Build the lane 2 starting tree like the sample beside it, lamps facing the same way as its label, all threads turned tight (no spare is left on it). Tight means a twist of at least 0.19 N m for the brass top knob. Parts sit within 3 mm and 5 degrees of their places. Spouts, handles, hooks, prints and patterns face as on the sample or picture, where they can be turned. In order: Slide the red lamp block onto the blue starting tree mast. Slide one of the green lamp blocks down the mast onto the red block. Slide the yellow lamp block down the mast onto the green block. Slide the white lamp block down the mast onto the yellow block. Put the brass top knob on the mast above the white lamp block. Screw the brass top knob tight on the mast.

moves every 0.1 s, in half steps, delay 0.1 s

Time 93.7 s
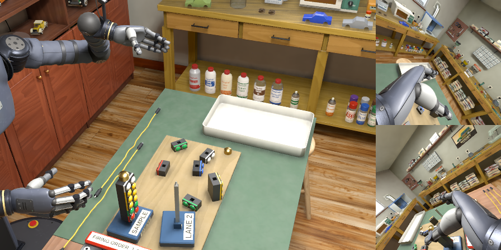C538 R427681432554520582584491446096t515488623i521606624m504606625r487607622l472604602e314719399 L472653549566528430430487429096t515512623i521394624m504394625r487393622l472396602e411693620

hold
B503500495
B510500481
B519499463
R504504493 L506504492 B527499448
B533498439
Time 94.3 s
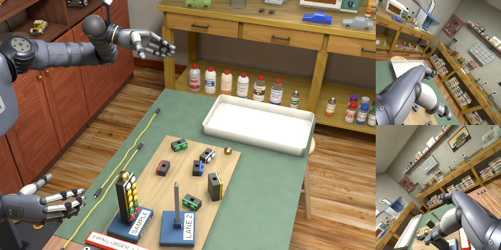C538 R425681423560520577580490440096t515488623i521606624m504606625r487607622l472604602e311719398 L478653536560527425425487435096t515512623i521394624m504394625r487393622l472396602e420693614

R500502494 L503500492 B535498435
L500498497 B533498437
B529498446
B522499459
L497498506 B513499477
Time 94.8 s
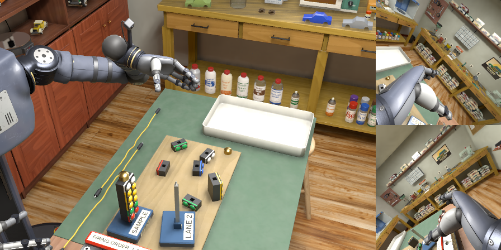C538 R415681392576520562565491424096t515488623i521606624m504606625r487607622l472604602e298719395 L493654490542528414413487453096t515512623i521394624m504394625r487393622l472396602e453693580

R500498506 L497498508
R500496508
L497498508
hold
hold
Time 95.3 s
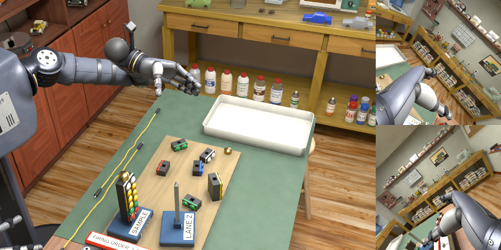C538 R414681390577520560563491423096t515488623i521606624m504606625r487607622l472604602e296719394 L493653487541528413412487455096t515512623i521394624m504394625r487393622l472396602e458693574

hold
hold
hold
hold
Li501500500r500507501l500501500
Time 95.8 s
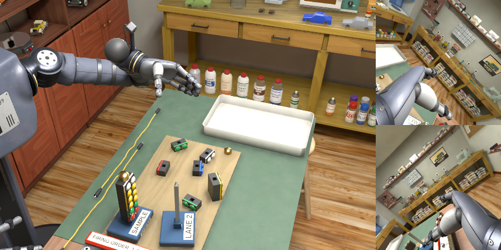C538 R414681390577520560563491423096t515488623i521606624m504606625r487607622l472604602e296719395 L493653487541528413412487455096t515512623i521394624m504394625r487393622l472396602e458693574

Li502500500m501500500r500533498l502518507
Lm502500500r502561474l505549500
Li502500500r502554453l507562474
Lr504529452l505542454
Lr502507473
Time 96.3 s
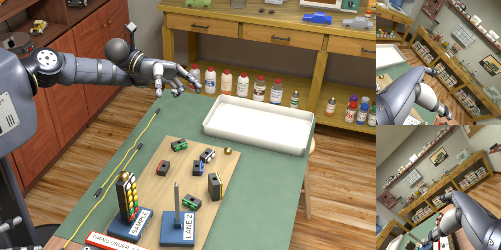C538 R414681390577520560563491423096t515488623i521606624m504606625r487607622l472604602e296719395 L493654486540528413412487455096t515512623i524395624m506394625r490458586l477457591e458693574

Lr500501492l501500481
Lr500500495l501500493
Le500512489
Lr500500498e499534465
Lr500500499e497552442
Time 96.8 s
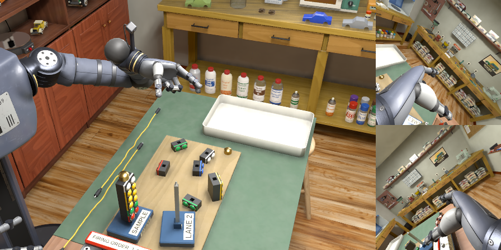C538 R414681390577520560563491423096t515488623i521606624m504606625r487607622l472604602e296719395 L493653486540528413412487455096t515512623i524395624m506394625r490460567l479461560e458694573

Le494556431
Le491554425
Le487550421
Le484546418
Le480540416
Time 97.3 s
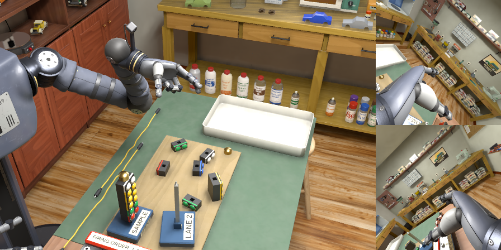C538 R414681390577520560563491423096t515488623i521606624m504606625r487607622l472604602e296719395 L493654486540528413412487455096t515512623i524395624m506394625r490460567l479461560e456708555

Le476534415
Le473526415
Le472522413
Lt500498501i500504501m500502500e469516416
L496516507504496501500t500490501i500513501m500511500e473518451
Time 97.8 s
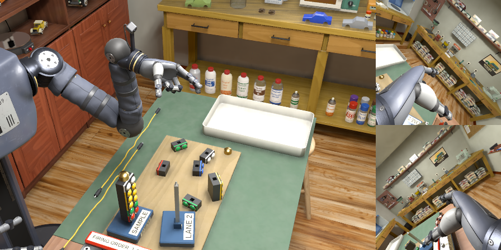C538 R414681390577520560563491423096t515488623i521606624m504606625r487607622l472604602e296719395 L493654486540528413412487455096t515512623i524395624m506394625r490460567l479461560e450716532

L491540517508490503500t500489501i500507501m500512500e477528497
L485570528514484506500t500493501i500504500m500510500
L481590538518478507500t500495500i500503500
L478604541522476509500t500491501i499505500m500503500r500499499l500500499
L477610542522474512500t500499500i500500499m500501500l500499500e449560563
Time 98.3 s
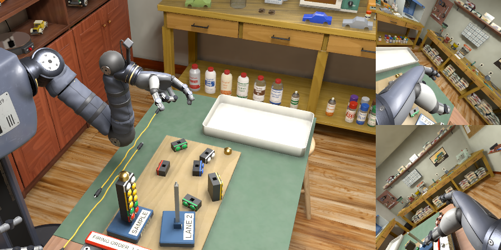C538 R414681390577520560563491423096t515488623i521606624m504606625r487607622l472604602e296719394 L490670493550539423419489442078t515500625i524406626m506407625r490460566l479461560e442726531

L478612543521474513500t500492500i500503500m500505500e444556566
L478614543521474513500t500502499i501500500m501500500l500500501e434554553
L478612543521474516500e418556527
L478612543520472517500i500499500m500497500e409550515
L477612542520472517500t500502500e416540528
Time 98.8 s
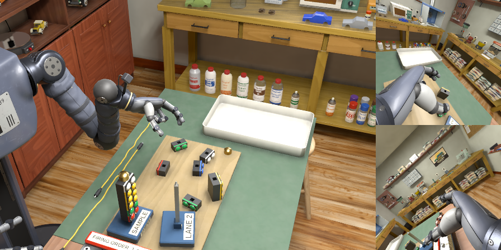C538 R414681390577520560563491423096t515488623i521606624m504606625r487607622l472604602e296719395 L485701506559559445436493423074t515497624i524408626m507409625r490459566l479461560e424741545

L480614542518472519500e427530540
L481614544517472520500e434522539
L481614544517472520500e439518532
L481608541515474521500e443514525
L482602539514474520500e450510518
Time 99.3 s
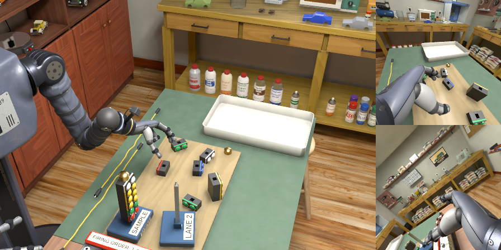C538 R414681390577520560563491423096t515488623i521606624m504606625r487607622l472604602e296719395 L479732519558576472459498409076t515499624i524408625m506407625r490459566l479461560e404749554

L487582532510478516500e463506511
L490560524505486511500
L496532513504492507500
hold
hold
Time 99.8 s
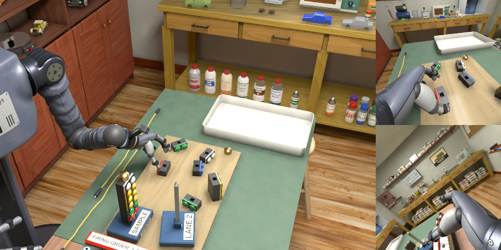C538 R414681390577520560563491423096t515488623i521606624m504606625r487607622l472604602e296719395 L476749525553584485473500404076t515499624i524408625m506407625r490459566l479461560e395751557

hold
hold
L503520497499502501500
L506542494t500495500i500504500m500504500
L504550496i500505500m500505500
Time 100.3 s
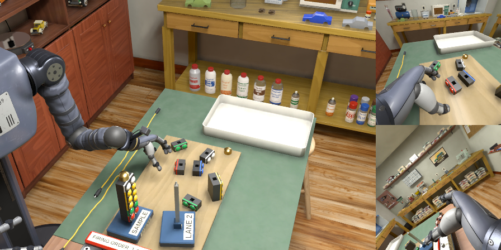C538 R414681390577520560563491423096t515488623i521606624m504606625r487607622l472604602e296719395 L477752525552584485472500404076t515498624i524408625m506408625r490459566l479461560e395751557

L501546499t500495500m500505500
L500528500t500495500i500505500m500505500
Lt500495500i500505500m500505500
L500500500t500495500i500505500m500505500
Lt500495500i500505500m500505500e506500506
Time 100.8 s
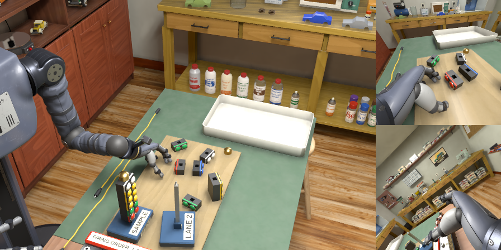C538 R414681390577520560563491423096t515488623i521606624m504606625r487607622l472604602e296719395 L477759524552584485472500404059t515490624i524416625m506416625r490459566l479461560e391751558

Lt500496500i500505500m500505500
Lt500496500i500505500m500505500
Lt500496500i500505500m500505500
Lt500496500i500505500m500505500
Lt500496500i500505500m500505500
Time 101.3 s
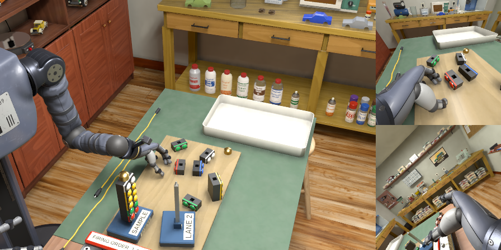C538 R414681390577520560563491423096t515488623i521606624m504606625r487607622l472604602e296719395 L477759524552584484472500404045t515484624i524424626m506424625r490459566l479461560e391751558

Lt500496500i500505500m500505500
Lt500496500i500505500m500505500
Lt500496500i500505500m500505500
Lt500496500i500506500m500505500
Lt500496500i500506500m500505500
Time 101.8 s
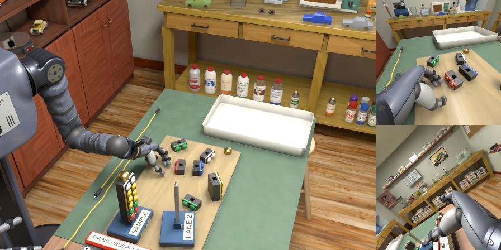C538 R414681390577520560563491423096t515488623i521606624m504606625r487607622l472604602e296719395 L477759524552584484472500404031t515478624i524432626m506432625r490459566l479461560e391751558

Lt500496500i500506500m500505500
Lt500496500i500506500m500505500
Lt500495500i500506500m500505500
Lt500495500i500506500m500505500
Lt500495500i500506500m500505500
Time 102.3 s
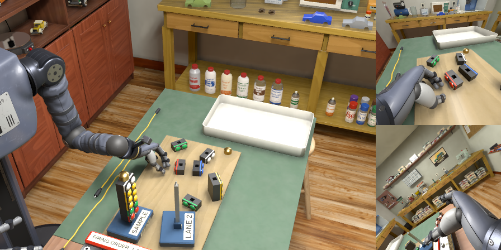C538 R414681390577520560563491423096t515488623i521606624m504606625r487607622l472604602e296719395 L477759524552584484472500404016t516472624i524441626m506440626r490459566l479461560e391751558

Lt499495500i500506500m500505500
Lt499495500i500506500m500505500
Lt500495500m500505500
Lt500497500i500501500m500502500
Lt500507500i500488500m500488500
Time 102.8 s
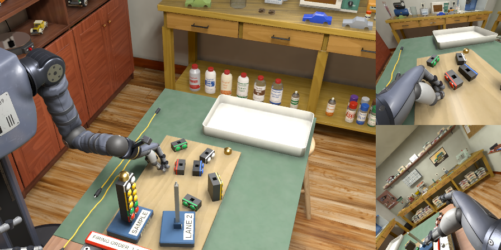C538 R414681390577520560563491423096t515488623i521606624m504606625r487607622l472604602e296719395 L477759524552584484472500404001t515464625i524449626m506447626r490459566l479461560e391751558

Lt500516500i501478500m500480500
Lt500523500i500474500m500477500
Lt500526500i499476500m500473500
Lt500520499i499478499m500479499
Lm500487499
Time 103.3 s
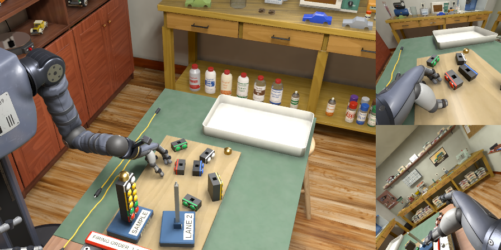C538 R414681390577520560563491423096t515488623i521606624m504606625r487607622l472604602e296719395 L477759524552584484472500404058t515491625i524419626m506416626r490459566l479461560e391751558

hold
Lt500502500
hold
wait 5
L500486500
L500466500
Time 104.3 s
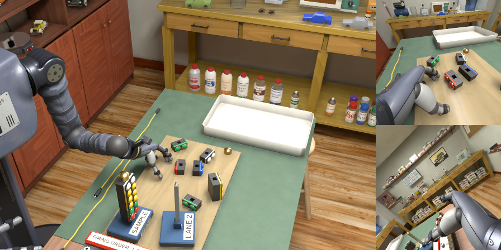C538 R414681390577520560563491423096t515488623i521606624m504606625r487607622l472604602e296719395 L477759524552584484472500404076t515499624i524408625m506408625r490459566l479461560e391751558

L500452500
L500452500
L500466500
L500484500
hold
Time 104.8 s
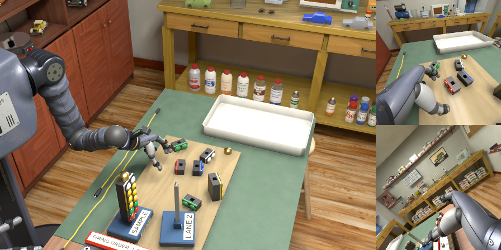C538 R414681390577520560563491423096t515488623i521606624m504606625r487607622l472604602e296719395 L477749524552584484472500404076t515499624i524408625m506408625r490459566l479461560e396751555

hold
L503500500
L517498500499494501500
L535496502500486503500t500495500i500505500m500504500e539494477
L551496501501480504500t500491500i500504500l500500499e554490464
L557498501501478504500t500496500e556488460
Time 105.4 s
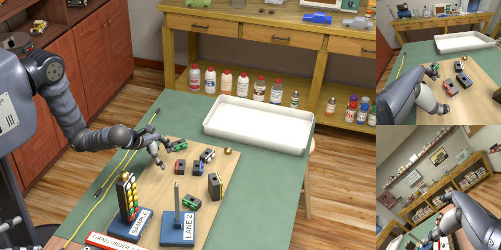C538 R414681390577520560563491423096t515488623i521606624m504606625r487607622l472604602e296719395 L481748525552584487476499403074t515498624i524409625m506409625r490459566l479461560e400751553

L549502502500482500500i500501500
L532506505500488494500
L515504504500494494500
Ll500500501
hold
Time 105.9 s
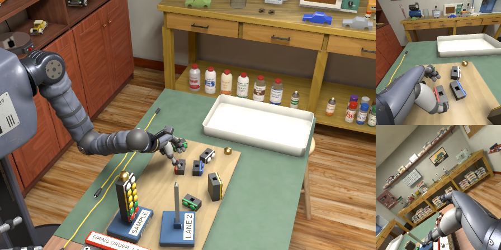C538 R414681390577520560563491423096t515488623i521606624m504606625r487607622l472604602e296719395 L491749526554584494490500400067t515494624i524412625m506412625r490459566l479461559e408749546

hold
L499522499501500499500
L499542499t500495500i500505500m500504500
L499550499t500494500m500505500
L500544500i500505500m500505500
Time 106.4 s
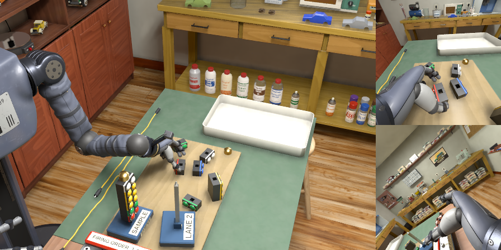C538 R414681390577520560563491423096t515488623i521606624m504606625r487607622l472604602e296719395 L491755525554584495490500400062t515491624i524415625m506414625r490459566l478461560e406749547

L500528500t500495500i500505500m500505500
Lt500496500i500505500m500505500
Lt500501500i500501500m500505500
Lt500495500i500502500m500502500l501500499
Lt501483498i499507499m500506499r500500498l501500497
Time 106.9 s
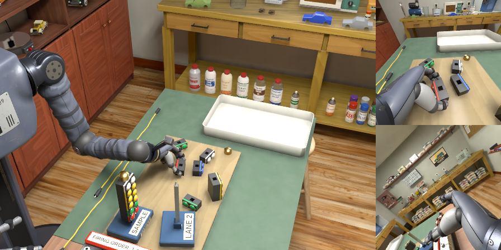C538 R414681390577520560563491423096t515488623i521606624m504606625r487607622l472604602e296719395 L491759525555584495490500400054t515489624i524419625m506420625r490459566l478461560e403750547

Lt502471495i499513499m500510498r500500497
Lt502471494i499514498m500512497r500500497l501500497
Lt502470494i499516498m500515497r500500497l501500497
L500498500500502500500t502471493m500515496r500500497
L500486500r500500497l500500498
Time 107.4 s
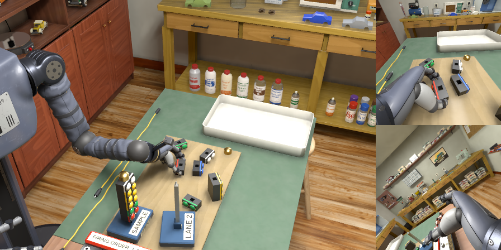C538 R414681390577520560563491423096t515488623i521606624m504606625r487607622l472604602e296719395 L491759525554584495490500400050t515485624i524420625m506420625r490460561l479461555e403750547

L500474497500506500500t502470493r500500497l500500498e510496507
L499468487500518500500e510496516
L499468476500532500500r500499498l500499498e507498521
L502464468500542503500e509498527
L503460463500550503500
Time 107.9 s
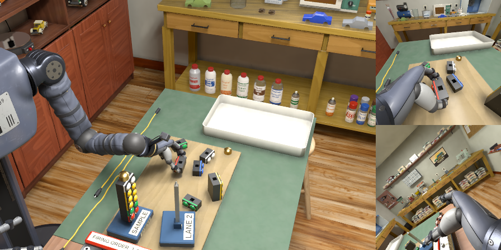C538 R414681390577520560563491423096t515488623i521606624m504606625r487607622l472604602e296719395 L491752521552584486473500404050t515485624i524420625m507420625r491459558l479460552e405749550

L505458459501556501500r499499499l500499499
L505460459500556500500
L508460459500556500500e526488533
L509460461500556500500r500499499l500499499e532484536
L509460461500554497500e533482532
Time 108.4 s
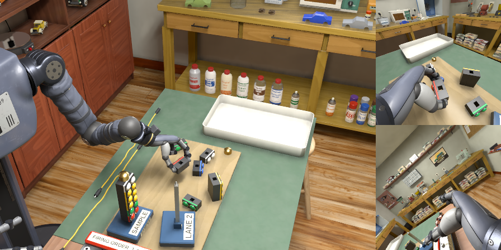C538 R414681390577520560563491423096t515488623i521606624m504606625r487607622l472604602e296719395 L492742509538585463430501429050t515485624i524420625m507420625r490458557l478459551e410747558

L509460461499554499500
L509460458499556499500
L509460458499556499500
L509462458499556499500
L511460459499556499500
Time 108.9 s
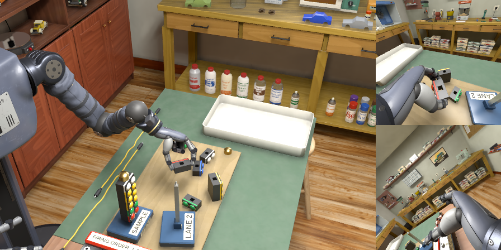C538 R414681390577520560563491423096t515488623i521606624m504606625r487607622l472604602e296719395 L494731498516584449404502472050t515485624i524420625m507420625r490458556l478458551e420742565

L512460458499554499500
L511462456500554500500
L509462455499556501500
L509462455497556500500
L511462456497556500500
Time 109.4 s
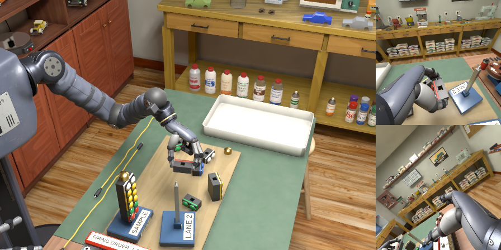C538 R414681390577520560563491423096t515488623i521606624m504606625r487607622l472604602e296719395 L495721486489584447403502523050t515485624i524420625m507420625r490458556l478458551e434733565

L511462456499554499500
L509460455500554500500
L508462453499556501500
L506462452497556500500
L506464452499554499500
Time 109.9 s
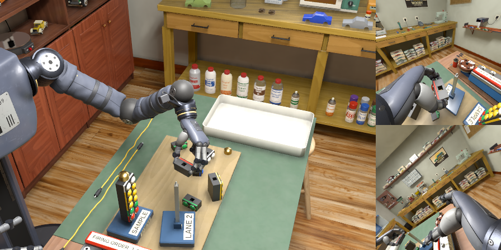C538 R414681390577520560563491423096t515488623i521606624m504606625r487607622l472604602e296719395 L497711474464584458427503568050t515485624i524420625m507420625r490458556l478458551e448721556

L504466452500554500500
L498472452500554500500
L492480455500554500500
L487488457500554500500
L482496462501552501500
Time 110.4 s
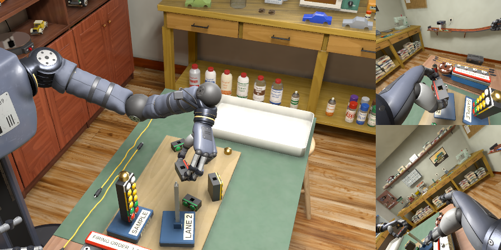C538 R414681390577520560563491423096t515488623i521606624m504606625r487607622l472604602e296719395 L496704463448583481469503595050t515485624i524420625m507420625r490458556l478458551e458704538

L481502469503548500500t503470493r500499500
L483504477503536500500
L487504487501524499500
L493504496501512499500
hold
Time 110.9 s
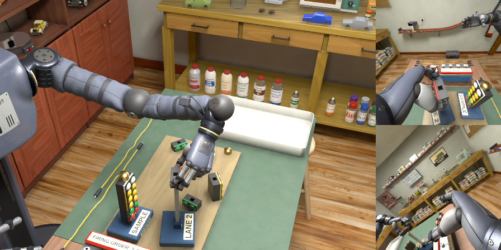C538 R414681389577520560563491423096t515488623i521606624m504606625r487607622l472604602e296719395 L491704457445583501503501600050t515485624i524420625m507420625r490457556l478458551e460690523

hold
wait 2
L500502500
L501506501
L503508500
L503508500500500503500
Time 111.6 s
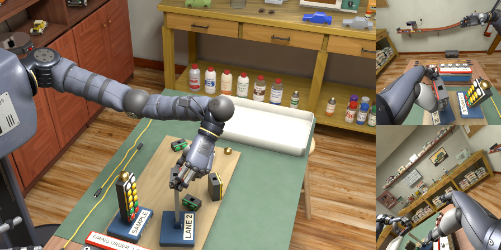C538 R414681390577520560563491423096t515488623i521606624m504606625r487607622l472604602e296719395 L491705457445584502504501600050t515485624i524420625m507420625r490457556l478458551e460689522

L500508500
L500510500500500500500
L500510500
L501508501
L501508501
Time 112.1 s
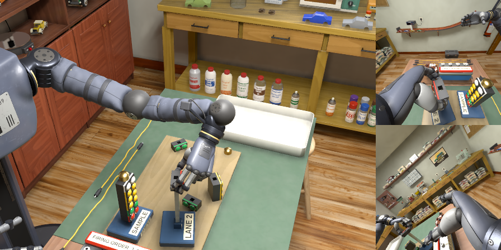C538 R414681390577520560563491423096t515488623i521606624m504606625r487607622l472604602e296719395 L492707457444583502504501600050t515485624i524420625m507420625r490457556l478458551e459690522

L500510500
L499508501
hold
L500500500
hold
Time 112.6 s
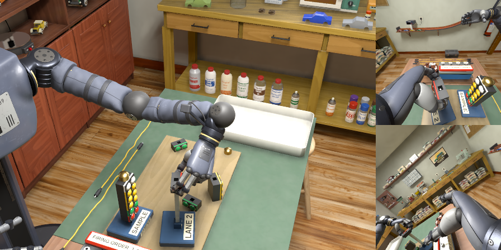C538 R414681390577520560563491423096t515488623i521606624m504606625r487607622l472604602e296719395 L492710457444583502504500600050t516485624i524420625m507420625r490457556l478458551e459691522

hold
L500522500
L500550500
L500576500
L500586500
L500592500
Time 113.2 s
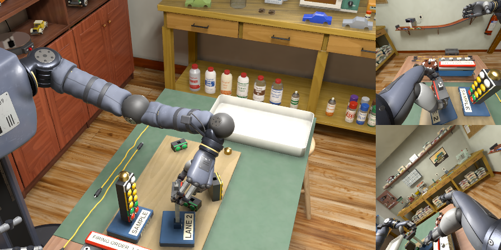C538 R414681390577520560563491423096t515488623i521606624m504606625r487607622l472604602e296719395 L492721457444583502504500600050t516485624i524420625m507420625r490457556l478458551e458695523

L500590500
L500584500
L499576501
L500558500
L500538500t502477496i499512499m499511498
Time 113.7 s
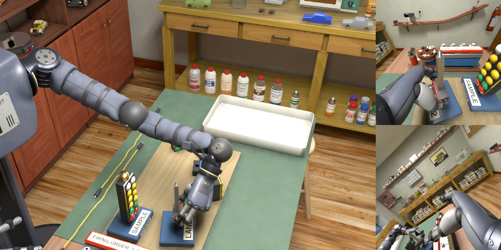C538 R414681390577520560563491423096t515488623i521606624m504606625r487607622l472604602e296719395 L491744457444583502504500600050t516485624i524420625m507420625r490457556l478458551e455700521

L500518500t501492499i500504499m500504499
Lt500501500i500499500m500499500
Lt500502500i500498500m500498500
Lt500503500i500497500m500497500
Lt500504500i500496500m500496500
Lt500508500i500493500m500493500r500502503l500502504
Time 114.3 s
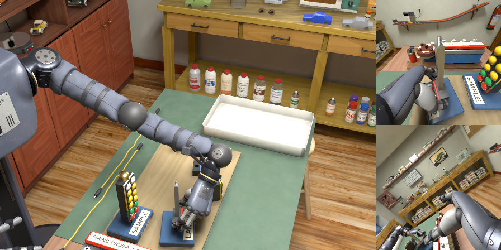C538 R414681390577520560563491423096t515488623i521606624m504606625r487607622l472604602e296719395 L492747457444583502504501600056t516488624i524418625m506418625r490457556l478458551e455699519

Lt499506500i500496500m500496500r500501503l500501503
Lt499503500m500498500r500502507l501502506
Lr500500504l501501503
Lt500499500r500500504l500500503
Lr500500502l500500502
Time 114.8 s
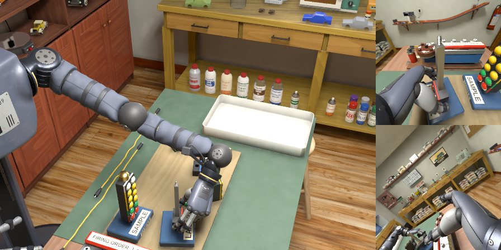C538 R414681390577520560563491423096t515488623i521606624m504606625r487607622l472604602e296719395 L492747457444583502504500600068t515495624i524413625m506412625r490459562l479461556e455699519

Lr500500502l501501502
Ll501501502
Lr500501501
L503498500500498500500r500501501
L520488503499492499500
L538476511497486497500
L548470529496482496500
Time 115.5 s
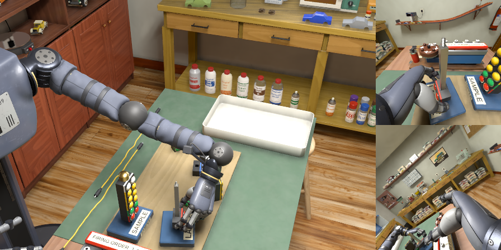C538 R414681390577520560563491423096t515488623i521606624m504606625r487607622l472604602e296719395 L494745457445583499500501600067t515494624i524413625m506412625r490460565l479461559e455699519

L546472547497478494500
L530480571497480494500
L511486586497484494500
L494490600500486494500t500495500i500505500m500505500e481564616
L483492611502486493500
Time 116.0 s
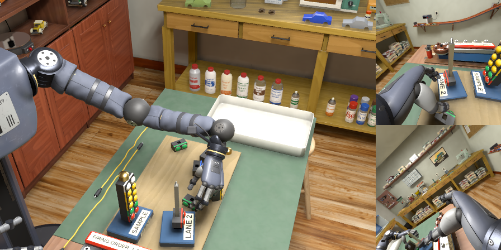C538 R414681390577520560563491423096t515488623i521606624m504606625r487607622l472604602e296719395 L503740474451586488483504598067t515494624i524413625m506412625r490460566l479461559e456707536

L475494618502486493500i500505500m500505500
L475496621503488494500t500496500i500503500m500504500
L477502620501488496500t500494500i499503500
L481510618503488497500t500498500i500501500
L482516620503488497500t500493499i499505499m500504499
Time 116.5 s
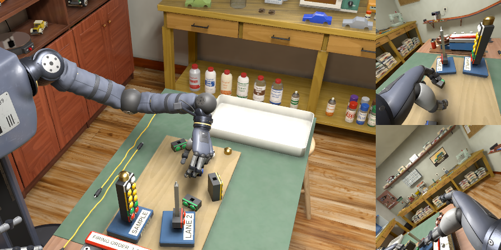C538 R414681390577520560563491423096t515488623i521606624m504606625r487607622l472604602e296719395 L497740505458589484470504595052t515486625i524420625m506420625r490460566l479461559e447719569

L485518620504488499500t500501500i500501500m499500500
L485520620504488499500i500499500m500499500
L487520619504488499500
L487522616503488500500
L487522610503488500500
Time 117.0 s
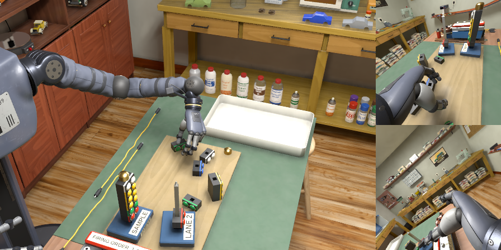C538 R414681390577520560563491423096t515488623i521606624m504606625r487607622l472604602e296719395 L493745537462591482459501591052t515486624i524420625m506420625r490460566l479461559e433718592

L489522592503490500500
L492518566503494500500
L497512540
hold
hold
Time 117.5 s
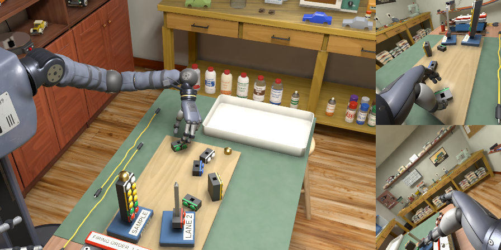C538 R414681390577520560563491423096t515488623i521606624m504606625r487607622l472604602e296719395 L491749556463591480453501589052t515487624i524420625m506420625r490460566l479461559e424717601

hold
hold
L499522501501498499500
L499544501t500496500i500504500m500504500
L497552500t500495500i500505500m500505500
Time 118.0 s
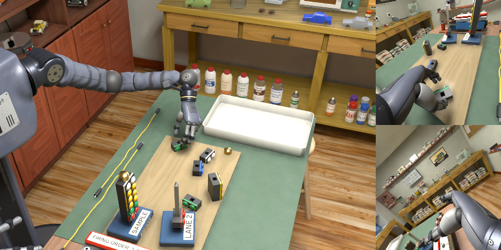C538 R414681390577520560563491423096t515488623i521606624m504606625r487607622l472604602e296719395 L491752556464591481453500588052t515487624i524420625m506420625r490460566l479461559e424718601

L499544499t500495500i500505500m500505500
L501526499t500495500i500505500m500505500
L500510500t500496500i500505500m500505500
L500502500501502499500t500496500i500505500m500505500
Lt500496500i500505500m500505500
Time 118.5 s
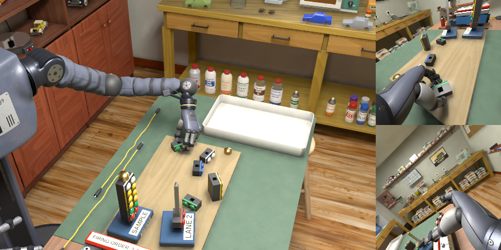C538 R414681390577520560563491423096t515488623i521606624m504606625r487607622l472604602e296719395 L491760556464591481453500588036t515479625i524428625m506428625r490460566l479461559e423721599

L500498500500500500500t500499500i500502500m500505500
Lt500494498i500502499m500502499
Lt501482495i499506498m500506497r500500498l500499498
Lt502472492i499511497m499510496r500500497l501500497
Lt502472492i498513497m499513496l501500497
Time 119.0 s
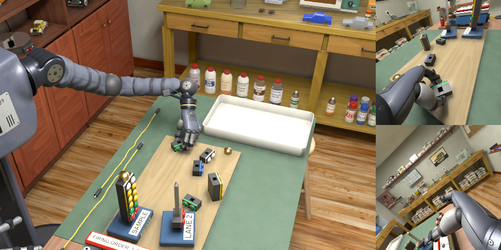C538 R414681390577520560563491423096t515488623i521606624m504606625r487607622l472604602e296719395 L491760556464591481453500588032t515477624i524430625m507430625r490460564l479461558e423721600

Li498514497m499514495r500500497l501500497
L500498500r500500497
L500488497l500500498
L500474492500498500500i499514496r500500497l500500498
L500466472500490500500
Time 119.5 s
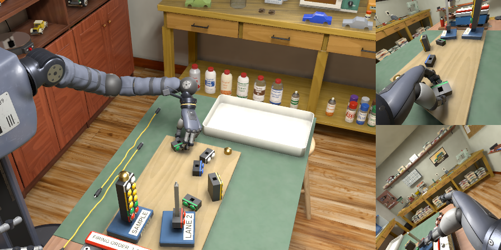C538 R414681390577520560563491423096t515488623i521606624m504606625r487607622l472604602e296719395 L491758555464591481453500588031t515476624i523431625m506431625r491460560l479461554e423720600

L499460450500484500500
L500452425500476500500m500513495r499499498l500499499
L501442410500472500500
L502438401499468501500
L502436401499468501500r500499499l500499499
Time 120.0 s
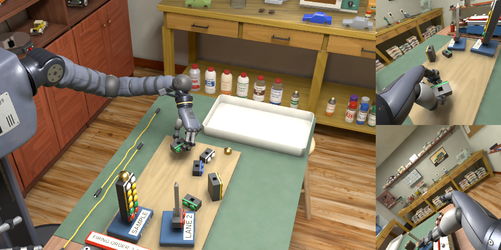C538 R414681390577520560563491423096t515488623i521606624m504606625r487607622l472604602e296719395 L492745538468591475437499578030t515476624i523431625m506431625r490459557l479460552e423721599

L502436401499468501500
L502436401499468499500e534502467
L500436400499468499500r500499499l500499499e542502457
L500436400499468501500e549498447
L500438400499468501500e553496437
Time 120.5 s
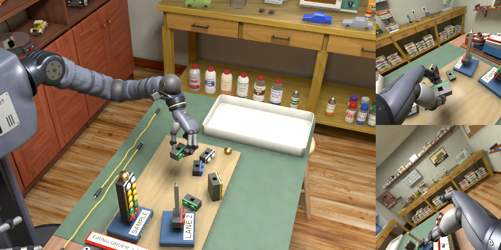C538 R414681390577520560563491423096t515488623i521606624m504606625r487607622l472604602e296719395 L492729510477591467417500556030t515476624i523431625m506431625r490458556l478458551e431722591

L500438400499466501500e556496423
L500438400499466501500e557492412
L500436400497468500500e554488398
L499436398499468499500
L499442398500468500500
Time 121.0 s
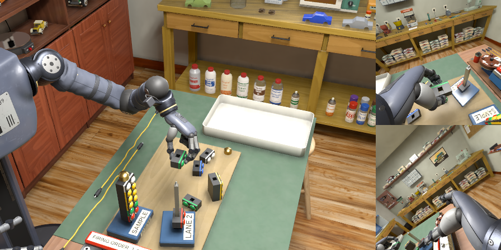C538 R414681390577520560563491423096t515488623i521606624m504606625r487607622l472604602e296719395 L493712483487591460404500530030t515476624i523431625m506431625r490458556l478458551e446719569

L497456400500470500500
L494472405501472499500
L493490424501478499500
L494502448501484499500
L498506475
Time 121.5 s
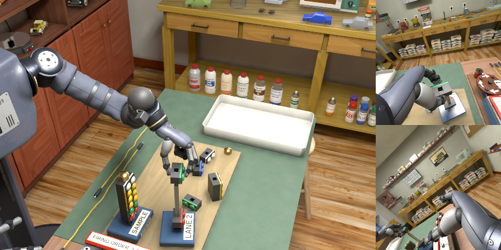C538 R414681389577520560563491423096t515488623i521606624m504606625r487607622l472604602e296719395 L492704459498591460400500505030t515476624i523431625m506431625r490458556l478458551e453714541

L499502493500498500500
hold
hold
hold
hold
L500504503496500501500
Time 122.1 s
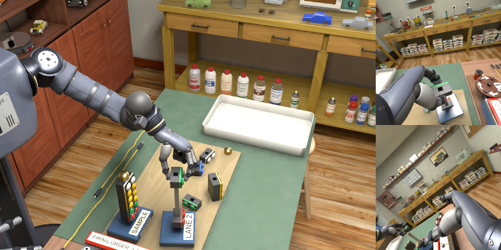C538 R414681390577520560563491423096t515488623i521606624m504606625r487607622l472604602e296719395 L492704457499592460400500503030t515476624i523431625m506431625r490458556l478458551e453714537

L501508504491500503500
L501512504490500501500
L500510503
L499510501497500500500
L500510500
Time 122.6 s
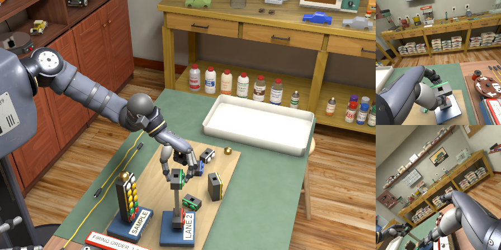C538 R414681390577520560563491423096t515488623i521606624m504606625r487607622l472604602e296719395 L492707458498589455400499503030t515476624i523431625m506431625r490458556l478458551e451716540

L500510500
L500510500
L500510500
L500510500
hold
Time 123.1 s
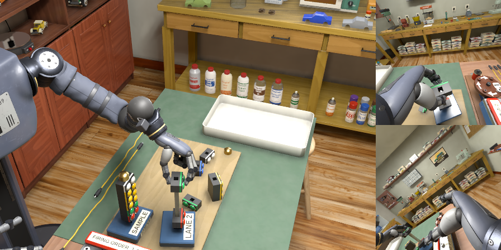C538 R414681390577520560563491423096t515488623i521606624m504606625r487607622l472604602e296719395 L492709458498589454400499503030t515476624i523431625m507431625r490458556l478458551e450718541

hold
hold
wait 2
L499498501
hold
L500498503
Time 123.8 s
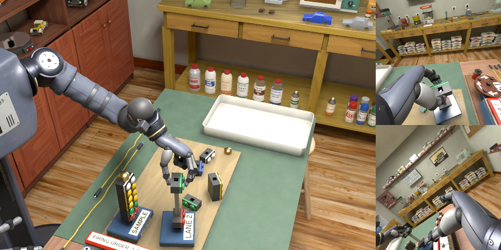C538 R414681390577520560563491423096t515488623i521606624m504606625r487607622l472604602e296719395 L492710458498589454400499503030t515476624i523431625m507431625r490458556l478458551e450718541

hold
hold
L499518501
L499540501
L499562501
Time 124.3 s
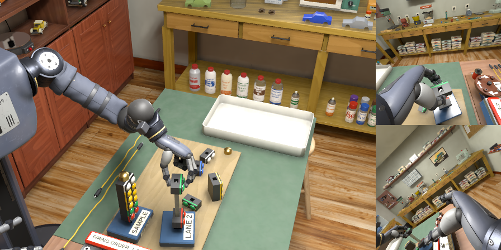C538 R414681390577520560563491423096t515488623i521606624m504606625r487607622l472604602e296719395 L492712458498589454400499503030t515476624i523431625m507431625r490458556l478458551e449719541

L500574503
L500580503
L499580501e474528528
L499572501e478522524
L499562501
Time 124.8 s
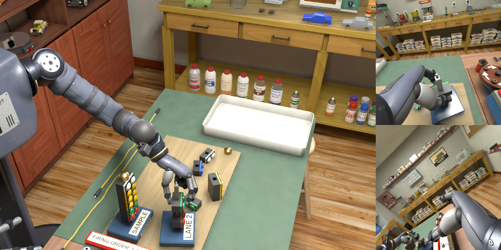C538 R414681390577520560563491423096t515488623i521606624m504606625r487607622l472604602e296719395 L492732458498589454400499503030t515476624i523431625m507431625r490458556l478458551e443727547

L499546501
L499532501t502479494i499510497m499510496
L499518501t501493499i500503499m500504499
Lt500501500i500499500m500499500
Lt499502500i500498500m500498500
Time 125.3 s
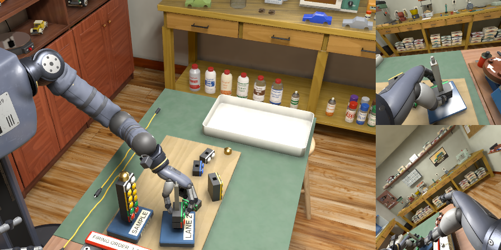C538 R414681390577520560563491423096t515488623i521606624m504606625r487607622l472604602e296719395 L492741458498589454400499503032t516477624i523430625m507430625r490458556l478458551e439730550

Lt499503500i500497500m500497500
Lt500504500i500496500m500496500
Lt500508500i500491500m500491500r500500503l500502504
Li500493500m500493500r500501504l500501503
Lr500502507l501502506
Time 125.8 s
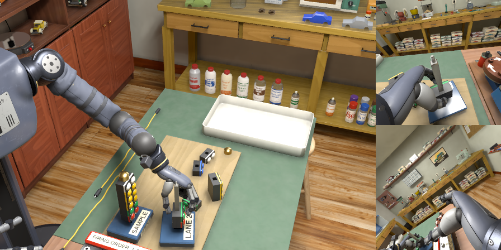C538 R414681390577520560563491423096t515488623i521606624m504606625r487607622l472604602e296719395 L492741458498589454400499503047t515484624i523422625m507422625r490458558l478459553e439730550

Lr500500504l501500503
Lr500500504l500500503
Lr500500502l500500502
Lr500500502
Lr500500502
Lr500501501l500500501
L500498503r500501501
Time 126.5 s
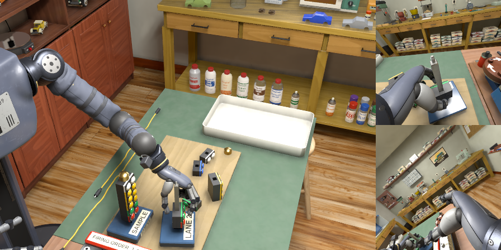C538 R414681390577520560563491423096t515488623i521606624m504606625r487607622l472604602e296719395 L492741458498589454400499503052t515487624i523420625m507420625r490459565l478460558e439730550

L501486513499498501500
L507472527500494503500l501501501
L519462546501490504500
L536462560501488501500
L553478572501484499500
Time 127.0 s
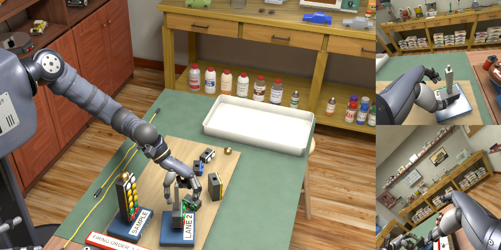C538 R414681390577520560563491423096t515488623i521606624m504606625r487607622l472604602e296719395 L495735465499589454400497498052t515487624i523420625m507420625r490460566l479461560e441729552

L567496577501482499500e509484547
L572506580501482499500
L574510582503484497500
L567516575503484497500
L558522566501484499500
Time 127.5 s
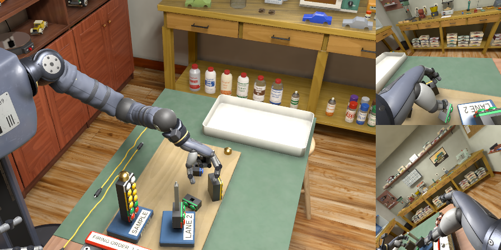C538 R414681390577520560563491423096t515488623i521606624m504606625r487607622l472604602e296719395 L513735486507590456402499483052t515487624i523420625m507420625r490460566l479461560e443725563

L544520549500488500500
L531516534500492500500
L514510517
L503502506
hold
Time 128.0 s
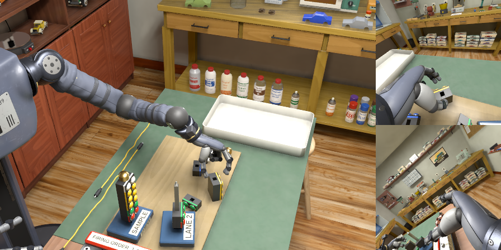C538 R414681390577520560563491423096t515488623i521606624m504606625r487607622l472604602e296719395 L522739496510590457403499475052t515487624i523420625m507420625r490460566l479461560e442724568

hold
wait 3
L500500497
hold
L500502500
hold
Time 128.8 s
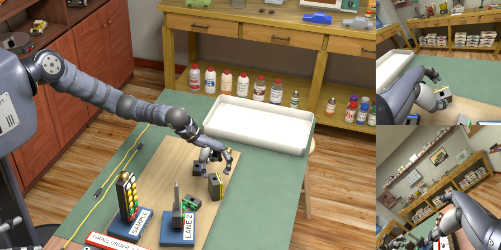C538 R414681390577520560563491423096t515488623i521606624m504606625r487607622l472604602e296719395 L522739495510590457403499475052t515487624i523420625m507420625r490460566l479461560e442724567

hold
L500520500500500497500
L500540500t500496500i500504500m500504500
L500550500t500495500i500505500m500505500
L501544501t500495500m500505500
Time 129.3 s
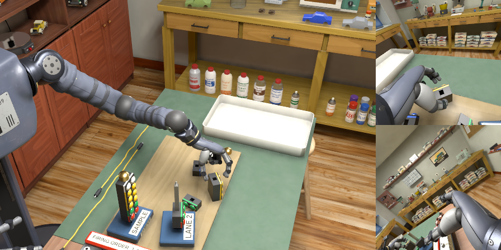C538 R414681390577520560563491423096t515488623i521606624m504606625r487607622l472604602e296719395 L522743495511590457403500475051t515486624i523421625m507421625r490460566l479461560e441726568

L500528500t500496500i500504500m500505500
Lt499496500i500504500m500505500
Lt499496500i500504500m500505500
Lt500496500i500504500m500505500
Lt500496500i500504500m500505500
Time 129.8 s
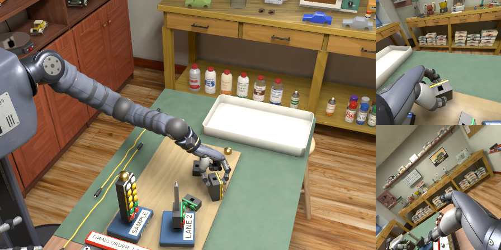C538 R414681390577520560563491423096t515488623i521606624m504606625r487607622l472604602e296719395 L522749495511590457403500475036t515480624i523428625m507429625r490460566l479461560e439727568

Lt500495500i500504500m500505500
Lt500495499i500501500m500502499
Lt501484496i499506498m499506497r500500498l500499498
Lt502474492i499511497m499511495r500500497l500500497
Lt503472491i499513496m499513495l501500497
L499498501t503472491i499514496m499514495r500500497l501500497
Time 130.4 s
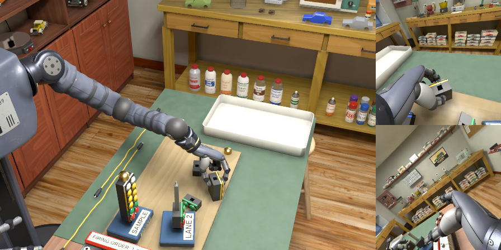C538 R414681390577520560563491423096t515488623i521606624m504606625r487607622l472604602e296719395 L522749495511590457403500475029t515476624i523430625m506433625r490460564l479461558e439727568

L499486499t503473491r500500497e506492506
L497470494r500500497l500500498
L490454481499504499500r500500497l500500498
L481444469499508499500
L474426453499510499500r500499497l500499498
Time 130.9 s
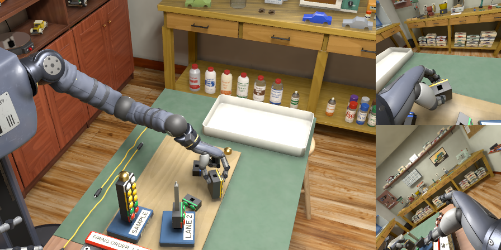C538 R414681390577520560563491423096t515488623i521606624m504606625r487607622l472604602e296719395 L521744494511589457403501476029t515475624i523431625m506433625r491460560l479461554e441726568

L470412443499510499500
L466404439500512497500
L464404437500512497500r499499499l500499499
L466404439499512499500
L466404439499512499500e535460444
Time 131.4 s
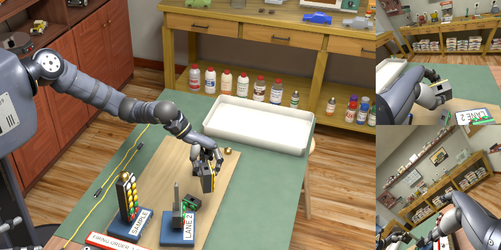C538 R414681390577520560563491423096t515488623i521606624m504606625r487607622l472604602e296719395 L513721479509589455401503486029t515475624i523431625m506433625r490459557l479459552e448721557

L464404437499514499500r500498499l500499499
L460408439499514499500
L450426445501514501500
L441448454501514504500
L444472468501512504500
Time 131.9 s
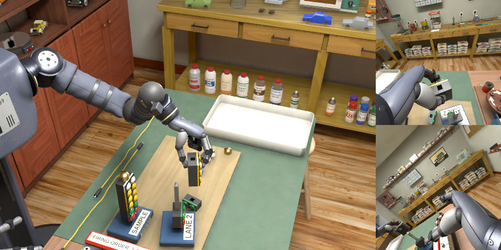C538 R414681390577520560563491423096t515488623i521606624m504606625r487607622l472604602e296719394 L502698463504589454400503497029t515475624i523431625m506433625r490457556l478458551e455711541

L456488481503508503500
L475498491503504503500
hold
hold
hold
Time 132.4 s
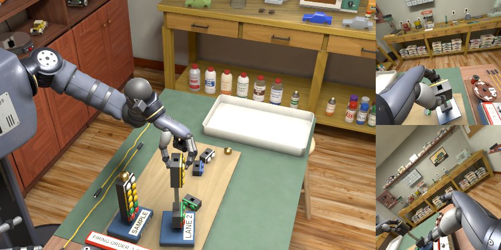C538 R414681390577520560563491423096t515488623i521606624m504606625r487607622l472604602e296719394 L492694458499590456400501504029t515475624i523431625m506433625r490457556l478458551e455709536

hold
L500502500
L500506500501500499500
L499508499
L497508500500500497500
L497508500
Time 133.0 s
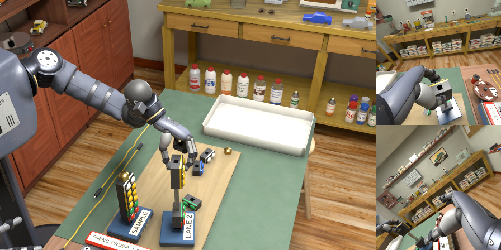C538 R414681390577520560563491423096t515488623i521606624m504606625r487607622l472604602e296719395 L492695458499590456400501504029t515475624i523431625m506433625r490457556l478458551e455709536

L499510501
L500510500
L500508500
L500508500
L499508501
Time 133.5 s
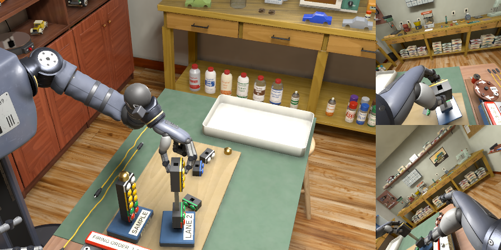C538 R414681390577520560563491423096t515488623i521606624m504606625r487607622l472604602e296719395 L492698458500590456400502504029t515475624i523431625m506433625r490457556l478458551e454711537

L499508501
hold
L500500500
hold
hold
L500520500
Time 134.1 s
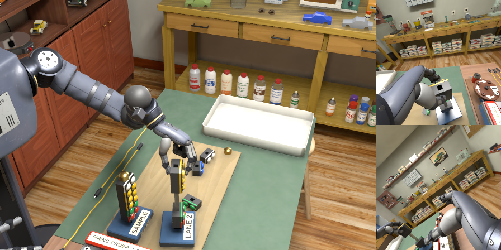C538 R414681390577520560563491423096t515488623i521606624m504606625r487607622l472604602e296719395 L492699458500590456400502504029t515475624i523431625m506433625r490457556l478458551e454712538

L500544500
L500566500
L501576501t502473491e478534532
L500576503
L499566501
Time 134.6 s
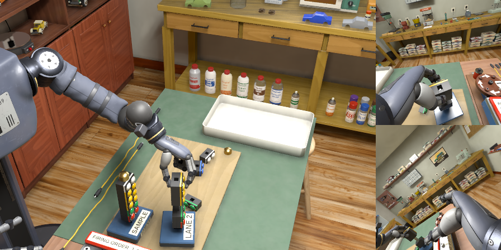C538 R414681390577520560563491423096t515488623i521606624m504606625r487607622l472604602e296719395 L492714458500590456400502504029t515475624i523431625m506433625r490457556l478458551e450719542

L500550500
L500534500t501479495i499511498m500511496
L500516500t500493499i500504500m500504499
Lt500501500i500499500m500499500
Lt500502500i500498500m499498500
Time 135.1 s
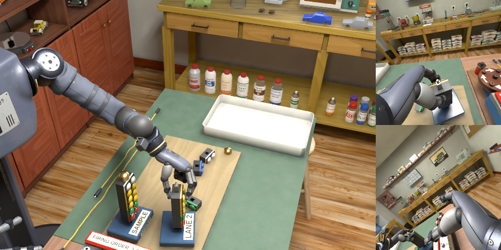C538 R414681390577520560563491423096t515488623i521606624m504606625r487607622l472604602e296719395 L492724458500590456400502504030t515477625i523430626m507433625r490457556l478458551e446724546

Lt500503500i500496500m500496500
Lt500504500i500496500m500496500
Lt500510500i500490500m500488500r500502504l500502504
Lt500508500i500493500m500490500r500501503l500501503
Li500496500m500494500r500502507l501502506
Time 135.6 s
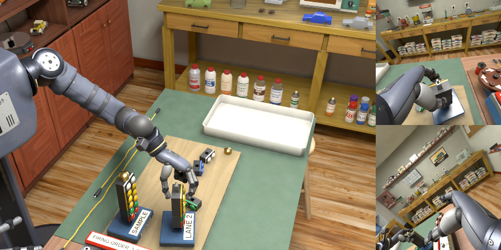C538 R414681390577520560563491423096t515488623i521606624m504606625r487607622l472604602e296719395 L492724458500590456400502504047t515484625i523422626m506423626r490458558l478459553e446724546

Lt500501500r500500504l500500503
Lr500500504l500500503
Lr500500502l500500502
Lr500500502
hold
Lr500501501l501500501
L501502504r500501501
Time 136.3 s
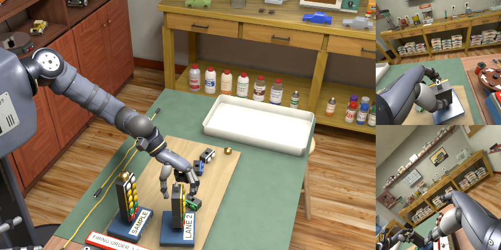C538 R414681390577520560563491423096t515488623i521606624m504606625r487607622l472604602e296719395 L492724458500590456400502504052t514487625i523420625m507420626r490459565l478460558e446724546

L502504525500504500500
L505508551500510500500l500501501
L514516581500516500500
L525526604500520503500
L535532614500522503500
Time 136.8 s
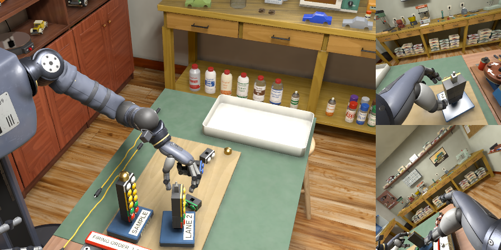C538 R414681390577520560563491423096t515488623i521606624m504606625r487607622l472604602e296719395 L494727470496590456401502512052t514487625i523420625m507420626r490460566l479461560e445724557

L541536614500522500500e477472620
L541538614500524500500e474466611
L541536614500524500500
L541536614500522500500
L541536614500522500500
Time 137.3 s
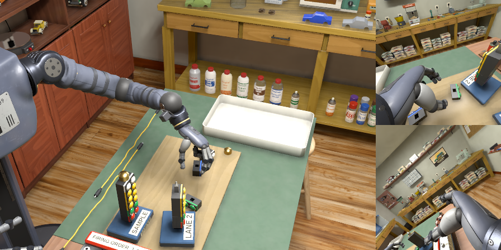C538 R414681390577520560563491423096t515488623i521606624m504606625r487607622l472604602e296719395 L504736501486590458406501533052t514487625i523420625m507420626r490460566l479461560e438717587

L541538614501522501500
L541536614501524501500
L538536608500522500500
L535532600500520500500
L526528578500516500500
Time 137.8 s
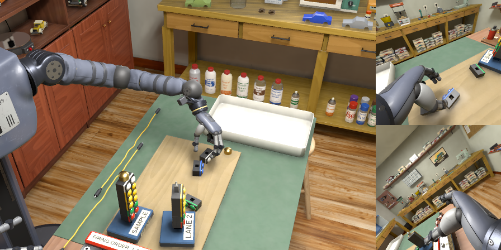C538 R414681390577520560563491423096t515488623i521606624m504606625r487607622l472604602e296719395 L514746531478590462414501551052t514487625i523420625m507420626r490460566l479461560e434710598

L518518553500512500500
L508508526
hold
hold
hold
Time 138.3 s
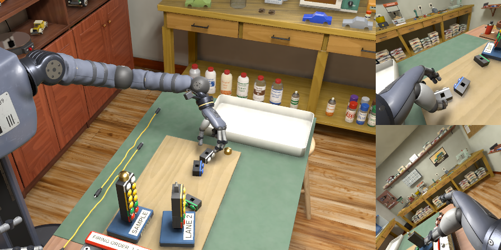C538 R414681390577520560563491423096t515488623i521606624m504606625r487607622l472604602e296719395 L518749541475590463418501557052t514487625i523420625m507420626r490460566l479461560e436710597

L500514500503502500500
L499528499
L499538499
L500538500t501496500i500504500m500505500
L500534500t501495500i500505500
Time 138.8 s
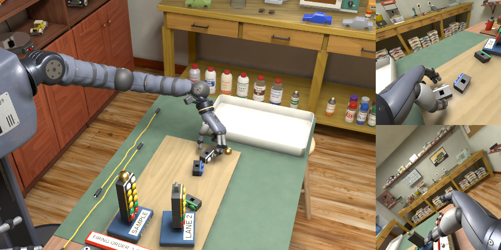C538 R414681390577520560563491423096t515488623i521606624m504606625r487607622l472604602e296719395 L518755541475590465418500558052t514487625i523420625m507420626r490460566l479461560e436712596

L500528500t500495500i500505500m500505500
L500516500t500495500i500505500m500506500
Lt500496500i500505500m500506500
Lt500496500i500505500m500506500
Lt500495500i500505500m500506500
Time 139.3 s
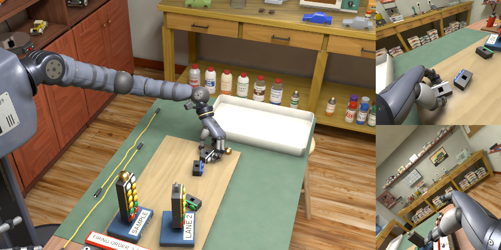C538 R414681390577520560563491423096t515488623i521606624m504606625r487607622l472604602e296719395 L518760541475590464418500558036t515480625i523428626m507429626r490460566l479461560e435714594

Lt500500499i500505500m500501500
Lt500495499i500503500m500503499
Lt501483496i499507498m499508497r500500498l500499498
Lt502473493i499511497m499513495r500500497l501500497
Li499511496l501499497
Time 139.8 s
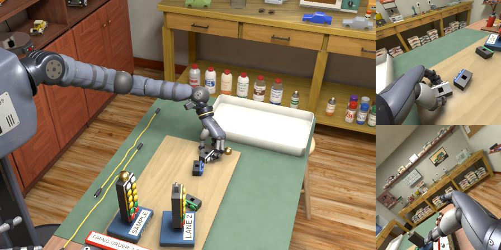C538 R414681390577520560563491423096t515488623i521606624m504606625r487607622l472604602e296719395 L518760541475590465418500558032t515478624i523432626m506431626r490460565l478461559e435714594

Lt502480495i499509497m500510496r500500497l501499497
L500498500r500500497
L500482497l500500498
L497464491500498500500i499509498r500500497l500500498
L490446476499492501500
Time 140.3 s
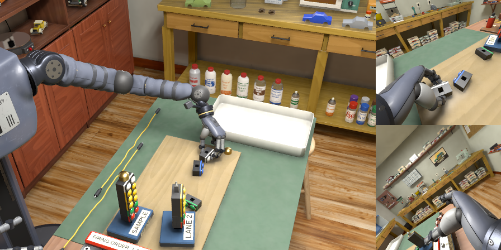C538 R414681390577520560563491423096t515488623i521606624m504606625r487607622l472604602e296719395 L518757540475590464418500558031t515478624i523432625m507432625r490460560l479460555e435714595

L482436456499488501500r500499497l500499498
L476430432499486501500
L473430415500482500500t503477494i499510497m499511496l500499498
L470432406500482500500t503474493i499512497m499512496r499499499
L470434403499482501500t503472491i499513496m499514495
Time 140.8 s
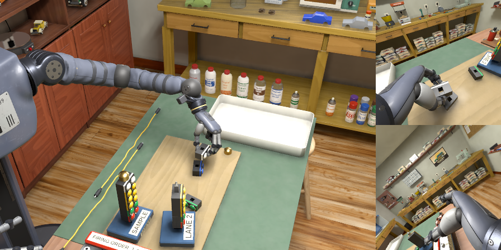C538 R414681390577520560563491423096t515488623i521606624m504606625r487607622l472604602e296719395 L512741524479590462412499547031t515477624i523432625m507432625r490459557l478459552e435709599

L470434403499482501500r500499499
L469434405499480501500r500498499
L469434405499480501500
L469436402499482501500
L469436402499482501500
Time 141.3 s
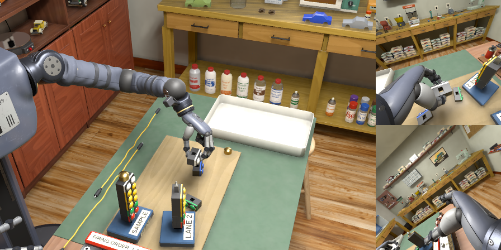C538 R414681390577520560563491423096t515488623i521606624m504606625r487607622l472604602e296719395 L504723498485590458405499531030t515477624i524431625m507431625r490457556l478458551e443709589

L469436402499482501500
L470436403500482500500
L470438403500482500500
L469452402500482500500
L470470406501482499500
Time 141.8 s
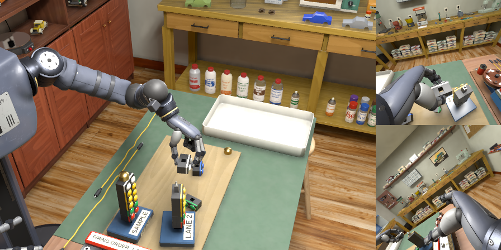C538 R414681390577520560563491423096t515488623i521606624m504606625r487607622l472604602e296719395 L496706472492589456401499515030t515477624i524431625m507431625r490457556l478458551e454710564

L476490426501486499500t503476493i498512497m499513495
L482502450503490500500t502481495i499509498m499510496
L492506477t502478494i499511497m499512496
L499502493t501481495i499510498m499510497
hold
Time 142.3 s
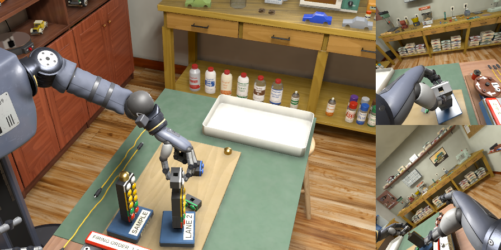C538 R414681390577520560563491423096t515488623i521606624m504606625r487607622l472604602e296719395 L492705458497590457400499505031t516477624i524431625m506431625r490457556l478458551e456709545

hold
hold
L499502501499500499500
L500506503496500499500
L501508504496500499500
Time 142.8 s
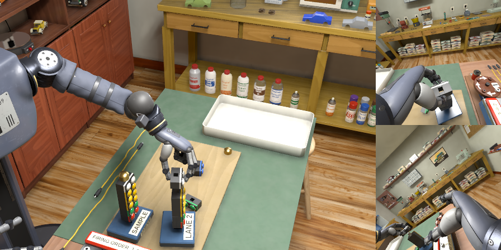C538 R414681390577520560563491423096t515488623i521606624m504606625r487607622l472604602e296719395 L492705458497590456400500505031t516477624i523431625m506431626r490457556l478458551e456709545

L500510503496500499500
L500510500
L500508500
L500508500
L500510500
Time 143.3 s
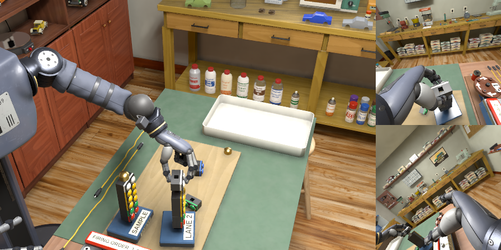C538 R414681390577520560563491423096t515488623i521606624m504606625r487607622l472604602e296719395 L492707458498589454400501505031t516477624i523431625m506431626r490457556l478458551e455711547

L500510500
L500510500
L500506500
hold
hold
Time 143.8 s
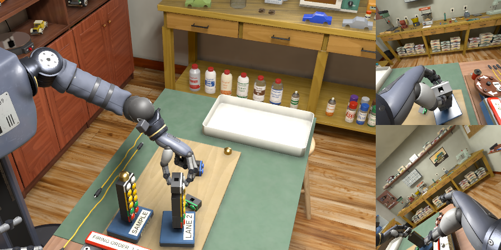C538 R414681390577520560563491423096t515488623i521606624m504606625r487607622l472604602e296719395 L492710458498589454400500505031t516477624i523431625m506431626r490457556l478458551e454712548

L499512501500498500500
L499522501500496500500
L500526500
L500520500500498500500t500486497i499508498m500508497
L499512501t500495499i500503499m500503499
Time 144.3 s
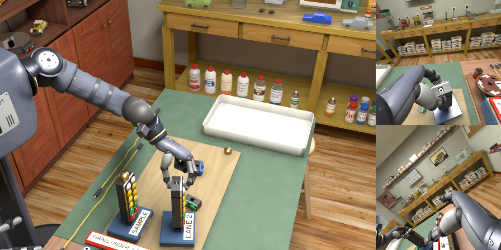C538 R414681390577520560563491423096t515488623i521606624m504606625r487607622l472604602e296719395 L492714458499589454400500503031t515477624i523431625m506431626r490457556l478458551e453714548

Lt500501500i500499500m500499500
Lt500502500i500497500m500498500
L500500500t500503500i500496500m500497500
Lt500504500i500496500m500496500
Lt500508500i500491500m500490500r500502504l500501501
Lt500506500r500501503l500502505
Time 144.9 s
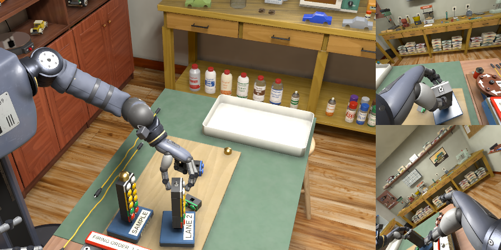C538 R414681390577520560563491423096t515488623i521606624m504606625r487607622l472604602e296719395 L492715458499589454400500503039t515481624i524427625m506428626r490457556l478458551e453715549

Li500495500r500502507l500501504
Lm500499499r500500504l500501503
Lr500500504l501500502
Lr500500502
Lr500500502l500500502
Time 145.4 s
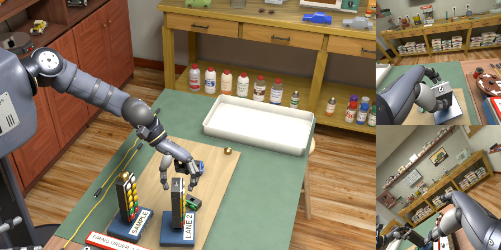C538 R414681390577520560563491423096t515488623i521606624m504606625r487607622l472604602e296719395 L492715458499589454400500503053t515487624i524420625m506420625r490459564l479460557e453715549

Ll500500502
Lr500500502
L501500504r500501501
L502500523503504500500r500501501l501500501
L506500544507510502500
L517508570510518502500l500501501
L530516588511524500500
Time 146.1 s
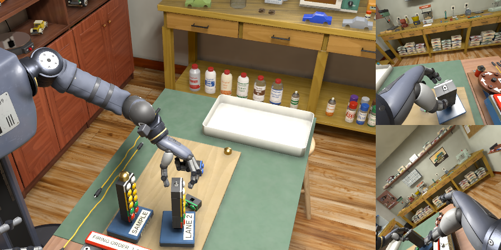C538 R414681389577520560563491423096t515488623i521606624m504606625r487607622l472604602e296719395 L493715462497590456400500506053t515487624i524420625m506420625r490460566l479460559e453714553

L542528598514526497500
L551536596514526497500t500495500i500504500m500504500
L554542593514526497500t500493500i500503500m500503500r500500499l501500499
L554542593514526495500t500497500i500503500r499500500l501500500
L552542594514526495500t500492499i500504499m500504499r500500499l500500499
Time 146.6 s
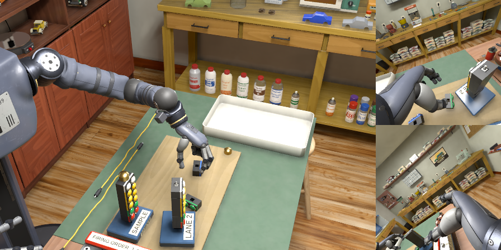C538 R414681390577520560563491423096t515488623i521606624m504606625r487607622l472604602e296719395 L504723487490595469404499529046t515484624i524422625m506422625r490460566l479461560e450710575

L551540596513524493500t501483497i499509499m500509499r500500497l500499498
L551540596513524493500t500501500i501500500m500500501r500500501l500500501
L551542596514526492500i500497501m500497501r500500501l500500501
L551542593513526490500r500500502
L551542593513526490500
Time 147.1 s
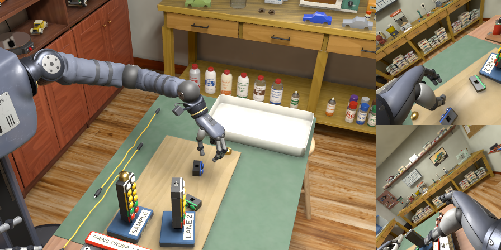C538 R414681390577520560563491423096t515488623i521606624m504606625r487607622l472604602e296719395 L517734513490598484414500550038t515478624i524425625m506425625r490460566l478461559e446703589

L549542594513524490500t500502500
L549542594513524490500
L548540590510524490500
L543536581509522492500
L533528563509518492500
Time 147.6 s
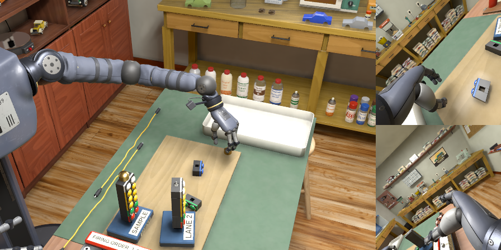C538 R414681390577520560563491423096t515488623i521606624m504606625r487607622l472604602e296719395 L531746538496600495427500568044t515483624i523424626m506424625r490460566l478461559e445702592

L521520541507512493500
L510508521
L501502507501502499500
L500500500
hold
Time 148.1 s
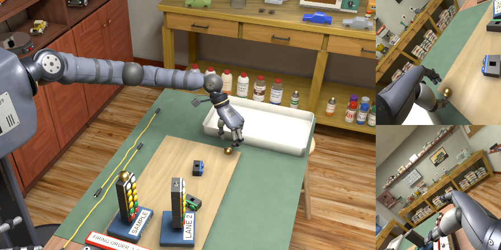C538 R414681390577520560563491423096t515488623i521606624m504606625r487607622l472604602e296719395 L536750549500600500434500575044t515483624i523424626m506424625r490460566l478461560e447702590

L501504499
L501520499
L500540497t500496500i500505500m500504500
L499550499t500495500i500506500m500505500
L500546500i500506500m500505500
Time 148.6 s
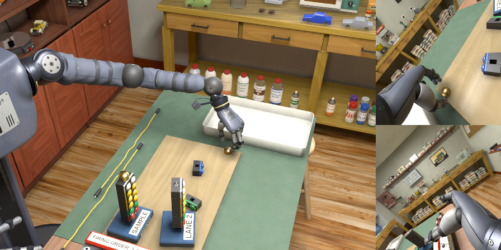C538 R414681390577520560563491423096t515488623i521606624m504606625r487607622l472604602e296719395 L537754548500600500434500575042t515482624i523425626m506425625r490460566l478461560e447704588

L500526500t500496500i500506500m500505500
L500508500t500497500i500506500m500505500
Lt500497500i500506500m500505500
Lt500496500m500505500
Li500500499m500505500
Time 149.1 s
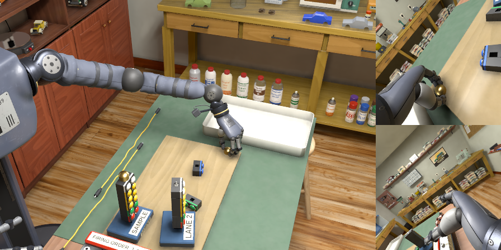C538 R414681390577520560563491423096t515488623i521606624m504606625r487607622l472604602e296719395 L537761548500600500434500575027t515476624i523434626m506433625r490460566l478461560e446706587

Lt500501500m500505500
Lt500497499i500504499m500501499
Lt500490498i500507499m500503498r500500498l501500498
L500498500r500500497
L497486497500498500500t501489498r500500497l501499497
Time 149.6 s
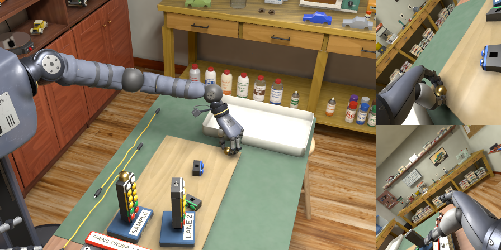C538 R414681390577520560563491423096t515488623i521606624m504606625r487607622l472604602e296719395 L537761548500600500434500575024t515476624i524437625m506436625r490460566l478461559e446706587

L494472491500494500500t501488497i499506498m500505498r500500497
L485460473500482500500i498507498r500500497l501500498e492480530
L474454450501470501500t501487497i498508498m500506498r500500497l500500498e490480532
L462448429501458501500t502486497i498509498m499507498r500500497l500500498e490488524
L456440414499450501500t502483496i499510497m499508497l500500498e497498506
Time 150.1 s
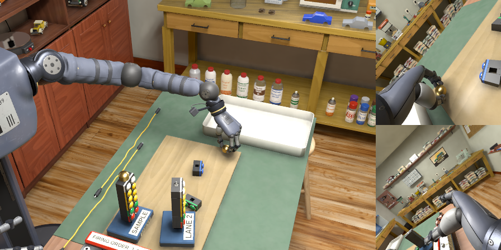C538 R414681390577520560563491423096t515488623i521606624m504606625r487607622l472604602e296719395 L534753542500600501425499566023t515474624i524437625m506436625r490460561l479460555e445703592

L453432409499444501500r500499497l500499498e507506485
L453432406499442501500m500507497l500499498
L453430406500442500500l500499498
L453432406500442503500
L453432406500442503500r500499499l500499499
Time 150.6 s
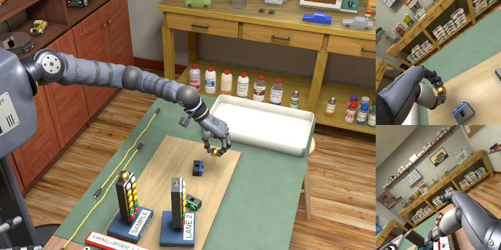C538 R414681390577520560563491423096t515488623i521606624m504606625r487607622l472604602e296719395 L521736519499600500403499523022t515474624i524438625m506437625r490459557l478459552e448706585

L452432407500444503500
L457442422501454501500
L468456439501464501500r499499499
L474466450500468503500
L474466450500472503500e530446454
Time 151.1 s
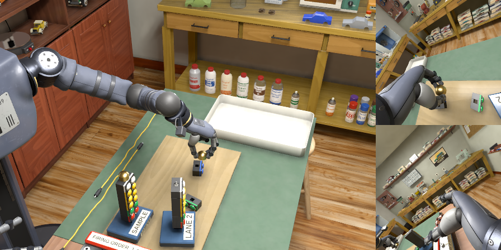C538 R414681389577520560563491423096t515488623i521606624m504606625r487607622l472604602e296719395 L510721497499600499403499478022t515474624i524438625m506437625r490458556l478458551e456708558

L475466449499474501500e544394482
L477466456500472500500e543372489
L477466459500470503500e530380474
L475466454500468503500e519384456
Re500500500 L467460434499460501500e507376427
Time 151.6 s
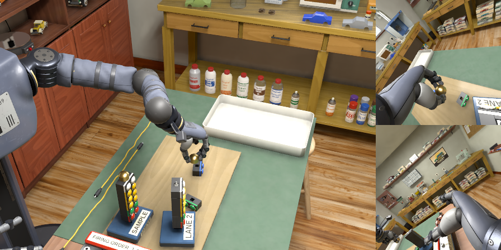C538 R414681390577520560563491423096t515488623i521606624m504606625r487607622l472604602e296719395 L503712485498600499412498453022t515474624i524438625m506437625r490458556l478458551e465684549

L459454417499452501500e492374394
L458464407501448499500i498510497r500499500e472392376
L459484409503448497500e458426371
L470502429503458497500e459466392
L482510453503472497500e467488423
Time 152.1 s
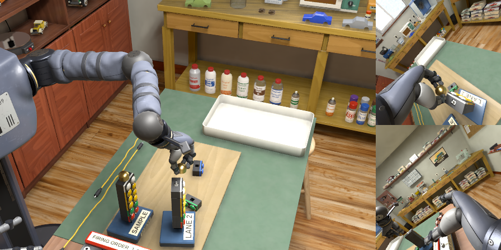C538 R414681389577520560563491423096t515488623i521606624m504606625r487607622l472604602e296719395 L494704463499600499439499420022t515474624i524438625m506437625r490457556l478458551e461656522

L490512479501486499500e482498462
hold
hold
hold
hold
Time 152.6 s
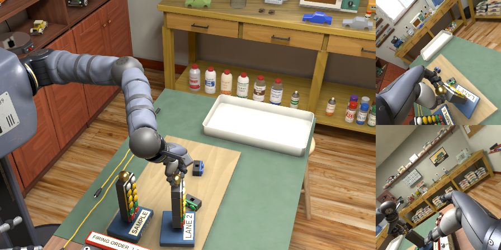C538 R414681390577520560563491423096t515488623i521606624m504606625r487607622l472604602e296719395 L491705457501600500451500413022t515474624i524438626m506437625r490457556l478458551e456654512

hold
L500502500
L501506501e499496499
L501510501500500503500e497494497
L501508501e497492497
L500508500i497511496m500506498e497492497
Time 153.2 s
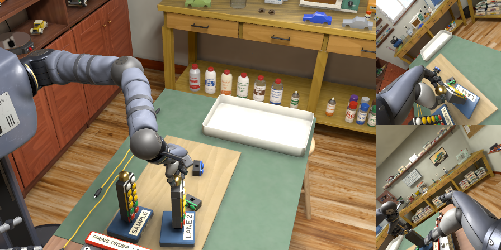C538 R414681390577520560563491423096t515488623i521606624m504606625r487607622l472604602e296719395 L491707457500600500450500413022t515474624i524438626m506437625r490457556l478458551e456654511

L500508500e497492497
Le499498499
hold
hold
hold
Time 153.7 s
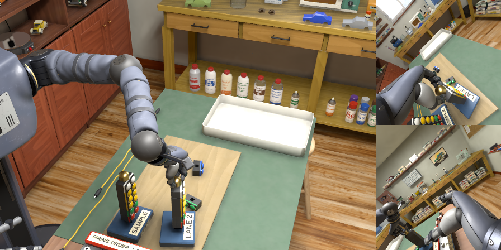C538 R414681390577520560563491423096t515488623i521606624m504606625r487607622l472604602e296719394 L491708457499600500450500413022t515474624i523438625m506437625r490457556l478458551e455653511

L497502497500528500500t502486496i499508497m500505498e503476520
L497502497500560500500t501495499i500503499m500502499
L497502497500590500500t500501500i499500500m500499500e519464571
L499502499500608500500i499500500
L497502500499616501500t499501500
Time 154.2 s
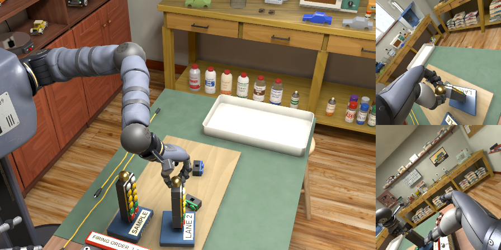C538 R414681390577520560563491423096t515488623i521606624m504606625r487607622l472604602e296719395 L491708457500600501415500447024t516475624i523436626m506435625r490457556l478458551e458647519

L499502501499618501500m500501500
L499500501500618500500
L497498500500616500500i500503499e511518601
L497498500499606501500i500504499m500502499
L500498500499596501500
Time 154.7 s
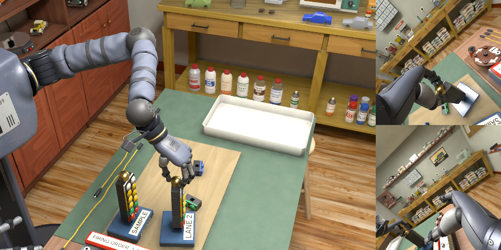C538 R414681390577520560563491423096t515488623i521606624m504606625r487607622l472604602e296719394 L491709457500600501413499549026t515476624i523434626m506435626r490457556l478458551e463648547

L500500500499590501500t500497500i500503499m501502499r500503510l501503509e502524548
L499500501499584501500t501491499i500505499m501505499r500503509l501503507
L499498501499582501500t501486497i499507498m500507498r500501504l501501503
L500498500499582501500t501486496i499508498m500508497r500500497l501499497e509554497
L500498500499584501500t501490497i499506498m500506497r500500497e510572479
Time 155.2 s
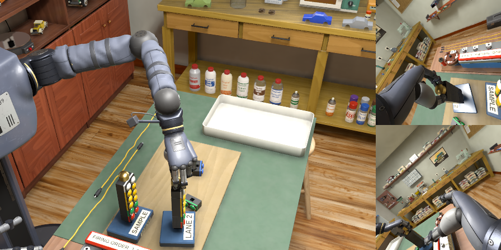C538 R414681390577520560563491423096t515488623i521606624m504606625r487607622l472604602e296719395 L491709457501600501474499597023t515473624i524435626m506435626r490460563l479461557e464656557

L500498500500586500500t500494499i500504499m500504499r500500498e511582456
L501500501500584500500t500497500i500502500m500502500r500500501l500500501
L500500503499572501500t499500500i500499500m500499500
L499496501500526500500t500501500i499498500m500498500r500500502
L500496500500470500500t500503500i499497500m500497500l500500501
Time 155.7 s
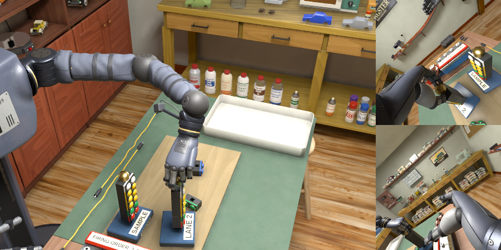C538 R414681389577520560563491423096t515488623i521606624m504606625r487607622l472604602e296719395 L491709457500600500542500591026t515475625i524433626m506434626r490460562l479460556e466671546

L500494503500430500500t500504500i500496500m500496500
L497496503500414500500i500496500m500496500
L497498500499410499500t500501500m500497500r500500502l500500501
L500500497499412499500l500500502e497466523
L499500499500412500500r500500502
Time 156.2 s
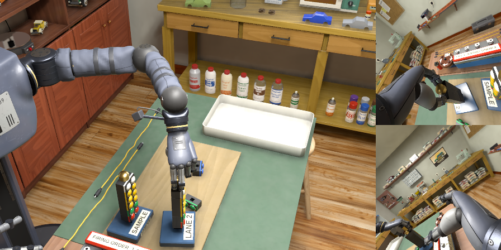C538 R414681390577520560563491423096t515488623i521606624m504606625r487607622l472604602e296719395 L491708457501600500476500597035t515478625i523429626m506429626r490460564l478460557e466668557

L499498499500410500500e500484489
L499498499500406500500r500500501l501500501
L500500497500400500500
L500500497500392500500e501484424
L500500497500384500500
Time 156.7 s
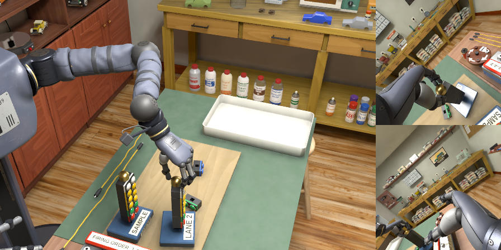C538 R414681390577520560563491423096t515488623i521606624m504606625r487607622l472604602e296719395 L491708457500600500411500546035t515478625i523428626m506429626r490460566l479460559e466662551

L501500499500380500500e489484394
L500502500501380501500
L499500499503380503500e471474386
L497502500503386503500t500494500i501506500m500506500e461452390
L499498501503402500500e458452407
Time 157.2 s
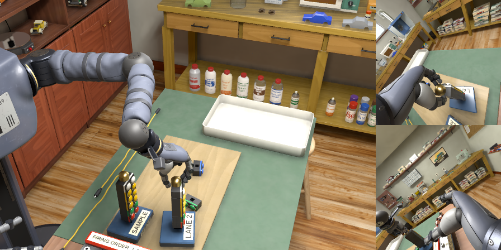C538 R414681390577520560563491423096t515488623i521606624m504606625r487607622l472604602e296719394 L491708457499600500418499443034t515478625i523429626m506429626r490460566l479460559e462658525

L497496500501432499500t500495499i500504499m500504499e464466434
L500496500500492500500t501484496i499508498m500508497r500500498l500500498e482460484
L501498501500548500500t502481494i498510497m500510496r500500497e504460533
L500498503500588500500t501484495l500500497
L500500503500608500500i499508498r500500497
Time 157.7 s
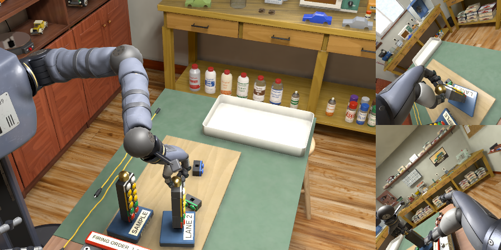C538 R414681389577520560563491423096t515488623i521606624m504606625r487607622l472604602e296719395 L491708457500600501427500432022t516471624i524435625m506434625r490460564l479460557e456647515

L501500501499616501500t500487496i499506498m500507497r500500497l501499498
L501498501499618501500t500489497i499505499m500506498l501499498
L501498501500620500500t500490498m500505498r500500497l500499498e517508612
L500498500500616500500l500500498
L500498500497606500500i500504499r500499497l500500498
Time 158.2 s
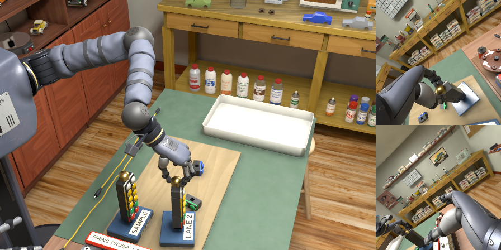C538 R414681390577520560563491423096t515488623i521606624m504606625r487607622l472604602e296719395 L491708457500600501405499532023t516472624i524435625m506434625r490460560l479459554e462645542

L501500501497596500500t499491498m500504499l500499498e505528565
L501500501497588500500t499495499i500502499m500503499
L501500501500582500500t499496499m500502499r500499500l500500501
L503500500500580500500t499497499i499501499r500499502
L501498499499582501500i499502500r500500503l501501503e510556496
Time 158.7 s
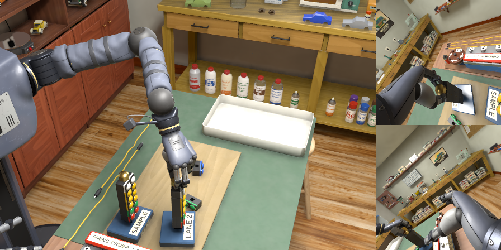C538 R414681390577520560563491423096t515488623i521606624m504606625r487607622l472604602e296719394 L491708457501600501460499592024t516473624i524434625m506434626r490459558l478459552e464653557

L503498500499584501500t499493499i499503500m500503499e513582476
L503500500500586500500t499491498m500504499r499500500l500500501e511586456
L501502501500582500500t500496499i500501499m500501499r500500499l500500499
L500502500500574500500t500501500i500500499m500499500
L500502500500528500500t500503500i500498499m500498500l500500499
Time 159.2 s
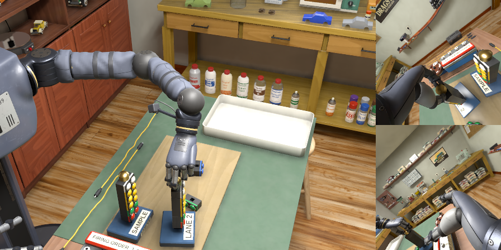C538 R414681390577520560563491423096t515488623i521606624m504606625r487607622l472604602e296719395 L491708457500600500533500594024t516473624i524433625m506434625r490459559l478459554e466670550

L500502500500470500500t499504500i500497500m500497500
L500500503501430499500t499503500i500496500m500496500
L497498503501414499500i500498500r500500501l500500501
L497498500499410499500i500499500m500498500r500501503l501501503
L497498497499412499500r500502503l501501504
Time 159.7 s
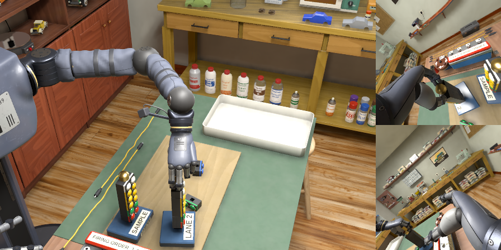C538 R414681390577520560563491423096t515488623i521606624m504606625r487607622l472604602e296719395 L491708457501600501492499600033t516477624i524430625m506429625r490459560l478459554e466669554

L499500499500412500500i500499501r500502503l500501504
L499500499499410501500r500500502l500501502
L499500499499406501500r500500502l500500502
L500498497500400500500
L501500499500392500500r500500502
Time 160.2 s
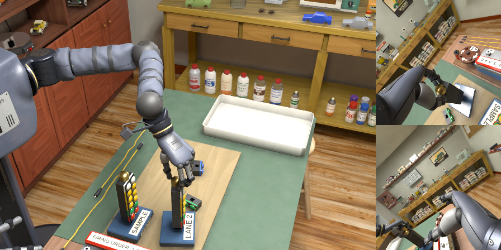C538 R414681390577520560563491423096t515488623i521606624m504606625r487607622l472604602e296719395 L491708457500600500421500562034t515478625i524429626m506429625r491461564l479461559e465664555

L500500497500384500500e496480404
L501500499503380500500
L501498499503380500500r499499501
L497504500501382501500e472474388
L497504500501386501500t500495500i500506500m500505500e461450393
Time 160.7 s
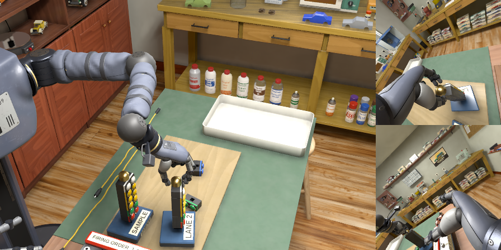C538 R414681390577520560563491423096t515488623i521606624m504606625r487607622l472604602e296719395 L491708457500600500408500462034t515478625i524429626m506429625r490460566l479461559e464661531

L500496500503402500500e456452406
L497496500501426501500t500495500m500505500e464472429
L499496501500458500500t500490497i499506498m500504498r500500499l500500499
Lt501483495i499510497m499508497r500500497l500500497
Lt501483495l501500497
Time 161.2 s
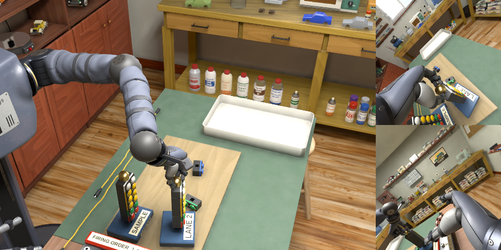C538 R414681389577520560563491423096t515488623i521606624m504606625r487607622l472604602e296719395 L491708457500600500451500413024t515472624i524434625m507433625r490460566l478460559e455652511

Lr500500497
L500498500500508500500r500500497l501499498e499488504
L500498500500532500500t501485496i498507498l501499498e502470523
L499498501500562500500t501487496m500506498r500500497l500500498
L500500503500590500500t501489497i499506498m501505498r500499497l500500498e520466575
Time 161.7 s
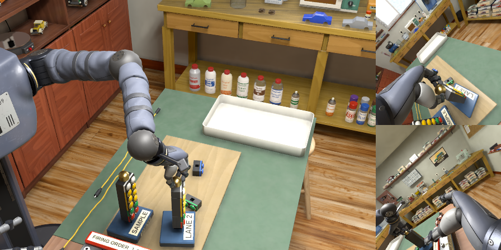C538 R414681389577520560563491423096t515488623i521606624m504606625r487607622l472604602e296719395 L491708456500600500438500422022t516471624i524435625m505433625r490460561l479460555e455649512

L500500503499608501500t500490497l500500498
L500498503499616501500i499505499r500499497l500499498
L500500503500618500500t500488497l500499498
L500500503500618500500t500486496i498506498r500499498
L500498503500616500500i499507498m500505498l500499499e512520602
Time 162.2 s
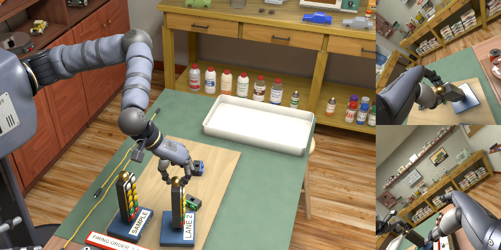C538 R414681390577520560563491423096t515488623i521606624m504606625r487607622l472604602e296719395 L490708457500600501401500511023t516472624i524435625m506434625r490459557l478459552e461645536

L501500501497606500500r500498499
L501500501497596500500t499486496i499508498m500506498
L503498503499588501500t499485496m500507498
L504498501499584501500e504528527
L504500501499580501500t500486496
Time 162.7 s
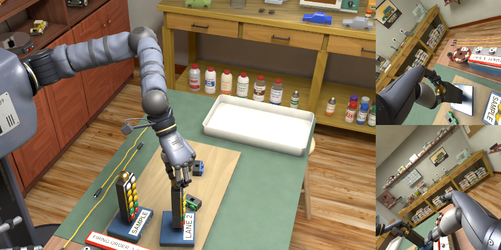C538 R414681390577520560563491423096t515488623i521606624m504606625r487607622l472604602e296719395 L490708457500600501448499585022t516471624i524435625m507433625r490457556l478458551e464652556

L503498500497580500500e509550497
L504498499499584501500t499488497i499506499m499506498e510572479
L504498499499586501500t499491498i499505499m500504499e511582456
L504500499499582501500t499496499i499502499m500502499
L503500500499572501500t499500500i500499500m500499500
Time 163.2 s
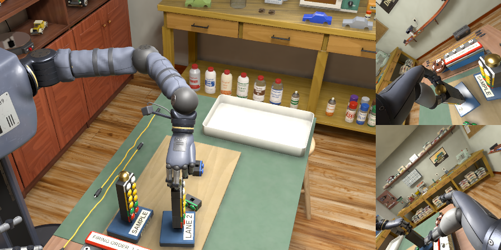C538 R414681390577520560563491423096t515488623i521606624m504606625r487607622l472604602e296719394 L491708457501600500521500598023t516472624i524435626m506434625r490457556l478458551e466666553

L503500500500526500500t499501500i500498500m500498500
L501500499501468501500t499502500i500497500m500496500
L501500501501430501500t499502500i500497500
L499498501500418500500
L497498500500414500500t500502500i500498500r500501502l500501501
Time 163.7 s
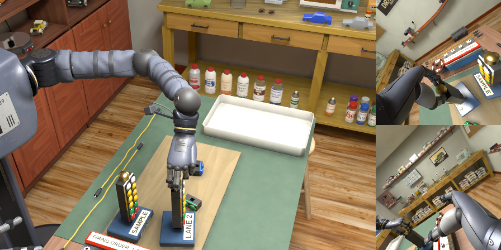C538 R414681390577520560563491423096t515488623i521606624m504606625r487607622l472604602e296719394 L491708457500600500509499600030t516475624i524431625m506430625r490457556l478458551e466669552

L497500500500412500500r500503503l501502505
L499502499500412500500r500502506l500501503
L499500499500410500500r500501504l501501505
L499498499500406500500l501501504
L501500499500400500500t499501500r500500502
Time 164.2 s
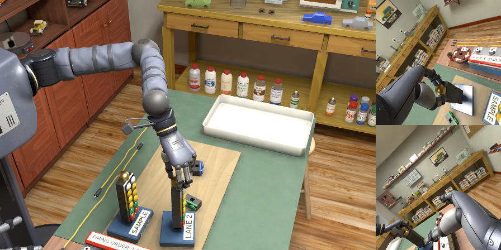C538 R414681390577520560563491423096t515488623i521606624m504606625r487607622l472604602e296719394 L491708457500600501435499576033t516477624i524429625m506429625r490460562l478460556e465663556

L501500499500392500500r500500502l500501502
L500500497500386500500r500500502
L500500497501382499500r500500502l500500501e490488395
L501500499503380500500r500500502
L499500499501380501500r500500502e472476388
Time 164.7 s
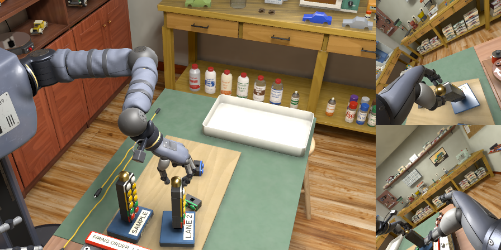C538 R414681390577520560563491423096t515488623i521606624m504606625r487607622l472604602e296719394 L491708457500600500401500485034t515478624i524429625m506429625r490460565l479461559e465660537

L497504500501384501500t500496500i500505500m500504500e461454390
L499498501503400500500t500495500m500505500e456452406
L499496501501428499500t500495500e463464430
L500496500500486500500t501490498i499505499m500504499r500500499l500500499e479460478
L500498500500542500500t502480494i498510497m500509496r500500497l500500497
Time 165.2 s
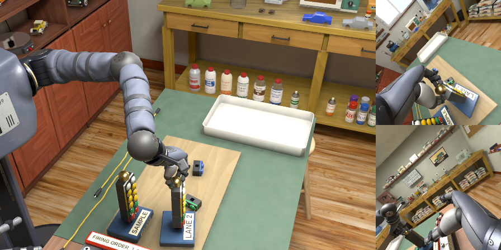C538 R414681389577520560563491423096t515488623i521606624m504606625r487607622l472604602e296719395 L491708457500600500445500416025t515473624i524433626m506433625r490460566l479461559e456651513

L500500503499584501500t503476491i498513496m499512495l501500497e517464567
L500500503499608501500t502480493i498510497m499510496r500500497
L500498503500618500500t501483495i499509498m500509497r500500497l501499498
L501498501500618500500l501499498
L501498501500618500500t500485496m500508498r500500497l500500498
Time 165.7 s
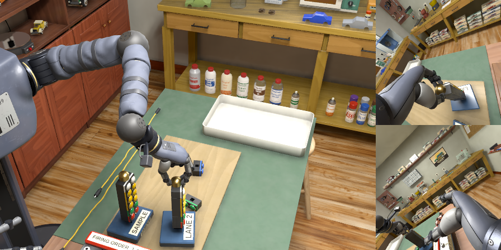C538 R414681390577520560563491423096t515488623i521606624m504606625r487607622l472604602e296719395 L490708457500600501401500487022t516471624i524435625m506434625r490460562l479460555e459643530

L501498501499618501500t499488497i499506498m500505498r500500497l500500498e515522605
L501500501497608500500t499491498i499504499m500504499l500500498
L501500501497598500500t498494498i499503499m500502499r500499498l500499498
L501500501499590499500t498496499i499501500m500501500
L503500500500584500500t498497499r499498500l500499500
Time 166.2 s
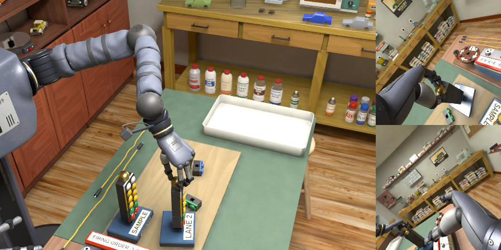C538 R414681390577520560563491423096t515488623i521606624m504606625r487607622l472604602e296719395 L490708457500600501434499575023t515472624i524435625m506434625r491459558l479460552e463649553

L503498500499580501500t499495499i500503499m500503499r499499501l500500501
L503498500499582501500t499493499i500504499r499499500e508554500
L503500500497584500500t499492498i500504499m500504499l500500499e512578483
L503500500499586501500r500499499e511584459
L503500500499582501500t500497499i500501499m500501499l500500499
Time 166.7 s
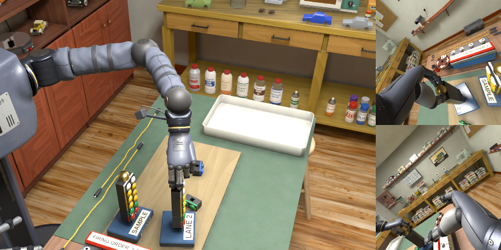C538 R414681390577520560563491423096t515488623i521606624m504606625r487607622l472604602e296719395 L491708457501600500503500600023t515472624i524435625m506434625r490458558l478459552e465662556

L501500499500576500500t500501500i500499500m500499500r500500501l500500501
L500498500500532500500t500502500i500498500m500498500r500501501
L500500500500474500500t499503500i500497500m500496500
L500500503500434500500t499503500i500496500m500496500
L499500504500418500500m500497500
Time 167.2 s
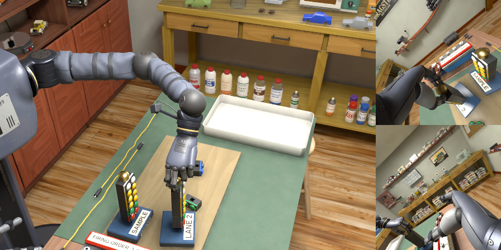C538 R414681389577520560563491423096t515488623i521606624m504606625r487607622l472604602e296720394 L491708457501600500526500597029t515476624i525432625m506431625r490458559l478459553e466670548

L499500501500414500500r500500502l501501502
L497498497499414501500i499499500r500502503l501501504
L497500497499412501500r500502504l500500503
L499500499500410500500r500502503l500500503
L500500500500406500500r500500502
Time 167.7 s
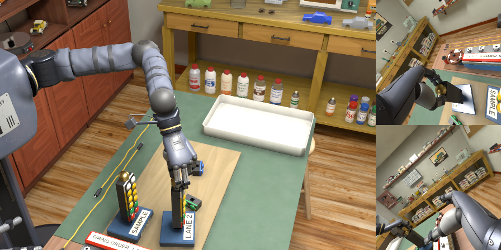C538 R414681390577520560563491423096t515488623i521606624m504606625r487607622l472604602e296720394 L491709457500600500450500587034t515478624i524429625m506429625r490460562l478460556e465664558

L500498497500402500500r500500502l500500502
L500500497500394500500
L500500497500386500500r500500502
L501500499500380500500l501501501
L501500499501380501500r500499501e485494387
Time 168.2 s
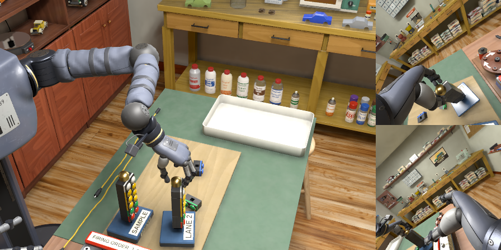C538 R414681390577520560563491423096t515488623i521606624m504606625r487607622l472604602e296720394 L491708457500600499400500509034t515478624i524429625m506429625r490460565l478460559e465660544

L499502499503380503500e474476386
L497502500504384501500t500496500i500503500m500503500e461454388
L499498501503398500500t500495500i500505500m500505500e458454405
L500496500501420499500t500495500e462470426
L500498500500452500500t501492498i500504499m500504499r500500499
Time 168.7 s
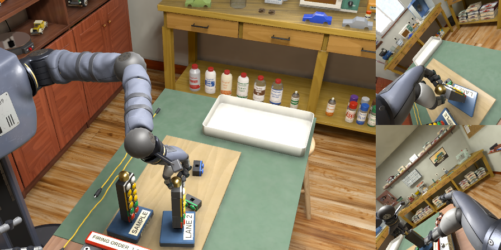C538 R414681389577520560563491423096t515488623i521606624m504606625r487607622l472604602e296719395 L491708457500600500439500421027t515474624i524432625m506432625r490460566l479461559e458653516

Lt502479493i499509497m500510496r500500497l500500498
Lt503470488i498515495m500515493
L499498501t503475491i498512496m500513494r500500497l501500497
L499498501500504500500t501483495i499508498m500509497r500500497e499490501
L499498501500526500500t501485495i499507498l501499498e501470518
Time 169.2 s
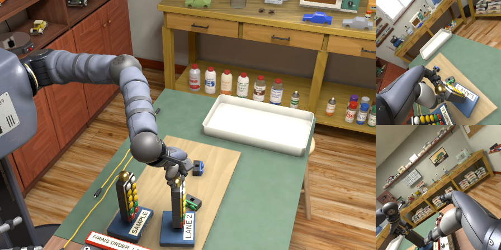C538 R414681390577520560563491423096t515488623i521606624m504606625r487607622l472604602e296719395 L491709456499600500451500413022t516471624i524434625m506433625r490460563l479461557e455652510

L499498501500556500500t501486496i499506498m499507497r500500497l500500498
L500498503500584500500t500489497i499505499m499507498l500500498e517462567
L500498503500606500500t500490497m500506498r500499497l500500498
L500498503500616500500t500489497l500499498
L500500503499618501500t500486496m500506497r500499498l500499498
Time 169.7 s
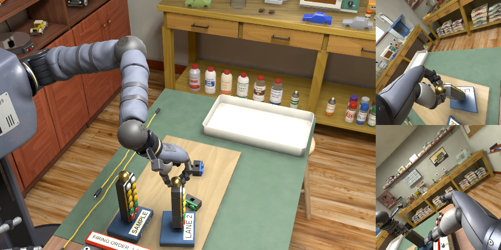C538 R414681389577520560563491423096t515488623i521606624m504606625r487607622l472604602e296719395 L491709457500600501407500464023t516472624i524434625m506434625r490459559l479460553e458644523

L501500501499618501500t500484495i499507498m500508497r500499498
L501498501499616501500t500483495i499508498l500499499e514518606
L501498501499608499500t500481494m500509497r499499499l500499499
L501498501499598499500i499508498r499499499
L503498503497590500500t500480494i499509497m500510496r499498499
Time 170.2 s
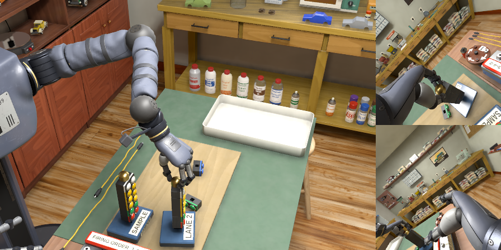C538 R414681390577520560563491423096t515488623i521606624m504606625r487607622l472604602e296719395 L490709457500600501421499562022t516471624i524434625m506434625r490458556l478458551e463647550

L504500501499584501500t500482494
L504498501499580501500
L504498499499580501500t500483495i498508498m499509497e508552500
L504498499499584501500e512576480
L504498499499586501500t499484495i499507498m500508497e511582459
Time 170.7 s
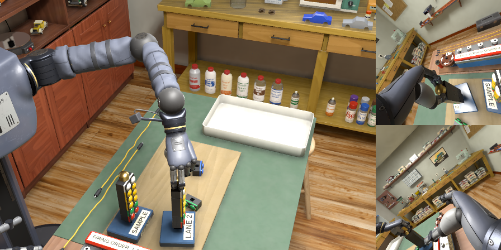C538 R414681390577520560563491423096t515488623i521606624m504606625r487607622l472604602e296719395 L490709457501600501486499599022t516472624i524435625m506434625r489457556l478458551e465658557

L504498499499582501500t499492498i500503499m500504499e507564446
L503500500499576501500t499500500i501500500m501500500
L501500499499538501500t499501500i500499500m500498500
L501500499499480501500t499503500i500498500m500497500
L501500501501436501500i500497500m500496500
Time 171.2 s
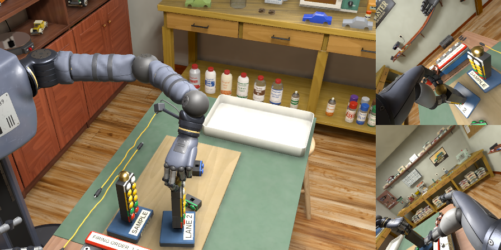C538 R414681389577520560563491423096t515488623i521606624m504606625r487607622l472604602e296719394 L491708457501600500539500592027t517475624i525433625m506433625r489457556l478458551e466671546

L500500503501418501500i500498500
L497498500500414500500t500502500r500501502l500500501
L496498499500414500500i499499500r500502504l501502502e495466532
L499500499499412501500l501502503
L500500500499410501500t499501500r500501504l500501502e500484494
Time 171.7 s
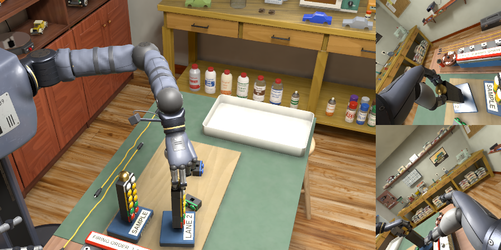C538 R414681390577520560563491423096t515488623i521606624m504606625r487607622l472604602e296719394 L491708457501600501466499594032t516477624i524430625m506429625r490458558l478460553e465666557

L499500499500406500500i500499500r500501505l500501505
L500500497500402500500r500501505
L500500497500394500500l501500504
L500500497500386500500m500499500r500500502l501500502e497480411
L501500499503382500500
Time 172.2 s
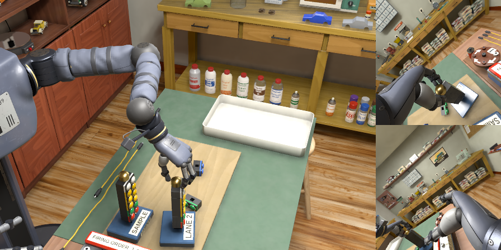C538 R414681390577520560563491423096t515488623i521606624m504606625r487607622l472604602e296719395 L490709457500600500405500532033t515477624i524429625m506429625r490460565l478461558e466662549

L501498499503380500500
L497502500501380501500r500500501e476486389
L497504500501382501500t500498500i500501500m500502500e464458390
L499498501503396500500t500496500i500504500m500505500e458450402
L499496501503420500500t500496500e460462422
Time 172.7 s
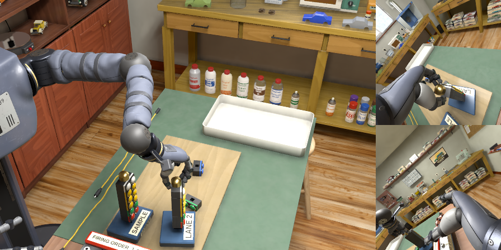C538 R414681390577520560563491423096t515488623i521606624m504606625r487607622l472604602e296719395 L491709457500600500427500432032t515476624i524430625m506429625r490460566l479461559e461657521

L500496500500474500500t500496500i500504500m500504500e476460470
L500498500500532500500t500492498i499503499m500504498r500500499
L500498503500578500500t502477492i498510497m499511495r500500497l500499498e515462561
L500500503499604501500t504466485i498516494m499517492l501500497
L500500503500616500500t502471489i499513496m500514495r500500497l501499497
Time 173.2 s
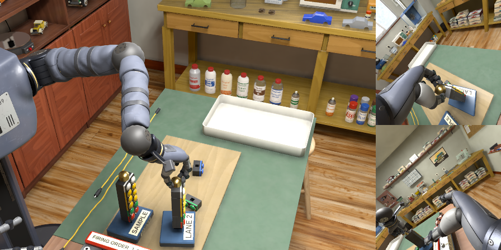C538 R414681390577520560563491423096t515488623i521606624m504606625r487607622l472604602e296719395 L491709457500600500418500443022t516471623i523434624m506434624r490460564l478461558e457646518

L501498501500620500500t502470488i498514496m500515494r500500497l501499498
L501498501500620500500t501473489i498512496m500513495r500500497l501500498
L501500501499618501500t501477491i498510497m500511496r500500497l500500498e515520605
L501500501499610501500t500482494i499507498m500508497l500500498
L501498501499600499500t499487496i499505499m500506498r500499497l500500498
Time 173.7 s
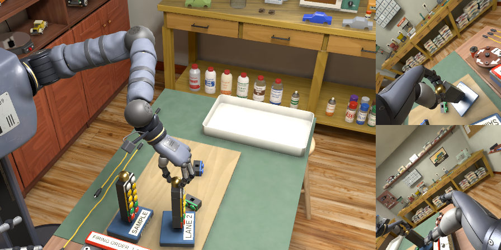C538 R414681390577520560563491423096t515488623i521606624m504606625r487607622l472604602e296719395 L490709457499600501411499545021t516470623i524435624m506434625r490460560l479460554e463647545

L503500500499592499500t499490497i499503499m500505498l500499498
L503500500497586500500t499491497r500499498l500499498e504528533
L503500500499580501500r500499498
L504498499500580500500t499484496i499507499m500507498l500499499e508550500
L504498499500584500500t500475491i499511497m500512496r500499499e510576487
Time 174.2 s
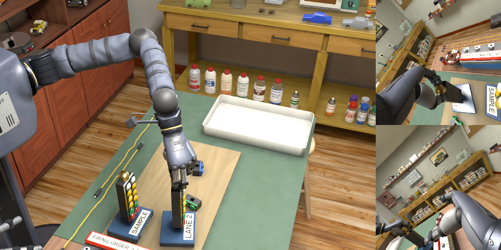C538 R414681390577520560563491423096t515488623i521606624m504606625r487607622l472604602e296719395 L490709457500600501470499595023t516472623i523434624m506434625r490458557l478459551e464654557

L503498500499586501500t501471489i499512496m500513495r500499499e510586465
L503500500499584501500t500485495i499506498m500506497r500499500e508570448
L503500500499578501500t500501500i499500500m500499500r500501500
L501498499499558501500t500503500i499498500m500498500
L501498499500528500500t499504500i500497500m500497500
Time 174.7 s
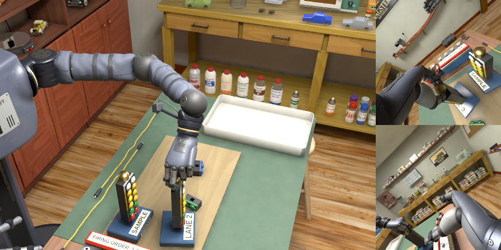C538 R414681390577520560563491423096t515488623i521606624m504606625r487607622l472604602e296720394 L491709457501600500542500591024t517472624i524434625m506433625r490458556l478458551e466671547

L500500500
hold
Lm500499500r500500501l500501501
L500500500500484500500t499502500i500499500m500499500r500501502
L500502500500456500500t499502501r500501505l501502505
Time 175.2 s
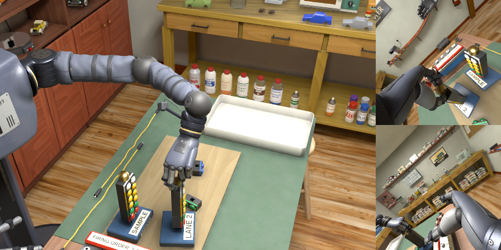C538 R414681390577520560563491423096t515488623i521606624m504606625r487607622l472604602e296719394 L491708457501600500547500588030t516475624i524431625m506430625r490459557l478459551e466671544

L500502503501434501500i500498501m500499501l501501504
L500498503500420500500
L499498501500414500500r500499504l500500502e496474548
L496498499500412500500
L497500497499412501500l500500502
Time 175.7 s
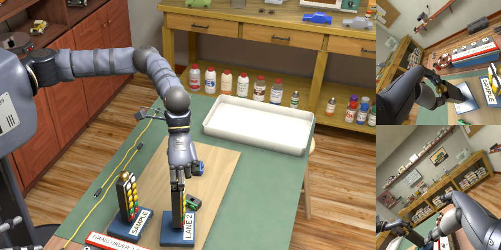C538 R414681390577520560563491423096t515488623i521606624m504606625r487607622l472604602e296719394 L491709457500600501483499598033t515477625i524429626m506429626r490459563l478460556e466668556

L499500499500412500500r500500502l500500502
L501500499500408500500
L500500497500402500500r500501501
L500498497500394500500l501500501
L500498497500388500500l501501501
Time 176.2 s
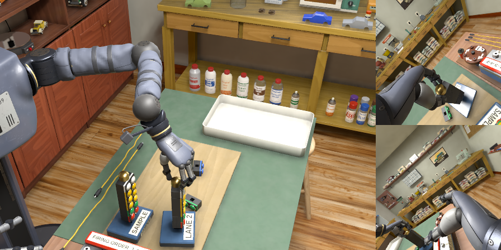C538 R414681390577520560563491423096t515488623i521606624m504606625r487607622l472604602e296719395 L491709457499600500415499552033t515477625i524429626m506429626r490460566l478460559e466663553

L501500499501382499500e492486397
L500502500503380500500
L499500499503380500500e476486389
L497502500501382501500t500498500i500503500m500502500e465458389
L499498501501394501500t500496499m500502499e459450403
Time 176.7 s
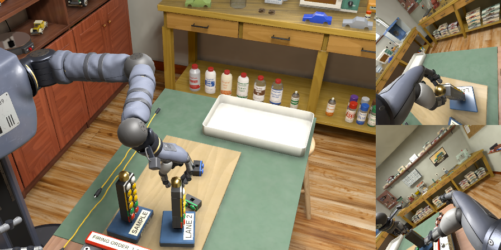C538 R414681390577520560563491423096t515488623i521606624m504606625r487607622l472604602e296719394 L491709457500600500413500450033t515477625i524429626m506429626r490460566l479461560e463660527

L499496501503414500500t501485496i499508498m500508497r500500498l500499499e459462420
L499498499500468500500t500496500i500504500m500504500r499500500l500499500e475462463
L500498500500528500500t501487497i499507498m500506498r500500499l500500499e496458515
L501498504500574500500t504473490i498516495m500513495r500500498l500500497
L500500503500602500500t505465484i498519493m500517492r500500497
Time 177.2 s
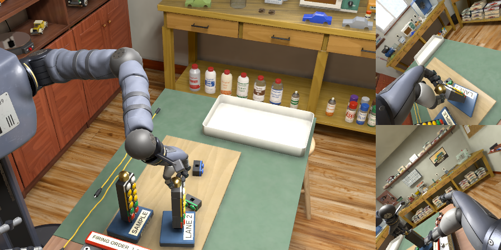C538 R414681389577520560563491423096t515488623i521606624m504606625r487607622l472604602e296719395 L491709457500600500432500427023t515472624i523434625m506434625r490460565l479461559e456648514

L501498501499616501500t503470488i498515495m500513495r500500497
L501498501499620501500t502472489r500500497l501499498
L503498500500620500500t501476491i498513496m500511496r500500497l501499498e519506612
L503498500500618500500t501482494i499510497m500508497r500500497l501499498
L501498501499612499500t500487496i499507498m500505498r500499497l500500498e508522592
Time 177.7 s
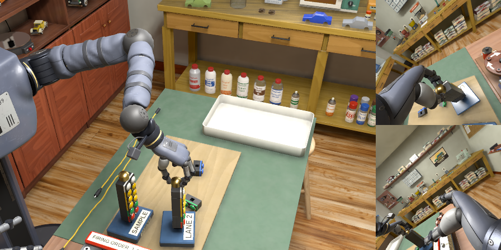C538 R414681390577520560563491423096t515488623i521606624m504606625r487607622l472604602e296719395 L490709457499600501403499523021t516471624i524435625m506435624r490460560l479460554e462646540

L501498501497602500500t499491498i499505499m500503499l500500498
L500498500497592500500t499494499i499503500m500502500r500499498l500500498
L501500499497586500500l500499499
L503500500499582501500t500492498i499504499m500503499r499499499l500499499
L503500500500580500500t500493498
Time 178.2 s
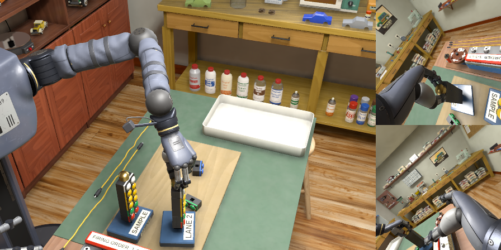C538 R414681390577520560563491423096t515488623i521606624m504606625r487607622l472604602e296719394 L491709457500600501455499589023t516472624i524434626m506434625r490459557l479459552e464653557

L501500499499582499500t500494498i499503499m500502499r499498499e510556485
L501498499499586499500r500499500e510578468
L501500501500586500500t499496499i500502500m500501500e508572451
L501500501500580500500t500499500i501500500m500500501r500501500
L500500500500548500500t500501500i500499500m500499500r500501500
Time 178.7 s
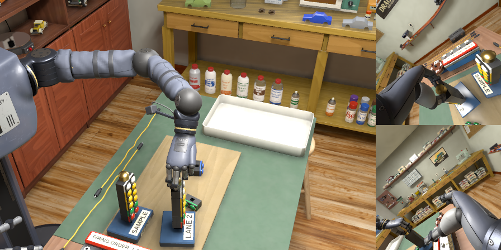C538 R414681390577520560563491423096t515488623i521606624m504606625r487607622l472604602e296719395 L491709457501600500529500596024t516473624i524433626m506434625r490458557l478458551e466669551

L499500499500492500500t500503501i500498500m500497500
L499500501500444500500t500504500i500496500m500496500
L499500504500422500500m500497500
L499500501500414500500t500502500r500500502l500501501
L499498499500412500500t499501500m500499500r500502503l500501504e495466535
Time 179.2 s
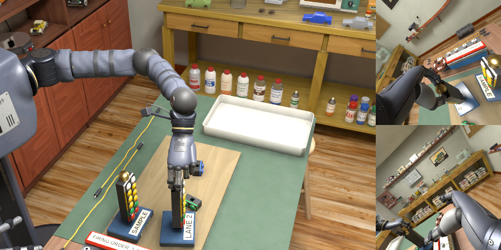C538 R414681390577520560563491423096t515488623i521606624m504606625r487607622l472604602e296719395 L491709457500600500500500600032t516477624i524429626m506430625r490459557l478458551e466669553

L497500497500412500500i499499500m500499500r500501506l500501503
L499498499500412500500r500501504l501501505
L499500499500408500500
L500500500500404500500r500500502l501501504
L500500497500396500500r500500502l500500502
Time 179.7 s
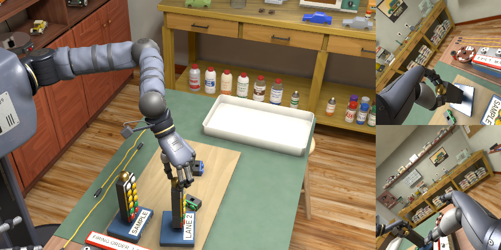C538 R414681390577520560563491423096t515488623i521606624m504606625r487607622l472604602e296719395 L491709457500600501427500568034t516478624i523428626m506429625r490460563l479460557e465662556

L500500497500388500500r500500502
L500500497500382500500r500500502l500500501
L501500499501380499500e486494391
L499502499503380500500e476486386
L497502500503380503500t500499500i500502500e464462388
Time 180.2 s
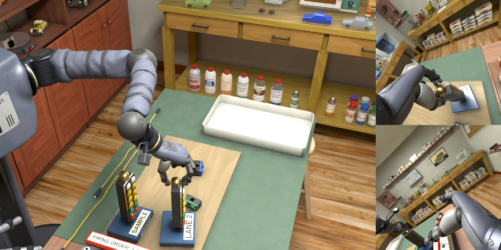C538 R414681390577520560563491423096t515488623i521606624m504606625r487607622l472604602e296719395 L491709457500600500404500472034t515478624i523428626m506429625r490460566l479461560e464660534

L497500500501392501500t500495500i500506500m500505500e458454399
L500494500501412499500e459462417
L499496501500444500500t499496500e473480446
L499498501500476500500t500491498i500505499m500504499r500499499l500500499
Lt501481494i499510497m500508496r500500497l500500497
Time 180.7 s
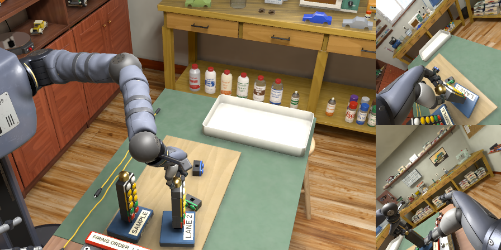C538 R414681389577520560563491423096t515488623i521606624m504606625r487607622l472604602e296719395 L491709457500600500450500413026t515474624i524433626m506433626r490460566l479461560e455651511

Lt502477492i498512496m499511495l501500497
Lt502482494i498509497m499508497r500500497
L500498500500518500500t501488497i499507498m500507498r500500497l501499498e500480511
L499498501499546501500l501500498e507464530
L500500503499576501500m500507498r500500497l500500498
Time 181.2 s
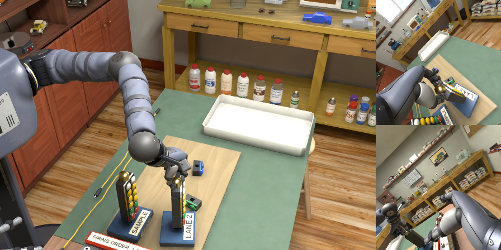C538 R414681389577520560563491423096t515488623i521606624m504606625r487607622l472604602e296719395 L491709457500600500443500418023t515471624i523434625m506433625r490460561l479460556e455650511

L500500503500600500500t500489497m500506498l500500498
L501500501500614500500t500490498i499506499m500505499r500499497l500500498
L501500501500618500500l500499498
L499500501500618500500t500489497l500499498e519504609
L499500501500618500500r499499499
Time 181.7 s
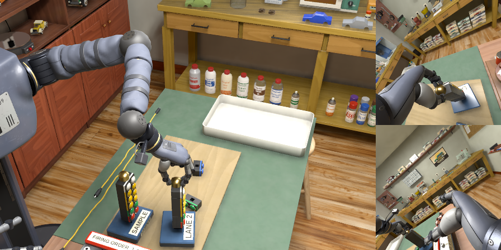C538 R414681390577520560563491423096t515488623i521606624m504606625r487607622l472604602e296719395 L491709457500600501400500500023t516473624i523435626m506434625r490459558l479460553e461645533

L501500501499610501500t500492498i500504499m500503499l500499499e510522594
L501500501499600501500t499495499m500502499r500498499
L501500501499592501500t499496499i500502499r500499500l500500501
L501500501499586501500t499497499m500502499r500500502
L503502500499580501500t500496499l501501502
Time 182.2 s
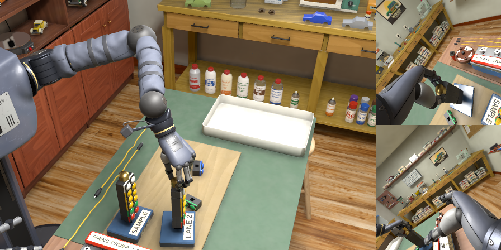C538 R414681390577520560563491423096t515488623i521606624m504606625r487607622l472604602e296719395 L490709457500600501442499581024t515473624i524434625m506433625r490458557l478459552e463650555

L503500500500578500500t500492498i499505499m500504499
L503500500500582500500t501487497i499507499m500506498e510568490
L503500500499586501500t501482495i499509498m500508497r500499499l500499499e512588469
L503500500499584501500t500489497i499505498m500504498e508574451
L503500500500580500500t499499500i500500499m499500500r500501500l500501500
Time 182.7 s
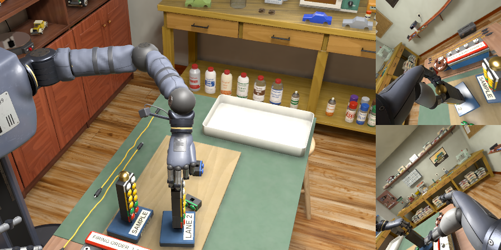C538 R414681390577520560563491423096t515488623i521606624m504606625r487607622l472604602e296719395 L491709457500600500513500599023t516472624i524435626m506434625r490458558l478459553e466665554

L500500500500554500500t499502500i500498500m500498500r500501501l500501501
L500500500500496500500t499504500i500498500m500497500
L500500500501448501500t499504500i500496500m500496500
L500500503501424501500i500497500
L499500501500414500500t499501500i500497500m500498500r500500502l501500502
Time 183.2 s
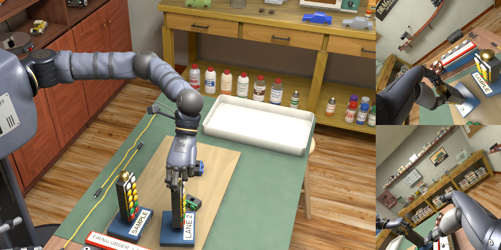C538 R414681390577520560563491423096t515488623i521606624m504606625r487607622l472604602e296719394 L491709457500600500518500598031t516477624i524431625m506430625r490459559l478460554e466670550

L499500499499412499500r500500503l500500502
L497500497500412500500r500500504e497468517
L497500500500412500500l500500502
L499498499500408500500r500500502
L499500499500404500500r500500502l500500502
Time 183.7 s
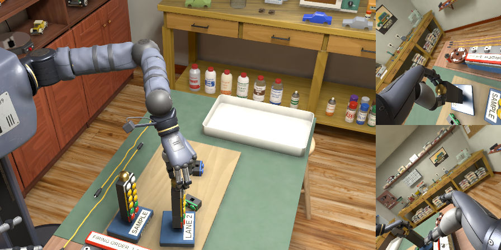C538 R414681390577520560563491423096t515488623i521606624m504606625r487607622l472604602e296719395 L491709457501600501442500581034t515477624i524429625m506429625r490459563l478460556e465663557

L500500497500396500500l500500502
L501500499500388500500
L501500499500382500500r500501501
L501500499500380500500l501501501e488496392
L499502499501382501500e478484388
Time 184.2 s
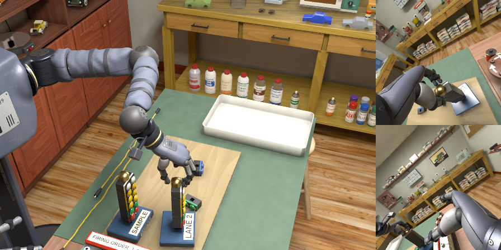C538 R414681390577520560563491423096t515488623i521606624m504606625r487607622l472604602e296719395 L491709457500600499400500495034t515477624i524429625m506429625r490459565l478460559e465661540

L497502500503382503500e466462388
L497500500504390501500t500495500i500505500m500505500e456450397
L500496500503408500500e458462413
L500496500500454500500i500505500m500505500e471466453
L500498500500516500500t500491498i499504499m500504499e491460506
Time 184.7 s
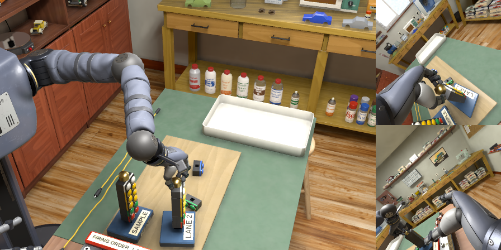C538 R414681389577520560563491423096t515488623i521606624m504606625r487607622l472604602e296719395 L491709457499600500445500417026t515473624i524433625m506432625r490460566l479461559e457653514

L500498503500568500500t502480494i498510497m500510496r500500497l500500498
L500500503500600500500t502477492i498511496m500511495l501500497
L500500503500614500500t501484495i499507498m500507497r500500497
L501498501499618501500t500482494i499508498m500509497r500500497l501499497
L501498501499618501500t500480494i499509498r500500497e519502612
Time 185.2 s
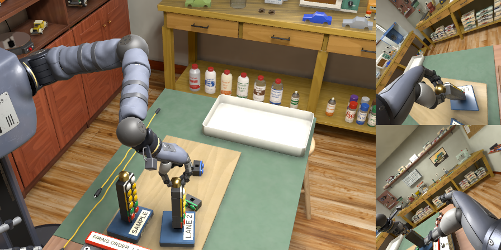C538 R414681390577520560563491423096t515488623i521606624m504606625r487607622l472604602e296719395 L490709457500600501403500476022t516471624i524435625m506434625r490460563l479461557e459645527

L501498501500618500500t500479493i499510497m500510496r500500497l500500498
L501498501499614499500t500481494i499509498m500509497r500500497l500500498e510520596
L501498501497604500500t500484495i498507498m500507497l500500498
L501498501497594500500t500487496i499505499m500506498r500499498l500499498
L503498500497586500500t499489497i499505499m500505498
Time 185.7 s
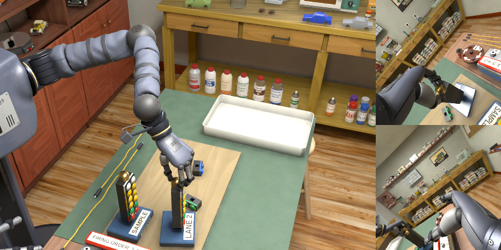C538 R414681390577520560563491423096t515488623i521606624m504606625r487607622l472604602e296719395 L490709457500600501428499569022t516471624i524435625m506434625r490460558l479460553e463648552

L503498500499582499500t499490498i499504499r500499498l500499499
L503498500500580500500t499491498m500505499r499499499l500499499
L504498499500582500500m500504499e512566486
L504498499499586501500t499492498i499504499r499499499e512584469
L503500500499586501500t499495498i500502499m500502499e509578452
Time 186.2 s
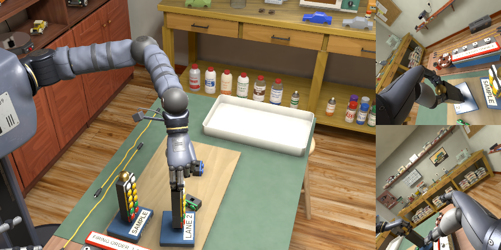C538 R414681390577520560563491423096t515488623i521606624m504606625r487607622l472604602e296719395 L491709457501600501495499600023t516472624i524435625m506434625r490459557l478458551e465660556

L503500500499580501500t499498500i500501500m500501500r501500500
L500500500499566501500t499501500i500499500m500499500
L499498499500538500500t500502500i500498500m500497500
Lt500503500i500497500m500495500
Lt500503500i500496500r499500500
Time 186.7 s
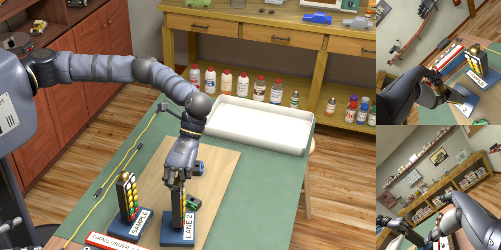C538 R414681390577520560563491423096t515488623i521606624m504606625r487607622l472604602e296719394 L491709457501600500548500588028t516475624i524432625m506432625r491458556l478458551e466671544

hold
L500502500500492500500t499502500r500501504l500501503
L500500500500470500500r500501504
L500500503500444500500l500502506
L500498503500424500500r500500505
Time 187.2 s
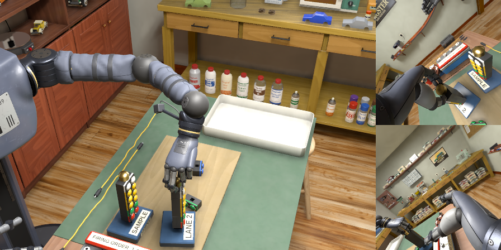C538 R414681389577520560563491423096t515488623i521606624m504606625r487607622l472604602e296719394 L491709457501600500534500594034t515478624i524429625m506429625r490460560l478459554e466671546

L499500501500416500500t500496500i500503500m500504500r500500506l501501505e496478554
L497498500499422501500t500495500i500505500m500505500
L499498499499434501500t500495500m500505500
L499500499500460500500t500495500i500505500m500504500
L500500500500484500500t501487496i499506498m500506497r500500499l500500499
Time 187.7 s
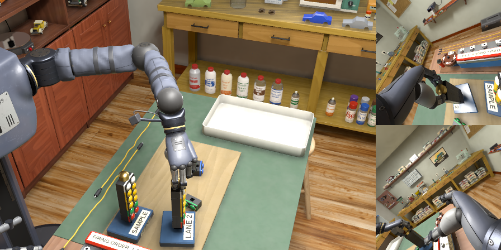C538 R414681390577520560563491423096t515488623i521606624m504606625r487607622l472604602e296719395 L491709457500600500470500595026t515474625i524433625m506433626r490460566l479461560e465666557

Lt503471489i498513496m499513494r500500497l500500497
Lt505464484i497516494m499517492
Lt504466485m499515493r500500497l501500497
Lt504467486i497517494m500516493r500500497l501499497
Lt503470488i498516495m500515494r500500497
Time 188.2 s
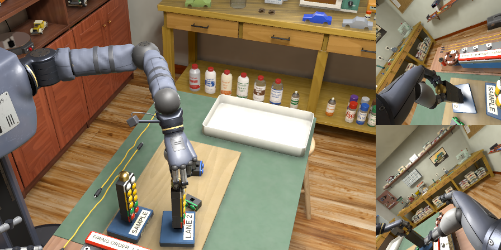C538 R414681390577520560563491423096t515488623i521606624m504606625r487607622l472604602e296719395 L491709457500600500467500594021t515470624i523435625m505435624r490460562l479461556e465666558

L501500499500508500500t503473490i498514496m500513495r500500497l500500498
L501502499500518500500t503474490i498513496r500500497l500500498
L501502499500526500500t502475491i498512496m500511496l500500498
L500502500500532500500t501476491r500499498l500499498
L499502499500536500500t500477492m501510497e502506487
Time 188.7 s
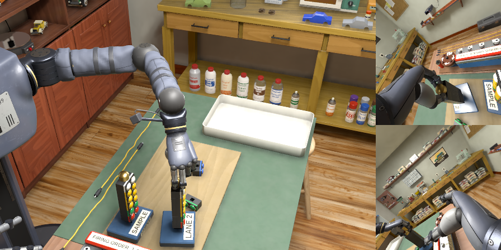C538 R414681390577520560563491423096t515488623i521606624m504606625r487607622l472604602e296719395 L491709457501600500480500598021t517471624i523434625m505436625r490460558l479460553e465667557

L499502499500538500500r499499499l500499499
L500502500500538500500t499478492i499511497m500510496r499499499l500499499
L500502500500538500500
L499502499500536500500
L500502500500536500500t499478493m500509496r500499499
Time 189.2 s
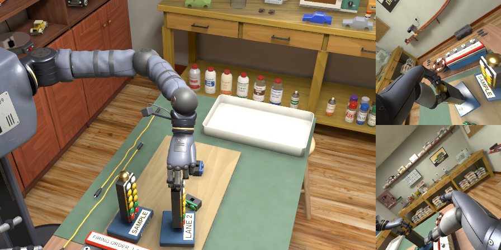C538 R414681390577520560563491423096t515488623i521606624m504606625r487607622l472604602e296719395 L491709457501600500515500599021t516471624i524435625m505436625r490458557l478458551e466670553

L500502500501536501500
L500502500501536501500
L500502500500532500500
L500502500500526500500
L500502500500514500500
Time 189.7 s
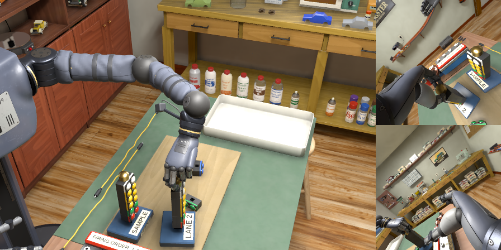C538 R414681390577520560563491423096t515488623i521606624m504606625r487607622l472604602e296719395 L491709457500600499544500590021t516471624i524435625m505436625r490458556l478458551e466672546

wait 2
Lt499488496i499506498m500505498
Lt500499500i500501500m500501500
Lt500501500i500499500m500499500
Lt500502500i500497500m500497500
Lt500503500i500496500m500496500
Lt500505500i500495500m500495500r500501502l500501501
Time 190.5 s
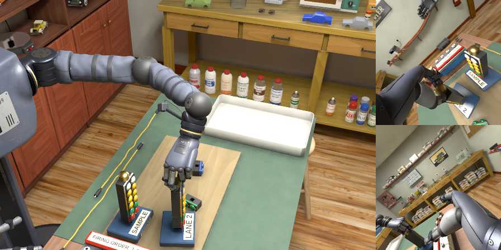C538 R414681390577520560563491423096t515488623i521606624m504606625r487607622l472604602e296719395 L491709457500600500547500588026t516474624i524433625m505434625r490458556l478458551e466672544

L500498500t499504500i500497500r500501504l500501504
Lm501497500l500501503
Lr500501506l501501505
Lr500501505l500500503
Lr500501505l500500503
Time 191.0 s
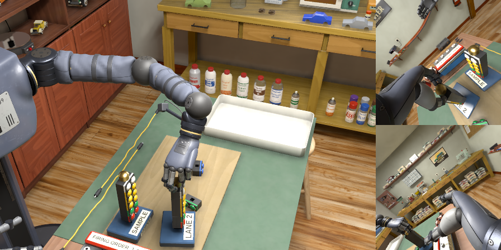C538 R414681390577520560563491423096t515488623i521606624m504606625r487607622l472604602e296719395 L491709457500600500547500588035t515478624i524429625m506428625r490459561l478460555e466672544

Lr500500502
Lr500500502
L500500500500492500500l501500501e501490510
L500498500500472500500
L499496501501448499500
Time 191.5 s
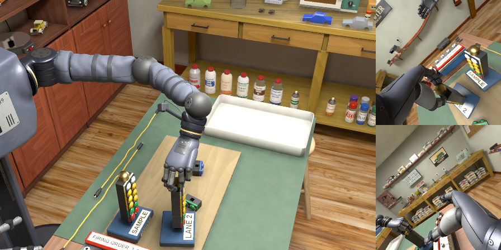C538 R414681390577520560563491423096t515488623i521606624m504606625r487607622l472604602e296719395 L491709457500600500546500589035t515479624i524429625m506428625r490460566l478460558e466671544

L500498503501428499500l500501501
L499498501500424500500t500495500i500504500m500505500
L499498499497434500500
L499500499497454500500i500504500
L500500500499478501500t500496500i500504500m500504500
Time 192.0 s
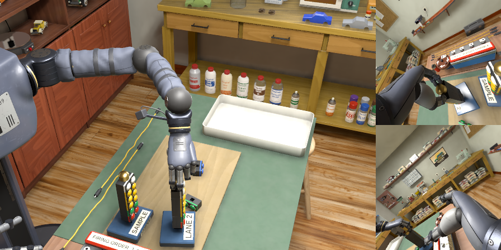C538 R414681390577520560563491423096t515488623i521606624m504606625r487607622l472604602e296719394 L491709457501600500490500599029t515475624i524432625m506432625r490460566l478461559e466668556

L500500500i500501500m500501500
Lt502482495i499507498m500507497r500500498l501500499
Lt503468487i498515495m499514493r500500497l501500497
Lt505462482i497518493m499518492
Lm499517493r500500497l501500497
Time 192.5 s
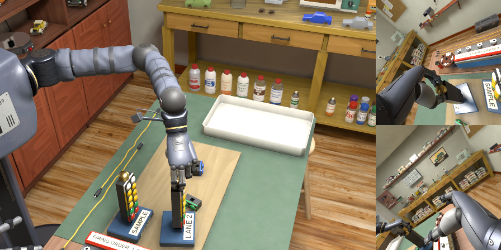C538 R414681390577520560563491423096t515488623i521606624m504606625r487607622l472604602e296719394 L491709457500600500480500598021t515471624i524434625m506435624r490460564l479461557e465667557

L500500497500504500500t504468486i497517494r500500497
L501500499501512499500t504471488i498515495m500515494r500500497l500500498
L501502499500520500500t503473490i498514496m500513495r500500497l500500498e502500490
L501502499500530500500t502475491i498513497m500512496l500500498
L499502499500536500500t501476491m500511496r500499497l500499498
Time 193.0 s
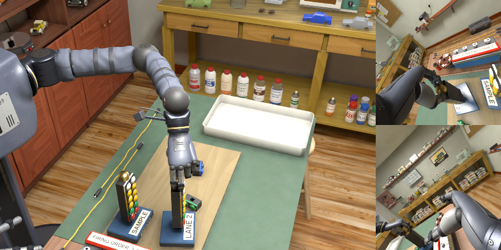C538 R414681390577520560563491423096t515488623i521606624m504606625r487607622l472604602e296719394 L491709457500600500491500600021t517471624i524434625m506436624r490460560l479461554e465667556

L499502499500536500500t500477492i498513496m500510496l500499498
L499502499500536500500t499477492i499512496
L499502499500538500500t498478492m500509496r500499499l500499499
L499502499501538501500m500508497
L499502499501536501500
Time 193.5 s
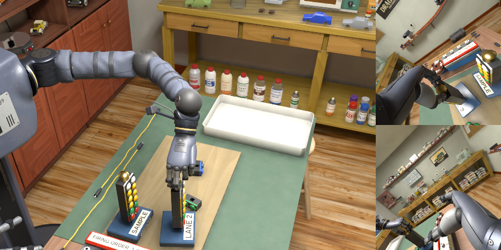C538 R414681390577520560563491423096t515488623i521606624m504606625r487607622l472604602e296719395 L491709457501600499525501597021t518471624i524435625m506436624r490459557l478459552e466670551

L497502500500534500500t497479493i498511497r499499499l500499499
L499502501500528500500
L499502501501520499500
hold
hold
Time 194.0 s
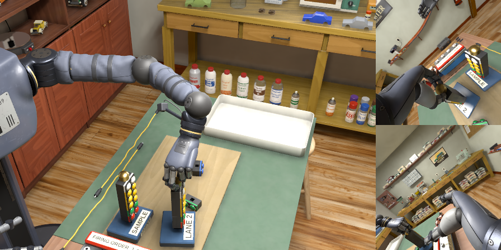C538 R414681390577520560563491423096t515488623i521606624m504606625r487607622l472604602e296719395 L491709457501600499547500588021t518471624i524435625m506436624r490458556l478458551e466671544

L500500500500500500500t496479493r500499499
hold
Lt495479493
hold
Lt496481494i498510497m500507497
Lt498491498i499504499m500503499
Lt501500500i500499500m500499500
Lt501502500i500498500m500498500
Lt500503500i500497500m500497500
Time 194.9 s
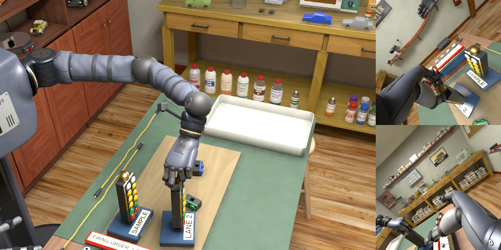C538 R414681390577520560563491423096t515488623i521606624m504606625r487607622l472604602e296719395 L491709457501600499547500588023t517472624i524434625m505435625r490457556l478458550e466671544

Lt500503500i500496500m500496500
Lt499504500i500496500m500495500r500501502l500501501
Lt498503500m501496500r500502506l501502505
Lr500501504l500502504
Lr500502504l501501506
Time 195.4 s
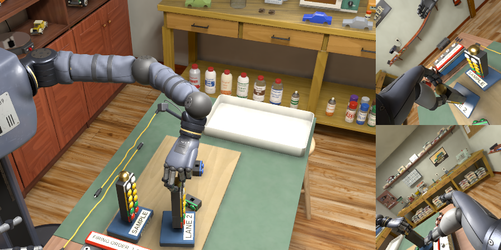C538 R414681390577520560563491423096t515488623i521606624m504606625r487607622l472604602e296719395 L491709457501600500547500588033t517477624i524428625m506429625r490459558l478459552e466671544

Lm500499501r500501505
Ll501501504
Ll500500502
Lr500500502l500500501
L499498501500486500500t499500500
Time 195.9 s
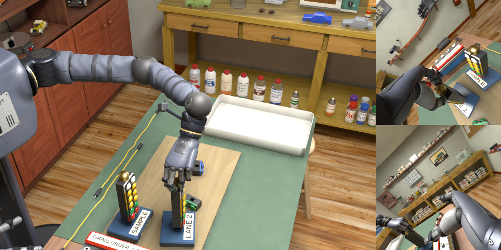C538 R414681390577520560563491423096t515488623i521606624m504606625r487607622l472604602e296719395 L491709457501600500547500588035t516478624i524428625m506428626r490460565l479461559e466671544

L499498501500464500500
L500498503500442500500
L500498503500426500500t500499500i500501500m500502500
L499500501500426500500t500496500i500505500m500506500e498480544
L499500499499438501500t500496500
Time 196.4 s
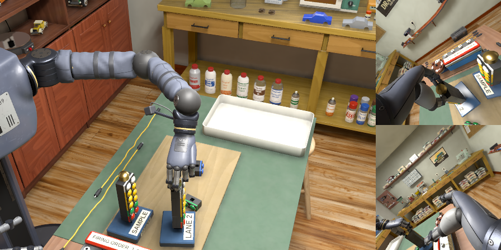C538 R414681390577520560563491423096t515488623i521606624m504606625r487607622l472604602e296719395 L491709457501600500511500599035t515478624i524428625m506428626r490460566l478461559e466670553

L499500499499462501500t500496500i500505500m500506500
L499500499500484500500t500496500i500504500
L500500500500496500500i499500500m500501499
Lt501490498i499505499m500506498r500499499
Lt503475491i498512496m500513494r500500497l500500498
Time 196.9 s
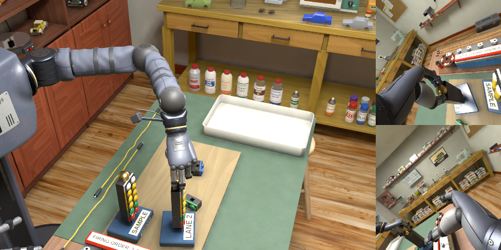C538 R414681390577520560563491423096t515488623i521606624m504606625r487607622l472604602e296719395 L491709457501600500480500598025t515474625i524434626m506434626r490460566l478461559e465667557

Lt504465484i498519493m499519491l501500497
Lt504469487i498517494m499517492r500500497
L500500500500506500500t503472489i498514495m499514494r500500497l501499498
L500502500500516500500t503475491i498513496m500513495r500500497l501500498
L500502500500524500500t503476491i498512496r500500497l500500498
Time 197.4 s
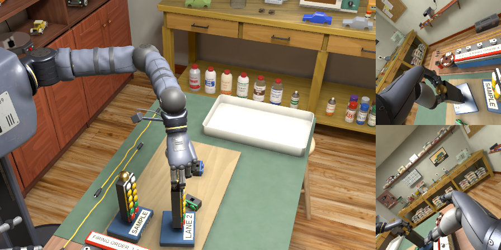C538 R414681390577520560563491423096t515488623i521606624m504606625r487607622l472604602e296719395 L491709457500600500482500598021t515471624i524435625m506436625r490460562l479460556e465668557

L500502500500532500500t502477491m500512495r500500497l500500498
L500502500500536500500t501477492l500500498
L499502499500536500500t499478493m500510496r500499498l500499498e503504477
L497502500501536501500r500499498l500499498
L497502500500538500500t496479493i498512497
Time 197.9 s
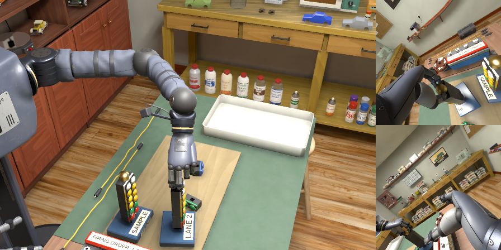C538 R414681390577520560563491423096t515488623i521606624m504606625r487607622l472604602e296719395 L491709457501600499509501600021t519471624i524434625m505437625r490460558l479460553e466670553

L497502500500538500500
L497502500500538500500t495479493r499499499l500499499
L497502500503534500500
L497502500503526500500t494479492i499512496r500498499
L499502501500518500500
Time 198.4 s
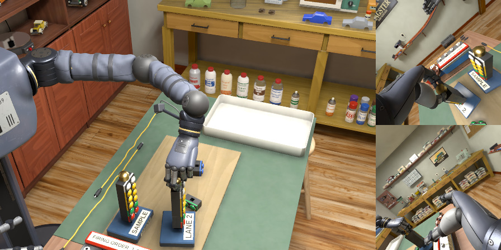C538 R414681390577520560563491423096t515488623i521606624m504606625r487607622l472604602e296719395 L491709457500600500541500591021t519471624i523434625m505437625r490459556l478458551e466671546

Lt493479493m501508497
hold
Lt492479493
L500500500500500500500
hold
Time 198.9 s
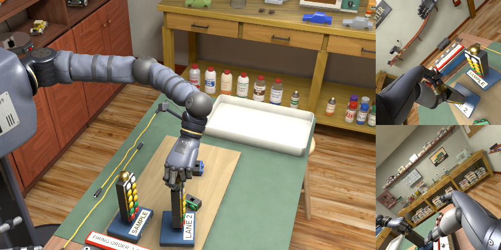C538 R414681390577520560563491423096t515488623i521606624m504606625r487607622l472604602e296719395 L491709457500600499548501588021t519471624i524434625m505437625r490457556l478458551e466672544

hold
Lt492479493
hold
Lt495489497i499506499m500504499
Lt501500500i500500501m500501500
Lt500501500i500499500m500498500
Lt500503500i500498500m500497500
L499500501t499503499i500496499m500496499
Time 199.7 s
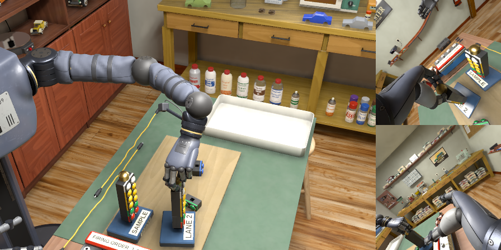C538 R414681390577520560563491423096t515488623i521606624m504606625r487607622l472604602e296719395 L491709457500600499547501588025t519474624i524433626m505436625r490457556l478458551e466672544

Lt498504500i500495500m500493500r500501502l500501501
Lt498503500i500497500r500503503l501503503
Lt498502501m501496501r500502506l500501504
Lt498501500r500501504l500501503
Lr500500503l500499504
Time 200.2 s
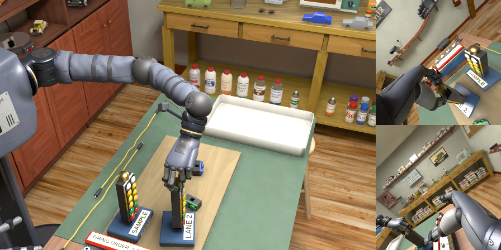C538 R414681390577520560563491423096t515488623i521606624m504606625r487607622l472604602e296719395 L491709457500600499548501588035t516478624i524428625m506428625r490460560l478460554e466672544

Lt499500500r500500502l501501504
Lr500500502l501501504
Lr500500502
L500500500500488500500r500500502
L497498500503468500500r500500502
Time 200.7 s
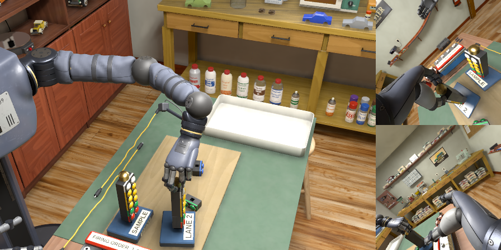C538 R414681390577520560563491423096t515488623i521606624m504606625r487607622l472604602e296719395 L491709457500600499547501588035t515478624i524428625m506428626r490460564l479461559e466672544

L497498503503446500500
L497498503500428500500
L499500501499426499500t500495500i500505500m500506500e498482552
L500498500497436500500
L499498499499456501500t500495500i500506500m500506500
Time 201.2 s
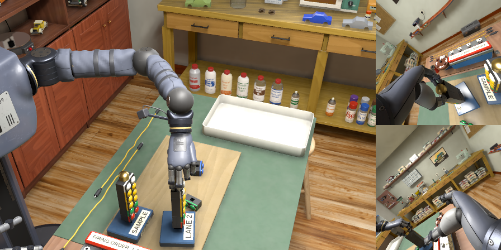C538 R414681390577520560563491423096t515488623i521606624m504606625r487607622l472604602e296719395 L491709457501600500494500600030t515476624i524431626m506431626r490460566l479461560e466670555

Lt500496500i499504500m500504500
L500500500500494500500t501486496i499507498m500507497r500500499l500500499
Lt503471489i498513495m499514493r500500497l500500497
Lt504465485i498516494m499516492l501500497
L500500500t503469487i498515495m499515493r500500497
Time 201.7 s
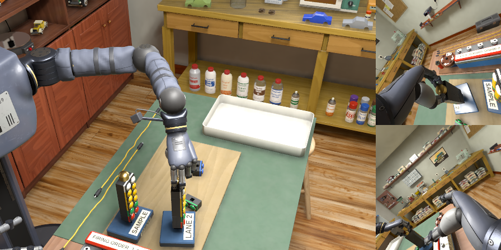C538 R414681390577520560563491423096t515488623i521606624m504606625r487607622l472604602e296719395 L491709457500600500480500598021t515471624i524435625m506435625r490460564l479461558e465668557

Li497516495m500516494r500500497l501499497
L501500499500506500500t503472489i497515495m500514494
L501502499500514500500t503473490i497514496r500500497l500500498
L500502500500522500500t502474491m500513495r500500497l500500498
L500502500500530500500i498514496l500500498
L499502499501536501500t500475491m500512495r499499498l500499498
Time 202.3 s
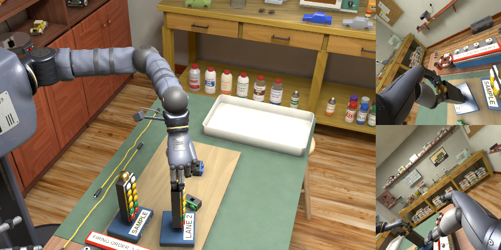C538 R414681390577520560563491423096t515488623i521606624m504606625r487607622l472604602e296719395 L491709457501600500489501599021t517471624i524434625m506436625r491460559l479461554e466669557

L499502499501538501500t498475491
L497502500500538500500t496476491m500511496l500499499
L494502500500538500500t494476491m500509496r500498499l500499499e502502476
L494502500500538500500
L496502501501538501500t492476491l500499499
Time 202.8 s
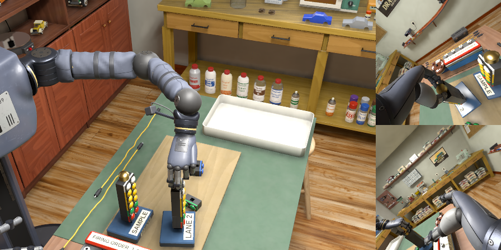C538 R414681390577520560563491423096t515488623i521606624m504606625r487607622l472604602e296719395 L491709457501600499521501598021t521471624i524434626m505437625r490459557l478459551e466671551

L496502501501536501500
L496502501501530499500t491476491r500499499
L497502500501520499500
L503502500500510500500t490477491i498512496m501511496
hold
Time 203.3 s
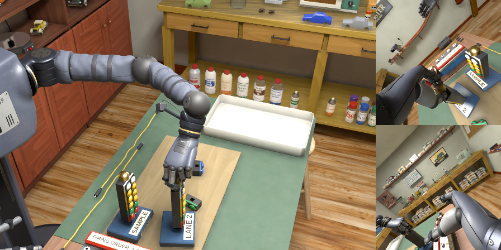C538 R414681390577520560563491423096t515488623i521606624m504606625r487607622l472604602e296719395 L491709457501600500546500589020t521471624i524436625m505436625r490457556l478458551e466672544

hold
L500500500500500500500t489477491 B500500500
hold
hold
L500500500t498477492
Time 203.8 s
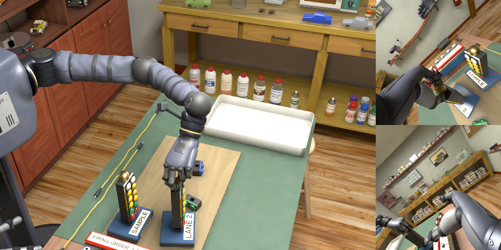C538 R414681390577520560563491423096t515488623i521606624m504606625r487607622l472604602e296719395 L491709457500600499547500588021t513471624i524435625m506436625r490457556l478458550e466672544

Lt498480494i499510497m500509497
Lt499492498i499504499m500504499
Lt500501500i500499500m500499500
Lt500502500i500498500m500498500
Lt499503500i500497500m500497500
Lt500503500i500496500m500496500
Lt501504500i500495500m500495500r500502504l500501503
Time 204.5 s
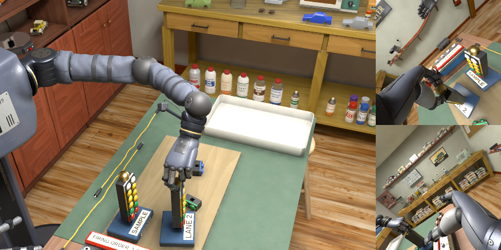C538 R414681390577520560563491423096t515488623i521606624m504606625r487607622l472604602e296719395 L491709457500600499547500588027t512475624i524432626m505433625r490457556l478458550e466672544

Lt502503500m501496500r500501503
Lr500502507l501502506
Li499500500r500500504l500501503
Lr500501503
Lt501500501r500500502l500500502
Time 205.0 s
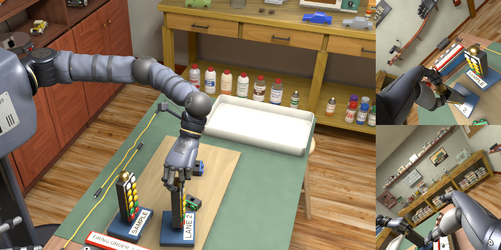C538 R414681390577520560563491423096t515488623i521606624m504606625r487607622l472604602e296719395 L491709457500600499547500588035t514478624i524428626m506428626r490459562l478460556e466672544

hold
Lt501500500r500500502
Lr500500502l500500502
Lt500502500i500498500m500498500
L499486501t500508500i500493500m500493500l501500501
L499466501m500493500l501501501
L493448513503494503500
L485438525504484507500
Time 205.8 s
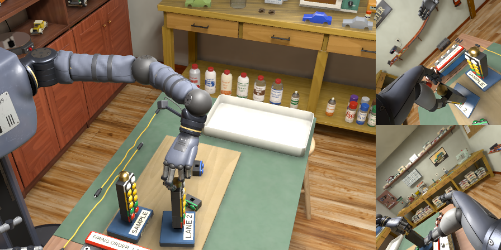C538 R414681390577520560563491423096t515488623i521606624m504606625r487607622l472604602e296719395 L491706457500600499547500588046t515484624i523423626m506422626r490459566l479461559e466670544

L474444542505472511500
L467456557505464514500
L461472569505458517500e490486596
L458482571503454520500
L458490569503456520500
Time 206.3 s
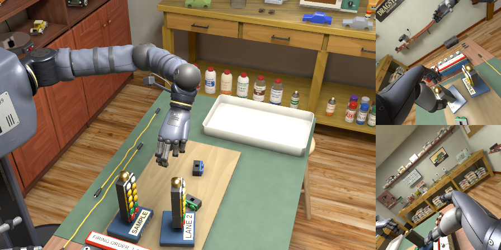C538 R414681390577520560563491423096t515488623i521606624m504606625r487607622l472604602e296719395 L483693469490599503523500597050t515486624i523421626m506421626r490459566l479461560e465666560

L462496562501460518500
L471498548500470514500
L480500534500480511500
L490500518501488507500
hold
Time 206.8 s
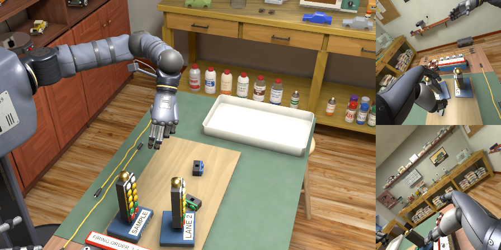C538 R414681390577520560563491423096t515488623i521606624m504606625r487607622l472604602e295719395 L474692484476597497491500600050t515486624i523421626m506421626r490459566l479461560e459666581

hold
hold
hold
hold
hold
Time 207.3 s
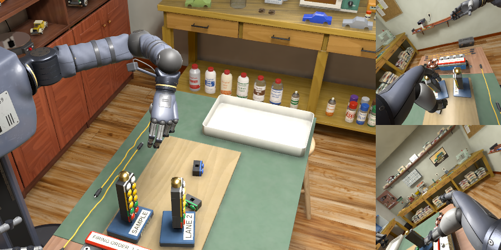C538 R414681390577520560563491423096t515488623i521606624m504606625r487607622l472604602e295719395 L474692484474597497489500599050t515486624i523421626m506421626r490459566l479461560e459666582

hold
hold
hold
hold
hold
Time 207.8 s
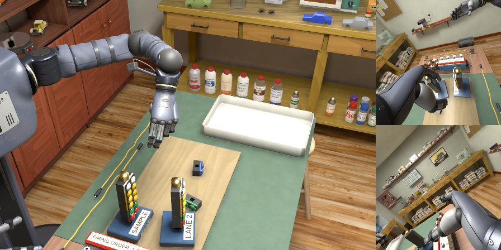C538 R414681390577520560563491423096t515488623i521606624m504606625r487607622l472604602e295719395 L474692484474597497489500599050t515486624i523421626m506421626r490459566l479461560e459666581

done
